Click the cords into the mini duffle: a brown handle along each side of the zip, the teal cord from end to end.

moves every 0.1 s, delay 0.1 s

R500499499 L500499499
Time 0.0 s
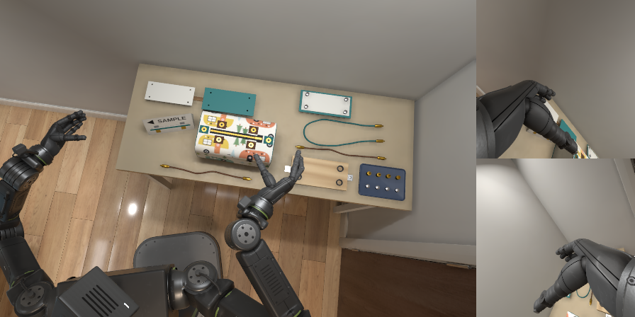C577 R523687297493522597600499508081t513490603i518589604m503590605r489590602l476588586e536692188 L388723327593506535534461415081t513510603i518411604m503411605r489410602l476412586e319763250

Rm500499500
Ri498500500m500484499r500491501l500498501
Ri496500500m500463488r500464495l502480506
Ri496500500m501452468r502446473l505455497
Ri497500500m502463463r502455456l506448474
Rm502483472l504465460
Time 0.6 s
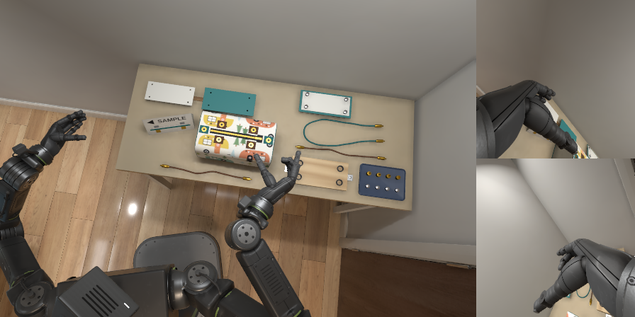C577 R524687297493522597600499508062t513490603i513589604m505538573r491534570l481536575e536692188 L388723327593506535535461415081t513510603i518411604m503411605r489410602l476412586e319763250

Rr501496480
Rm500498494l500499486
Rm500500496r500500498l501500498
Rr500501496l500501498 Lm500501500
Rr500501497 Li498500500m500516499r500509501l500502501
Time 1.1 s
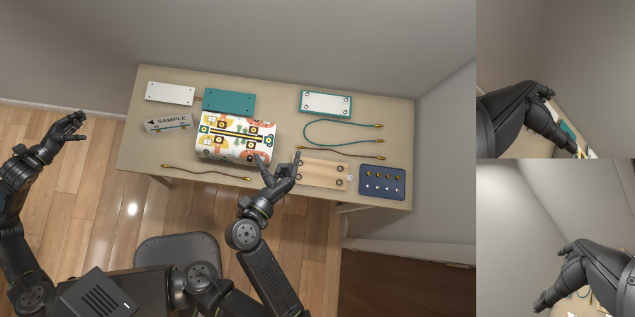C577 R524687297493522597600499508061t513489603i513589604m505537563r492534557l482532552e536692188 L388723327593506535535461415081t513510603i518411604m503411605r489410602l476412586e319763250

Li497500500m500537488r500536496l502520506
Rr500500499 Li496500500m501548468r502554473l505545497
Li497500500m502537463r502546457l506552474
Li498500500m502517472r502522461l504535460
Lr501504479
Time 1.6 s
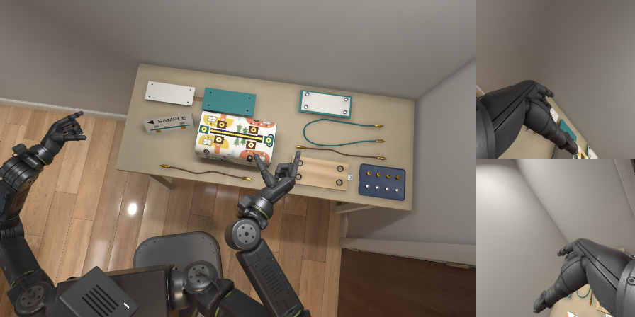C577 R524687297493522597600499508061t513489603i513589604m505537563r492534556l482533550e536692188 L388723327593506535535461415061t513510603i513411604m505463570r491467565l482468566e319763250

Lm500502494l500501486
Lm500500496r500500498l501500498
Lr500499497l500499498 B500496497
B500487491
Lr500500498 B500474482
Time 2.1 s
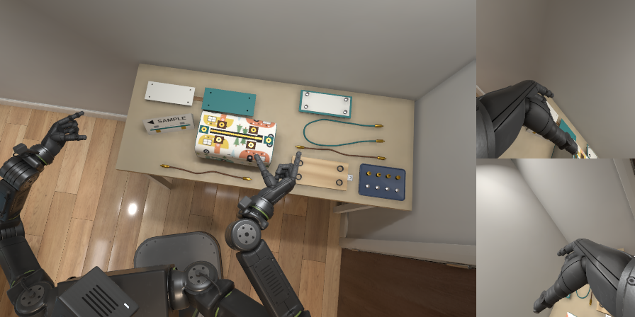C577 R527686296495522597600499506061t513489603i513589604m505537563r492534556l482533550e538692187 L393723328594506533533461414061t513511603i513411604m505463563r492466556l482467551e322763251

L505499499r500500499 B501461473
B501451466
R505502499 B500445462
B499442459
B499442459
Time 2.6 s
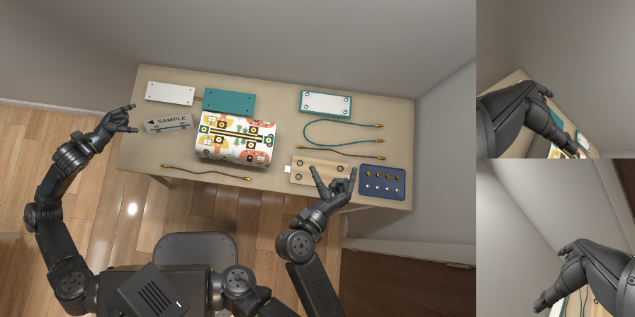C577 R566687286506522597600499494061t513489603i513589604m505537563r492534556l482533550e562692175 L436723334597506522522461411061t513511603i513411604m505463563r492466556l482467550e356763267

B500445461
B500451466
B500460472
B500472480
B500485489
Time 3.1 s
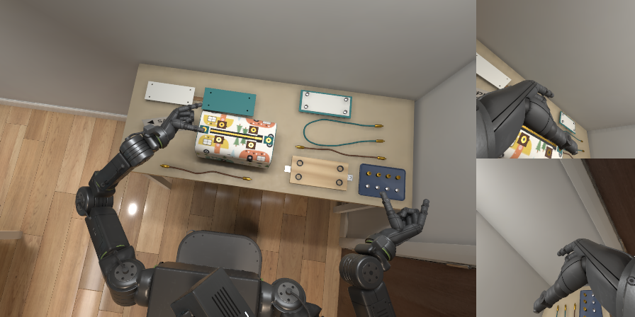C577 R602687270518522596598500482061t513489603i513589604m505537563r492534556l482533550e583692162 L479723334599506510511461409061t513511603i513411604m505463563r492466556l482467550e389763277

hold
hold
hold
hold
hold
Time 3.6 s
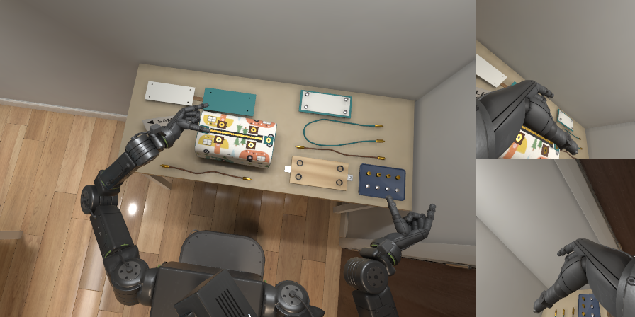C577 R601687270518522596598499481061t513489603i513589604m505537563r492534556l482533550e584692161 L478723334599506509511461409061t513511603i513411604m505463563r492466556l482467550e391763278

hold
hold
hold
hold
hold
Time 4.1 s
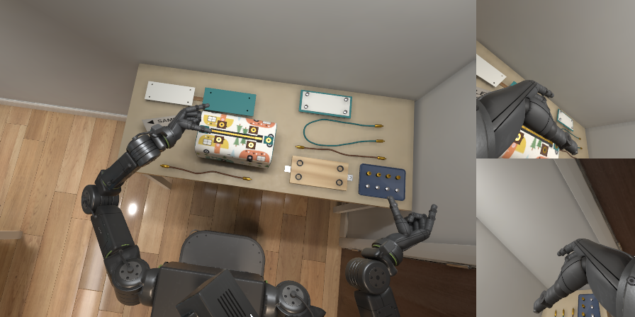C577 R601687270518522596598499481061t513489603i513589604m505537563r492534556l482533550e584692161 L478723334599506509511461409061t513511603i513411604m505463563r492466556l482467550e391763278

hold
R499500499500500501500
R498504501502498505500
R495510506504495512500
R491519511507491522500e513513505
R485527518509488533500e520518508
R476534523512484544500e525526512
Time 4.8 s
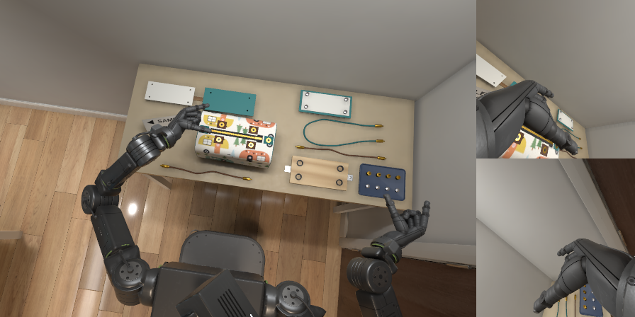C577 R597693274503518598596526492061t513489603i513589604m505537563r492534556l482533550e588696162 L478723334599506509511461409061t513511603i513411604m505463563r492466556l482467550e391763278

R463536529513481556500e531531518
R449535532514478568500
R434529533512475579500
R420520532508473589500
R407506528501472598500e537546556
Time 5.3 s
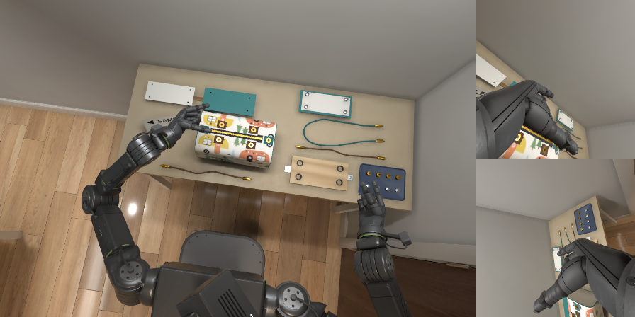C577 R573705287470485594526594523061t513489603i513589604m505537563r492534556l482533550e601710173 L478723334599506509511461409061t513511603i513411604m505463563r492466556l482467550e391763278

R399492521491470604500e535548567
R395478513479467608500e529544578
R395467506466464608500e520536587
R397459500451460604500e511527595 Le500500500
R400457496437457597500e500518602 Le500500500
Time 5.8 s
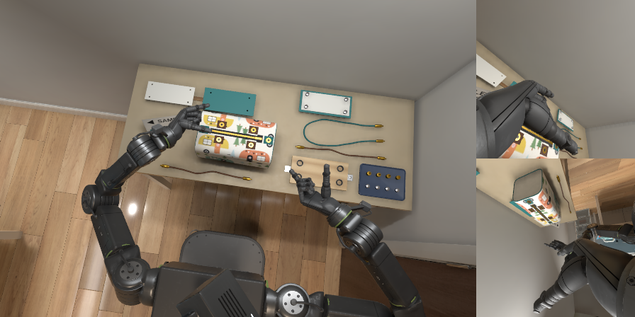C577 R532695291466472590408530474061t513489603i513589604m505537563r492534556l482533550e612727203 L478723334599506510511461409061t513511603i513411604m505463563r492466556l482467550e391763278

R401460495424455586500e488507605 Le500500500
R400469495413455573500
R395482494404456559500
R389498490399461543500
R384517483398468527500
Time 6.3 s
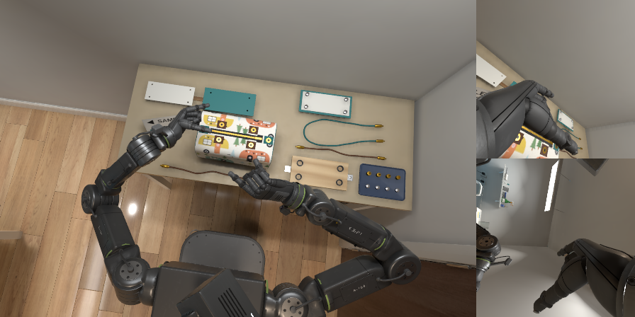C577 R490687288421525556458411480061t513489603i513589604m505537563r492534556l482533550e603724243 L478723334599506510511461409061t513511603i513411604m505463563r492466556l482467550e391763278

R384537476403479510500
R392558470411490496500e426443560
R407576467421502484500e422436543
R428588468432513476500e422434527
R452594473444523472500e423436513
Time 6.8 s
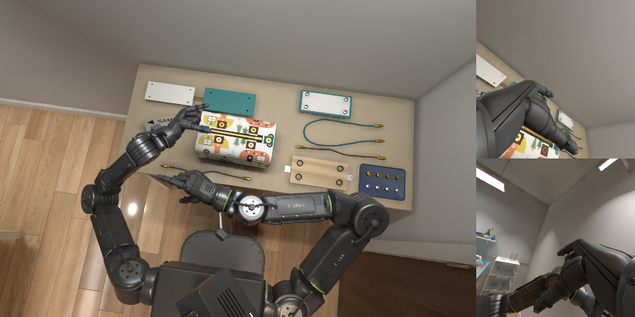C577 R451714275423564496453448571061t513489603i513589604m505537563r492534556l482533550e574702267 L478723334599506509511461409061t513511603i513411604m505463563r492466556l482467550e391762278

R475594481456529470500e427442502
R494587488467533470500e433450495
R509576495477533472500e440458490
R517562499486531476500e448466488
R521547502492527480500e457474488
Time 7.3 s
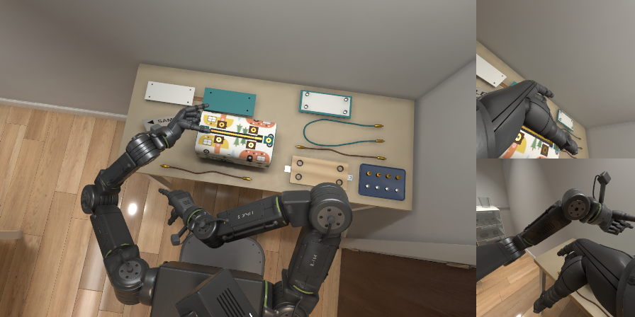C577 R450744271446584492477494597061t513489603i513589604m505537563r492534556l482533550e548683266 L478723334599506509511461409061t513511603i513411604m505463563r492466556l482467550e391762277

R519533502496521485500e468482489
R514521501498514490500e479489492
R509511500e488494495
R505504500500503497500e495497498
hold
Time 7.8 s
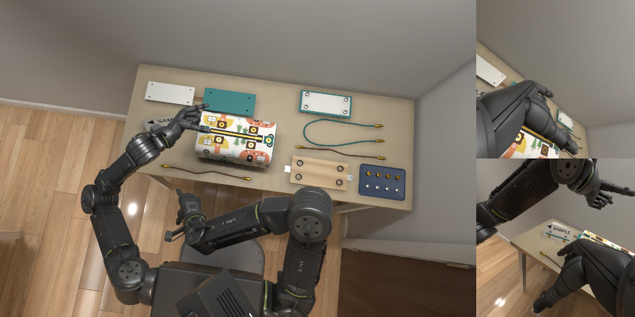C577 R455754273457590498496500600061t513489603i513589604m505537563r492534556l482533550e540678263 L478723334599506509511461409061t513511603i513411604m505463563r492466556l482467550e391763278

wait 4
R501499498
hold
R501499498
R501499498
hold
hold
R500503504t500505501i500496501 L498505498t500495501i500505501
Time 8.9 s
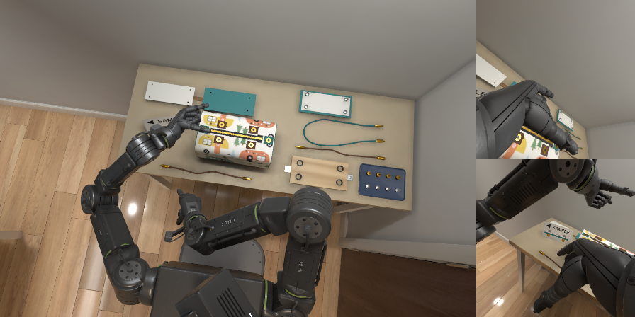C577 R456754272458591498496500600061t513489603i513589604m505537563r492534556l482533550e539678262 L478723334599506509511461409061t513511603i513411604m505463563r492466556l482467550e391763278

R498509511t500509500i500491499 L495512497t500491500i499510499
R495518522500502500500t500511496i500488495 L488525496502502498500t500489496i500511496
R492527533500504500500t500513489i500486487 L483537496504505495500t500487490i500512489
R490533541500505500500t500512487i500489488e488533526 L478547495507508493500t500488487i500511488
R489536546501506500500t500511490i500490492e493549533 L476552495508509492500t500489490i500510491
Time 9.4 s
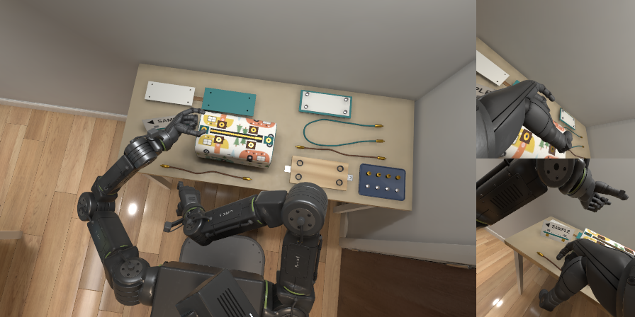C577 R452763284458591499500501600033t513508594i513569593m505537563r492534556l482533550e536684268 L472735332600501504504465407033t513492594i513431594m505463563r492466556l482467550e385769268

R490537548501507500500t501511495i501490497e499564537 L475554494509510492500t501489494i501510496
R490538550501507500500t501510498i501490499e502574536 L475554495509509492500t501490498i501509499
R490539550500507500500t501505500i501495500e501577530 L476550496508508492500t501495500i501505500
R489540548501507500500t500502500i500496500e497578523 L479544496506507493500t500498500i501505500
R488540540501507500500e494575516 L484534496
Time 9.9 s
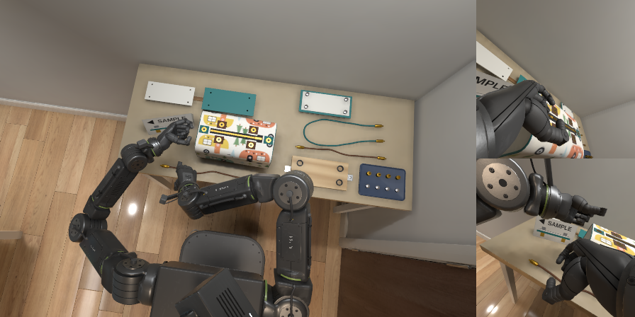C577 R447778304458591503508501600018t514518591i514559591m505537563r492534556l482533550e536711281 L462755331599490491489475404018t514482591i514441592m505463563r492466556l482467550e379778252

R488538531501506500500i500498500e492571510 L489523496503503497500
R490531520t500503500e492555506 L494513497502501499500t500497500i500501500
R493523512t500501500e493539502
R496513506t501508498i502492497m500500498r500500499l500500499e496523500 Lt500499499i500503499e501501499
R498506502t500501500i500499500m500500499r500499500 Lt501491497i502510496m500500498r500500498l501500498
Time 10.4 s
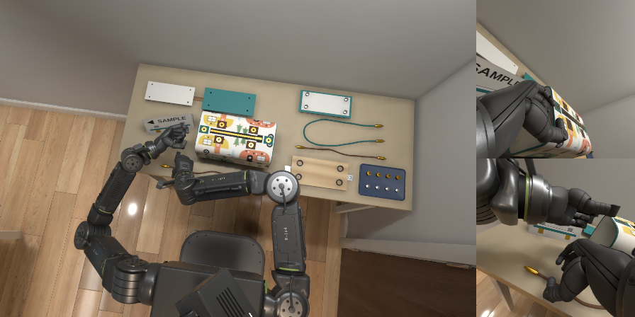C577 R444788311459591505512500599014t514520591i515556591m505537562r492534555l482533550e533732283 L460760330599489490487477404014t514480591i514443591m505463563r492466556l482467550e380782248

Rt501507498i501494498r500500499 Lt500499499i500502499m500500499r500500499l500500499
Rt500499501i499504502m500500501r500500501l501500500 Lt500500501i499497501r500501500
Lm500500501r500500501l500500501
Rt500497501
hold
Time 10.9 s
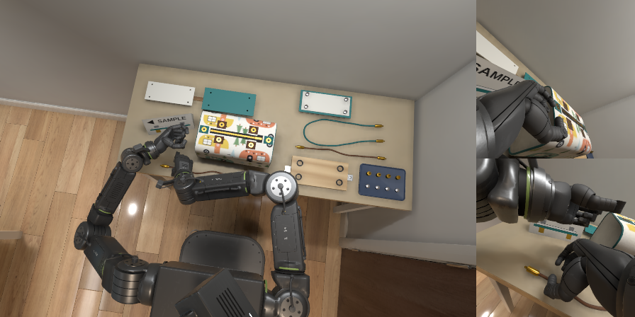C577 R443789311458591505513500599012t514522591i514557592m505537562r492534556l483533550e533733283 L460760330599489490487477404013t514479591i514443591m505463562r492466556l482467550e380782248

hold
hold
L501499498
L502498498
hold
L502498498
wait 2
R499502499
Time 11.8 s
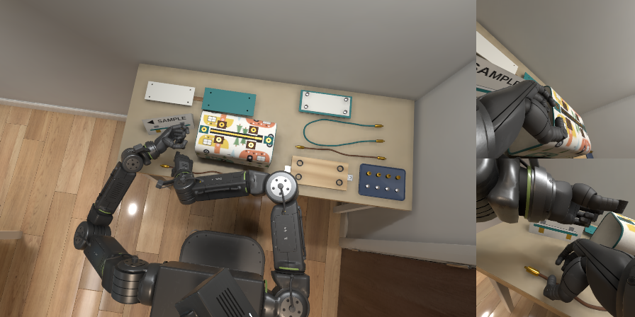C577 R443789311458591505513500599013t514522591i514557592m505537562r492534556l483533550e533733283 L460760330599489490487477404013t514479591i514443591m505463562r492466556l482467550e380781248

R498505499e499513499
R495510499500501500500e497523498
R493515499500502500500e494530497
R492518499e492533496
R492518500500502500500e490532495
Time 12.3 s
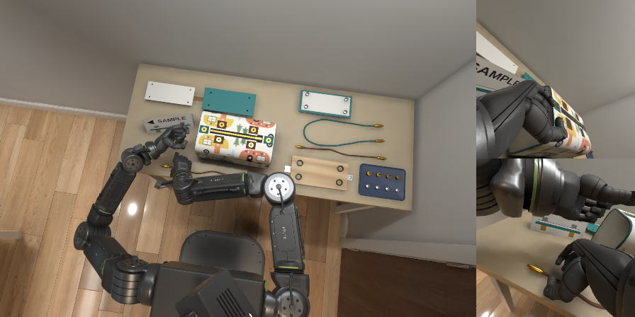C577 R441793311458591506514500599013t514522591i514557592m505537562r492534556l483533550e531741283 L460760330599489490487477404013t514479591i514443591m505463562r492466556l482467550e380781248

R493516500500502500500e492529494
R494513500e494525494
R496509499e496520495
R498506499e498516496
R499503499
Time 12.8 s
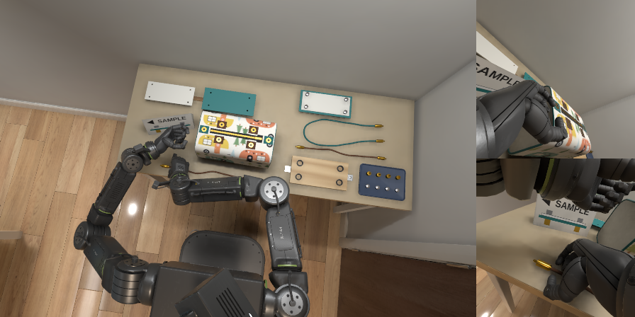C577 R439798312459591506516500599013t514522590i514557591m505537562r492534556l483533550e529750281 L460760330599489490487477404013t514479591i514443591m505463562r492466556l482467550e380781248

hold
hold
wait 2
Rt500504501i500496501
R500503499
Ri500496501
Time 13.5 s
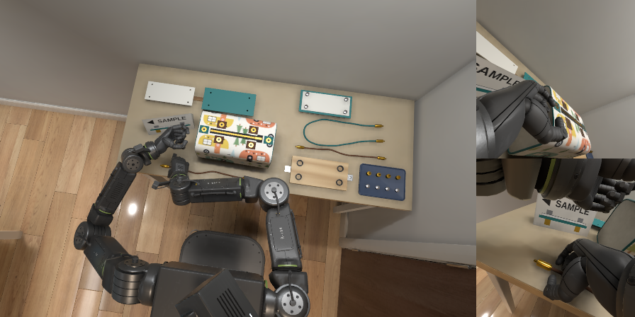C577 R439798312459591506516500599011t515523590i515555591m505537562r492534556l483533550e529751280 L460760329599489490487477404013t514479591i514443591m505463562r492466556l482467550e380782248

Rt500503500i501495500
hold
Rt499502500i500495500
Rt499502501i500496501
Rt499502501i500496501
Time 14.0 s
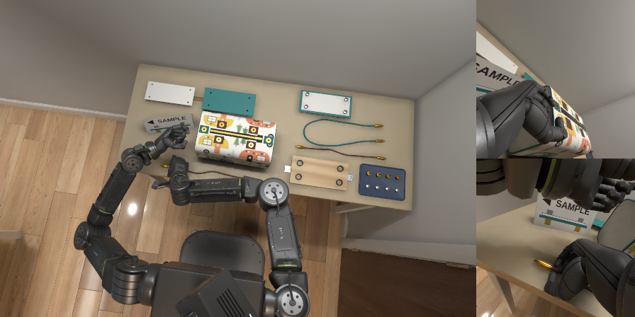C577 R439798312459591506516500599004t516527590i515549591m505537562r492534556l483533550e529752280 L460760330599489490487477404013t514479591i514443591m505463562r492466556l482467550e380782248

Rt499503501i500496501
Rt499503500i500496500
Rt499504500i501496500
Rt499504500i501496500
Rt499504500
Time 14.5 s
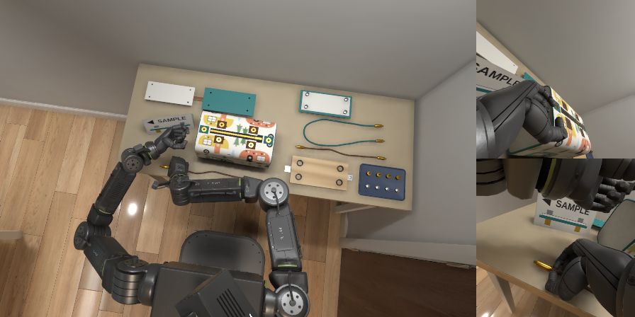C577 R439798311458591506516500599000t516529590i516544592m505537562r492534556l483533550e529752280 L460760329599489490487477404013t514479591i514443591m505463562r492466556l482467550e380782248

Rt499505498i500496498r500500499
Rt501516491i503486490m500500498r500500498l500500498
Rt503525482i505478480m500500497r500500497
Rt503527480i506477478l500500498
Rm500500497r500500498l500500498
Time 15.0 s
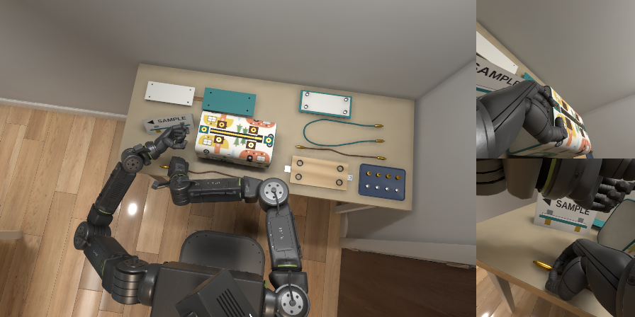C577 R439798312459591506516500599000t516530590i516543591m505537560r492534553l482533548e529752280 L460760330599489490487477404013t514479591i514443591m505463562r492466556l482467550e380782248

Ri506477479m500500497r500500498
Rr500500498l500500498
Rm500500497r500500498
Rr500500498l500501498
Rm500500498r500500498
Rm500500498r500500498l500501498
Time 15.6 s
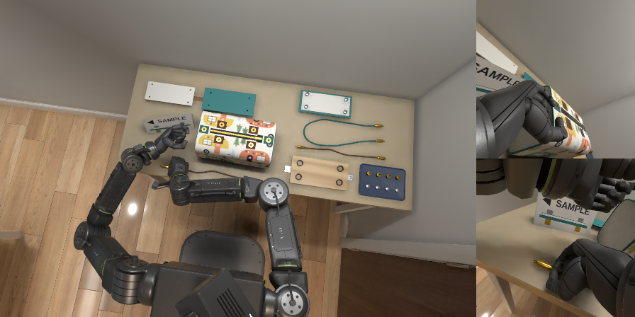C577 R439798312459591507516500599000t516530590i516544591m506537555r492533549l482534544e529752280 L460760329599489490487477404013t514479591i514443591m505463562r492466556l482467550e380782248

R501499499m500500498r500501498
R501493499l500501498
R504482497501499499500i506476478m500501498
R509469494502497496500t503526481i506477479r500501499
R515464492504495492500t503522485i505479483e510474506
R521467490506492487500t502518489i504483488m500501498r500501498l500501499e510464507
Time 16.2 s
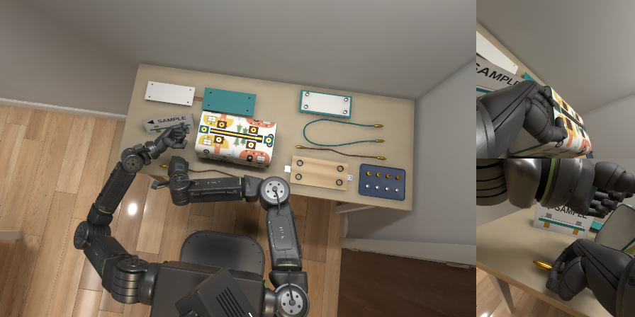C577 R440792311461592507514499599000t516530590i516544591m506538552r492535548l482535543e531747282 L460760330599489490487477404013t514479591i514443591m505463562r492466556l482467550e380781248

R525473489508490483500t502517490m500500499l500500499e510453507
R528479489509489481500t502520487i504481486r499501499e509446506
R531482489509488480500t503523485i505480483m500499501r499501500l500499500e508444502
R532484489509488480500t503525482i506478480l500500501e508446499
R532484490509488479500t504527479i507476477e509451497
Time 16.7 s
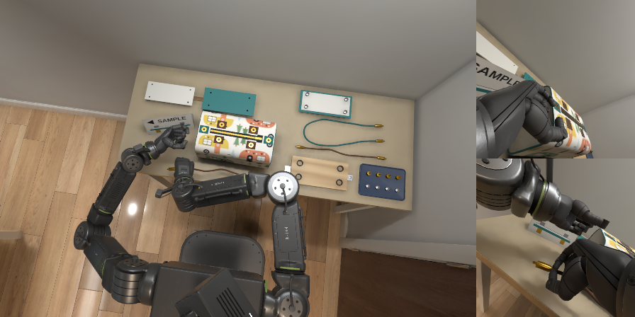C577 R451783307481597514498485599000t516530591i516544592m506538552r491536546l481535542e535727283 L460760330599489490487477404013t514479591i514443591m505463562r492466556l482467550e380782248

R532483492509488479500t504528478i507475476e505447493
R531482494509488479500e501441489
R530479497509488480500e499438484
R528477500509488480500e498441481
R525474504509489480500e499451481
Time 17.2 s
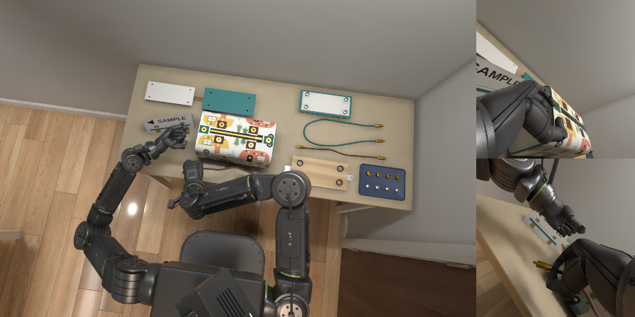C577 R464776305505596526476476594000t515531591i516544592m506538552r491536547l481536543e536705279 L460760330599489490487477404013t514479591i514443591m505463562r492466556l482467550e380781248

R521473508509489479500t504527477i507475475e497455480
R518472511509488479500t503524482i506477480e497462481
R516471514510488480500t502521486i505480484m500501499r500501499l500500499e498467482
R514471516510488480500t502516490i504484489
R513472519510488480500t501515491i503485490
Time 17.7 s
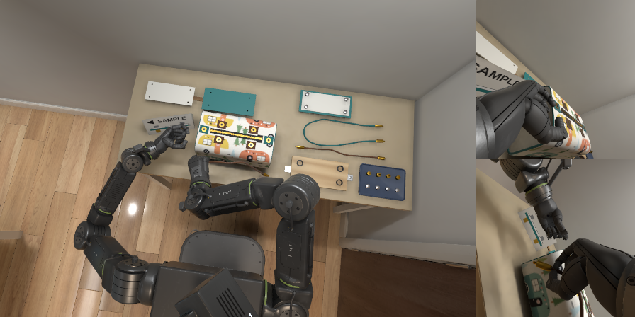C577 R472765310525588541454474585000t515530591i516544592m506538552r491537546l481536542e536689272 L460760330599489490487477404013t514479591i514443591m505463562r492466556l482467550e380781248

R511473521509489480500l501500500e504486490
R511475522509489480500m500499501r500500501l501500501
R512477523510488480500
R513479524510488480500
R513481526510488480500e508496497
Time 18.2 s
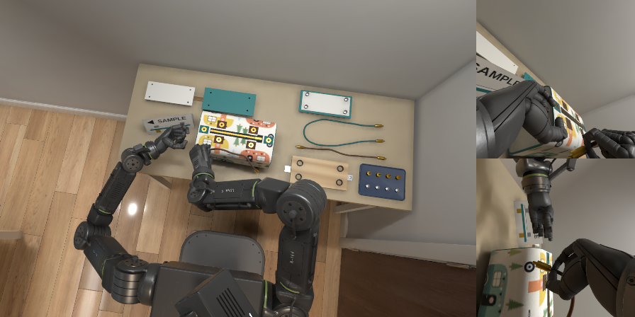C577 R477754321540570559432480571000t516530591i516544592m506538552r491537547l482536542e537684267 L460760330599489490487477404013t514479591i514443591m505463562r492466556l482467550e380781248

R514483527510488480500e515506503
R515486528510488480500e522514509
R516489528510488480500e525520511
R517492529509488480500t501517489i503484488e526524512
R516496530509489482500t501516491i503485490e526528513
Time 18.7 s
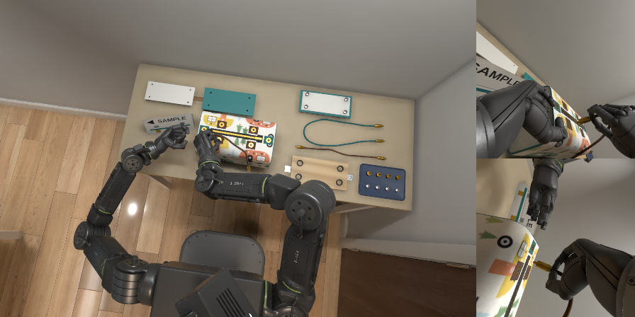C577 R483748333546549574418492556000t516530591i516544592m506538552r491537547l482536543e545688270 L460760330599489490487477404013t514479591i514443591m505463562r492466556l482467550e380781248

R515501532507491486500e525534515
R514505529505494491500e521534514
R511507523503497495500e515529511
R507506514t502519489i504483487e510520507
Rt501516491i503485489e504512504
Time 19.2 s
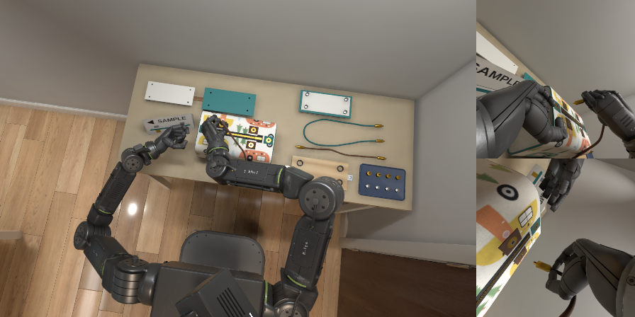C577 R488749344545538581413500549000t516530591i516544592m506538552r491537547l482536543e553700275 L460760330599489490487477404013t514479591i514443591m505463562r492466556l482467550e380781248

hold
hold
hold
hold
hold
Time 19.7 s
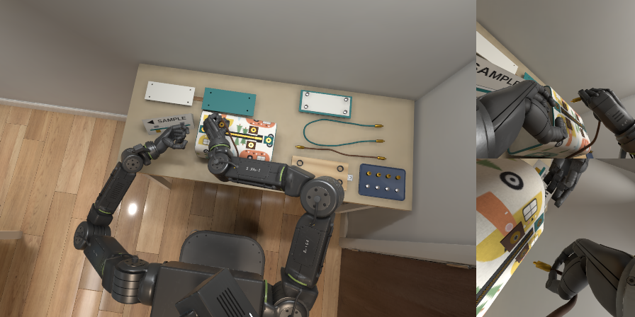C577 R488749345545537581413500549000t516530591i516544593m506538552r491537547l482536543e553701275 L460760330599489490487477404013t514479591i514443591m505463562r492466556l482467550e380782248

hold
hold
hold
hold
hold
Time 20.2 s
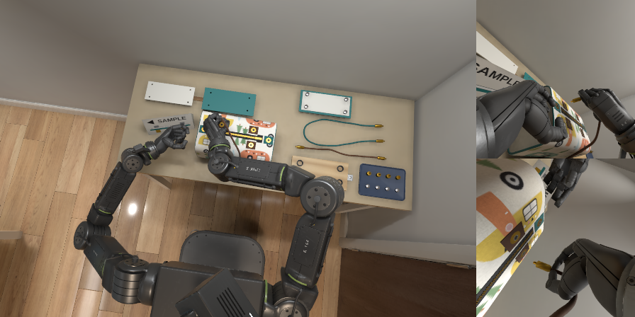C577 R488749345545537581413500549000t516530591i516544593m506538552r491537547l482536543e553701275 L460760330599489490487477404013t514479591i514443591m505463562r492466556l482467550e380782248

hold
hold
hold
hold
hold
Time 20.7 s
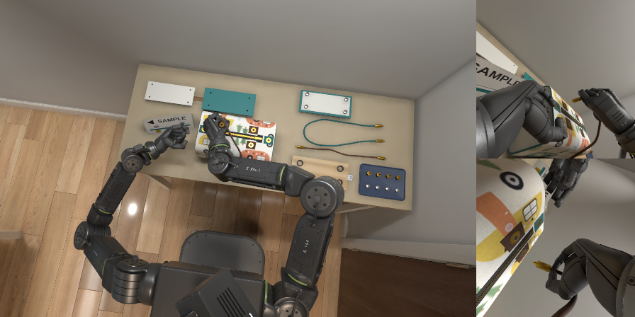C577 R488749345545537581413500549000t516530591i516544593m506538552r491537547l482536543e553701275 L460760330599489490487477404013t514479591i514443591m505463562r492466556l482467550e380782248

hold
R501501499498500501500
R500503499495500503500
R500507499491500505500
R500509498488500507500
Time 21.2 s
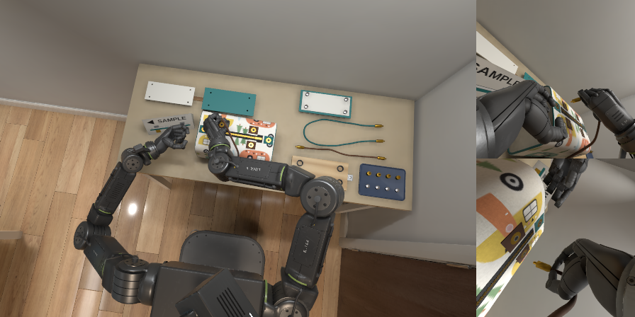C577 R487750345544542579413500549000t516530591i516544593m506538552r491537547l482536543e554701275 L460760330599489490487477404013t514479591i514443591m505463562r492466556l482467550e380782248

R500509498489500506500
R501507499492500505500
R500504499495500503500
hold
hold
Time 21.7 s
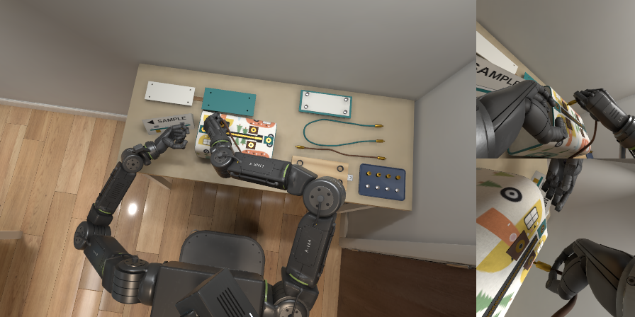C577 R487754345542553574413500549000t516530591i516544593m506538552r491537547l482536543e555702275 L460760330599489490487477404013t514479591i514443591m505463562r492466556l482467550e380782248

hold
hold
hold
hold
R501501498501500500500
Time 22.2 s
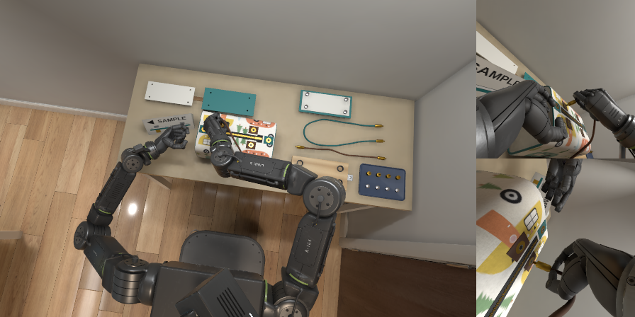C577 R487754345541553574413500549000t516530591i516544593m506538552r491537547l482536543e555702275 L460760330599489490487477404013t514479591i514443591m505463562r492466556l482467550e380782248

R501503498502500500500
R501505498
R501508499
R501513499501500500500
R501517499
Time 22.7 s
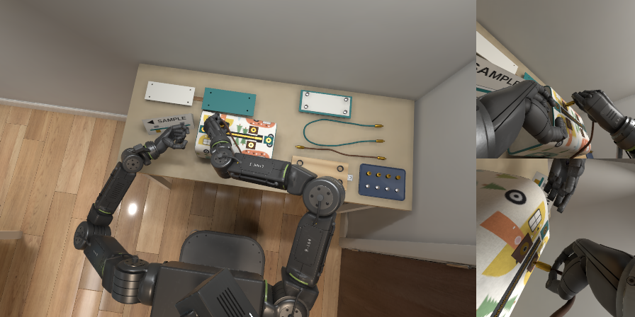C577 R487756345541552575413499549000t516530591i516544593m506538552r491537547l482536543e555705276 L460760330599489490487477404013t514479591i514443591m505463562r492466556l482467550e380782248

R501514499
R501512499t502518489i504483487
R501506500t502521486i505481484
R501500499t503523484i506479482
R501497499t503525481i506477479e499494498
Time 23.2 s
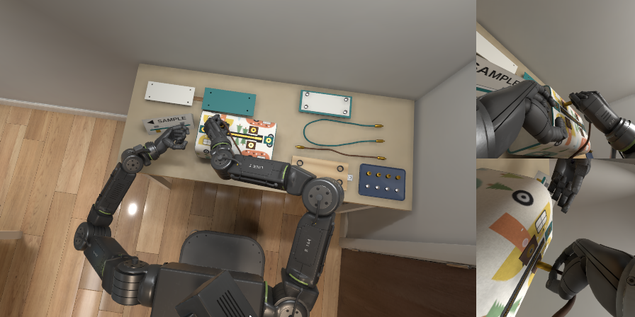C577 R487757345541551575413498549000t516530591i516544592m506538552r491537547l482536543e555706277 L460760329599489490487477404013t514479591i514443591m505463562r492466556l482467550e380782248

R501495499t504527478i507475476
Rt504528477i507475475
R501495498t504526479i507476477
Rt503523484i506478482
Rt503524481i506477479
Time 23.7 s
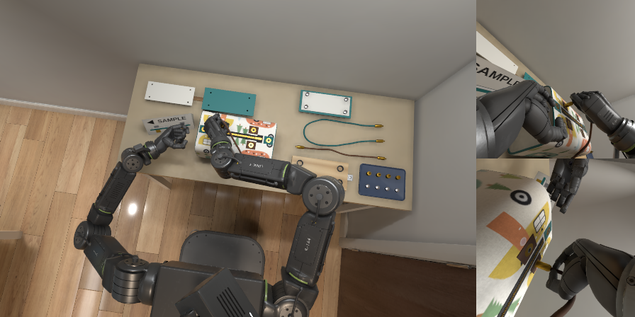C577 R487756345541552575413499549000t516531591i516544592m506538552r491537547l482536543e555704276 L460760330599489490487477404013t514479591i514443591m505463562r492466556l482467550e380782248

Rt504526478i507475476
Rt504528476i507475474
hold
Rt504527477
hold
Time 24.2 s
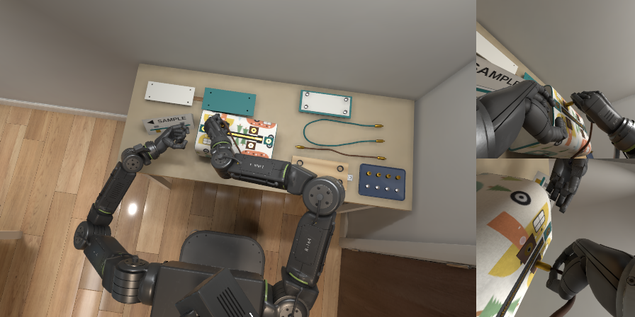C577 R487756345541552575413499549000t515531591i516545592m506538552r491537547l482536543e555704276 L460760330599489490487477404013t514479591i514443591m505463562r492466556l482467550e380781248

hold
R500499498t503525480i506477478m500500501r500499500
R500500498t501513491i503489490m500499505r500500501l500500501
Rt499497498i499506498m500498507r500496505l501497504
Rt499491500i499513499m500499508r500498505l501498507
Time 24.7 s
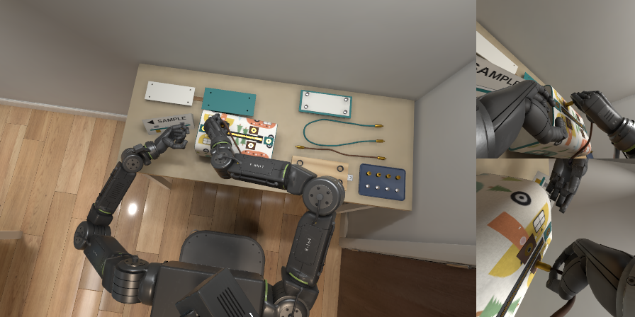C577 R487756345541552575413499549000t515530590i516547591m506536558r492534550l482534545e555704276 L460760330599489490487477404013t514479591i514443591m505463562r492466556l482467550e380781248

R498495496t498489501i498514500
R497488493t499489501i499510501r500500502l500500503
R498473491500499500500t499496500i499503500m500501502r500500502l500500501
R501458489499496500500i500499500l500499501
R506448484499492499500r500500502e518467478
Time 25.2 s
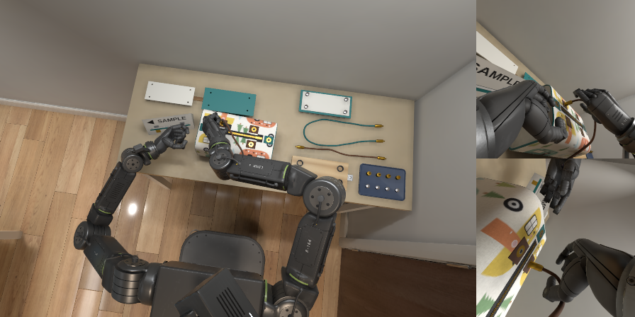C577 R486749343540552575412499548015t514520591i514558591m506537562r492534554l482533549e556700274 L460760330599489490487477404013t514479591i514443591m505463562r492466556l482467550e380781248

R510446478498488499500t500501499r500500502
R513459468498485499500t499500500
R515478459497484499500
R516502450497483499500
R516520444496481498500e543507477
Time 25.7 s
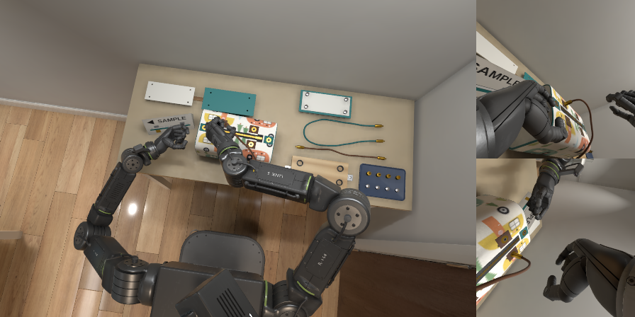C577 R491736330526553580405502530014t514521590i514557591m506537562r492534555l482532550e569691263 L460760329599489490487477404013t514479591i514443591m505463562r492466556l482467550e380781248

R516533442496480498500e543516479
R516542442496479498500e542523481
R516549447496479498500e540531484
R517555453496479498500e538537486
R518561462495479498500e535541487
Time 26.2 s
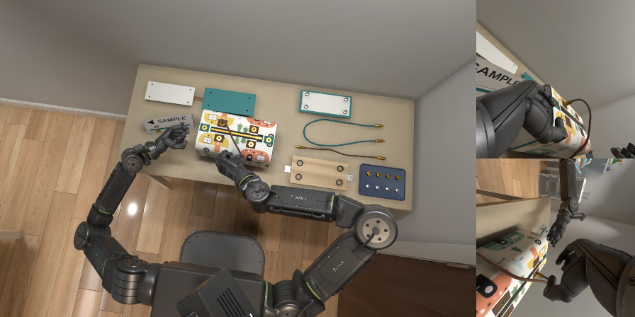C577 R497754308503557582400506499014t514521590i514557591m506537562r492534555l482532550e586701256 L460760330599489490487477404013t514479591i514443591m505463562r492466556l482467550e380781248

R519564470495480499500e530543487
R518562480496482499500
R517556488497485499500
R514543494
R511531498
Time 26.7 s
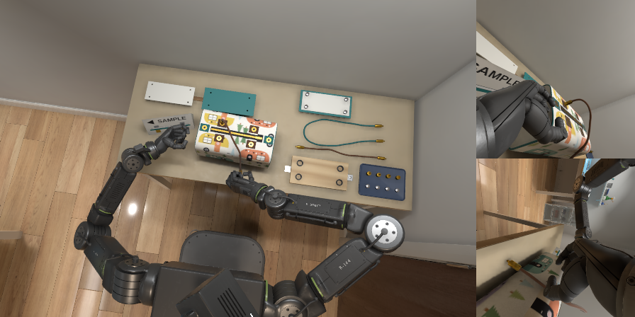C577 R503775302487560579402507479014t514521590i514557591m506537562r492534555l482532550e596716252 L460760330599489490487477404013t514479591i514443591m505463562r492466556l482467550e380782248

R506517499
hold
hold
R500501499
hold
hold
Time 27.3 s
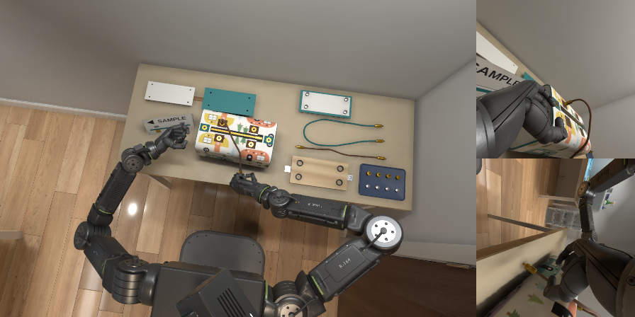C577 R504780302486560578403507477014t514521590i514557591m506537562r492534555l482532550e596719252 L460760330599489490487477404013t514479591i514443591m505463562r492466556l482467550e380782248

hold
hold
hold
hold
R499499500
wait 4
R500502501
R499505503499500501500
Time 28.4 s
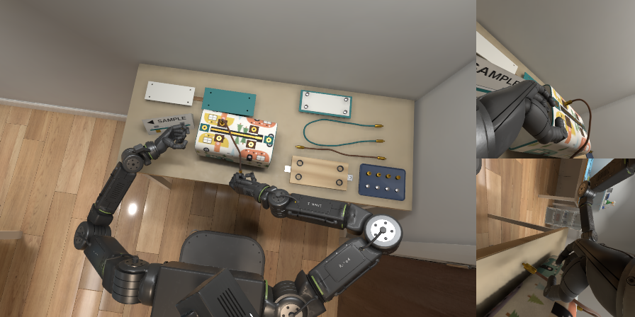C577 R504780302486560578403507478014t514521590i514557591m506537562r492534555l482532550e596719252 L460760330599489490487477404013t514479591i514443591m505463562r492466556l482467550e380782248

R498510507497500502500
R497513511496500503500
R497515513495500504500
R497516514495500504500
R497514513
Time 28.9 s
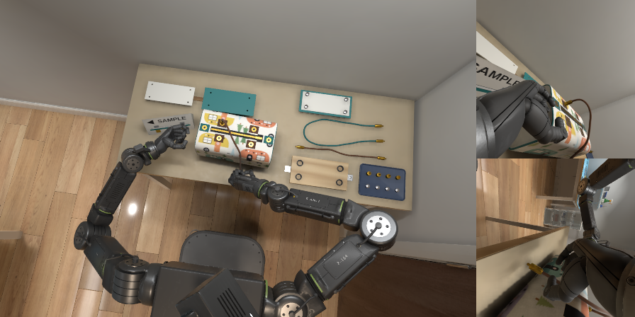C577 R503786307483564575403501477014t514521590i514557591m506537562r492534555l482532550e594723255 L460760330599489490487477404013t514479591i514443591m505463562r492466556l482467550e380782248

R497511511
R498508508499500500500
R499505505
hold
hold
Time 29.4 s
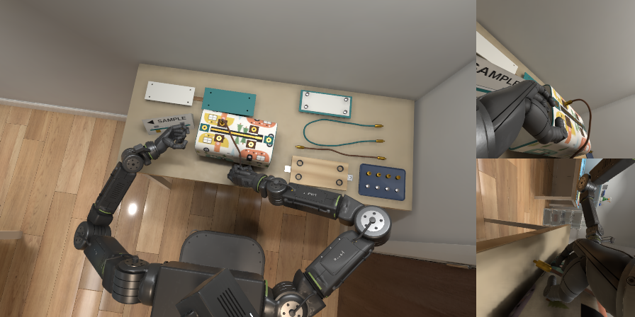C577 R502788310483565574403500477014t514521590i514557591m506537562r492534555l482532550e592725258 L460760330599489490487477404013t514479591i514443591m505463562r492466556l482467550e380782248

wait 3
Rt501505500i501495500
R500500499
hold
Ri500495500
Rt500501500i500495500
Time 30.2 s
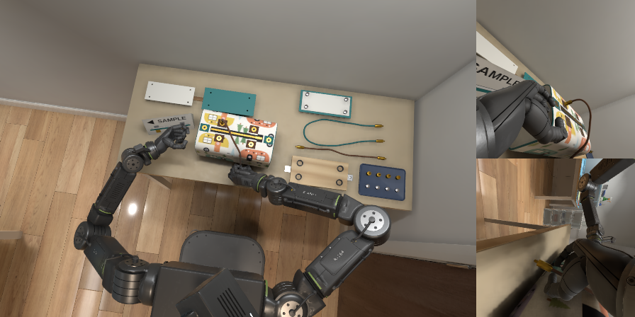C577 R502789310483565574403500477006t515526591i515552591m506537562r492534555l482532550e592725258 L460760330599489490487477404013t514479591i514443591m505463562r492466556l482467550e380782248

Rt499501500
Rt500502500i501495500
Rt500503500i501495500
Rt500504500
Rt500504500i500495500
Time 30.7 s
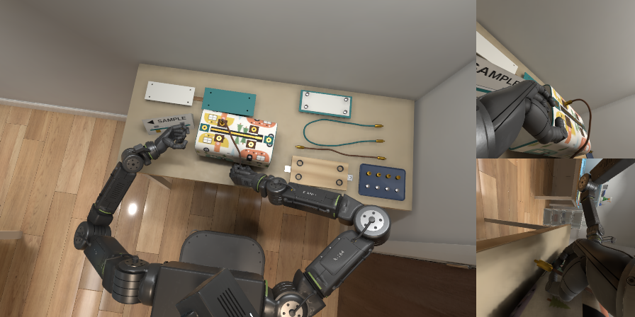C577 R502789310483565574403500477000t515528591i516545592m506537562r492534555l482532550e592725258 L460760330599489490487477404013t514479591i514443591m505463562r492466556l482467550e380782248

Rt500505500i500495499
Rt500505499
Rt501507496i502494496
Rt502516490i503485489m500500497r500500498l500501498
Rt502517489i503484488l501500498
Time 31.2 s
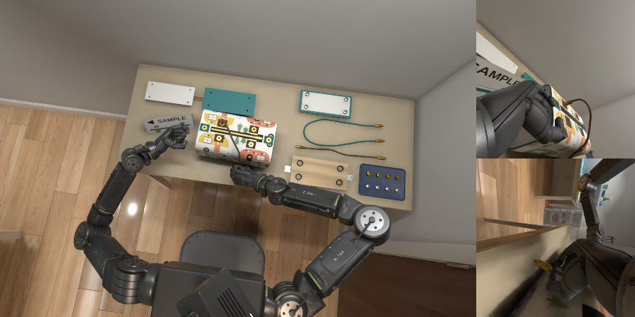C577 R502789310483565574403500477000t515530591i517544592m506537562r492534555l482533550e592725258 L460760330599489490487477404013t514479591i514443591m505463562r492466556l482467550e380782248

Rt502516491i502486490r500500497
Rm500500497l501500498
Rt502515491r500500498
Rm500500497r500500498l500500498
Rm500500497r500500498l500500498
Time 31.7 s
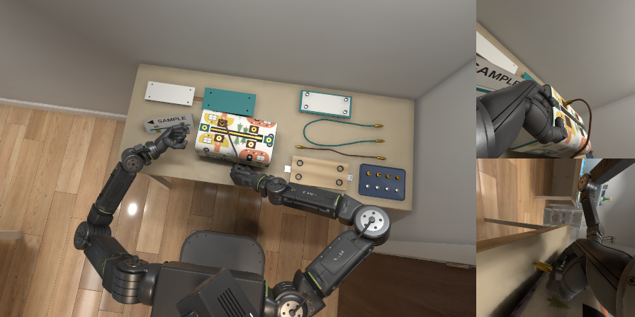C577 R502789310483565574403500477000t515530591i516544592m506537557r492534551l483533546e592725258 L460760330599489490487477404013t514479591i514443591m505463562r492466556l482467550e380782248

Rr500500498
Rm500500498r500500498l500500498
Rm500500498r500500498l500501498
Rm500500498r500501498
R500496498m500501498
R500489496l500501499
R500477493501502500500r500501499
R501463491503507500500
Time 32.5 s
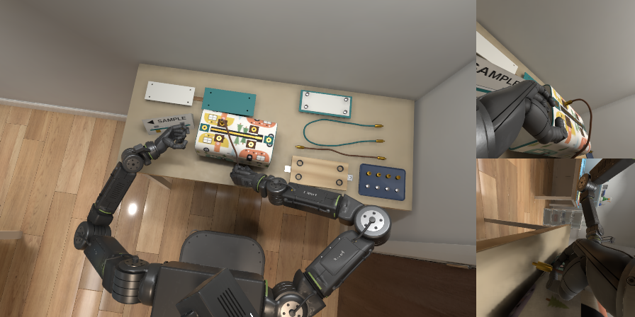C577 R502786309483565574403500478000t515530591i516544592m506538553r492535548l482534543e593723257 L460760330599489490487477404013t514479591i514443591m505463562r492466556l482467550e380782248

R501453492505512500500
R502448496507516499500r499501499l500501500
R503447502509519499500e498479496
R505448508510521498500t502517490i504485489
R507450514510522498500t502519488i504482486
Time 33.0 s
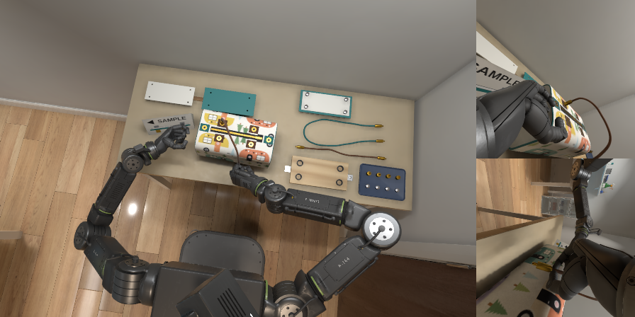C577 R503768309498559580400502496000t515530591i516544592m506538553r491536547l482535543e594714254 L460760330599489490487477404013t514479591i514443591m505463562r492466556l482467550e380782248

R509452520510522498500t503522485i505480483
R511458527510522499500t504524483i506478481
R513466534510522499500t504526480i506477478
R514475541510522498500t505528478i507475476e480491517
R515483545510522498500e478495520
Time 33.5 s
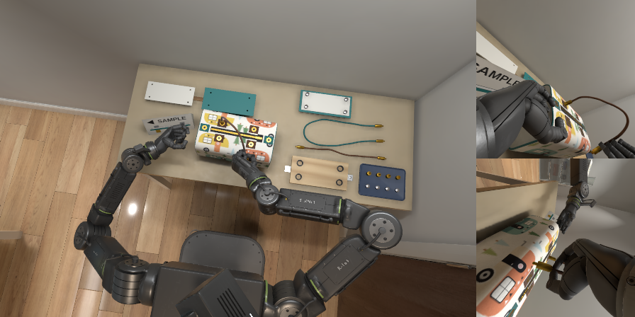C577 R509750321527547584404503529000t515531590i516544592m506538553r491536547l481535543e588708258 L460760330599489490487477404013t514479591i514443591m505463562r492466556l482467550e380781248

R514490547510520498500e478500521
R514496546509517499500e480505520
R512501540506513499500
R509504530
R506504519
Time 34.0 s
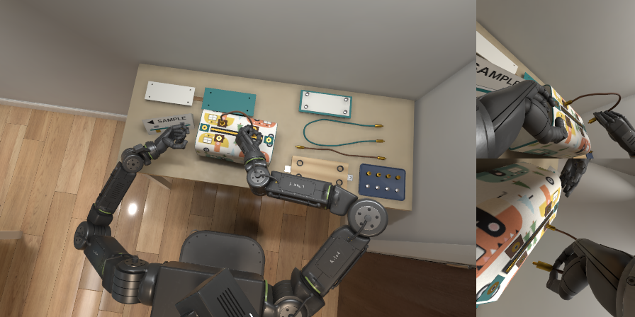C577 R514748337546539580413500549000t515531590i516545592m506538553r491536547l481535543e581708265 L460760330599489490487477404013t514479591i514443591m505463562r492466556l482467550e380781248

R503503509
Rt504524482i506477480l500500499
R501500500501500500500t503520486i505480484m500500498r500501499
Rt502516490i504484489
Rt502514492i503486491m500500499
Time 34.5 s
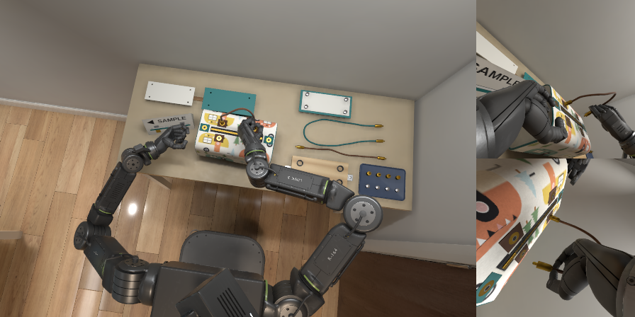C577 R515749341547538580414500551000t515531591i516544592m506538552r491536546l481536542e580709265 L460760330599489490487477404013t514479591i514443591m505463562r492466556l482467550e380781248

Ri503486490m500500501
hold
hold
Rr500500501l501500501
hold
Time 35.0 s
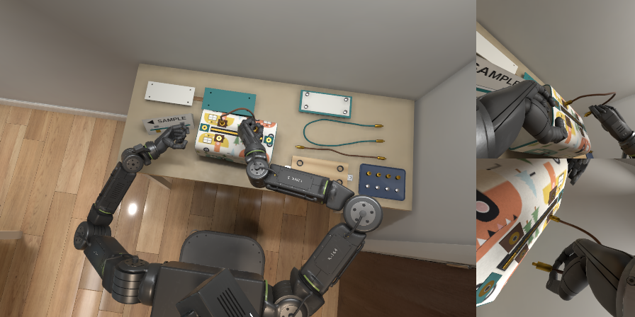C577 R515749341547538580414500551000t515530591i516544592m506538552r491537546l481536542e580710265 L460760330599489490487477404013t514479591i514443591m505463562r492466556l482467550e380781248

R500501499501500502500
R500504499503500504500
R500508499507500508500
R501511499510500512500
R501511499510500513500
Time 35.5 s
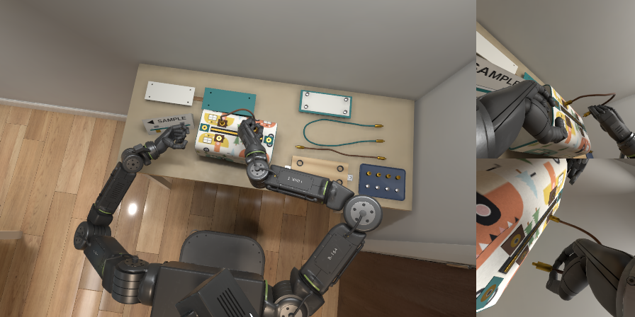C577 R515751341545536582414491551000t515530591i516544592m506538552r491537547l482536543e582714266 L460760330599489490487477404013t514479591i514443591m505463562r492466556l482467550e380781248

R501509498508500510500
R500506498505500506500
hold
hold
hold
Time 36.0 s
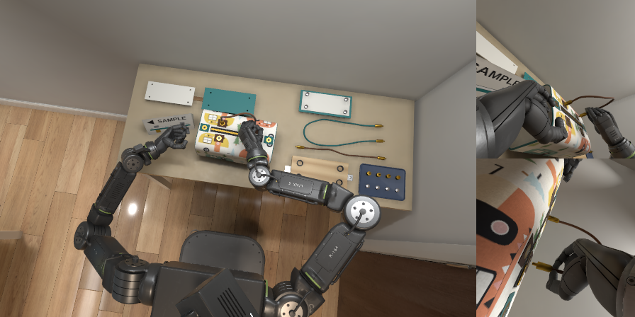C577 R515754341541535584416479550000t515530591i516544592m506538552r491537547l482536543e584721266 L460760330599489490487477404013t514479591i514443591m505463562r492466556l482467550e380781248

hold
R501501499502500501500
R501503499503499501500
R501505499
R501507499502500500500
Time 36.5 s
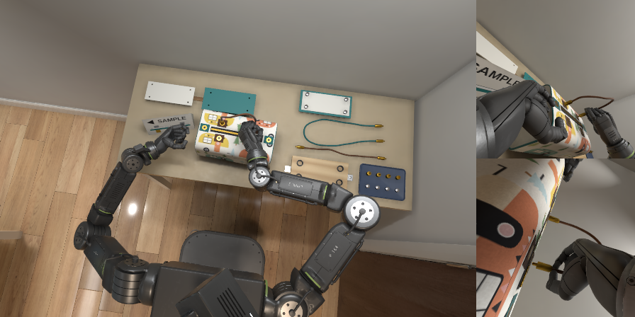C577 R515755341540533585416477549000t515530591i516544592m506538552r491537547l482536543e584722266 L460760330599489490487477404013t514479591i514443591m505463562r492466556l482467550e380781248

R501513499
R500517499e496509504
R500515499
R500511499t502518490i503483488
R501504500t503520488i504481486
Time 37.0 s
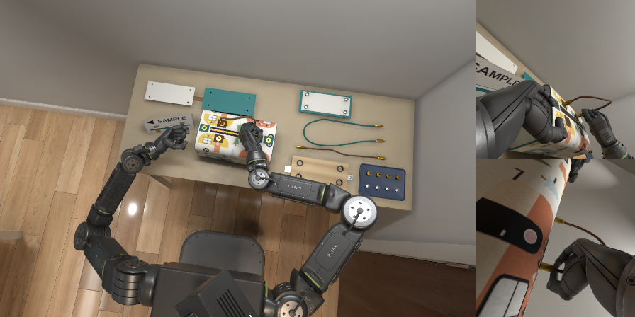C577 R515757341541531586416477549000t514531590i516545592m506538552r491537547l482536543e583724266 L460759329599489490487477404013t514479591i514443591m505463562r492466556l482467550e380782248

R501497501t504522485i505479483
R501494500t505524482i506477480
R501493500t505526480i506475478
Rt506526479i507475477
hold
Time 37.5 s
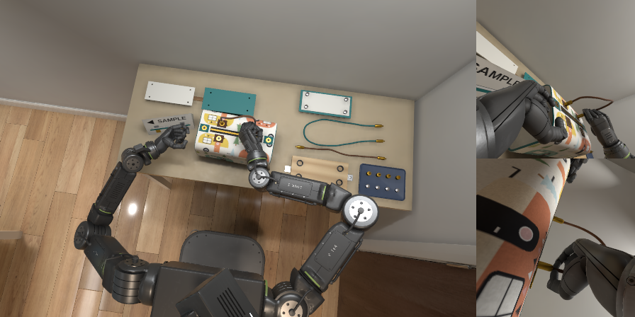C577 R515756341541532585416477549000t514532590i516545591m506538552r491537547l482536543e584723266 L460760330599489490487477404013t514479591i514443591m505463562r492466556l482467550e380782248

R500496498i507475476
hold
hold
Rt505526479
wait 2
R500499498t505523482i506477480m500500501r500499500
R500500498t503512492i503489491m500499504r500498502l501499503
R500501499t501496499i500506499m499499506r500498506l501497504
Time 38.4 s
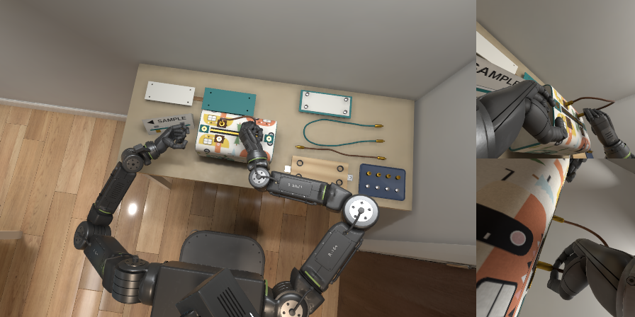C577 R515756341541532585416477549000t514531590i516545592m506538553r491536548l482535543e584723266 L460760330599489490487477404013t514479591i514443591m505463562r492466556l482467550e380782248

R500501498t500490501i498513500m500498506r500498507l501498506
R498500493t500489502i498514500m500500503
R495499486t500491501m500500502r500500503l500500503
R492498475499500501500t500497500i500503500m500500504e500497500
R491497465498501503500r500500501e501497499
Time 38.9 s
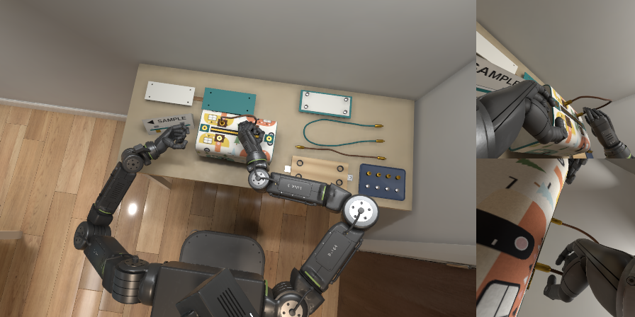C577 R514756339541532585416477549015t514521591i514558591m506537559r491534555l482533549e584723266 L460760330599489490487477404013t514479591i514443591m505463562r492466556l482467550e380781248

R499496463494503508500t500501500i500499501e506497494
R510497466491505513500e513498487
R521498474488507516500e521498480
R528499480486508518500
R532501486485508519500
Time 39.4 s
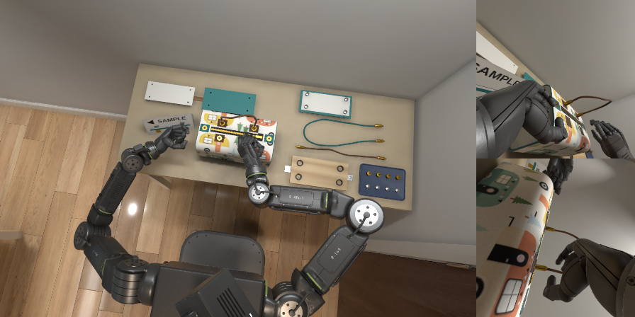C577 R517756325539549578424471557013t514521591i514558592m506536563r492534555l482533550e590722260 L460760330599489490487477404013t514479591i514443591m505463562r492466556l482467550e380782248

R534502491485508519500
R535504496485508519500
R535505499486508519500
R535506503486508519500
R535508505486508519500
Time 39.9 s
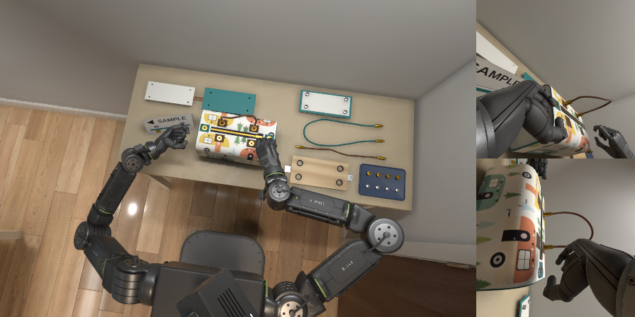C577 R530758324532571563437466570013t514521591i514558592m506536563r492534555l482533550e600724248 L460760330599489490487477404013t514479591i514443591m505463562r492466556l482467550e380781248

R534509508486508519500
R533510509486507519500e511500479
R532511509485508519500e509500483
R532512509485508519500e508499484
R532513509486508519500e507501486
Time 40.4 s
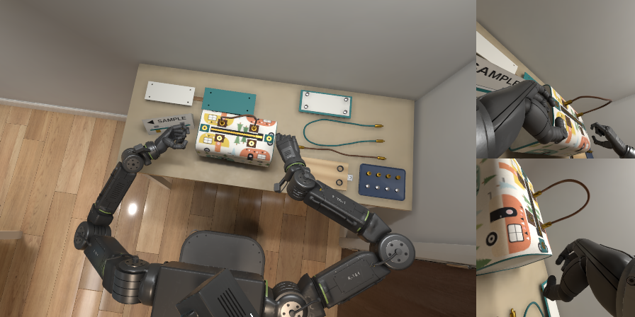C577 R543763327517589543455468583013t514521591i514558592m506536563r492534555l482533550e604724240 L460760330599489490487477404013t514479591i514443591m505463562r492466556l482467550e380781248

R532514509486508519500
R532514508486508519500
R531515508486508519500
R531516507486508519500
R531516507486508519500
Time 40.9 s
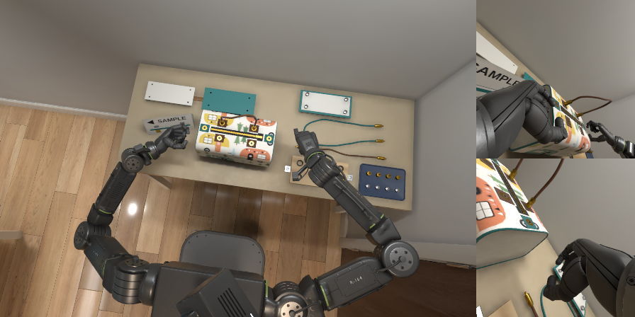C577 R556770330493597522473477594013t514521591i514558592m506536563r492534555l482533550e606725236 L460760330599489490487477404013t514479591i514443591m505463562r492466556l482467550e380782248

R531517506486508519500
R529518506486508519500
R527521506486508519500
R524523505486508519500
R518528504488507516500
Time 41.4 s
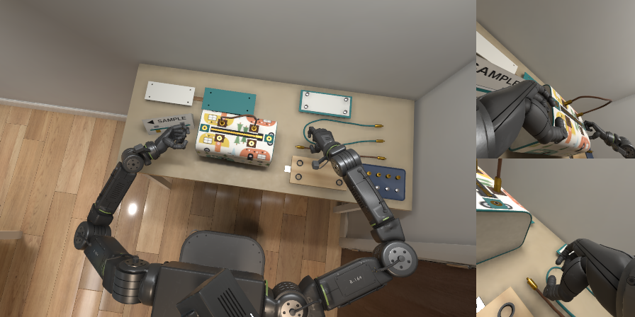C577 R566777332471596505487490599013t514521591i514558592m506536563r492534555l482533550e606729237 L460760330599489490487477404013t514479591i514443591m505463562r492466556l482467550e380782248

R511530503490505513500
R505526502494503508500
R501520500e497506506
R499512499
hold
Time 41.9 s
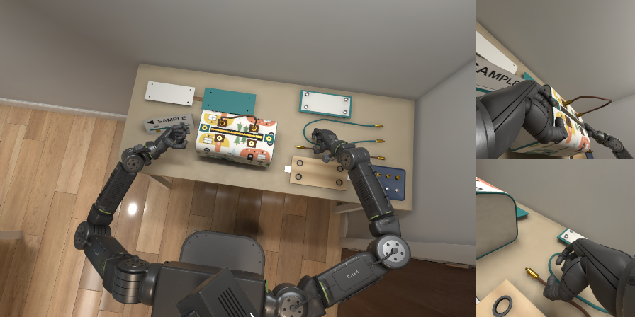C577 R569788333458591497493500600013t514521591i514558592m506536563r492534555l482533550e605733240 L461760330599489490487477404013t514479591i514443591m505463562r492466556l482467550e380781248

hold
hold
hold
R498501499500499500500
R496505499500498500500
R494510499500495500500
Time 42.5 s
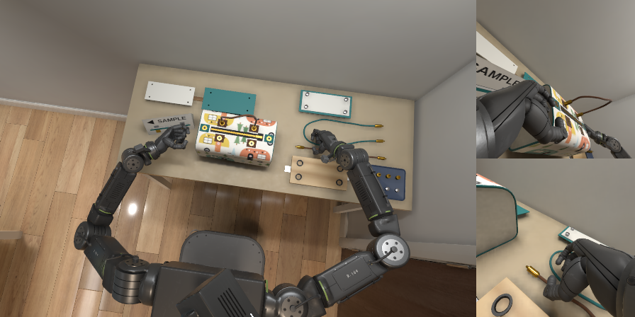C577 R569789333458591497492500600013t514521591i514558592m506536563r492534555l482533550e604733240 L460760330599489490487477404013t514479591i514443591m505463562r492466556l482467550e380781248

R492515499500492500500
R491517499500490500500
R491518498500489500500
R492516498
R493514498500495500500
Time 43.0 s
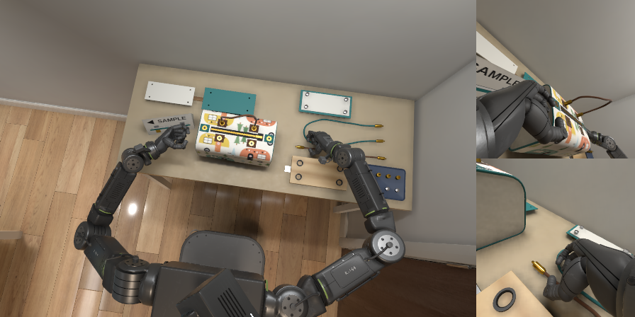C577 R566796333459591491480500598013t514521591i514558592m506536563r492534555l482533550e603738243 L460760330599489490487477404013t514479591i514443591m505463562r492466556l482467550e380781248

R494510498
hold
R498503499
hold
hold
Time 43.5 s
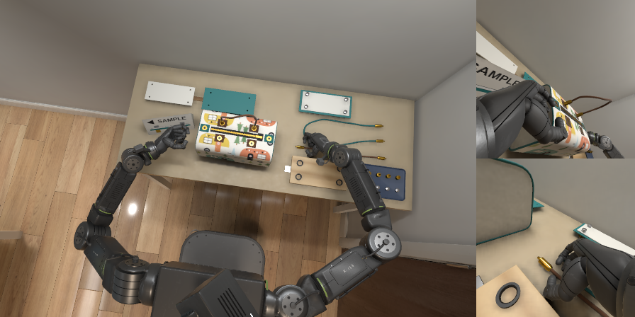C577 R564798333459591491478500598013t514521590i514557591m506536563r492534555l482533550e602739244 L460760329599489490487477404013t514479591i514443591m505463562r492466556l482467550e380781248

R499502499500500500500
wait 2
Rt500504500i500496500
R499503498
Ri500495500
Rt500503501i501496501
Ri501496501
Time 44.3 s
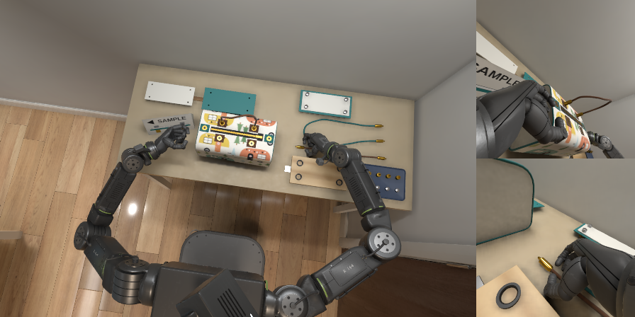C577 R564798333459591491478500598008t515524590i515553591m506536563r492534555l482533550e602739244 L460760329599489490487477404013t514479591i514443591m505463562r492466556l482467550e380781248

Rt500502501i501496501
Rt499503500i500495500
Rt499503500i500495500
Rt499503500i500495500
Rt499503500i500498500
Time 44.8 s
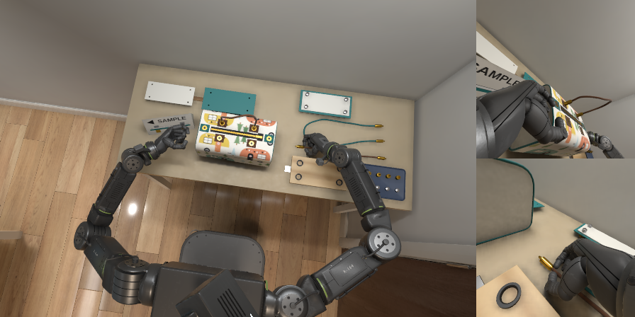C577 R564798333459591491478500598001t515528590i516546591m506536563r492534555l482533550e602739244 L460760329599489490487477404013t514479591i514443591m505463562r492466556l482467550e380781248

Rt499504500i500501500
Rt499504500
Rt499504500
Rt499504500
Rt499504500
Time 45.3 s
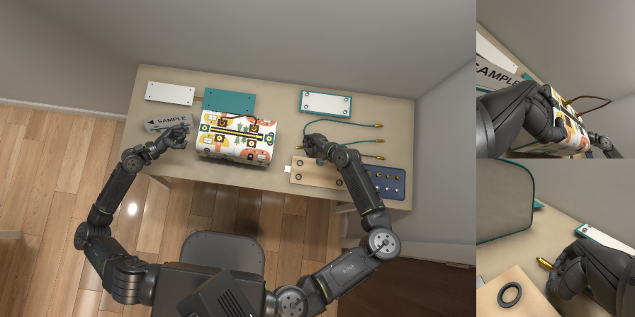C577 R564798332459591491478500598000t515530590i516547591m506536563r492534555l482533550e602739244 L460760329599489490487477404013t514479591i514443591m505463562r492466556l482467550e380781248

hold
hold
Rt500504500
hold
Rt500504498i501496498
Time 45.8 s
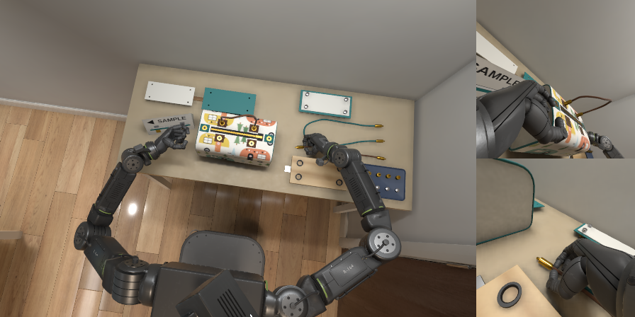C577 R564798332459591491478500598000t515531590i516548592m506536563r492534555l482533550e602739244 L460760329599489490487477404013t514479591i514443591m505463562r492466556l482467550e380782248

Rt502515491i503486491m500500498r500500498l500500498
Rt503523482i505478482m500500497
Rt504525480i506477480r500500497
Rm500500497l501500498
Rm500500497r500500498
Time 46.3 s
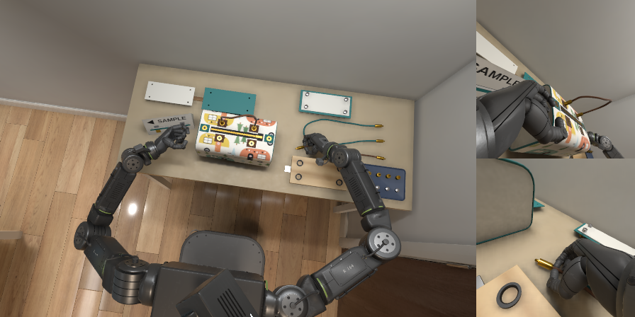C577 R564798333459591491478500598000t515533589i516546590m506537560r492534553l482533548e602739244 L460760330599489490487477404013t514479591i514443591m505463562r492466556l482467550e380781248

Rr500500498l501501498
Ri506477481m500500497r500500498l500500498
Rr500500498
Rm500500497r500500498l500500498
Rr500501498
R500497499m500500498r500501498
R501489499m500501498l500501499
R502474499501501500500r500501498
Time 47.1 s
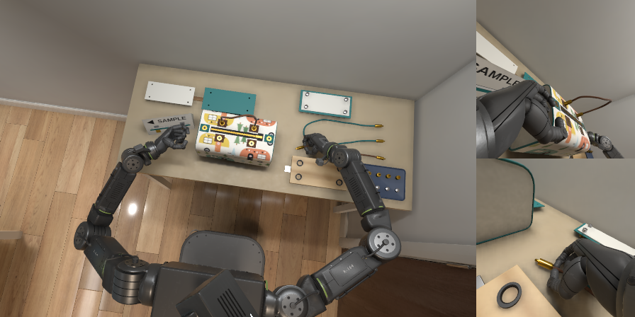C577 R564797333459591491478500598000t515533589i516547591m506537554r492534548l482534544e602739244 L460760330599489490487477404013t514479591i514443591m505463562r492466556l482467550e380782248

R504455498503502500500t504522484i505479484l500501499e507482489
R508441497505504500500t503518488i504482488m500501498r500501498l500501498e509477485
R512433496508506500500t502514492i503486492e511475479
R517430495510507500500r500501499l500501499
R521429494511508500500
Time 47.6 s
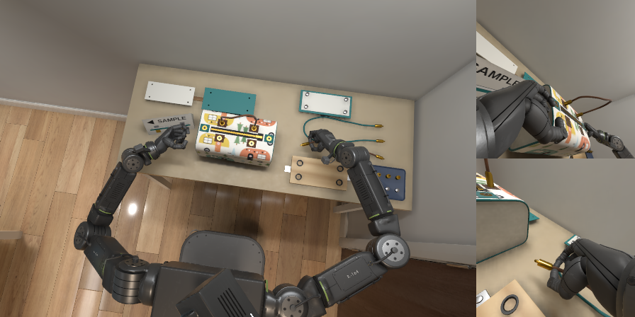C577 R567779332459591498483494598000t515532590i516547591m506538551r492536546l482535542e606730237 L460760330599489490487477404013t514479591i514443591m505463562r492466556l482467550e380781247

R524429494511508500500m500500501l500500501
R526429495511508500500t503518489i504483489
R526429495511508500500t503520486i504481486
R523429495511508500500t504522484i505479484r499500501
R514431496511508500500t505524481i506478481e502486486
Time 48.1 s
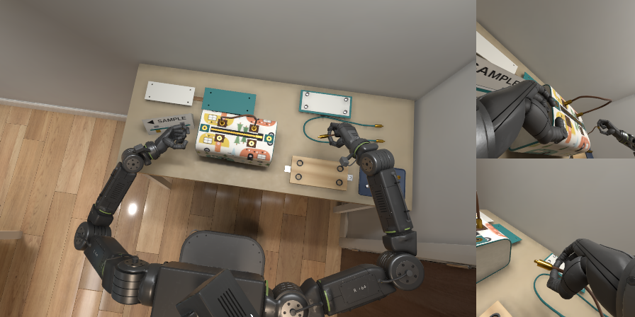C577 R577750331460590517494479598000t515532590i516546591m506539552r492536546l481535543e609725227 L461760330599489490487477404013t514479591i514443591m505463562r492466556l482467550e380781247

R501435496511508500500t505526478i506476478e500484493
R482443498511508500500
R462452499511508500500t505526479
R447463500511507500500i506476479
R439473500511507500500m500499500
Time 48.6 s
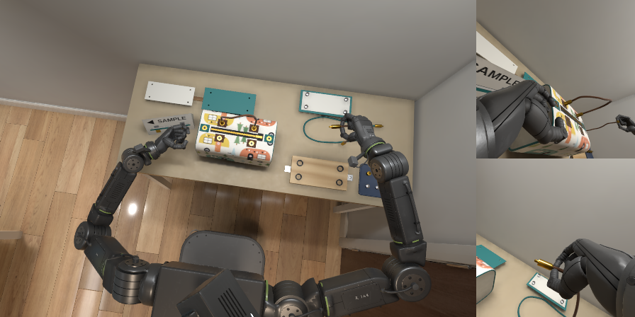C577 R573727331462586534505465593000t515533590i516546591m506539552r491536547l481535543e609719226 L461760330599489490487477404013t514479591i514443591m505463562r492466556l482467550e380782248

R439482500510507500500
R443487500509506500500
R451491500507505500500
R460493500505503500500
R470495500503502501500
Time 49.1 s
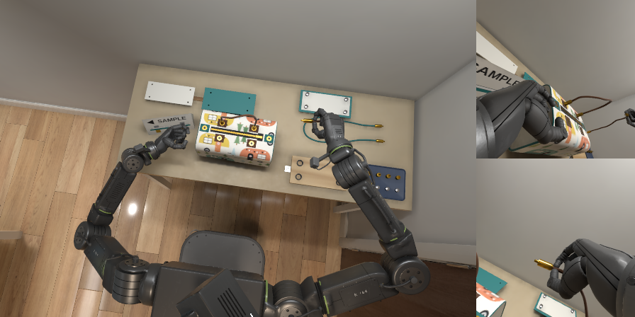C577 R549720332467581548513453588000t515533590i516546591m506538552r491536547l481535543e606716233 L460760330599489490487477404013t514479591i514443591m505463562r492466556l482467550e380782248

R479496499e495493510
R487497499t505524480i506477480
R494498499501500500500t504521485i505480485m500501499r500501499l500500499
Rt503517489i504483489r500501498
Rt502513492i503487492
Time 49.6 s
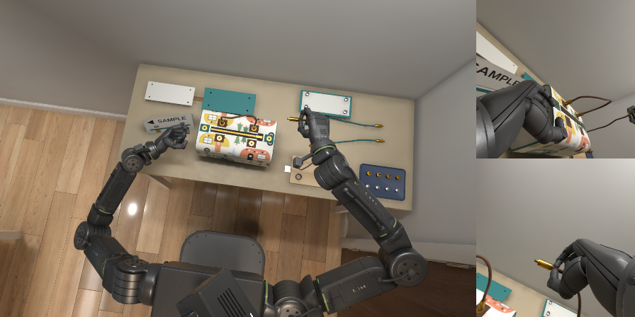C577 R544719332467580550514452587000t515532590i516546591m506538551r491537546l481535542e605714235 L460760330599489490487477404013t514479591i514443591m505463562r492466556l482467550e380781248

Rr500500499
Rt502514492m500500501r500500501
Rl501500501
Rm500499501
hold
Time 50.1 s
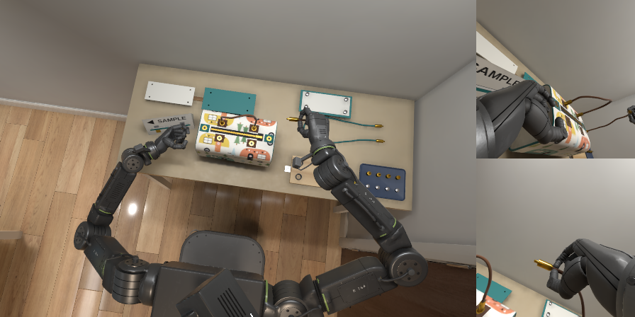C577 R544719332467580550514452587000t515532591i516546592m506538552r491537547l481535542e605714235 L460760330599489490487477404013t514479591i514443591m505463562r492466556l482467550e380781248

R499499498
R493500496
R485502493
R471505487
R458508482500500499500
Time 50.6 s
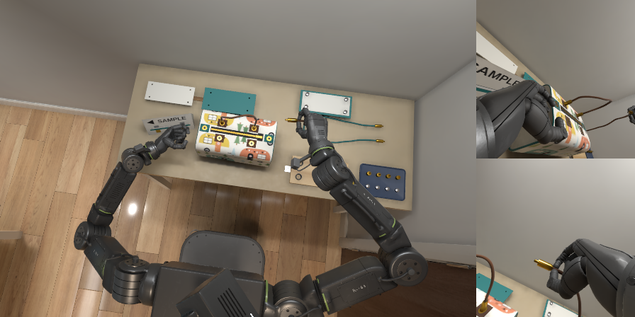C577 R541720331467580550514452587000t515532591i516546592m506538552r491537547l482535543e604714236 L460760330599489490487477404013t514479591i514443591m505463562r492466556l482467550e380781248

R449510478500499497500
R445511477501498495500t502517489i503484489e484488525
R449509479503495489500t503519487i504482487
R456508482504493483500t504522484i505480484
R462507484505491479500t504524482i505478482
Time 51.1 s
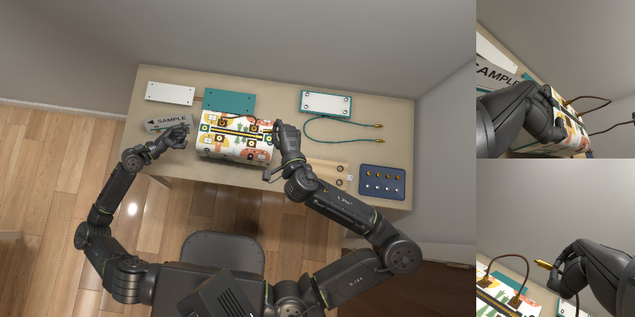C577 R520724323473582551505449586000t515532590i516546592m506538552r491537547l482535543e598710245 L460760330599489490487477404013t514479591i514443591m505463562r492466556l482467550e380781248

R465506485506491477500t505526479i506477479
R465506486506491476500t505527478i506476478
R465506486506490476500t504524482i505478482e474480521
R466507486506490476500t503520487i504481487m500501499r500500499l500500499e473478519
R467507486506490476500t502515490i503485490
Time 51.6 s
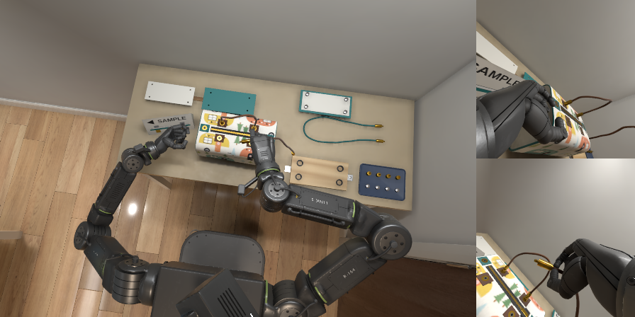C577 R507727317493583555477445580000t515532591i516546592m506538552r491537547l482535542e589702254 L460760330599489490487477404013t514479591i514443591m505463562r492466556l482467550e380781248

R467508486506491476500t502514492i503486492e468476518
R467509486506491476500t502516490i503485490e463468514
R467511486506491476500t502514491i503486491m500499501l500500501e458460508
R468512486506490476500t503517489i504484489r500500501e455460505
R470515487506490476500t503520486i504482486e452461502
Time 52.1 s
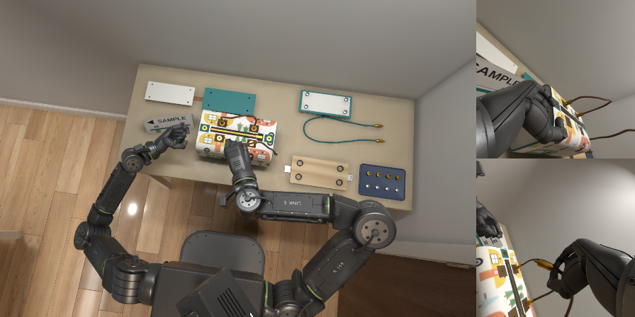C577 R494731312513577563449450570000t515532591i516546592m506538552r491537546l481535542e574689259 L460760330599489490487477404013t514479591i514443591m505463562r492466556l482467550e380781248

R472518488506491476500t504522484i505480484e450467502
R477523491506491476500t504524481i505478481e450473503
R481527494505491476500t505526479i506476479l501500500e455484506
R488529501505491476500t505527477i506476477e463493509
R493528509506491477500e470500511
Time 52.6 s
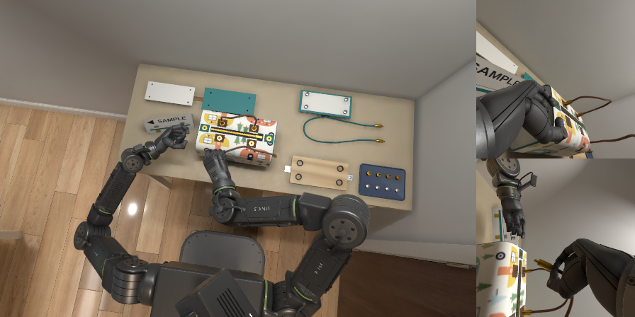C577 R485740310528564572427466559000t515533590i516546592m506538552r491537547l482535543e555679261 L460760330599489490487477404013t514479591i514443591m505463562r492466556l482467550e380781248

R498521519506490477500t505525479i506476479
R500512527506490477500t504521484i505479484m500501499r500500499e488506509
R501507531506490476500t503519487i504482487e497513512
R501505533506491477500t504521485i505480485e504520515
R502507535505492479500t504524482i505478482m500500501e508528519
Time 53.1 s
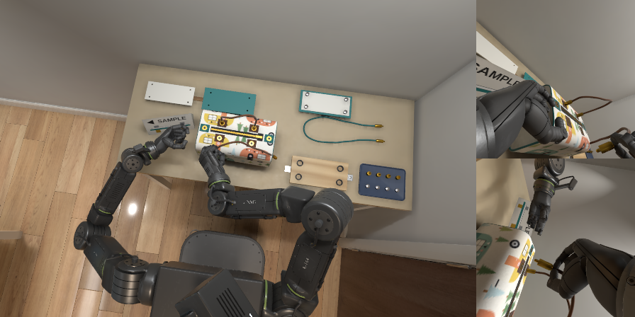C577 R485746321536547581412488546000t515533591i516546592m506539552r491537546l482535542e550683265 L460760330599489490487477404013t514479591i514443591m505463562r492466556l482467550e380781248

R503509535504493483500t505526479i506476479e511532520
R503509529t505526478i507475478e511529517
R503508521e509524513
R502505512501499498500t505525480i506476480e506517508
R502502505t504522484i505479484m500500499
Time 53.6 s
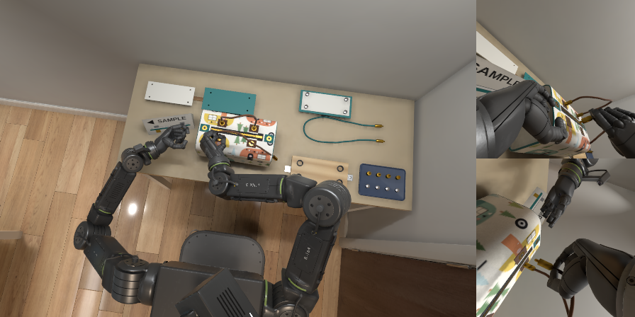C577 R485749332538538584409500541000t515533590i516546592m506538553r491537546l482535542e554693271 L460760330599489490487477404013t514479591i514443591m505463562r492466556l482467550e380781248

Rt503518488i504483488m500500498r500501499l500500499
Rt502514492i503486492
Rm499500500
Rt502514491i503486491m500500501r500499500l500500501
hold
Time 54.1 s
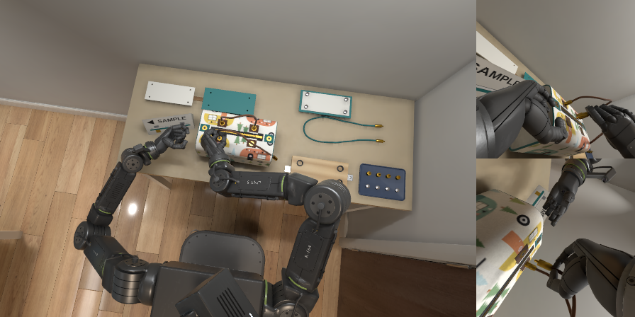C577 R485749333538538584409501540000t515532591i515546592m505538551r492537546l481535542e554694271 L460760330599489490487477404013t514479591i514443591m505463562r492466556l482467550e380782248

hold
Rr500500501
hold
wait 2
R502501498
R502504498500500501500
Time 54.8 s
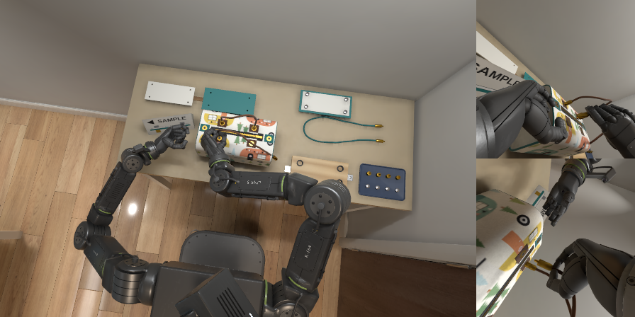C577 R485749333538538585409500540000t515532591i516546592m506538552r492536547l481535543e554694271 L460760330599489490487477404013t514479591i514443591m505463562r492466556l482467550e380782248

R503508498499500502500
R502511498499500503500
R502511498499500503500
R501509498
hold
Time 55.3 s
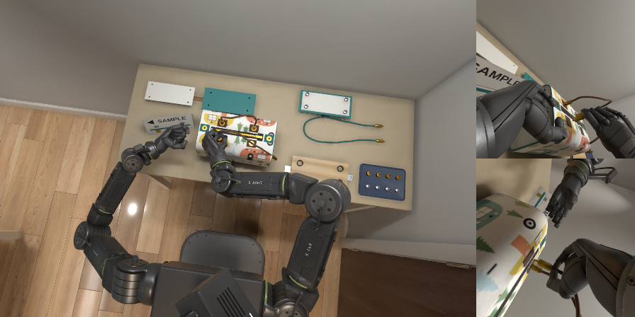C577 R486753332536540584409498540000t515532591i516546592m506538552r492536547l481535543e555697273 L460760330599489490487477404013t514479591i514443591m505463562r492466556l482467550e380782248

hold
hold
R501500499
hold
hold
R501499499
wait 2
R501500499501500501500
R500502499502500502500
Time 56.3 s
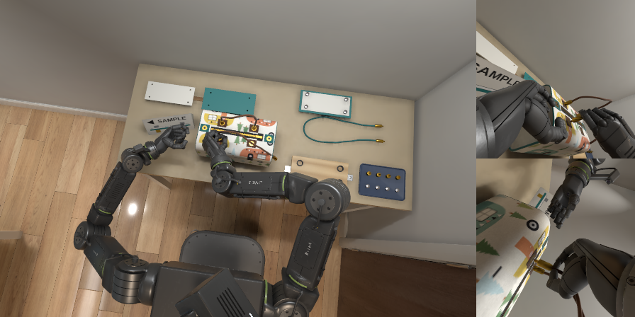C577 R486754332536540584409498540000t515532591i516546592m506538552r492536547l481535543e555698273 L460760330599489490487477404013t514479591i514443591m505463562r492466556l482467550e380782248

R500505499
R501508499
R501513499
R501517499e496511506
R501514499
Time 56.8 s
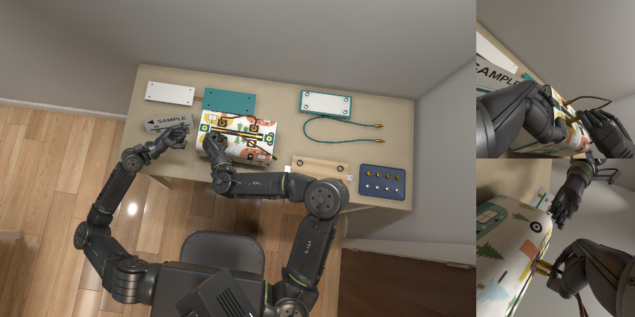C577 R486757333536539585409496540000t515532591i516546592m506538552r492536547l481535543e555701275 L460760330599489490487477404013t514479591i514443591m505463562r492466556l482467550e380781248

R501510498t502517489i503484489
R501504499t503520486i504481486
R501498499t504522484i505479484
R501495499t504524481i506477481
R501494499t505526479i507476479
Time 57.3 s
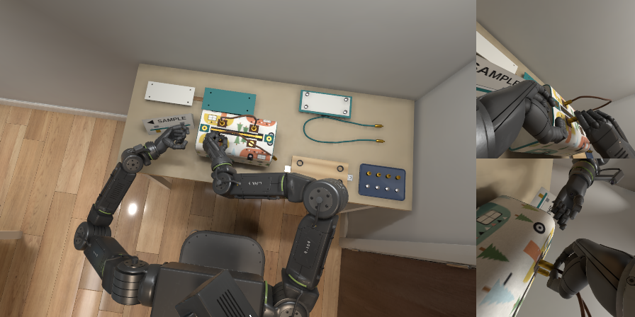C577 R486757333536540585409495540000t515532591i516546592m506538552r492536547l481535543e555701274 L460760330599489490487477404013t514479591i514443591m505463562r492466556l482467550e380782248

Rt505527477i507475477
Rt504525479i506476479
Rt504522484i505479484r500500499l500500499
Rt503518488i504482488m500500499r500501498
Rt502514491i503486491
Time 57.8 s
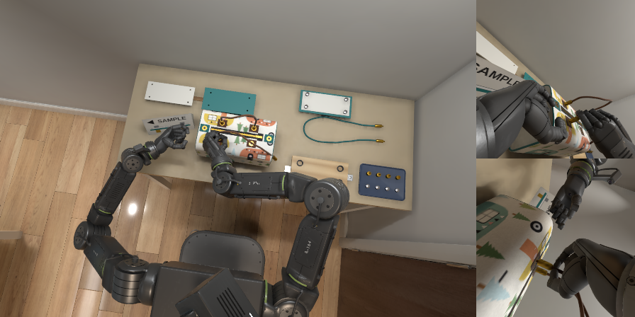C577 R486756333536540585409496540000t515533591i516546592m506538552r492536547l481535542e555700274 L460760330599489490487477404013t514479591i514443591m505463562r492466556l482467550e380781248

Rr499500500
Rm500500501
Rr500500501l501500501
hold
hold
R500497499
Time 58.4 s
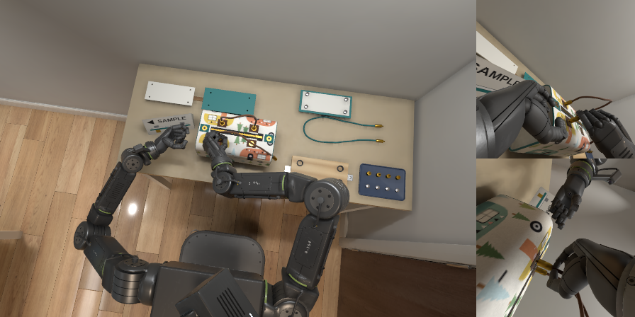C577 R486756333536539585409496540000t515532591i516546592m506538552r492537547l482535543e555700274 L460760330599489490487477404013t514479591i514443591m505463562r492466556l482467550e380781248

R500495499
hold
R501497498
hold
hold
hold
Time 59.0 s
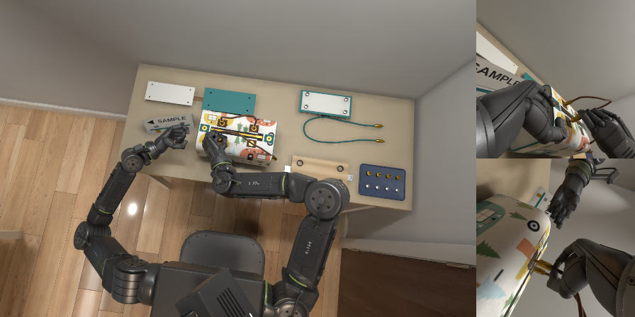C577 R486754332536539585409496540000t515532591i516546592m506538552r492537547l482535543e556699274 L460760330599489490487477404013t514479591i514443591m505463562r492466556l482467550e380781248

R501497499
R501495499
R501495499
hold
hold
hold
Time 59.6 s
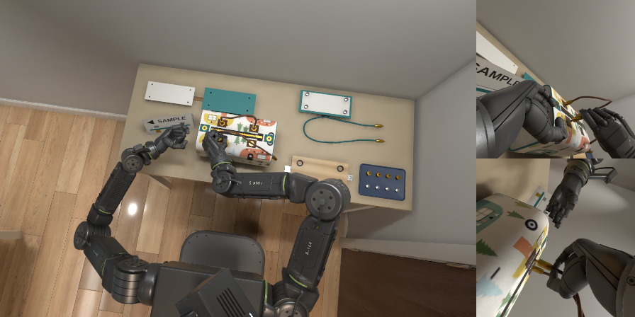C577 R486753333536539585409496540000t515532591i516546592m506538552r492537547l482535543e556699273 L460760330599489490487477404013t514479591i514443591m505463562r492466556l482467550e380781248

hold
R501501498501500500500
R501503498502500500500
R500505498
R501508498e496506504
R500514498501500500500e496510506
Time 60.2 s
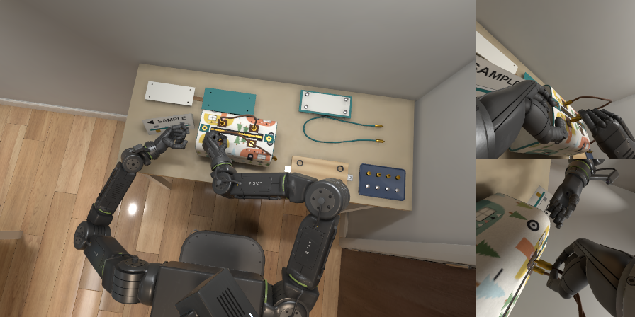C577 R486755332536538585409495540000t515532591i516546592m506538552r492537547l482535543e555700274 L460760330599489490487477404013t514479591i514443591m505463562r492466556l482467550e380781248

R501519498e497518508
R501517498e500517507
R501512498t502516490i503485490e500514505
R500504499t503518488i504482488e504510502
R500496500t504520485i505480485
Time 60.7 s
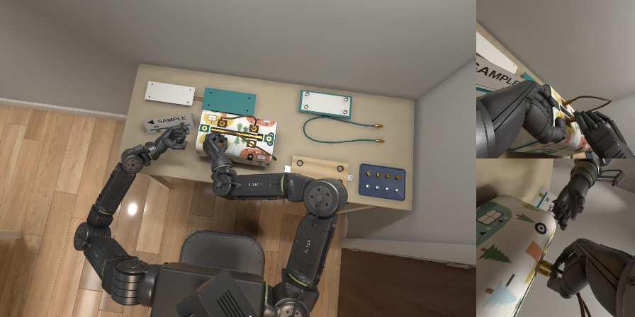C577 R486757332536537586409494541000t515533591i515547592m506538552r492537547l482535543e556704276 L460760329599489490487477404013t514479591i514443591m505463562r492466556l482467550e380781248

R500493499t504523482i505478482
R500492498t504525480i506476480
R500493498t505526477i507475477
Rt504525480i506476480
Rt505526477i507475477
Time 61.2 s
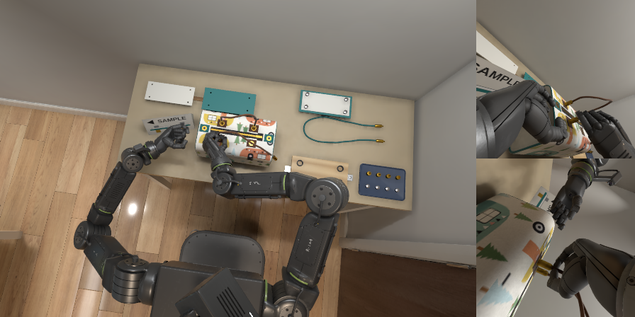C577 R486756332536538585409495540000t515533590i515547592m506538552r492537547l482535543e557703275 L460760330599489490487477404013t514479591i514443591m505463562r492466556l482467550e380782248

R501497498
hold
hold
hold
R501499498
R500500498t504522482i505478482m500499502r500499501l500499501
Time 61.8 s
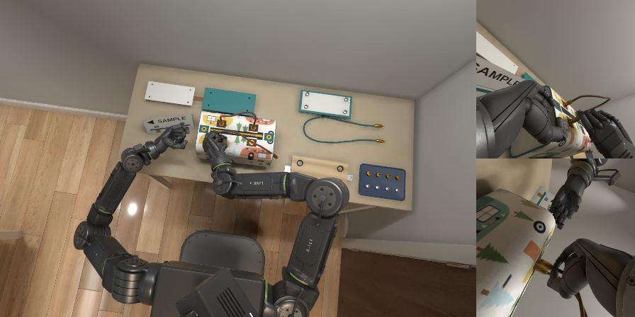C577 R486756332536538586409495540000t515533590i515547592m506538552r492537547l482535543e557703275 L460760330599489490487477404013t514479591i514443591m505463562r492466556l482467550e380781248

Rt501508493i502492493m500499504r500497503l501498502
R500500497t499493500i499506499m500499508r500498507l501497505
R499500493t499488501i498511500m499500506r500498507l500499504
R496498485t499487503i498513501l500499503
R495497473499498500500t500491501i499508501m500500502l500499502
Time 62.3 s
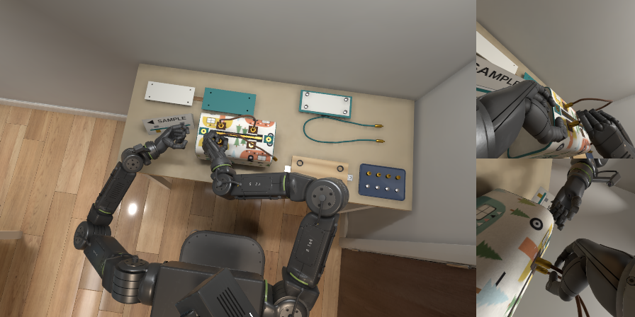C577 R485756331536537586409495540011t514523591i514556591m505537560r492534554l482533547e557703275 L460760330599489490487477404013t514479591i514443591m505463562r492466556l482467550e380781248

R496496463499496499500t500498499i500502500r500500501l501499502
R505495462497490497500i500499500m500499502r500500501e518487488
R516494467496484496500e535485479
R527494474495479495500l500501501
R533495479494477494500m500500501
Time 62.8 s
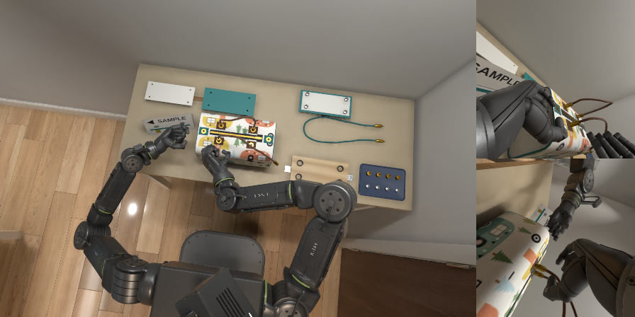C577 R487754318524539589403500526014t514521590i514558592m505536562r492534555l482532549e565699270 L460760330599489490487477404013t514479591i514443591m505463562r492466556l482467550e380781248

R536495483494476494500
R537495486493475494500
R537494488493475494500
R537494489493475494500
R538493490494475494500
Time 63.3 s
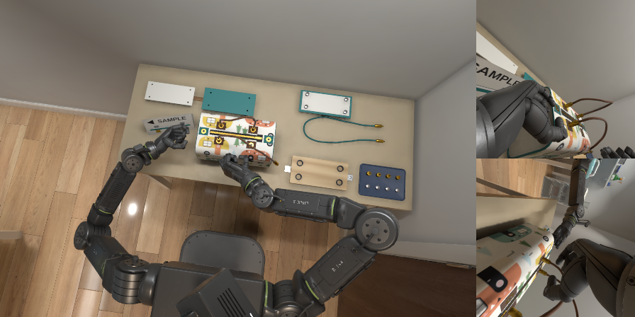C577 R501752313498546589401510492013t514521590i514558592m505536562r492534555l482533550e587695252 L460760330599489490487477404013t514479591i514443591m505463562r492466556l482467550e380782248

R537493491494475495500
R535491492494477496500
R533492493494479496500e508487472
R534493493494479495500e512499478
R537496493494478493500e516511484
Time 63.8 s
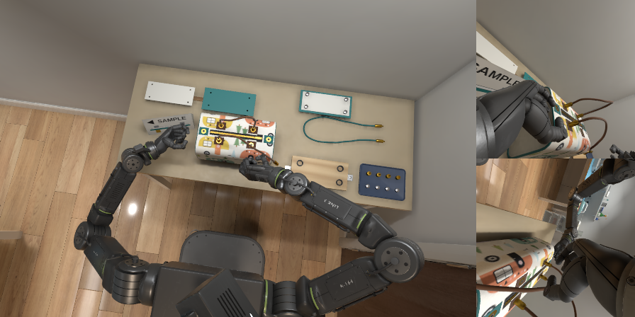C577 R513750310473553581409513461013t514521590i514558592m505536562r492534555l482533550e592689238 L460760330599489490487477404013t514479591i514443591m505463562r492466556l482467550e380781248

R540497494493477492500e518519489
R541498495493477492500e517524495
R541499496493476493500e515527501
R541500497493476493500e512527506
R541502499493476493500e508526511
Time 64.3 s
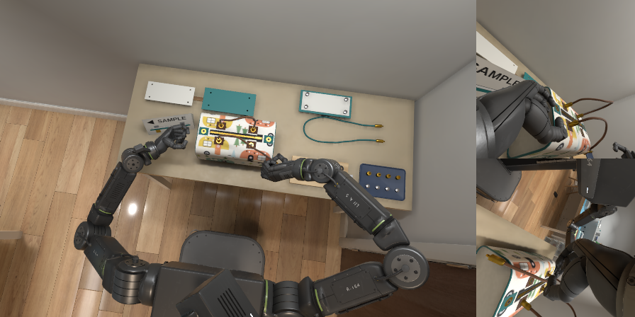C577 R529749307453563562431517430013t514521590i514558592m505536562r492534555l482533550e599698235 L460760330599489490487477404013t514479591i514443591m505463562r492466556l482467550e380781248

R539505501494476493500e503525518
R533511504494479494500e498521522
R521517508495483495500
R510519509497489497500
R502517509498494498500
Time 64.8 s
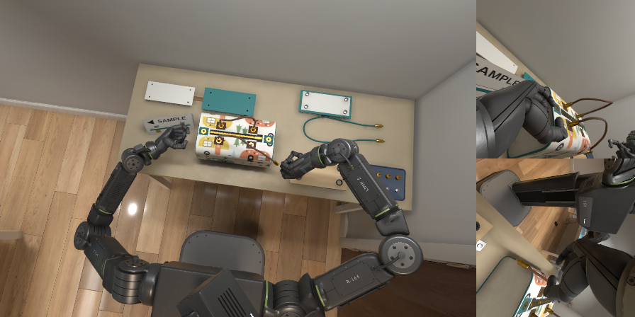C577 R538754310444570544451516414013t514521590i514558592m505536562r492534555l482533550e598706243 L460760330599489490487477404013t514479591i514443591m505463562r492466556l482467550e380781248

R499512506
R499507503500499499500
hold
hold
hold
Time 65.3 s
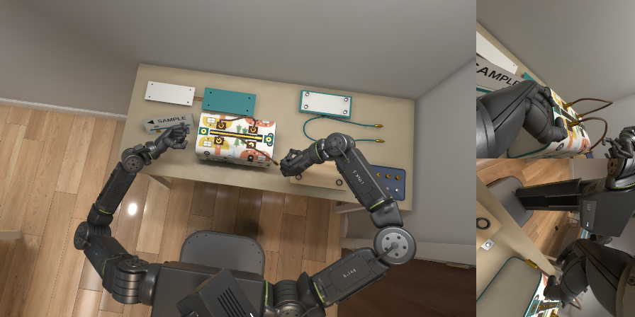C577 R538757311444571543453516413013t514521590i514558592m505536562r492534555l482533550e597707246 L460760330599489490487477404013t514479591i514443591m505463562r492466556l482467550e380781248

hold
hold
hold
R499499500
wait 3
R497503499500502499500
R494507498500504498500
R489514498499509496500
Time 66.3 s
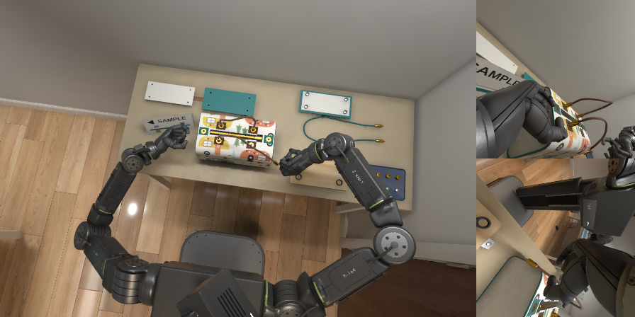C577 R537758311445571544452516414013t514521590i514558592m505536562r492534555l482533550e597707246 L460760330599489490487477404013t514479591i514443591m505463562r492466556l482467550e380781248

R485519497499513493500e502504499
R483523498499516492500e502506501
R483523500499516492500e501507503
R485520502500512494500e498506507
R488517504
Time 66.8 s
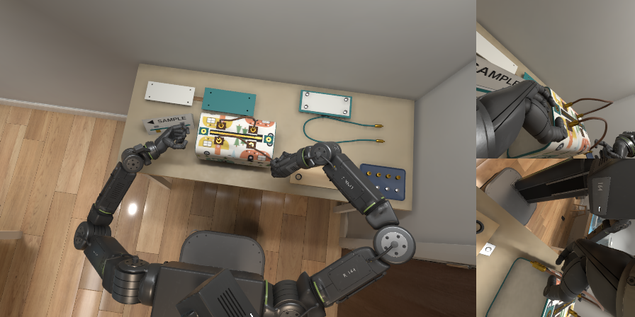C577 R531767312463577552437521425013t514521590i514558592m505536562r492534555l482533550e597708247 L460760330599489490487477404013t514479591i514443591m505463562r492466556l482467550e380781248

R492512504
R495508503
R497504501500501500500
hold
hold
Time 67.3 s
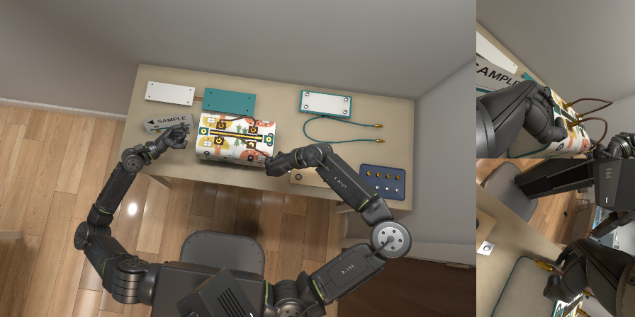C577 R530770313464577553436521426013t514521590i514558592m505536563r492534555l482533550e596709249 L460760330599489490487477404013t514479591i514443591m505463562r492466556l482467550e380781248

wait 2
Rt500505500i500495500
hold
R500500500i500495500
Ri501495500
Ri501495500
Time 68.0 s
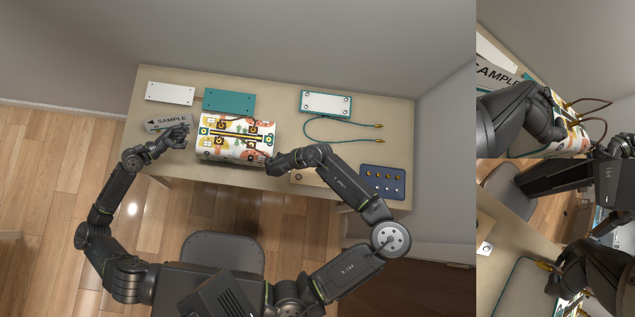C577 R530770313464577553436521426006t514526590i515552592m505536562r492534555l482533550e596709249 L460760330599489490487477404013t514479591i514443591m505463562r492466556l482467550e380781248

Rt500501500i500495500
Rt500502500i500500499
Rt501503500
Rt500503500
Rt500504500i500501500
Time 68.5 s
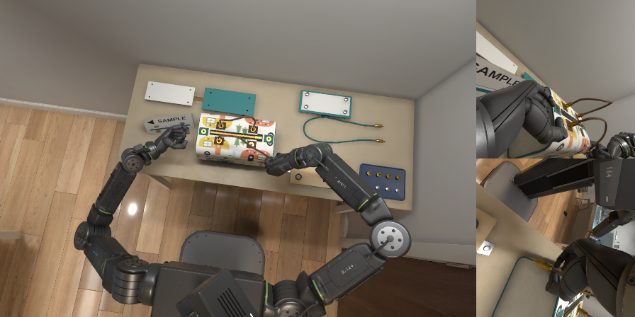C577 R530771313464577553436521426002t515529590i515551591m505536563r492534555l482533550e596710249 L460760330599489490487477404013t514479591i514443591m505463562r492466556l482467550e380781248

Rt500504500
hold
Rt500503500
Rt500503500
Rt500503500
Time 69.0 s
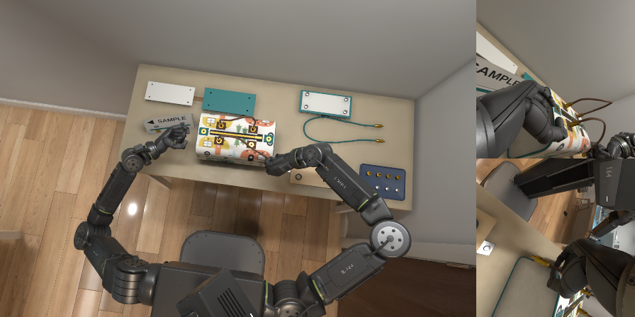C577 R530771313464577553436521426000t515533590i515551591m505537563r492534555l482533550e596709249 L460760330599489490487477404013t514479591i514443591m505463562r492466556l482467550e380781248

Rt500503500
Rt500504500
Rt500504500
Rt501503497i501496498
Rt501504497i501494498m500500498r500500499l500500499
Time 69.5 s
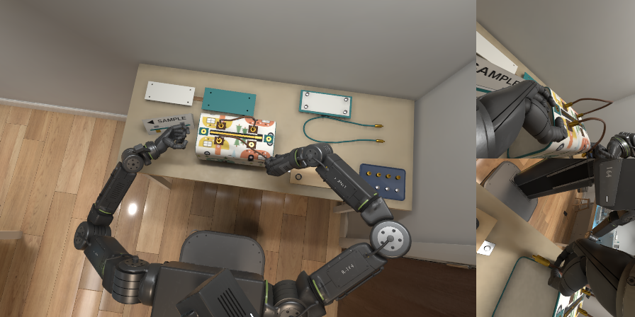C577 R530771313464577553436521426000t515536591i515552591m505536563r492534555l482533550e596710249 L460760330599489490487477404013t514479591i514443591m505463562r492466556l482467550e380781248

Rr500500498l500500498
Rm500500497
Rm500500497r500500498l500500498
Rl500501499
Rt501505497r500501498l500501499
Rt501506497i501495498m500500499
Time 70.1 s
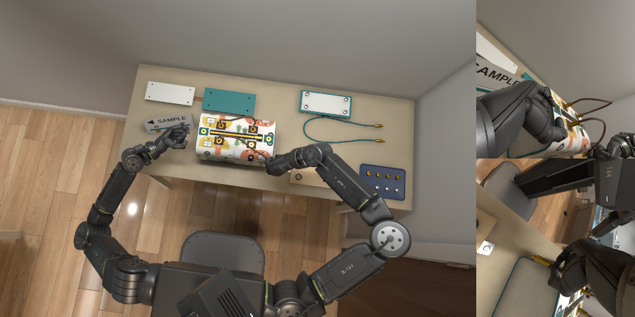C577 R530771313464577553436521426000t515535590i516550591m505537558r492534553l482534547e596710249 L460760330599489490487477404013t514479591i514443591m505463562r492466556l482467550e380781248

Rt501506496i501494497l500500499
Rt501507496i501493497m500500499r500501498
R501497498t501508495i501493496m500500499l501500499
R502493497i501492496m500500498l501500499
R504486496500501500500t501509495
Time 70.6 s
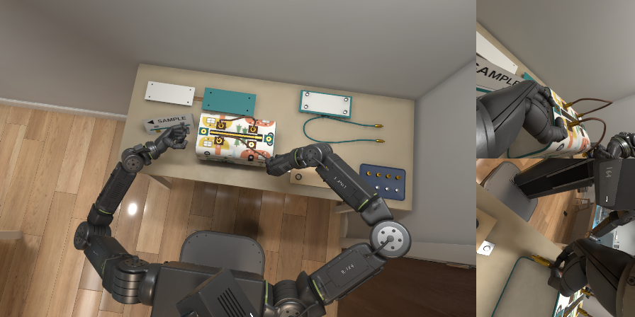C577 R530769313464577553436521426000t515536590i516550591m505537556r492535550l482534546e596709249 L460760330599489490487477404013t514479591i514443591m505463562r492466556l482467550e380781248

R505478495501503501500t501509494i501491495l500501499
R506474495503507502500t502510494i502490495r500500499
R505474495506513504500t502511493e514500476
R503475496508518505500i502489494m500501499l500500499e515501473
R500476497509522506500t501512493e514501473
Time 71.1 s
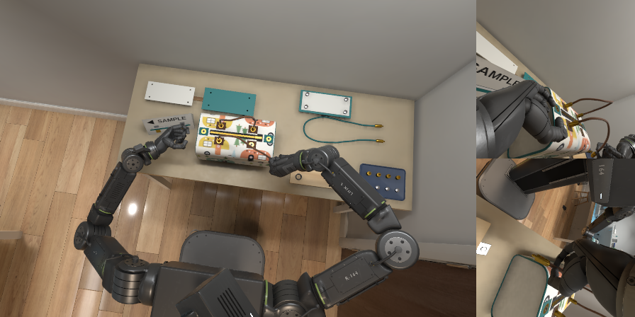C577 R532760312470572563425523438000t515536590i515550591m505537555r492535549l482534545e600708241 L460760330599489490487477404013t514479591i514443591m505463562r492466556l482467550e380781248

R496478499509523506500t501513492i501488493e511501477
R491480501509523506500e507499483
R487483503509523506500t502514491i502487493e503496489
R484485504510522506500t502514490i501486492r499500499e499493495
R482487506510522506500t501515490e495487500
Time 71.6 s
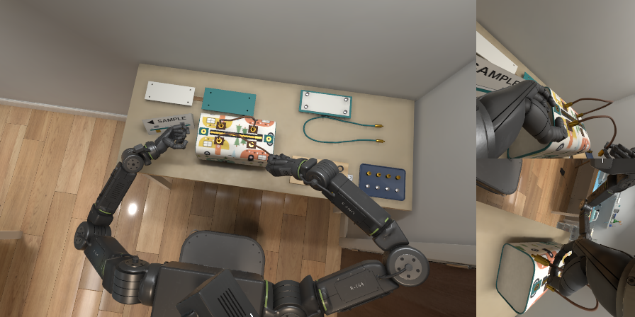C577 R529753314487563577409523465000t517536590i519550591m505538555r492535549l482534544e603707234 L460760330599489490487477404013t514479591i514443591m505463562r492466556l482467550e380782248

R481489506510522507500t501515489i499486491e491483505
R479490506509522507500t502516489i501485491e492491511
R479491506509521507500t503516488i503484490e495509518
R479490507510522507500t503517488e497526525
R481489509511523507500i504483489e497535530
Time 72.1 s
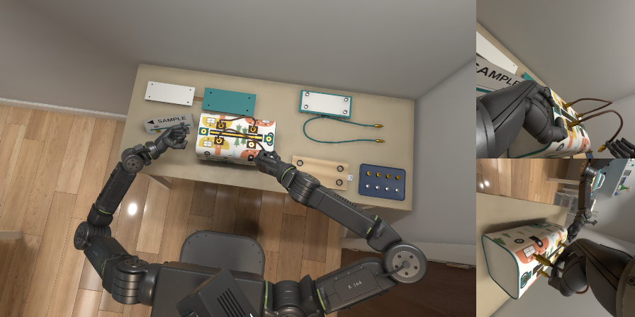C577 R522750317509552585402518500000t515536590i515550591m505538555r491535548l482534544e601706239 L460760330599489490487477404013t514479591i514443591m505463562r492466556l482467550e380781248

R480488510512523507500t504518487e493549537
R480488510512523508500t504518486i504482488e488566542
R481490510512524508500t504519486e479582546 Le500500501
R484493511511524507500t504519485i504481487e469586545
R488499513509522507500t504520485e463575538
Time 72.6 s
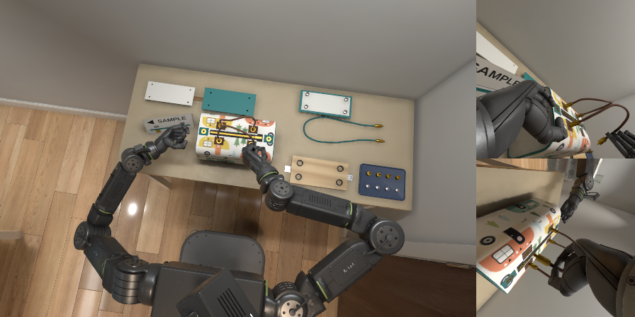C577 R514745322532541586405506532000t515536590i515550591m505538555r491535548l482534544e594731256 L460760330599489490487477404013t514479591i514443591m505463562r492466556l482467550e380781248

R491506515507518505500t504520484e468559527
R494510514505512503500t504521484i504480486e474541517
R496510512t504521483m500500499
R498507508i504479485
R499504504501501500500t505522482r500501499l500500499
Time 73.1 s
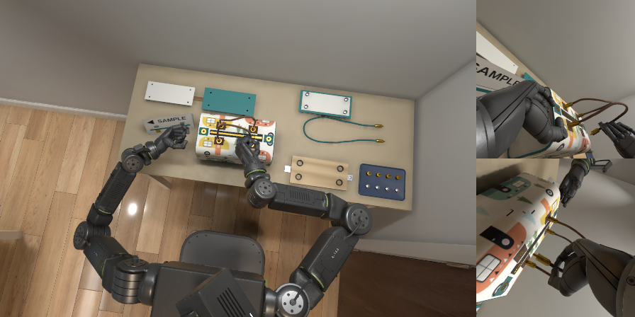C577 R512748327542538583411501545000t515536590i516550591m505538554r491535548l482534544e585747263 L460760330599489490487477404013t514479591i514443591m505463562r492466556l482467550e380781248

Rt505522481i505478484
Rt505523481
Rt505523480i505477483
Rm500500499
Rt506524479i506477482l500501500
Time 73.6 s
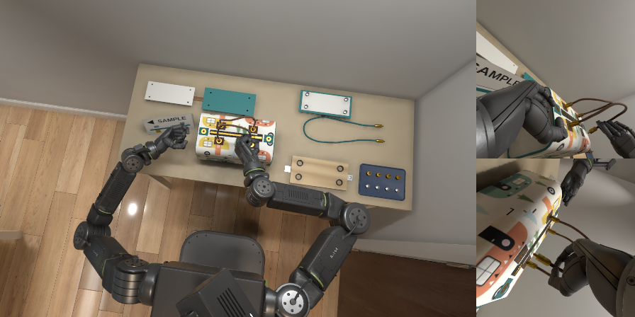C577 R512749327542538583411500545000t515536590i515550591m505538554r491536548l481534543e585747263 L460760330599489490487477404013t514479591i514443591m505463562r492466556l482467550e380781248

Rt506524478i506476481
hold
Rr500500499
hold
R501499498501500500500
R502500498502500500500
R502500498503500499500
R502500499
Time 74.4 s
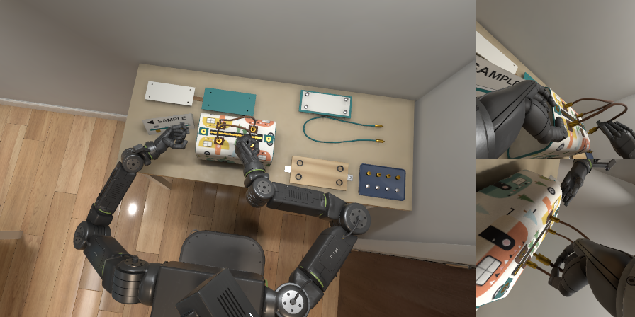C577 R513749327542536583411500545000t515537590i515550591m505538553r491536547l481535543e585748263 L460760330599489490487477404013t514479591i514443591m505463562r492466556l482467550e380781248

hold
hold
R501499499
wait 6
R501499499
hold
hold
hold
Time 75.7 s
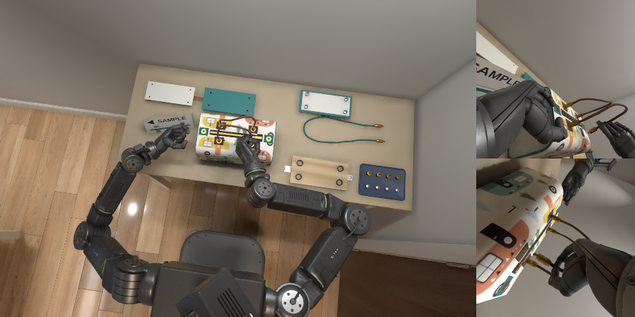C577 R513749327542535584411500545000t515537590i515550591m505538553r491536547l481535543e586748262 L460760330599489490487477404013t514479591i514443591m505463562r492466556l482467550e380781248

R501499499500499500500
Re502496499
hold
R501499499
R501499499501500500500
hold
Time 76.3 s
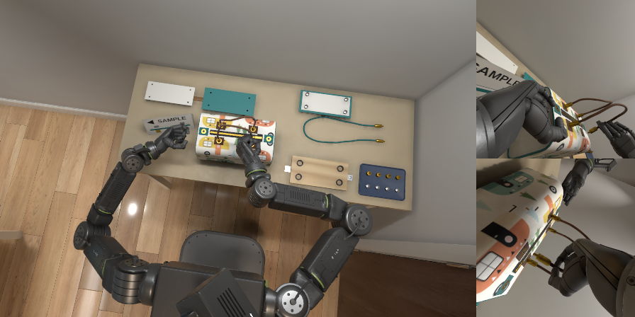C577 R514749327542535584410500544000t515537590i515550591m505538553r491536547l481535543e586747262 L460760330599489490487477404013t514479591i514443591m505463562r492466556l482467550e380781248

hold
hold
R500499499500498500500
R500500499501496500500e501505496
R500500499502493500500e505511491
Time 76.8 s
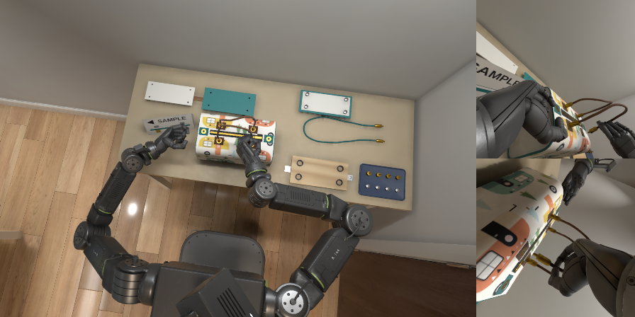C577 R513749327540534585410500543000t515537590i515550591m505538553r491536547l481535543e587747261 L460760330599489490487477404013t514479591i514443591m505463562r492466556l482467550e380781248

R501501499503489500500e509516485
R502501499504485500500e513518479
R502502499505482501500e514517476
R502502499505481501500e515515475
R502502499505481501500e514512476
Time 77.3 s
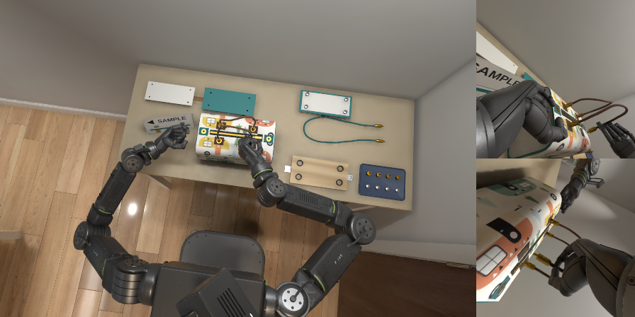C577 R513749327520530593402498521000t515537590i515550591m505538553r491536547l481535543e592754254 L460760330599489490487477404013t514479591i514443591m505463562r492466556l482467550e380781248

R502502499505481501500e512509478
R502502499505481501500e512505480
R502501499506481501500
R502501499506481501500
R502501499505483501500
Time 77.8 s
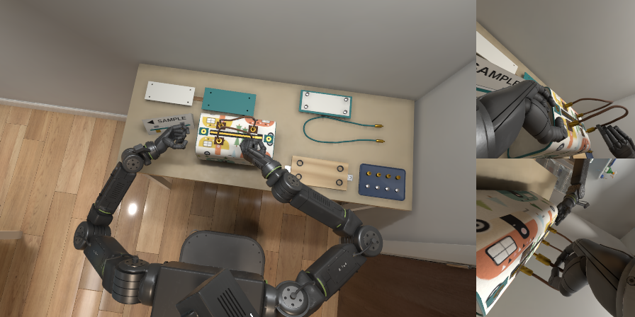C577 R513750328494523597400496495000t515537590i515550591m505538553r491536547l481535543e597755246 L460760330599489490487477404013t514479591i514443591m505463562r492466556l482467550e380781248

R502501500504485501500
R502501500503488501500
R501501500502492501500
R501500499
hold
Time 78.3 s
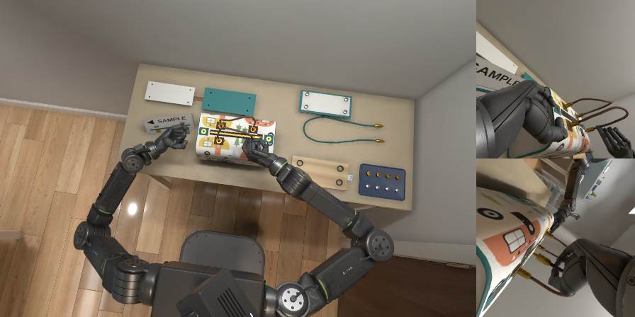C577 R513751328481520596402496482000t515537590i515550591m505538553r491536547l481535543e601748243 L460760330599489490487477404013t514479591i514443591m505463562r492466556l482467550e380781248

hold
hold
hold
R499502499
R499504499500500499500
R499505499
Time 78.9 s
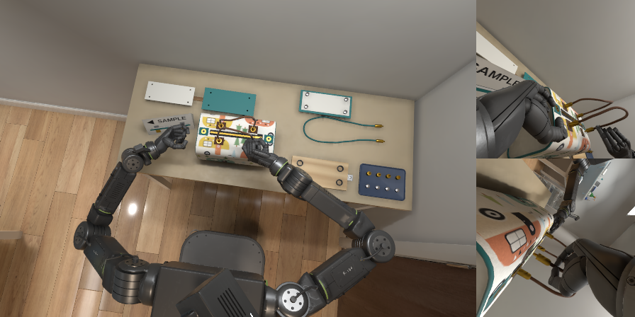C577 R513751328481520596402496481000t515537590i515550591m505538553r491536547l481535543e601748243 L460760330599489490487477404013t514479591i514443591m505463562r492466556l482467550e380781248

R500505499
R500504499
R500503499
R500502499
hold
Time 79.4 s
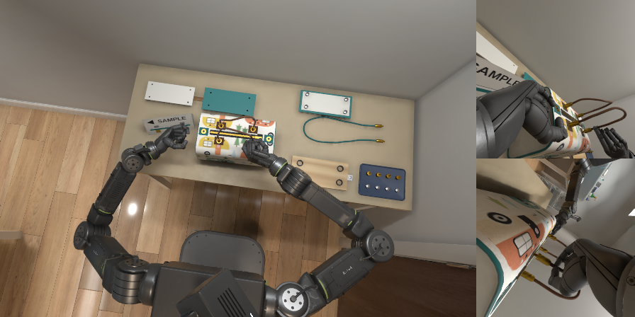C577 R513753328481520596402496481000t515537590i515550591m505538553r491536547l481535543e601748243 L460760330599489490487477404013t514479591i514443591m505463562r492466556l482467550e380781248

hold
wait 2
R499500499t505521483i505479485m500501499l501500499
R499501498t504518487i504482489r500501499
R500503498t503514491i503486493m500501498l500500499
R500504499t502509494i502490495
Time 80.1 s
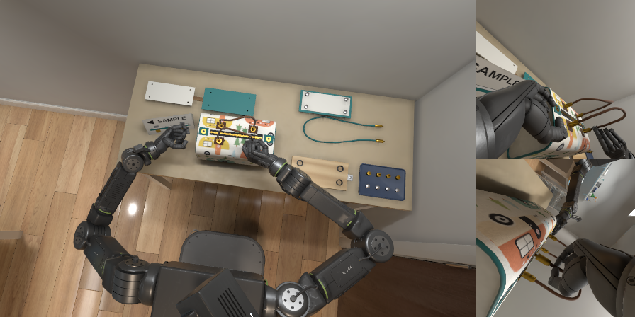C577 R513754328481520596402496481000t514536590i515550591m505539552r491537546l481535542e601749243 L460760330599489490487477404013t514479591i514443591m505463562r492466556l482467550e380781248

R500504499t501506496i501493497
R500504499t501505497i501495498m500499501
R500504499t501504498i501496499
R500505499t501504498i501497499m500499502r500499501l501500501
Rt500503498m500500502r500499502l501499502
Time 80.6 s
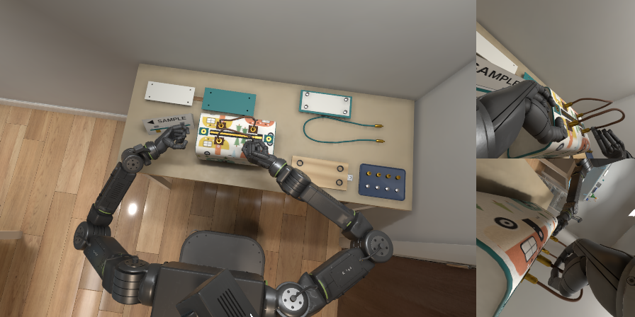C577 R513755327481519596402496481000t514535590i515550592m505538553r491536547l481535543e600750243 L460760329599489490487477404013t514479591i514443591m505463562r492466556l482467550e380781248

Ri500498499m500500503r500499503
Rt501502499l501499502
Rm500499503r500499502
Ri500498499r500499502l501500502
Rm500499502
Rm500500502r500500502
Rl500499501
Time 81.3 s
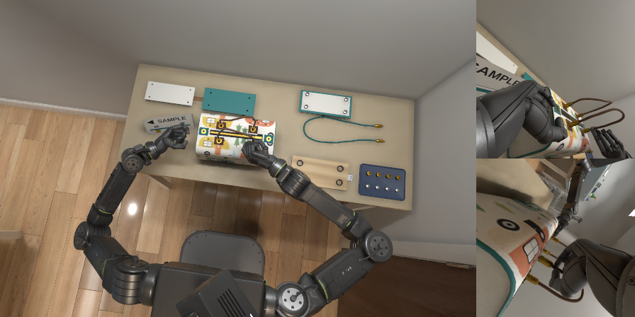C577 R513756328481520596402496481000t513535590i515551592m505537558r492535552l482533547e600750243 L460760329599489490487477404013t514479591i514443591m505463562r492466556l482467550e380781248

Rr500500501
Ri500498499
hold
R500502500m500500501
R500503500
R500504499
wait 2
R500502500
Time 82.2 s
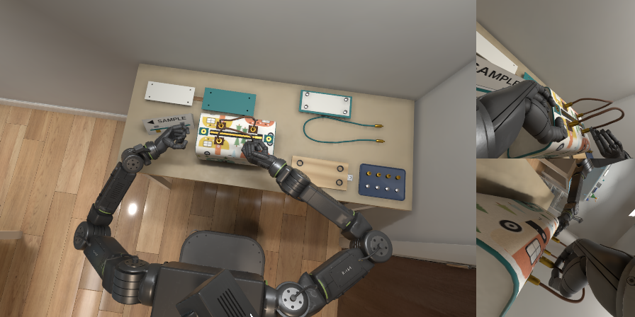C577 R513756328481520596402496481000t513535590i515551591m505537559r492535552l482533547e600751243 L460760329599489490487477404013t514479591i514443591m505463562r492466556l482467550e380781248

Rl500500501
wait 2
R500501499t502508496i501492497
R500500499t504517489i503484490m500500499l501501499
Rt507524480i506477482m500500498r500500498l501501498
R500501499t507525478i506476480m500500497
R500507499r500500498l500500498
R500513499m500500497r500500498l500500498
R500513499
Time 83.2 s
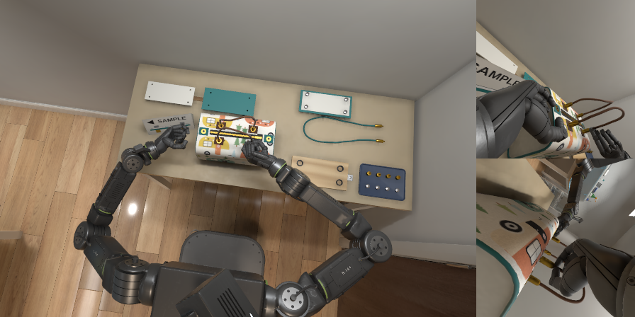C577 R513757328481519596402496481000t513537590i515551591m505537555r492535550l482534545e600751243 L460760329599489490487477404013t514479591i514443591m505463562r492466556l482467550e380781248

R500511499r500501498l500501498
R500505500m500501498
R500499501i506475480
R500496500r500501499
R500494499
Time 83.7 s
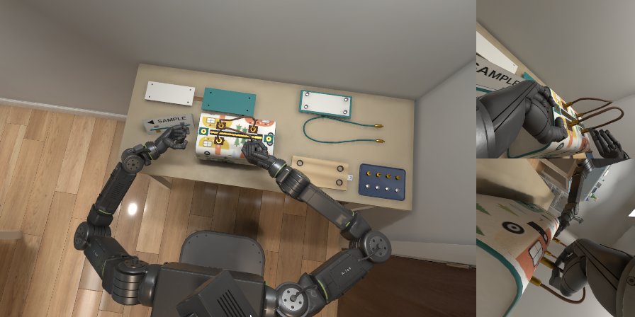C577 R513757328481520596402496481000t513537590i515551591m505538553r492536548l482535543e600751243 L460760330599489490487477404013t514479591i514443591m505463562r492466556l482467550e380781248

hold
hold
Rt506521482i505478484
Rt505520484i504479486
Rt506522481i505477483
Rt507524478i506475480
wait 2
R500496498
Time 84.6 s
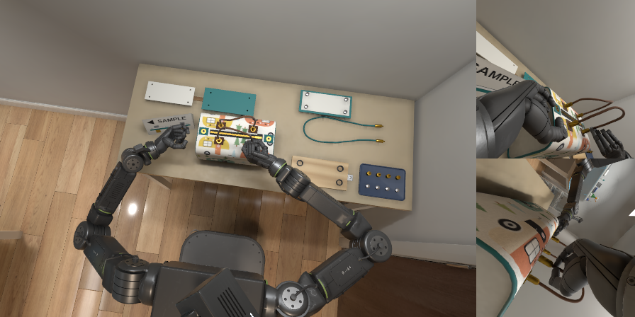C577 R513756328481520596402496481000t514537590i515551591m505538553r492536547l482535543e600751243 L460760330599489490487477404013t514479591i514443591m505463562r492466556l482467550e380781248

R500495498
hold
hold
hold
hold
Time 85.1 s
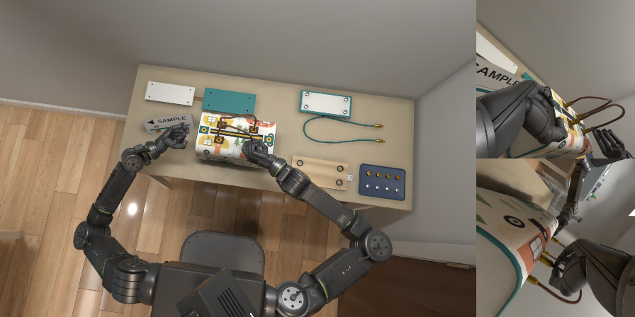C577 R513755328481520596402496481000t514537590i515551591m505538553r492536547l482535543e600750243 L460760330599489490487477404013t514479591i514443591m505463562r492466556l482467550e380781248

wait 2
Re497511499
R500498499e494521498
Re490530497
Re487535497
R500499498t507524479i506476481e485536497 L500498499
R500501498t504515487i504482488m500499503r500499501l500500501e488528497 L501491499
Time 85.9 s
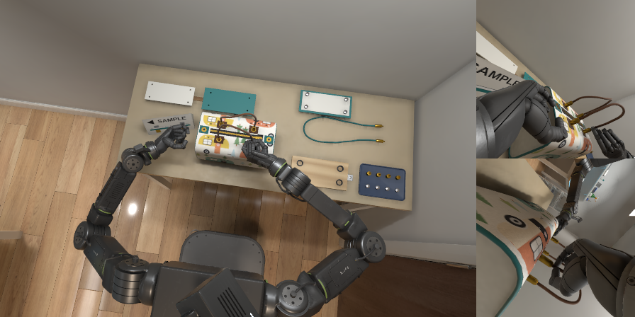C577 R513755328481520596402497481000t514537590i515551591m505538553r492536547l482535543e597761242 L460760330599489490487477404013t514479591i514443591m505463562r492466556l482467550e380781248

R500502498t502498498i501496497m500498506r500499503l501499505e492517498 L504480500500499501500
R500502499t501486502i499506500m500500507r500498507l500499504 L509463502502498505500
R501502498t501484501i499508501m500501506r500499504 L516448506503496510500e492466533
R502502492t500484501i498509501m500500505l500500501 L526441513505493516500e503463547
R504500484500499500500t499493500i499504501m500500503r500500502l500500501 L534441520506491519500
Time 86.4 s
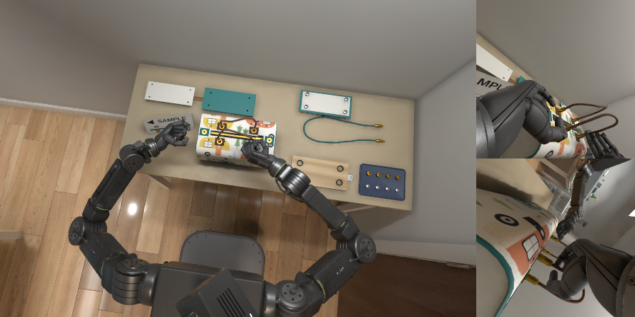C577 R513755327481520596402497481013t515522590i514557591m505537561r492534552l482534547e595765240 L465746332600498492492478403013t514479591i514443592m505463562r492466556l482467550e378772257

R508498472500496500500t500499500 L541443525507489521500
R511496463500492500500t500502500i500499500l500500501 L546446528508489521500
R517496459500487500500r500500502l500500501e527470466 L550447529508489522500
R522495461500483500500l501499502 L552448529508489522500
R528494466500481500500 L553448527507489522500
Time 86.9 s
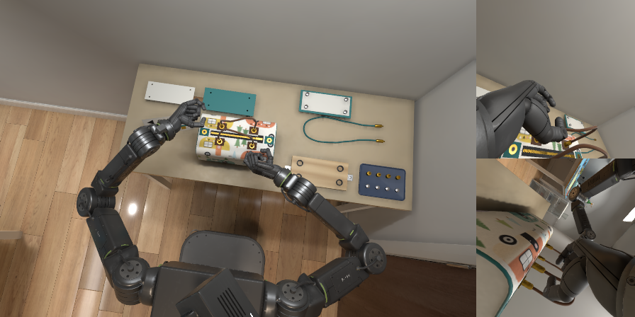C577 R518755314470520593405497470014t514521590i514558591m505537562r492534555l482534549e604758229 L483726344596527507511488401013t514479591i514443592m505463562r492466556l482467550e394758282

R531492470500480501500 L553448526507489522500e563438544
R530491472500480501500 L553448525507489522500e558425534
R526491474501482502500 L553449525508489523500e556416523
R520493478 L553450526508489523500e561410513
R514495483501493501500 L553453526508489522500e567415502
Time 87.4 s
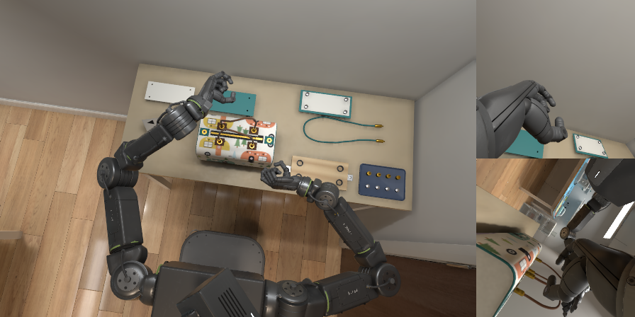C577 R528753303448520583415496448013t514521590i514558591m505537562r492534556l482533550e607756217 L504707356581553523526503403013t514479591i514443592m505463562r492466556l482467550e418729296

R508497490 L551460525507491519500e567426492
L546468522505493514500e568442487
L535478517504495509500
L524486511
hold
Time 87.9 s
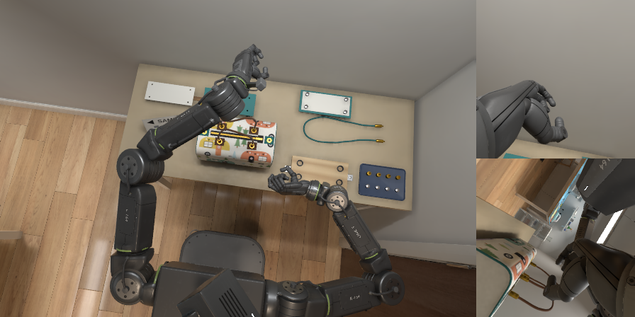C577 R531752301446520582416496446013t514521590i514558591m505537562r492534556l482533550e608754215 L521695365567566534533515407013t514479591i514443592m505463562r492466556l482467550e441707293

hold
hold
L500500499
hold
hold
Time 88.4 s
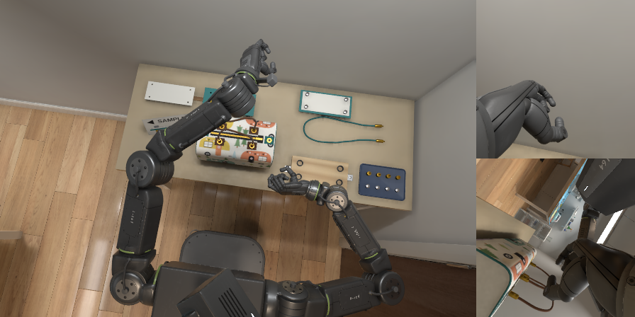C577 R530752301446520582416496446013t514521590i514558591m505537562r492534556l482533550e608754215 L522694366567566535533515407013t514479591i514443592m505463562r492466556l482467550e444706292

hold
R497497499498501504500
R494492499493504514500
R491485501485509528500
R493480504475514542500
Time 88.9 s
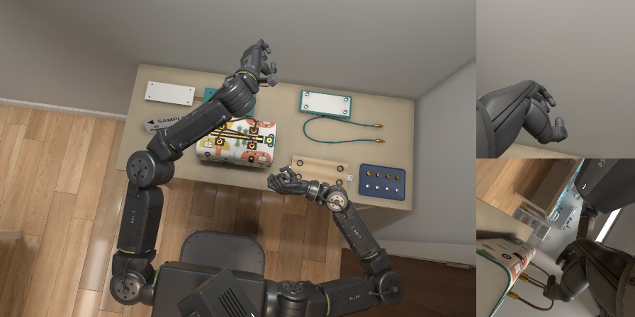C577 R530751301446519582416487448013t514521590i514558591m505537562r492534556l482533550e607756214 L522695366567566535533515407013t514479591i514443592m505463562r492466556l482467550e444706292

R500482509463519554500e489529486
R511492513452523563500e486534480
R522511515441526568500e483536473
R529534512433526568500
R529555503429524564500
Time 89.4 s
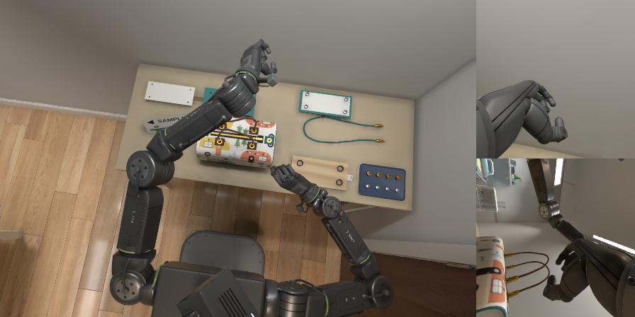C577 R534749306452533581458410512013t514521590i514558591m505537562r492534556l482533550e602768206 L522695366567566535533515407013t514479591i514443592m505463562r492466556l482467550e444706292

R522568491430520557500e478528460
R514569481437516548500e479522462
R505560475448511537500e482517467
R500544477462507526500e487510476
R498525484477504515500
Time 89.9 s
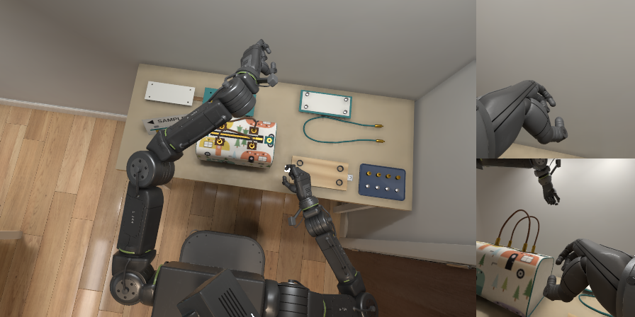C577 R540772301438555556518440578013t514521590i514558591m505537562r492534556l482533550e595777192 L522695366567566535533515407013t514479591i514443592m505463562r492466556l482467550e444706292

hold
hold
hold
hold
hold
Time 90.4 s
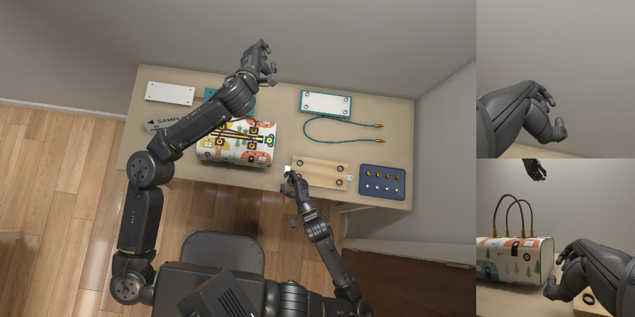C577 R539777298434557550525454585013t514521590i514558591m505537562r492534556l482533550e594777190 L522695366567566535533515407013t514479591i514443592m505463562r492466556l482467550e444706292

hold
hold
R498500500
hold
R498499499
hold
R499499499
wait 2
B501499498
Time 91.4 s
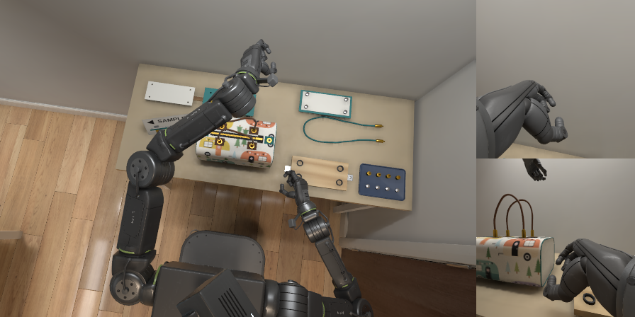C577 R539777298435557550525454585013t514521590i514558591m505537562r492534556l482533550e594778190 L522695366567566535533515407013t514479591i514443592m505463562r492466556l482467550e444706292

B503496490
B507491477
B511486463
B515481451
B518476441
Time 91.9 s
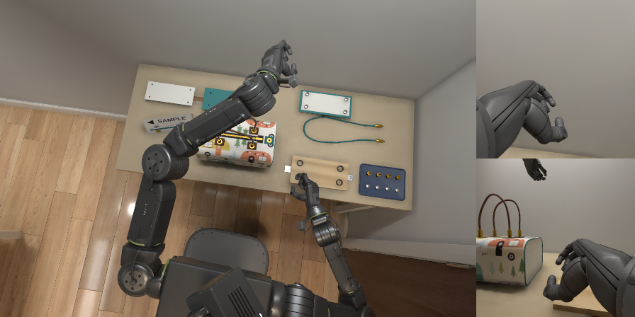C577 R555777295440557556533454582013t514521590i514558591m505537562r492534556l482533550e599778182 L546695364570565527523515404013t514479591i514443592m505463562r492466556l482467550e461706299

B520473433
B521471428
L499498498500500500500 B522471426
B521472428
B520473433
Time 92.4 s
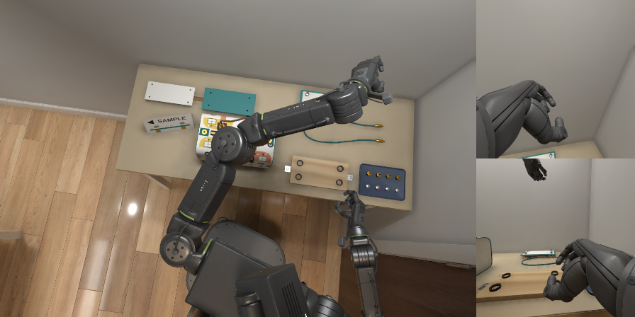C577 R601777278459557571556454569013t514521590i514558591m505537562r492534556l482533550e608777159 L612695347575566506494515401013t514479591i514443592m505463562r492466556l482467550e506706309

B518476441
L497499499 B515480450
B511486462
B507491476
hold
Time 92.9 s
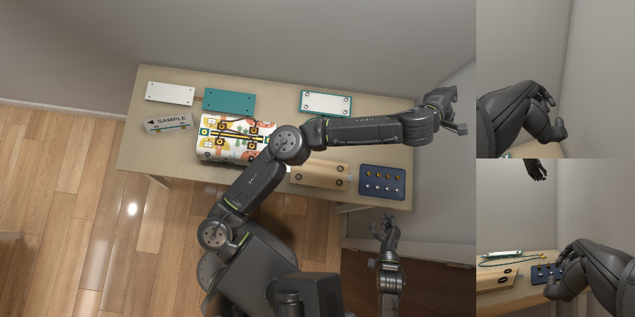C577 R620777264469557576565454560013t514521590i514558591m505537562r492534556l482533550e611778144 L641695331575566495480515403013t514479591i514443592m505463562r492466556l482467550e535706309

hold
hold
hold
hold
hold
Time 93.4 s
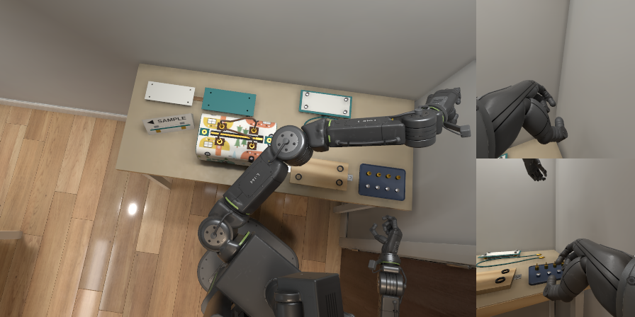C577 R620777264470557576565454560013t514521590i514558591m505537562r492534556l482533550e611777144 L641695331575566495480515403013t514479591i514443592m505463562r492466556l482467550e536706308

hold
hold
L497507501
L496516501
L495533503499498502500
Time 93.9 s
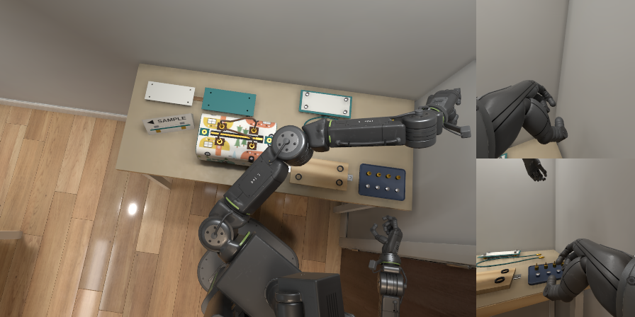C577 R620777264470557576565454560013t514521590i514558591m505537562r492534556l482533550e611778144 L641697331575566495480515403013t514479591i514443592m505463562r492466556l482467550e535707309

L493547505499496504500
L493560505498495507500
L493566505497494509500e495521510
L494569504497493510500e496517507
L494570504497492511500e499516504
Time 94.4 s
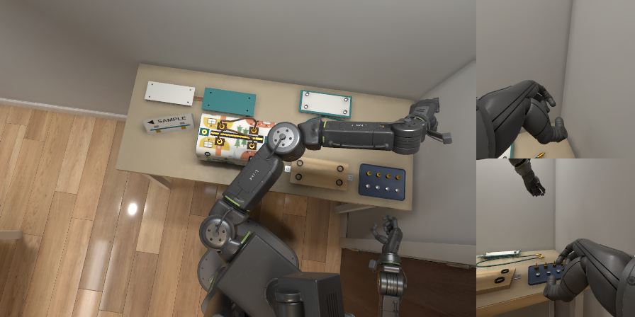C577 R620777264470557576565454560013t514521590i514558591m505537562r492534556l482533550e611778144 L638722333568573499487510401013t514479591i514443592m505463562r492466556l482467550e533716314

L493570504497492511500e502516502
L492569504497492511500e504515500
L489569505496492511500e501518501
L486568506497492511500e502520501
L483568507497492510500e499515502
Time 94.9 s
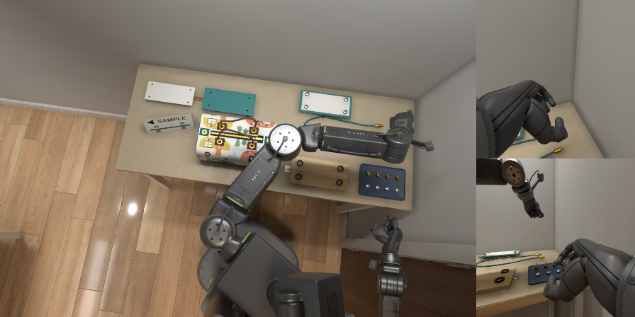C577 R620777264470557576565454560013t514521590i514558591m505537562r492534556l482533550e611777144 L635751335557582502497505400013t514479591i514443592m505463562r492466556l482467550e533723315

L481567507497492510500e502516501
L481567507497492510500e502521500
L481566507496492511500e503524498
L484562507497493509500
L487556506498494507500
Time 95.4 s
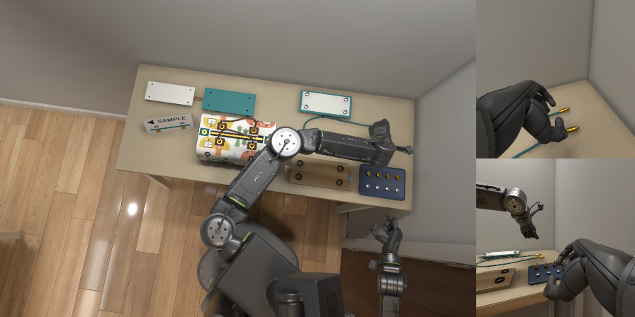C577 R620777264470557576565454560013t514521590i514558591m505537562r492534556l482533550e611778144 L628775338546589504506501400013t514479591i514443592m505463562r492466556l482467550e533731316

L492543503499497505500
L495530502
L497516501
hold
hold
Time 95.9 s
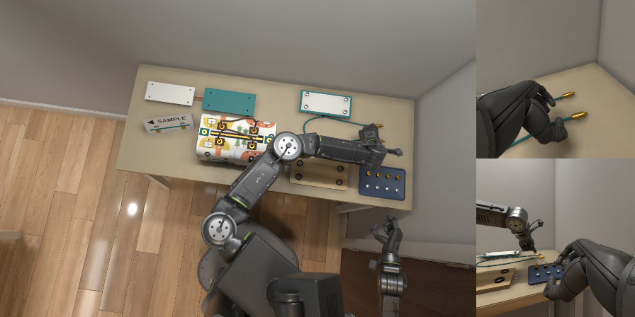C577 R620777264470557576565454560013t514521590i514558591m505537562r492534556l482533550e611778144 L626788339542591504509500400013t514479591i514443592m505463562r492466556l482467550e534738314

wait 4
L498499501
L497499501
hold
hold
hold
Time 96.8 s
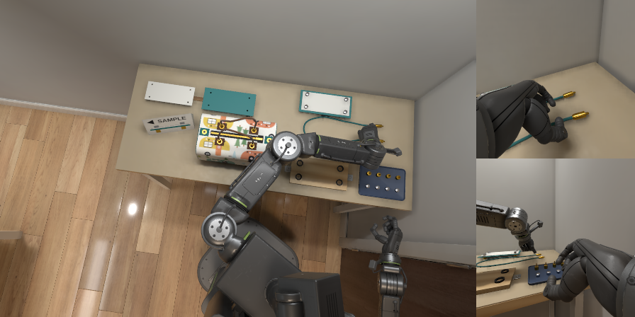C577 R620777264470557576565454560013t514521590i514558591m505537562r492534556l482533550e611778144 L626788340542591504509500400013t514479591i514443592m505463562r492466556l482467550e534738315

hold
L500503500
L502508500
L505515500
L507520501
L508521501
L507519501
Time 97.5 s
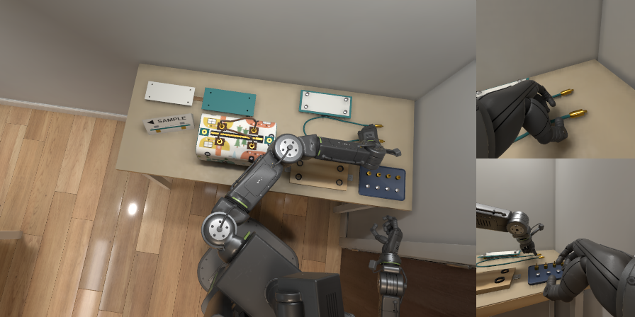C577 R620777264470557576565454560013t514521590i514558591m505537562r492534556l482533550e611778144 L628793340542591504509500400013t514479591i514443592m505463562r492466556l482467550e537741312

L505514500
L503509500
L501505500
L500502500500501500500
hold
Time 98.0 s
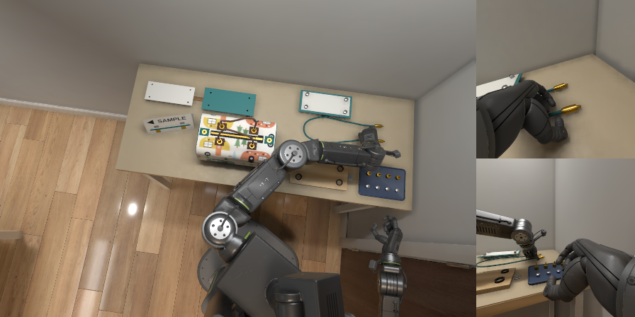C577 R620777264470557576565454560013t514521590i514558591m505537562r492534556l482533550e611778144 L630798340542591504509500400013t514479591i514443592m505463562r492466556l482467550e539744309

hold
hold
L500501500t501497500i501503500
L501501499t501495500i501505500
L501501499
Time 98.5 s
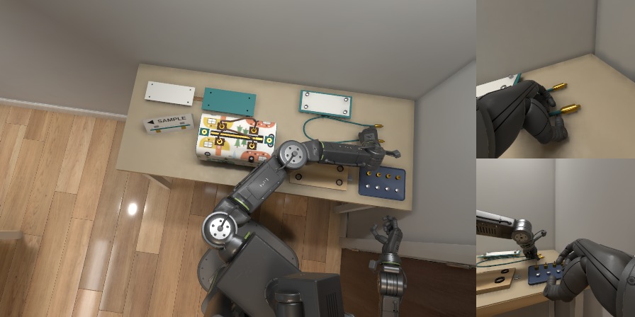C577 R620777264470557576565454560013t514521590i514558591m505537562r492534556l482533550e611778144 L630798340542591503508500400010t515477590i515445591m505463562r492466556l482467550e539744309

Li500505500
Li500505500
Lt499499500i500505500
Lt499498500i500505500
Lt499497500i500505500
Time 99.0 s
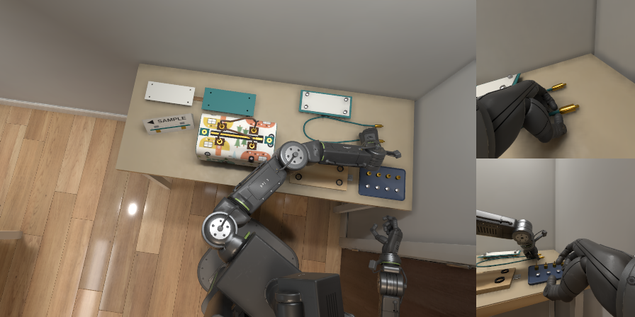C577 R620777264470557576565454560013t514521590i514558591m505537562r492534556l482533550e611778144 L631798340542591503508500400002t515473590i515453591m505463562r492466556l482467550e540744309

Li501504500
L499499500t500496501i501504500
L499492500t500496500i501505499e501493500
L499482500t499495500e501487502
L499464500501500499500t499494499i500505498
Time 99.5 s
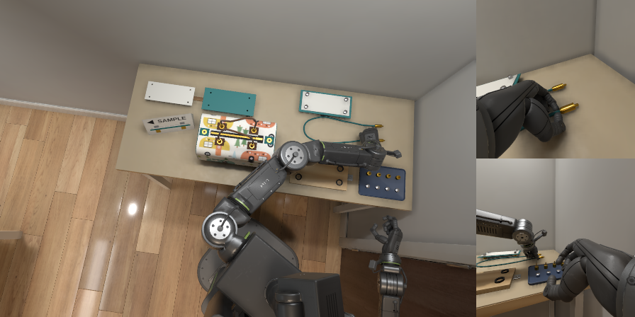C577 R620777264470557576565454560013t514521590i514558591m505537562r492534556l482533550e611778144 L631795340542591503508500400000t515471592i516455593m505463562r492466556l482467550e540742309

L498448500502501499500t500494497i501506496
L496435500504503498500t502485491i503515489m500500497r500500498l500500498
L494430500506504498500t503478484i505521482e487465514
L491428501508506497500t503477483i505522481r500500497l501500498e482462515
L488427501509507497500t504475481i506523478m500500497l501500498e480457514
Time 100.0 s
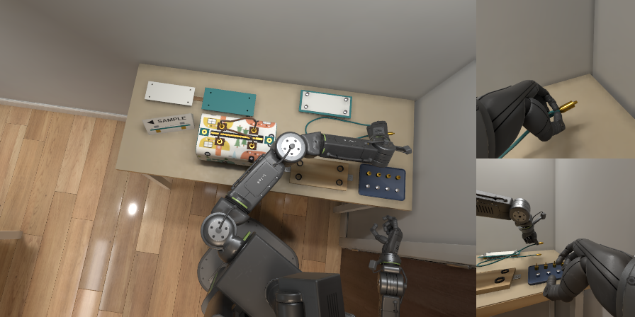C577 R620777264470557576565454560013t514521590i514558591m505537562r492534556l482533550e611777143 L630770341545589508503507400000t515469591i516455593m505463560r492466553l482467548e535730314

L485428501510507497500t504473479i506525476r500500498e478455512
L482428502510507497500t505473478i507525475m500500497r500500498l500500498e476454510
L480429502510507497500m500500497r500500498l500500498e474449506
L479429502510507497500r500500498e472444501
L478430502510507497500m500500498r500500498l500500498e471449499
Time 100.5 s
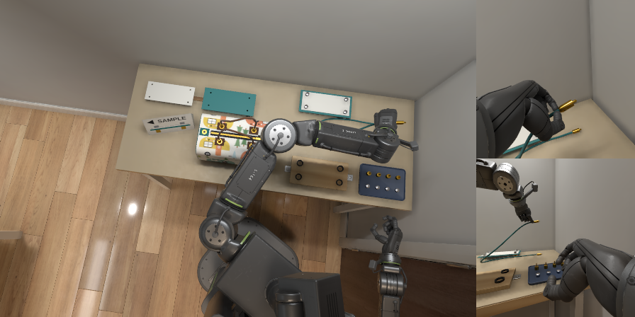C577 R620777264470557576565454560013t514521590i514558591m505537562r492534556l482533550e611777143 L623741342550585516494522403000t515469591i516455592m506463555r492466550l482467545e525710318

L477430502510507497500m500500498r500500498e470457499
L476430502510507498500r500499498l500499498e470466500
L475430502510507498500i507526474m500499498e470471500
L475430502510506497500e471474499
L475431501510507497500r500499499l500499499e471476497
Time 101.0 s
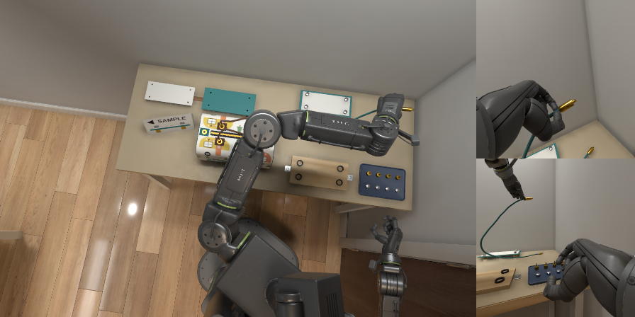C577 R620777264470557576565454560013t514521590i514558591m505537562r492534556l482533550e611777143 L615716343554582522487534407000t515469590i516455592m506462553r492466548l482466543e512696318

L476430501510507497500e473478496
L477430500510507497500e475480495
L478430500510507497500r499499499e479481494
L479430499510507497500e482481492
L481429498510507497500e486482490
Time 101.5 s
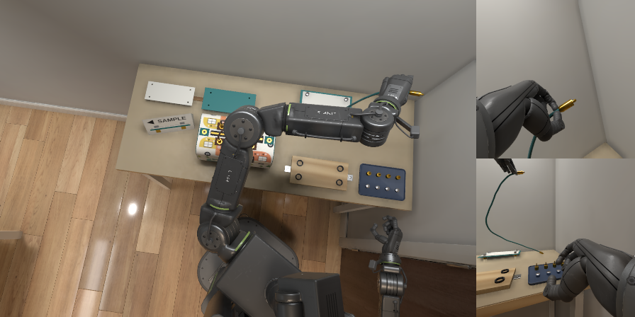C577 R620777264470557576565454560013t514521590i514558591m505537562r492534556l482533550e611777144 L607688343559576527479547414000t515468590i516455592m506462553r491464547l482465543e502687315

L484428497510507496500
L486428496510507496500
L487428495510507496500
L488428493511506497500
L489428491511507497500
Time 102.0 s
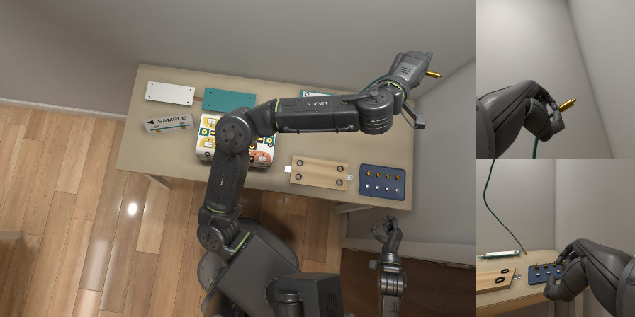C577 R620777264470557576565454560013t514521590i514558591m505537562r492534556l482533550e611778144 L602659342565569531474559424000t515468590i516455592m506462553r491464547l482465543e501680310

L489429487511507497500
L488431481510507496500
L486437471510506496500e503480478
L483444460510506496500e496480479
L481453450511507496500e489481482
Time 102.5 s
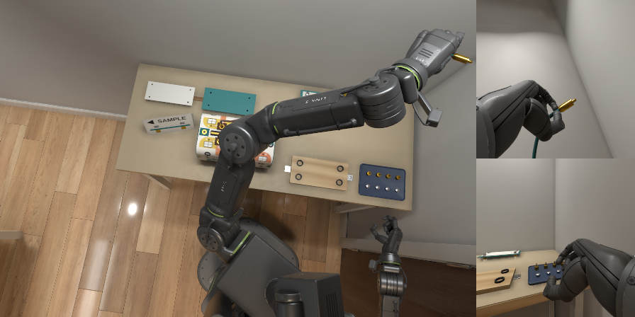C577 R620777264470557576565454560013t514521590i514558591m505537562r492534556l482533550e611778144 L597630331571561534470571437000t515468590i516455592m506462553r491464547l482465543e503673302

L479461443511507497500e485484484
L479466439511507497500e483486485
L479469438510507497500e484486485
L480471439509507497500e486487484
L480473442508506497500e489488483
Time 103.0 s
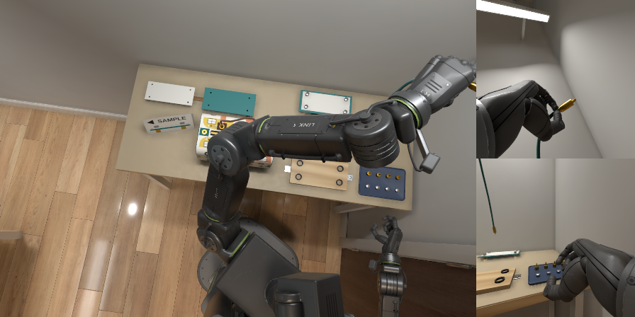C577 R620777264470557576565454560013t514521590i514558591m505537562r492534556l482533550e611777144 L590617307577553536467581451000t515468590i516455592m506462553r491464547l482465543e497667296

L482476448507505498500e492489482
L484478455505504498500e495489482
L487482463504503499500
L489486470
L492490479
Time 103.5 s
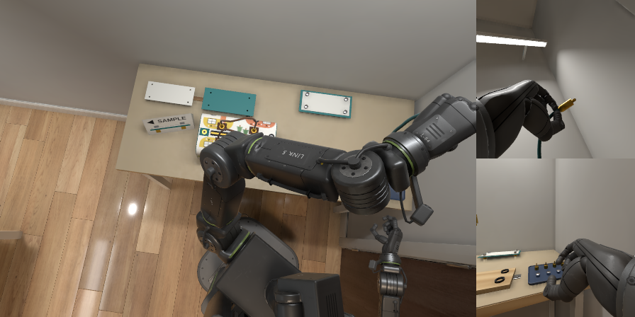C577 R620777264470557576565454560013t514521590i514558591m505537562r492534556l482533550e611777144 L585609291579549536467584457000t515468590i516455592m506462553r491464547l482465543e495662289

L494493486
L496496492
hold
hold
hold
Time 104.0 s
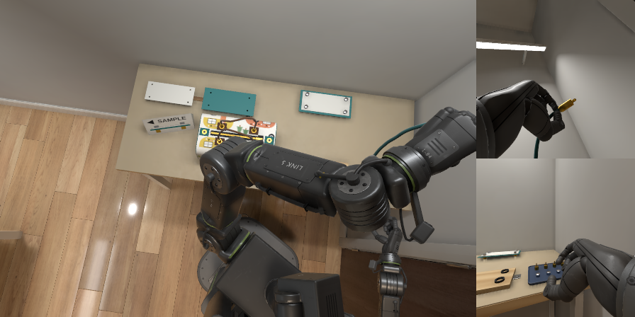C577 R620777264470557576565454560013t514521590i514558591m505537562r492534556l482533550e611777144 L584608288579549535467584457000t515468590i516455592m506462553r491464547l482465543e495661287

hold
hold
hold
L497500500
hold
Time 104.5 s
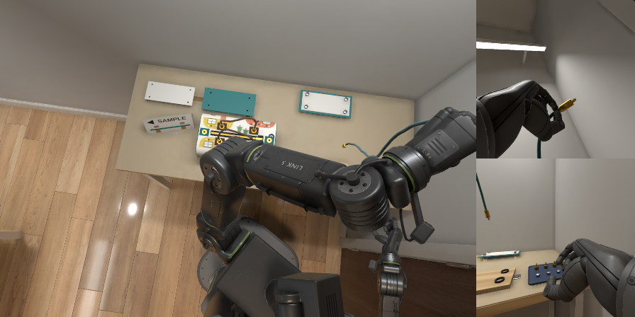C577 R620777264470557576565454560013t514521590i514558591m505537562r492534556l482533550e611777144 L584608288579549535467584457000t515468590i516455592m506462553r491464547l482465543e495661287

hold
hold
hold
hold
hold
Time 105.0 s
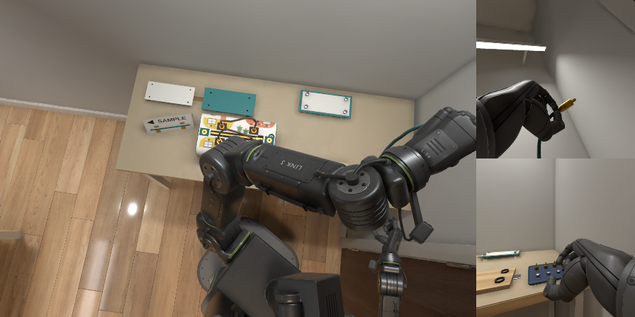C577 R620777264470557576565454560013t514521590i514558591m505537562r492534556l482533550e611777144 L584608288579549535467584457000t515468590i516455592m506462553r491464547l482465543e495661287

B500500501
B498503507
B493507520
L495499500 B488512535
B484516547
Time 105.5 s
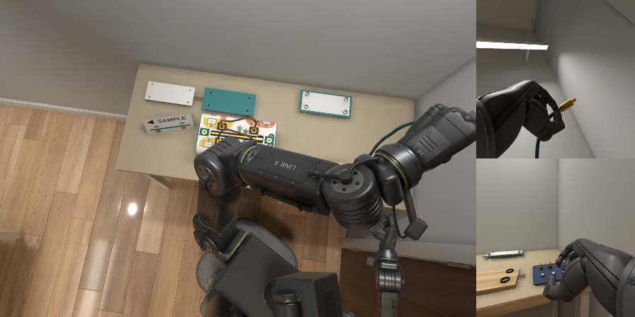C577 R613778270465557574562454564013t514521590i514558591m505537562r492534556l482533550e611778149 L577608292577550540469584456000t515468590i516455592m506462553r491464547l482465543e486661285

Lt504475480i507525476 B481520557
Lt503478484i505522481m500500499r500499499 B478523566
Lt502482489i504519486m500499498l500499499 B476524571
Lt501486492i503515490 B476524573
Lm499500500 B476524571
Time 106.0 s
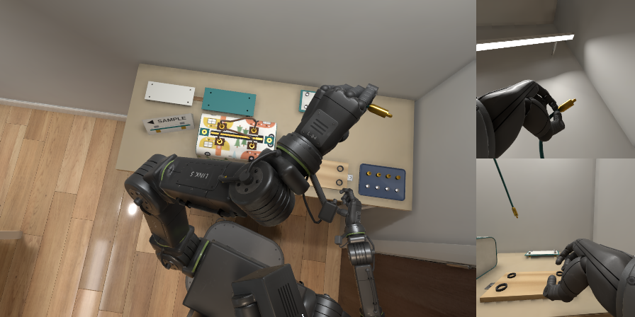C577 R573777290446557562542454578013t514521590i514558591m505537562r492534556l482533550e606777171 L531608301563549559483584449000t515469591i516455593m506461551r491463546l481464542e451661272

Lm500501501l500501500 B477523567
Li503515489 B480520560
Lr500500501l500501501 B483517551
B487513539
B492509525
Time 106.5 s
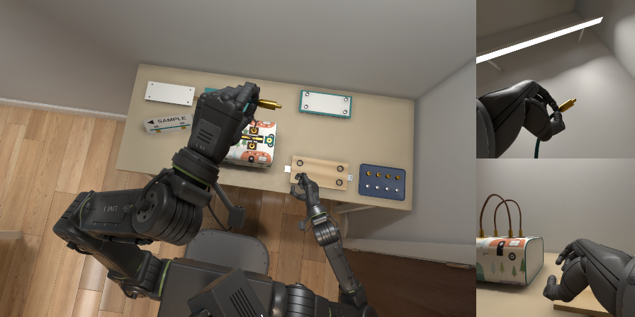C577 R544777297436557551527454585013t514521590i514558591m505537562r492534556l482533550e597778188 L501608300552549570492584447000t515469591i516455593m506462552r491464547l481465542e425661255

Lm500500501l501500500 B497504511
hold
hold
hold
hold
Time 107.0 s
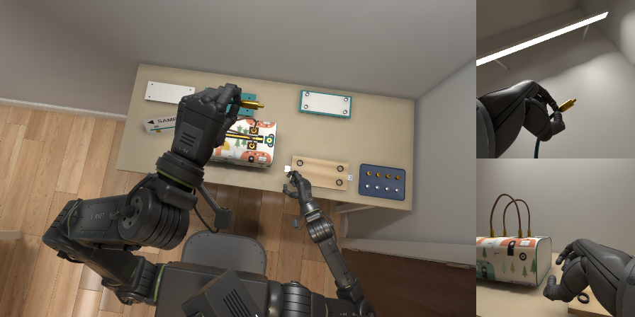C577 R542777298435557550525454585013t514521590i514558591m505537562r492534556l482533550e596777190 L499608300550550571493584446000t515470591i516455593m506462553r491464547l482465542e423661253

hold
hold
hold
hold
hold
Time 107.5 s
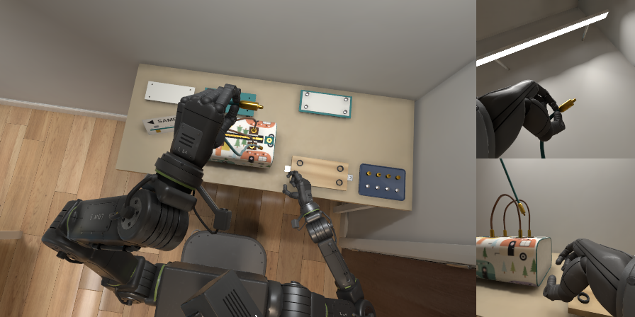C577 R542777298435557550525454585013t514521590i514558591m505537562r492534556l482533550e596777189 L499608300550549571493584446000t515469591i516455593m506462553r491464547l482465542e423661253

hold
hold
hold
L494506501
L489515504
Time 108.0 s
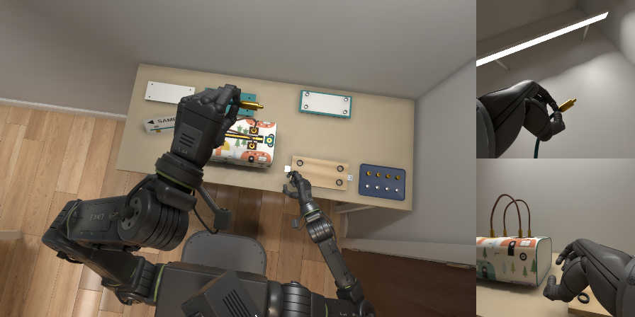C577 R542777298435557550525454585013t514521590i514558591m505537562r492534556l482533550e596777189 L498609300550549571493584446000t515469591i516455593m506462553r491464547l482465542e422661253

L480530509
L472542513t502484490i504517488
L466553516t502481487i504519485e446527516
L463559517t503479485i505521482e444532514
L465563517t503476483i506522480e446535512
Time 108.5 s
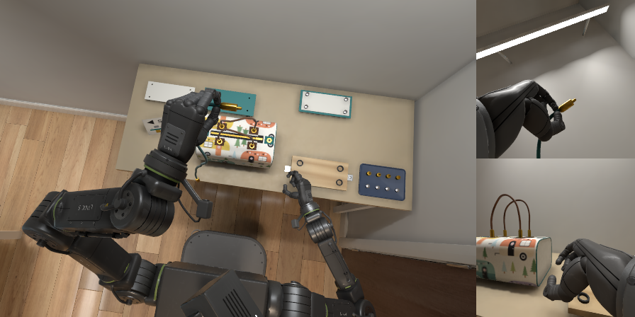C577 R542777298435557550525454585013t514521590i514558591m505537562r492534556l482533550e596777189 L487627306550548572494585447000t515469591i516455593m506462553r491464547l482465542e405670259

L468565516t504474480i506524477e451538510
L477566513t504473477i507526474e460536509
L489566510e470531508
L508564503t504473478
L525560497499500502500
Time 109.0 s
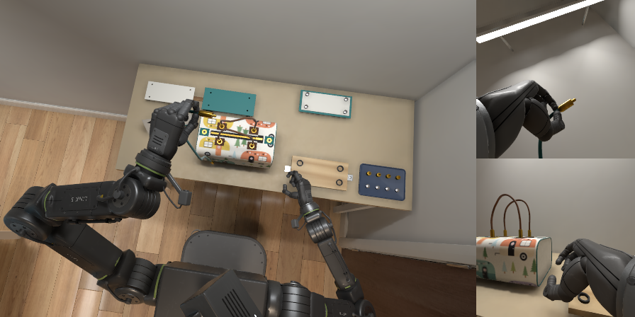C577 R542777298435557550525454585013t514521590i514558591m505537562r492534556l482533550e596777189 L482654311550549571494584447000t515468590i516455592m506462553r491464547l482465542e389683263

L539555491501501506500
L547549489503501511500i507526474e527492516
L547544488505502516500e532487512
L545541488506503521500e534485510
L542540488507504523500e534486508
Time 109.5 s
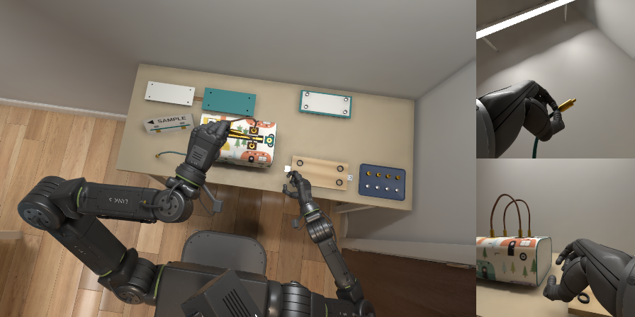C577 R542777298435557550525454585013t514521590i514558591m505537562r492534556l482533550e596778189 L500673307542554573477584452000t515468590i516454592m506462553r491464547l482465542e399681268

L540540489507504524500e535487508
L538542490507504525500e536488507
L536543490507503525500e537489506
L533546491508503525500e537491506
L530548492508504525500e537493506
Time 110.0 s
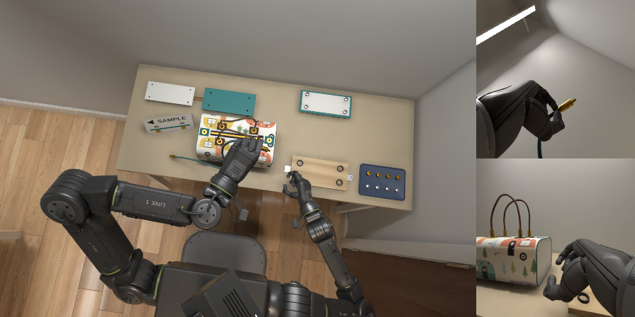C577 R542777298435557550525454585013t514521590i514558591m505537562r492534556l482533550e596778189 L514691304526558577447575462000t515468590i516454592m506462553r491464547l482465542e413676271

L526550493508504524500e536495505
L523552493507504524500
L520553494507504524500
L517555495507503525500
L513555497507503525500e536502504
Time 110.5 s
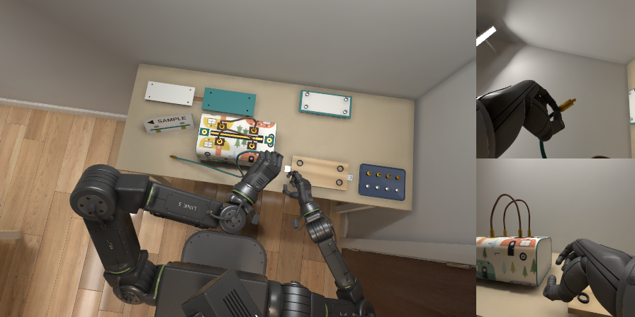C577 R542777298435557550525454585013t514521590i514558591m505537562r492534556l482533550e596778189 L523710303512556582425559471000t515468590i516454592m506462553r491464547l482465542e428675274

L511556501507503525500e536503503
L509554508507504525500e533506504
L509551518507504524500e531509506
L509543530507504524500
L510534539508504524500
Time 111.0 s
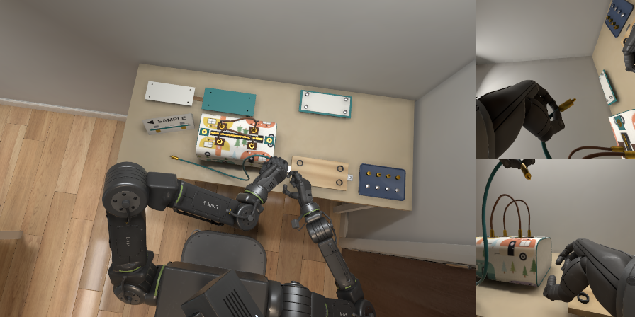C577 R542777298435557550525454585013t514521590i514558591m505537562r492534556l482533550e596778189 L527733309496549587406529480000t515468590i516454592m506462553r491464547l482465542e441678276

L509532544508504525500e519519513
L508532544508503524500e515528520
L502533543506503520500e505537528
L496531541504502515500e496541530
L491525533503502509500e489537526
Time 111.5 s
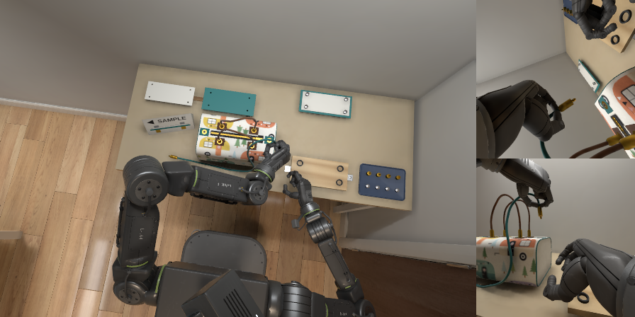C577 R542777298435557550525454585013t514521590i514558591m505537562r492534556l482533550e596777189 L529745327487539591401503485000t515468590i516454592m506462553r491464547l482465542e446688284

L490518523502501505500e488529519
L493509513t504475480i507526476
Lt503479484i506523481m500500499r500500499
L498501501t502483489i504520486m500499498r500499498l500499499
Lt501486492i503516490
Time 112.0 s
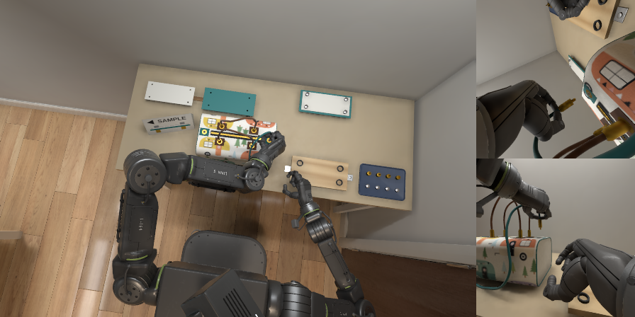C577 R542777298435557550525454585013t514521590i514558591m505537562r492534556l482533550e596777189 L527749332487537592401500486000t515469591i516455593m506462551r491463546l482464542e443696289

Lm500500499r500500499
Li503516489m500500501r500500501l500500501
hold
Lm500500501r500500501
hold
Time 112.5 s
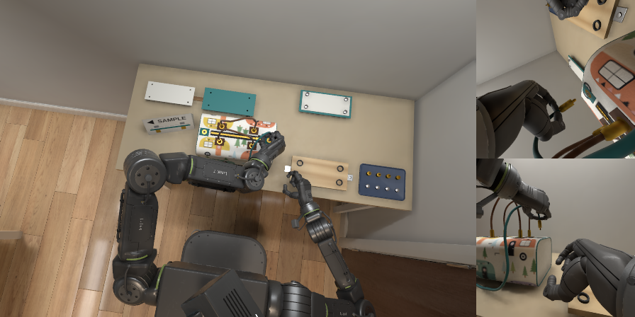C577 R542777298435557550525454585013t514521590i514558591m505537562r492534556l482533550e596777189 L527749332487537592401500486000t515469591i516455593m506462552r492463547l481464542e443696289

hold
Ll501501500
hold
L499498500
hold
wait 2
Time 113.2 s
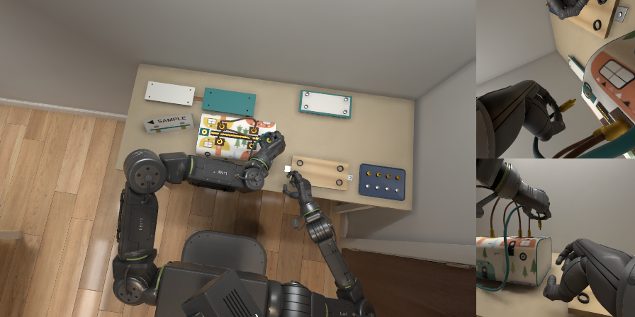C577 R542777298435557550525454585013t514521590i514558591m505537562r492534556l482533550e596777189 L527749332487537592401500486000t515470591i516455593m506462552r492463547l482465542e443696289

L500501499500500501500
L501504498501500502500e502509504
L501509497503500505500e505514506
L501512498504500508500e508514505
L501512498504500508500e510509502
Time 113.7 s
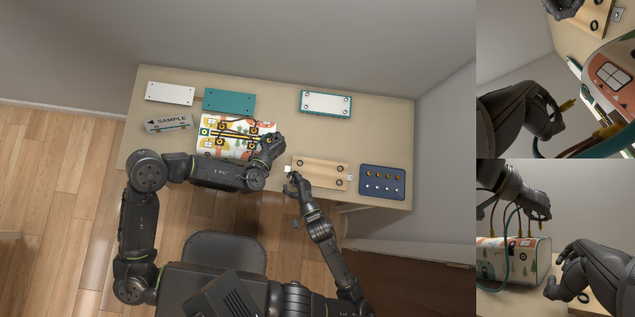C577 R542777298435557550525454585013t514521590i514558591m505537562r492534556l482533550e596777189 L527751332485534593401494486000t515470591i516455593m506462552r492463547l482465542e444699290

L500509498503500506500
L500505498502500503500
hold
hold
hold
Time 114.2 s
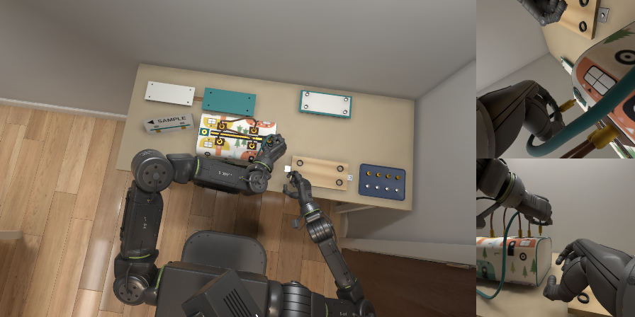C577 R542777298435557550525454585013t514521590i514558591m505537562r492534556l482533550e596778189 L528753331483531594401491486000t515470591i516455593m506462552r492463547l482465542e446700290

hold
hold
hold
hold
hold
L498502499
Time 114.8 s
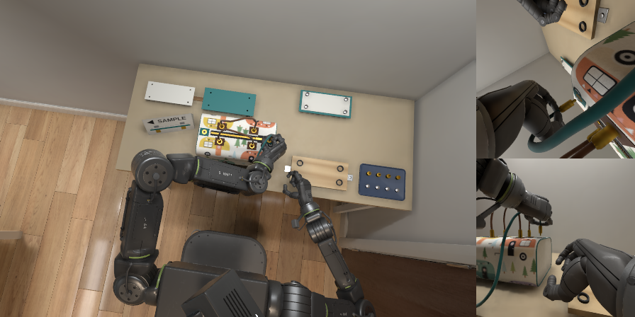C577 R542777298435557550525454585013t514521590i514558591m505537562r492534556l482533550e596778189 L528753331483531594401491486000t515470591i516455593m506462552r492463547l482465542e446700290

L498504499499500501500
L498506499
L498508499
L498513498
L499517498e502516506
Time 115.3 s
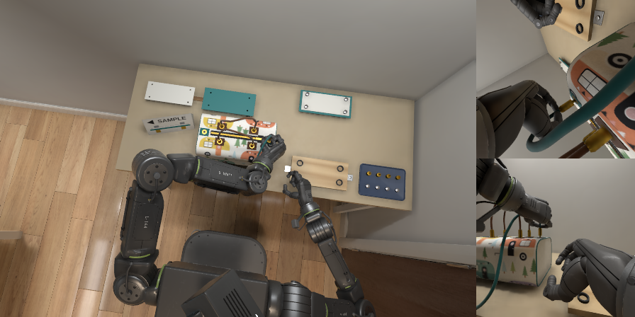C577 R542777298435557550525454585013t514521590i514558591m505537562r492534556l482533550e596778189 L527756331483532593402490486000t515470591i516455593m506462552r492463547l482465542e446702291

L499514499e501516506
L499511499t502482489i504518487
L499504499t503480486i505520484e497509504
L499497499t504477484i506522481e496504502
L499494499t504475481i506524478
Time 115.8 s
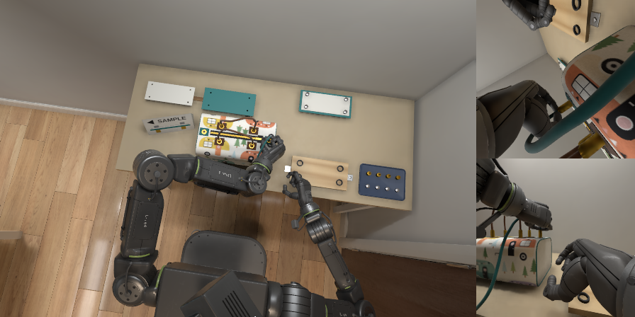C577 R542777298435557550525454585013t514521590i514558591m505537562r492534556l482533550e596777190 L527757331483532593402490485000t514469591i516455593m506462552r492463547l482465542e446705292

L499493499t505473478i507525475
Lt505473477i507526474
Lt505474479i507525476
hold
Lt505473478i507526474
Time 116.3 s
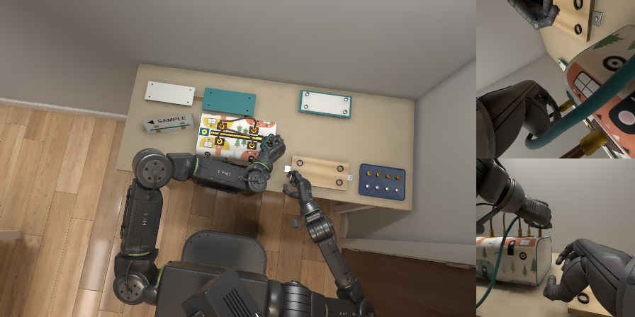C577 R542777298435557550525454585013t514521590i514558591m505537562r492534556l482533550e596778189 L527756331483532593402490486000t515469591i516455593m506462552r492463547l482465542e445705292

hold
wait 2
L499499499
L499500499t504478483i506521480m500501502r500501501l500500501
Lt501492494i502507492m500502506r500503503l500501503
L500501497t500507499i499491498m500502509r500502507l501502506
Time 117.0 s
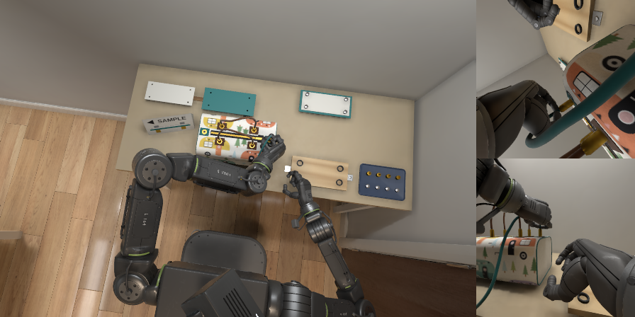C577 R542777298435557550525454585013t514521590i514558591m505537562r492534556l482533550e596778189 L527756331483532593402490486000t515469591i516455593m506462553r492464547l482465543e445705292

L502500491t500510500i499488499r500501504l500501504
R499499500 L507499482t499512501i498487500m500500505r500500503
R503500506 L515497467t499507501r500500502l500500501
R507500515 L521493455i499498501l500500501e524501495
R512497527499500499500 L519483451499501499500e519501496
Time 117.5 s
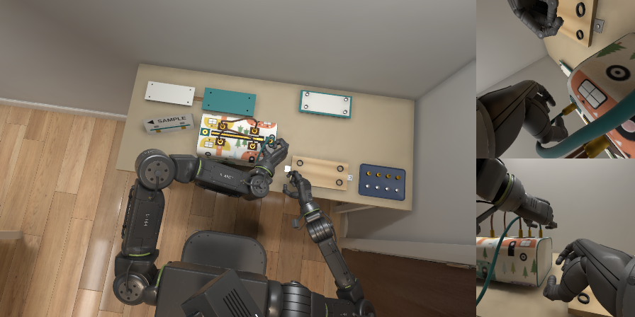C577 R542777299435557550525454585013t514521590i514558591m505537562r492534556l482533550e597777191 L531756325483532593402490486015t514480590i514441591m506464562r492466553l482467548e450705291

R513491536498500498500 L510474454498502498500t500499500r500500502l500500501e508498497
R505477535497500497500 L490467466497503498500i500501500e486486498
R493464528495501496500 L470465478497503498500e466479499
R478450518494501495500 L450466491496503498500l501500501e444478500
R467442509493501494500 L437469499496503498500e427482498
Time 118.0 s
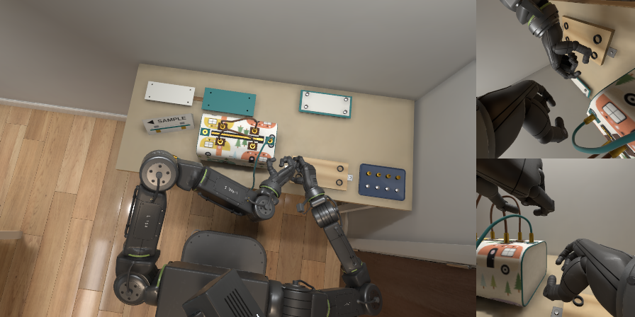C577 R543768312437562547524458587013t514521590i514558591m505537562r492534556l482533550e600775208 L528744310487536593401492490013t514479590i514442592m506464562r492466556l482467549e443700291

R459439501492500494500 L430473506496503498500e417487494
R454439496492500494500 L427477510496503498500e410494488
R449442492492500494500e489471581 L426479512496503498500e406500481
R446446490492500493500e488455583 L425481513496503498500e406507473
R442453488492500493500e492433577 L427484514496503498500e409512466
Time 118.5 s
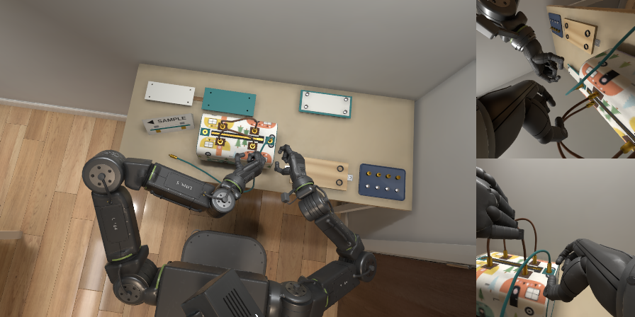C577 R527748311442571540521465591013t514521590i514558591m505537562r492534556l482533550e596768238 L503736313492540591400494494013t514479590i514442592m506464562r492466556l482467550e408697285

R440461486493500493500e496407566 L428486514496503498500e415517459
R436472485493500493500e492388555 L429489515496503498500e420522453
R434483484492501494500e480382546 L428490515496503497500e426526447
R433496486491501494500e464391541 L427492516496503497500e434532444
R432507489491501493500e448408537 L426495517495503497500
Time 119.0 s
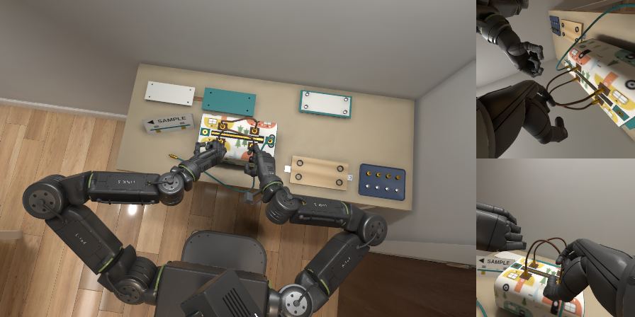C577 R502736305448579532518474595013t514521590i514558591m505537562r492534556l482533550e590728262 L474731319498546589400496499013t514479590i514442592m506464562r492466556l482467550e376706266

R433518494492501493500e437426533 L427498518496503497500
R434527498492501493500e430441529 L428501519496504498500
R436534504492501493500e427451523 L437506519497503498500
R439539508492500494500e425460517 L449510518
R442542513492500494500e424468512 L465513515
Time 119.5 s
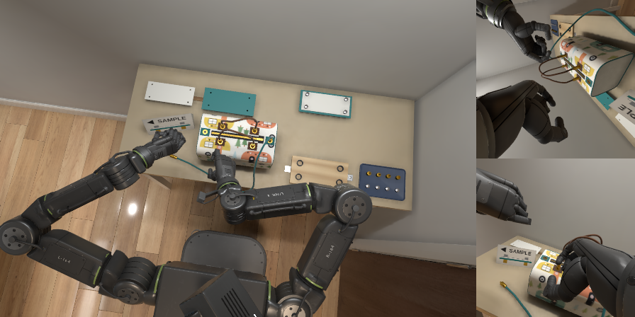C577 R475745304457587523518483597013t514521590i514558591m505537562r492534556l482533550e562704274 L446732327503551586400500504013t514479590i514443592m506464562r492466556l482467550e362720248

R445545517492500494500e427486512 L479512512
R448547521492500494500e433512516 L489509507
R449549523492500495500e442541520
R452552524492500495500e450565521
R456554524492500495500e455575516
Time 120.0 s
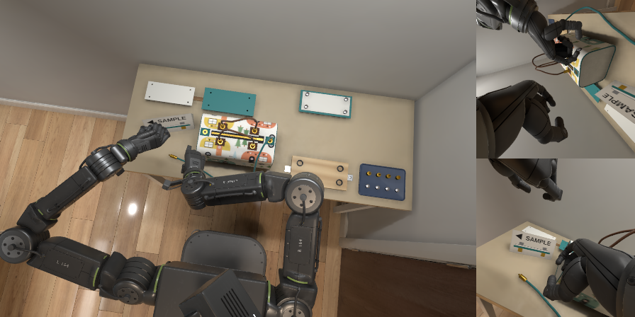C577 R452766313466593512517494598013t514521590i514558591m505537562r492534556l482533550e536709280 L438736331504551586400500504013t514479590i514443592m506464562r492466556l482467550e361723245

R467554521493500496500e465575510
R479551518e476566504 Le500501501
R491541513e489552501
R498531508499499500500e495537500
R502519504 Le500500500
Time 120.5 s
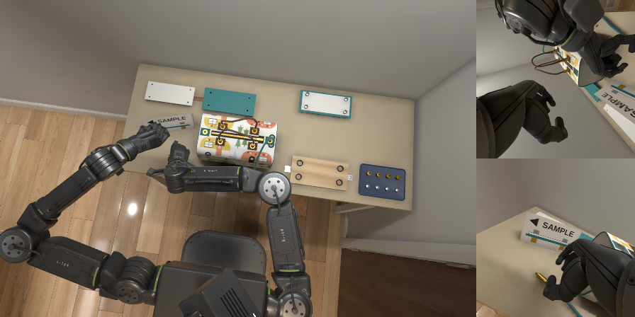C577 R443783320470595506517499598013t514521590i514558591m505537562r492534556l482533550e527732282 L438736331504551586400500504013t514479590i514442592m506464562r492466556l482467550e361723245

R502510501
hold
hold
hold
hold
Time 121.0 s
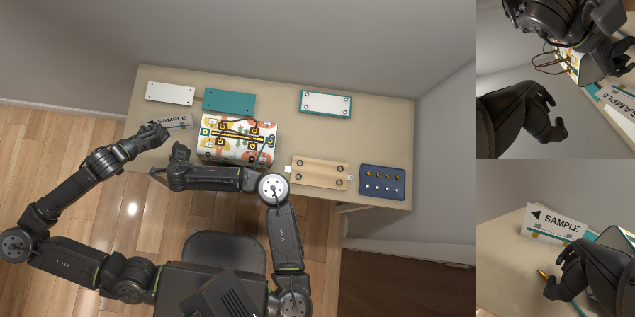C577 R443787320470595505516500599013t514521590i514558591m505537562r492534556l482533550e527734282 L438736331504551586400500504013t514479590i514442592m506464562r492466556l482467550e361723245

hold
hold
R502499499 L503499499
hold
L503499499
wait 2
R501500499
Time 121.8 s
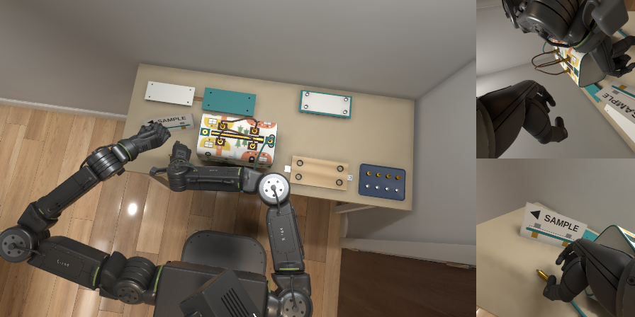C577 R443787320470595505516500599013t514521590i514558591m505537562r492534556l482533550e527734282 L439736331504551586400500504013t514479590i514442592m506464562r492466556l482467550e361723246

R502502499500500501500e501508500
R502506499500501503500e505517499
R503511499501501505500e509525498
R504516498501501507500e510526498
R504519498502501508500e513531496
R505520498502502508500e512532495
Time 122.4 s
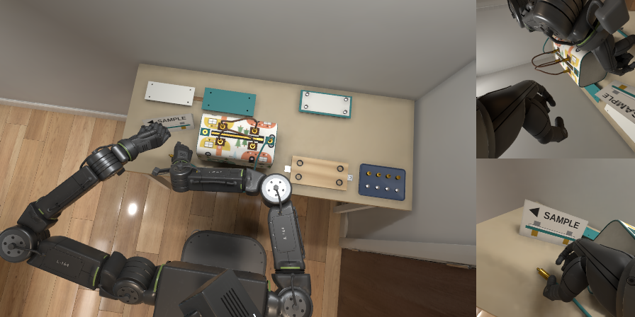C577 R444791321465593506517500598013t514521590i514558591m505537562r492534556l482533550e531743282 L439736331504551586400500504013t514479590i514442592m506464562r492466556l482467550e361723246

R505518498502501506500e510528495
R505515498501501504500
R504510498
R502506498
hold
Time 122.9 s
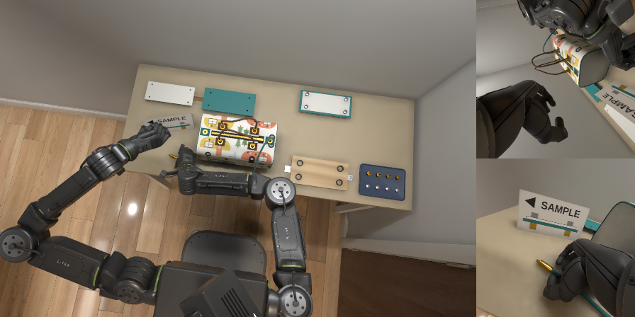C577 R445798320459591508519500598013t514521590i514558591m505537562r492534556l482533550e534750280 L439736331504551586400500504013t514479590i514442592m506464562r492466556l482467550e361723246

R501501499
hold
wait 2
R501501499t500504500i501496500
hold
Ri500496500
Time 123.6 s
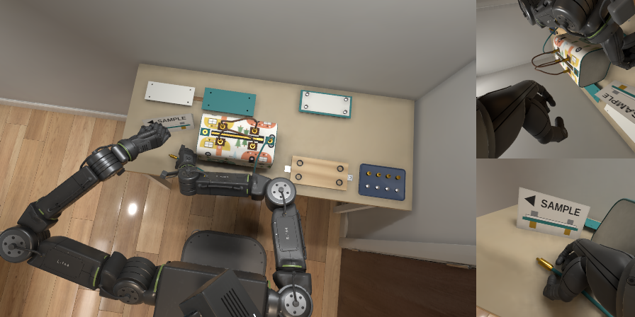C577 R445798320459591508519500598010t515524590i515555591m505537562r492534556l482533550e534751280 L439736331504551586400500504013t514479590i514442592m506464562r492466556l482467550e361723246

Rt500503501i500496501
Ri500496501
Ri500496501
Rt499503500i500495500
Ri500495500
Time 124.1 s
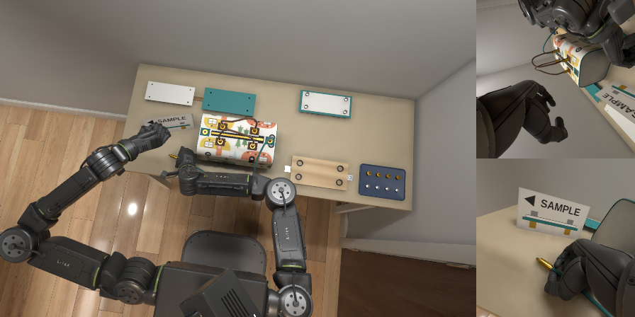C577 R446798320459591508519500598003t515527590i515548592m505537562r492534556l482533550e534751280 L439736331504551586400500504013t514479590i514442592m506464562r492466556l482467550e361723246

Rt499503500i501495500
Rt499503500i500495500
Rt500504500i501495499
Ri501495499
Rt500502500i501495499
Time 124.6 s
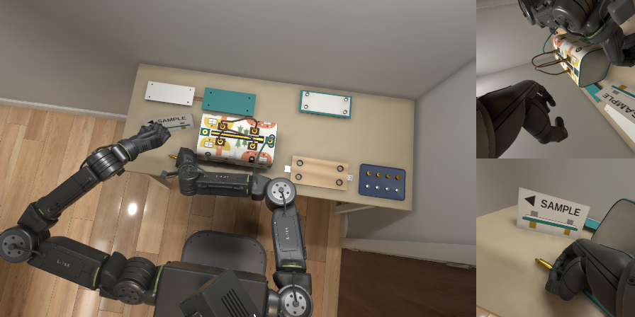C577 R446798320459591508519500598000t515529591i516545592m505537562r492534556l482533550e534751280 L439736331504551586400500504013t514479590i514442592m506464562r492466556l482467550e361723246

Rt500506497i501494496r500500499
Rt501517490i503484488m500500498r500500497l500500498
Rt504526481i506478478m500500497
Rt504527480i506476477
Rm500500497r500500498l500500498
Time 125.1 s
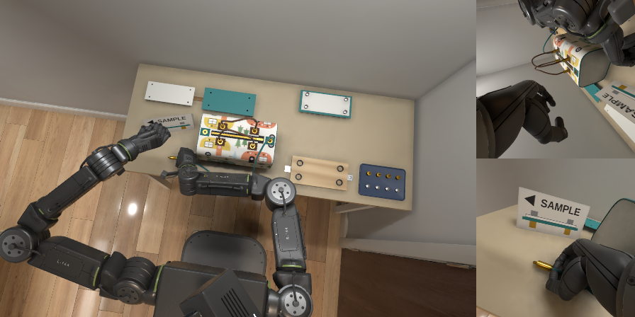C577 R445798320459591508519500598000t516530589i516544591m505537560r492534553l482533548e534751280 L439736331504551586400500504013t514479590i514443592m506464562r492466556l482467550e361723246

Ri506476478r500500498
Rm500500497r500500498l501500498
Rr499500498l501501498
Rm500500497r499500498
Rr500500498l500500498
Rm500500498r500501498l500500498
R500498499m500500498r500501498
R499494499l500501499
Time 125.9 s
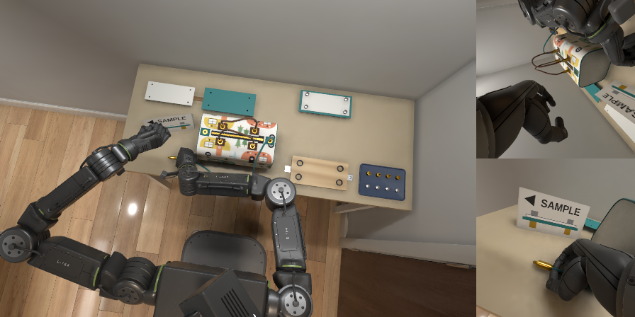C577 R445798320459591508519500598000t515531589i516544591m506537555r492534549l482534544e534751280 L439736331504551586400500504013t514479590i514442592m506464562r492466556l482467550e361723246

R496485499501499499500m500501498r500501499
R494474499502498497500t503523484i505478481r500501499l500501499
R493467499503495493500t502519488i504481485m500501498r500501498
R495466498506492488500t501515492i503484490l500501499e488470505
R499468498508489484500t501514493i503486491
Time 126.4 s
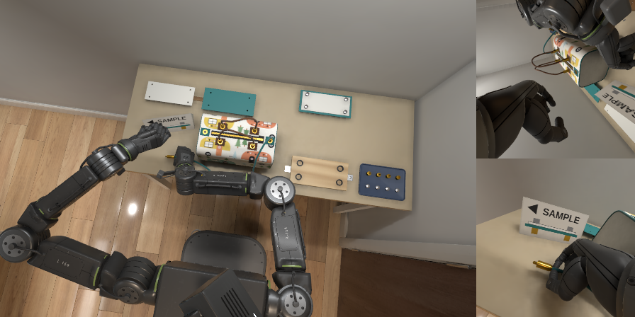C577 R443789320464593509514496599000t515530590i516544592m506538552r492536547l482535542e531745282 L439736331504551586400500504013t514479590i514442592m506464562r492466556l482467550e361723246

R504471498509488481500
R508472497509488480500m500500501
R512474497510488479500
R514475497510487480500
R515476497510487480500r500501500
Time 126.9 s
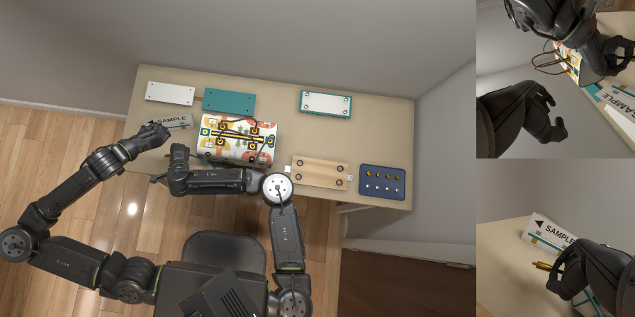C577 R447778320488598518494481598000t515530590i516544592m506538552r492536546l482535542e530732283 L439736331504551586400500504013t514479590i514442592m506464562r492466556l482467550e361723246

R516476498509487480500e503466499
R517477497509487479500e502464498
R517477497509487479500e503464497
R517477497510487479500l500500501e503467496
R518478497510488480500e504468495
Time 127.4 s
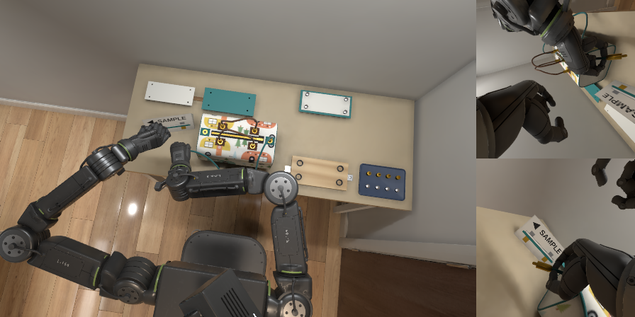C577 R453770320509595530473474592000t515530590i516544592m506538552r492537546l482535542e532719282 L439736331504551586400500504013t514479590i514442592m506464562r492466556l482467550e361722246

R518478497510488480500
R518478498509488480500
R518478498509487479500
R518479499509487479500
R518479500510487479500e510481494
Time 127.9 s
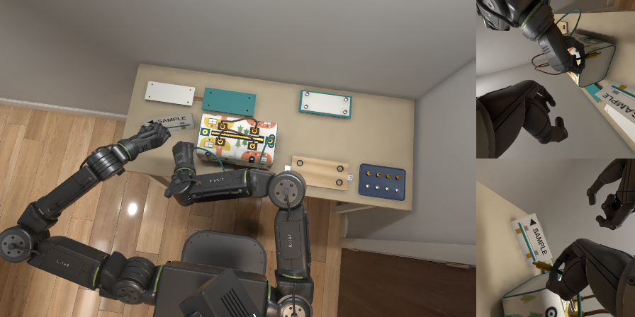C577 R462760320529583547447473580000t515530590i516544592m506538552r492537546l481535543e534708280 L439736331504551586400500504013t514479590i514442592m506464562r492466556l482467550e361722246

R517478502510488480500e512486495
R517478503509488480500e513489496
R516479506509488480500e513490496
R515480509509487479500e512488495
R513482512510487479500e509487494
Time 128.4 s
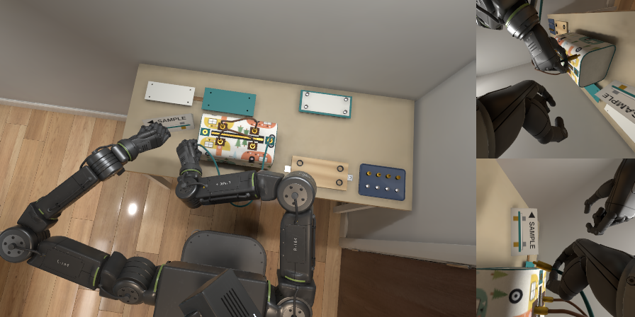C577 R468752322541566564427481566000t515530590i516544592m506538552r492537546l481535543e540702278 L439736331504551586400500504013t514479590i514442592m506464562r492466556l482467550e361723246

R510483516510487480500e506486494
R508487519510488480500e504487494
R507489523510488480500
R507496525509489482500
R508502526507491486500
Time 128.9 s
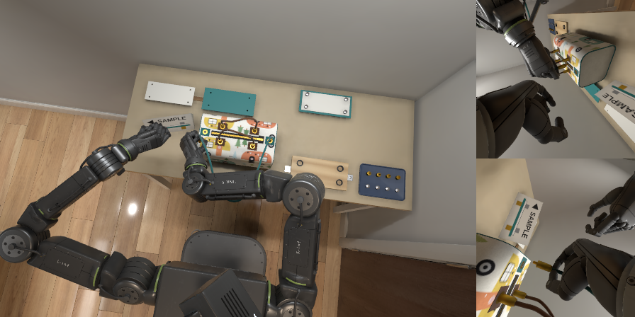C577 R471746331544544579414495550000t515530590i516544592m506538552r492537546l481535543e541697276 L439736331504551586400500504013t514479590i514442592m506464562r492466556l482467550e361723246

R508507522504494491500
R507508516
R505506509
R503503504
L501499498
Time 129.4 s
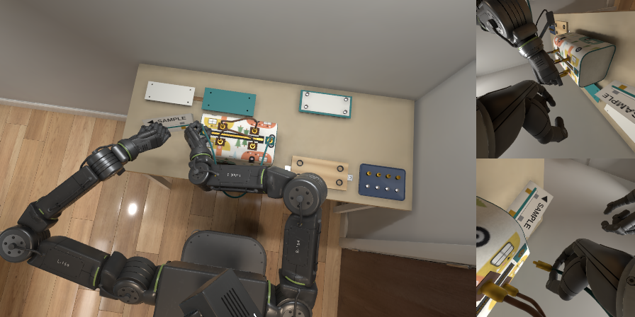C577 R473748338543537582411500546000t515530590i516544592m506538552r492537546l481535543e542700276 L439736331504551586400500504013t514479590i514442592m506464562r492466556l482467550e361723246

hold
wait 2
R501501499500500501500
R501504499501500503500
R501509499502500506500
R502512499502500508500
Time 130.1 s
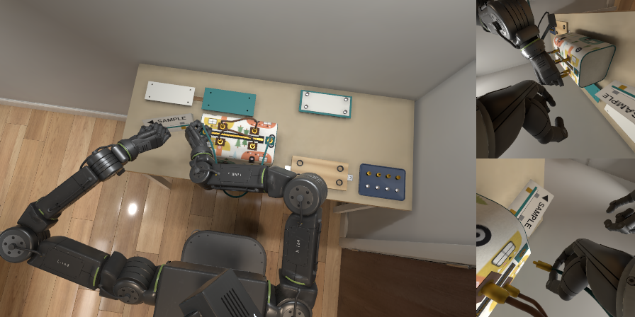C577 R473750338542538583411498546000t515530590i516544592m506538552r492537546l481535543e543701277 L439736331504551586400500504013t514479590i514442592m506464562r492466556l482467550e361723246

R502511499502500507500e503513505
R502509499502500506500e502508503
R501505499e500505502
hold
hold
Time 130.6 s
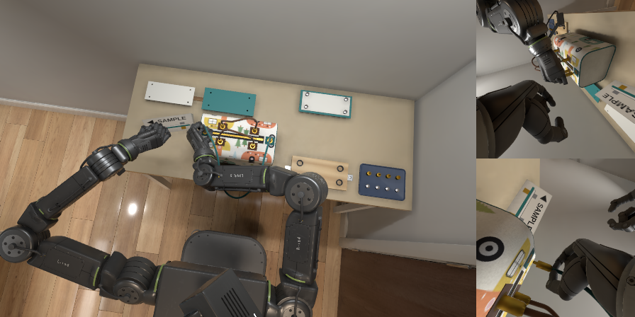C577 R474753339539539584412490546000t515530590i516544592m506538552r492537546l481535543e544705278 L439736331504551586400500504013t514479590i514442592m506464562r492466556l482467550e361723246

hold
hold
R500501499
R499503498499500500500
R499506498
R500508498
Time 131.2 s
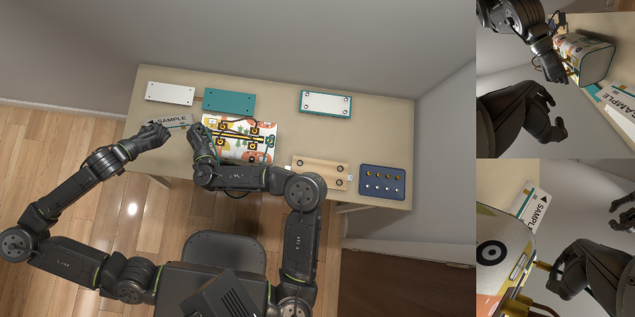C577 R473755338539540583412490546000t515530590i516544592m506538552r492537546l481535543e544705279 L439736331504551586400500504013t514479590i514442592m506464562r492466556l482467550e361723246

R501513499
R501517499
R501514499
Rt502517490i504483488
R501504500t503519488i504481485
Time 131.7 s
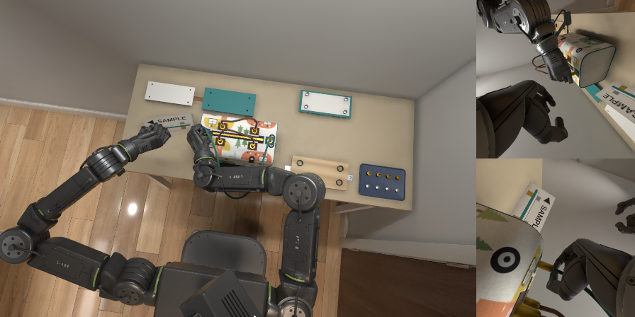C577 R473758338539539583412489546000t513530590i516545592m506538552r492537546l481535543e543708280 L439736330504551586400500504013t514479590i514442592m506464562r492466556l482467550e361722246

R501498500t504522486i505479483
R501495500t505524483i506477480
R501494499t506525481i507476477
Rt506526480i507475476
R501495498t505525482i506476478
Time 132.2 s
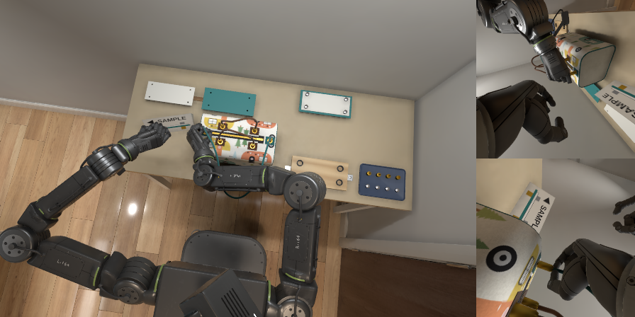C577 R473756339539540583412490546000t514532589i516545592m506538552r492537546l481535543e544707279 L439736331504551586400500504013t514479590i514442592m506464562r492466556l482467550e361723246

Rt504521486i505479483l500500499e498496499
Rt503517490i504482487m500500499
R501499499t503513493i503485490
Rt503516491i504483488
Rt504518488i505481485m500500501
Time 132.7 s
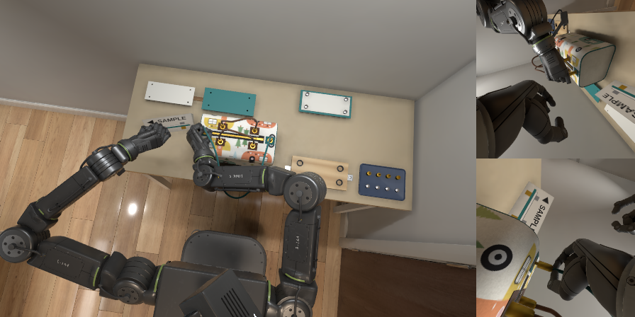C577 R473756338539540583412490546000t513531590i516544592m506538552r492537546l481535542e544706279 L439736331504551586400500504013t514479590i514442592m506464562r492466556l482467550e361723246

Rt503515492i503484489
Rt503513493i503486490
hold
R501499499l501500501
R501495499
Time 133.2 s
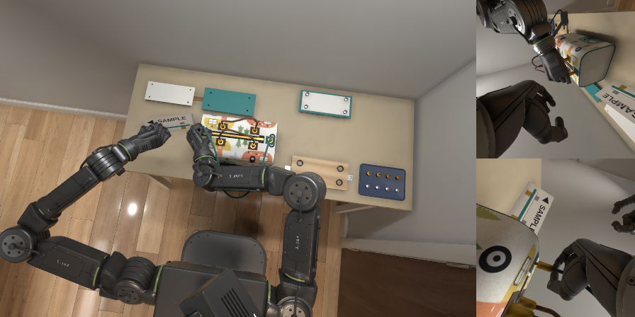C577 R473756338539540583412490546000t514531590i516544592m506538553r492537546l482535542e544706279 L439736331504551586400500504013t514479590i514442592m506464562r492466556l482467550e361723246

R501492499
hold
hold
hold
hold
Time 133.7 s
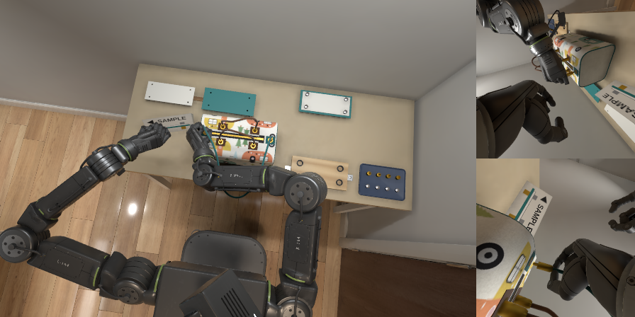C577 R473754339539540583412490546000t514531590i516544592m506538553r492537546l482535543e544705278 L439736331504551586400500504013t514479590i514442592m506464562r492466556l482467550e361723246

hold
R502499498503500503500
R502499497505500506500
R502500497505500506500
R502501497
R501504498502500502500
R501508498
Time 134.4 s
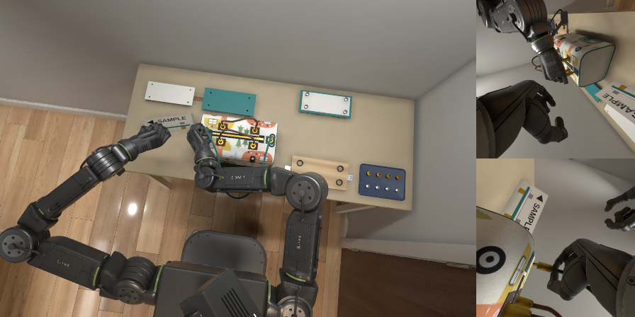C577 R474754338536538585412483545000t514531590i516544592m506538553r492537546l482535543e545707279 L439736331504551586400500504013t514479590i514442592m506464562r492466556l482467550e361723246

R501514499
R501519499e496512504
R501516499e496509503
Rt503515492i503484489
R501504499t504517490i504481487
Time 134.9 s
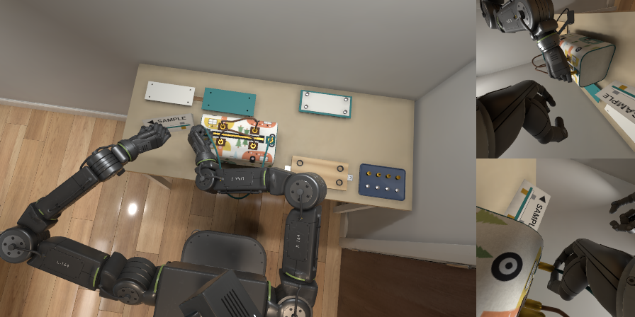C577 R474758338536537586413481545000t513531590i516545592m506538553r492537546l482535543e545710280 L439735330504551586400500504013t514479590i514442592m506464562r492466556l482467550e361722246

R501495500t505520487i505479484
R501491500t507522485i506477481
R501491499t507524483i506476479
Rt507526481i507475476
Rt507526480
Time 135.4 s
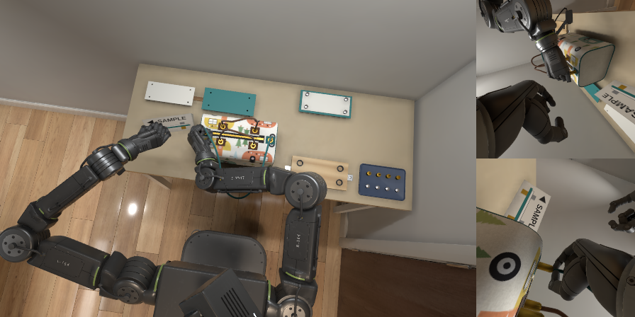C577 R474756338536538585413482545000t512532590i516544592m506538553r492537546l482535543e545709280 L439736331504551586400500504013t514479590i514442592m506464562r492466556l482467550e361723246

Ri507475475
hold
L501500499
R501498499
hold
hold
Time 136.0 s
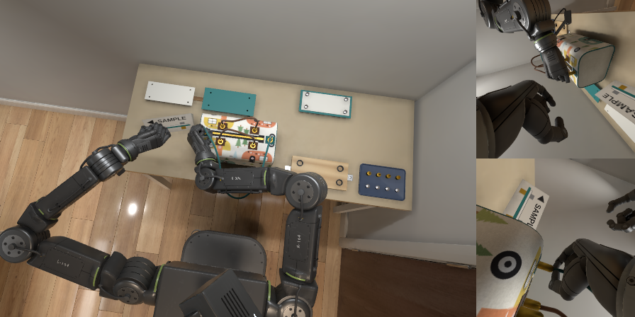C577 R474756338536538585412482545000t512532589i516544592m506538553r492537546l482535543e545709280 L439736331504551586400500504013t514479590i514442592m506464562r492466556l482467550e361723246

R501500499t507525481i507475476 L498498496
R501501499t505517489i504483485m500500502r500498502l500499501 L495496492
R501502499t503498499i500503497m500499506r500497504l500499502 L488492486
R501502498t502484501i498519499r500499505l501498506 L483489481
R499500493t502481502i497523499m500498505r500499507l500499504 L478487476
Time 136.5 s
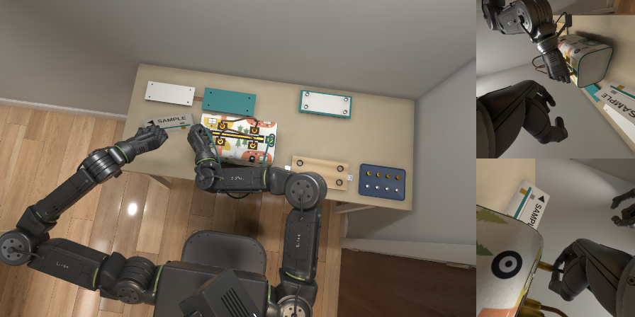C577 R474757338536538585412482545002t513529589i516549591m506537557r492534550l482534545e545709280 L435734328504551586400500504013t514479590i514442592m506464562r492466556l482467550e359725242

R496498486t500481502i497521500m500500504 L476485474
R490496476t500491500i499508500m500500504r500499505l500500501e491494499 L477486475
R486494466t500498499i500501500r500500502l500500501e487493499 L480488478
R482490459l500499502e482489498 L484491483
R479485456e472474492 L489493488
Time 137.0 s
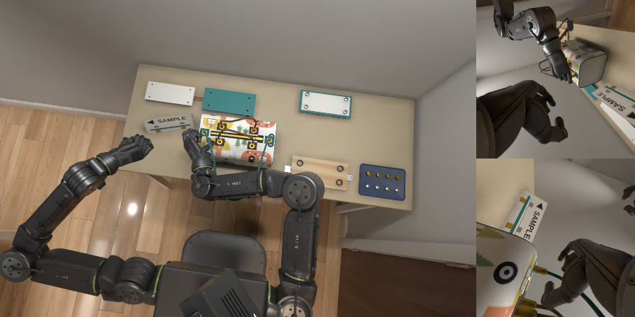C577 R469755329536538585412482545027t514512590i513567591m506537562r492534556l482533549e542707279 L427729319504551586400500504013t514479590i514442592m506464562r492466556l482467550e357733232

R479484459i500499500e463460484
R480484463e459454478
R485489472e466462479
R490492480e475474484 L501499498
Re486486490
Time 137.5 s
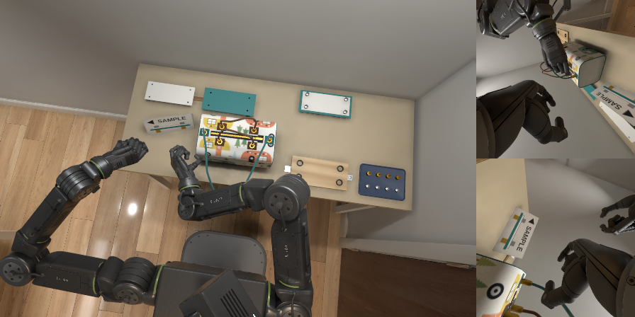C577 R462750315536537585412482545026t514513590i513566591m506537562r492534556l482533550e529692272 L425728317504551586400500504013t514479590i514442592m506464562r492466556l482467550e357734231

hold
R500499497
hold
hold
hold
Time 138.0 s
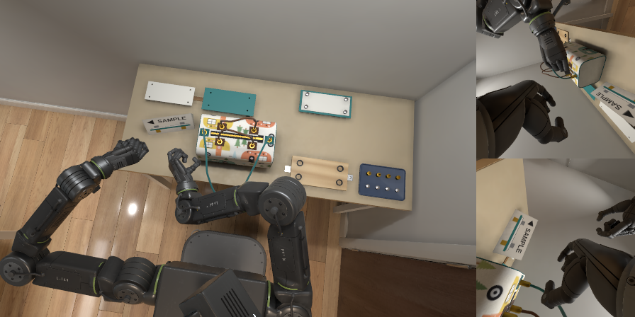C577 R461749314536538585412482545026t514513590i513566591m506537562r492534556l482533550e527691271 L425728317504551586400500504013t514479590i514442592m506464562r492466556l482467550e357734231

hold
hold
hold
hold
hold
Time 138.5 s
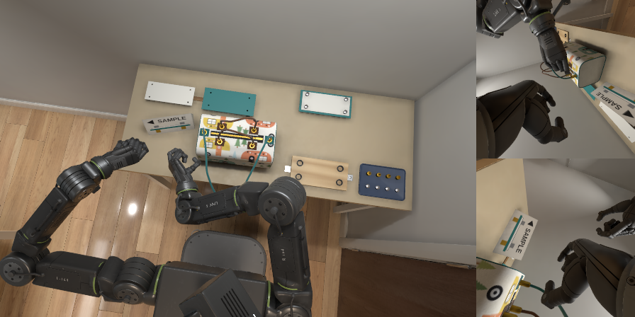C577 R461749314536538585412482545026t514513590i513566591m506537562r492534556l482533550e527691271 L425728317504551586400500504013t514479590i514442592m506464562r492466556l482467550e357734231

hold
hold
hold
hold
hold
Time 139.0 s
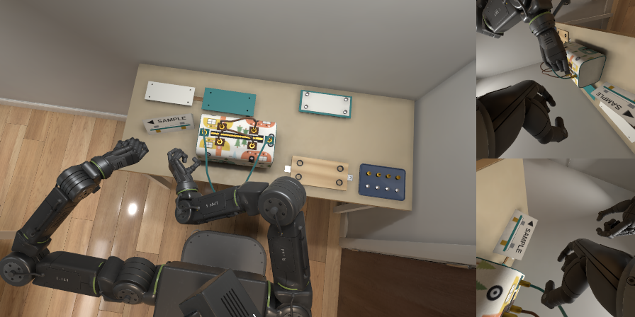C577 R461749314536538585412482545026t514513590i513566591m506537562r492534556l482533550e527691271 L425728317504551586400500504013t514479590i514442592m506464562r492466556l482467550e357734231

hold
hold
hold
hold
hold
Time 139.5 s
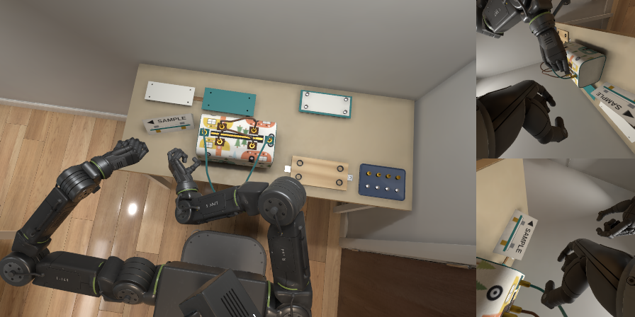C577 R461749314536538585412482545026t514513590i513566591m506537562r492534556l482533550e527691271 L425728317504551586400500504013t514479590i514442592m506464562r492466556l482467550e357734231

done
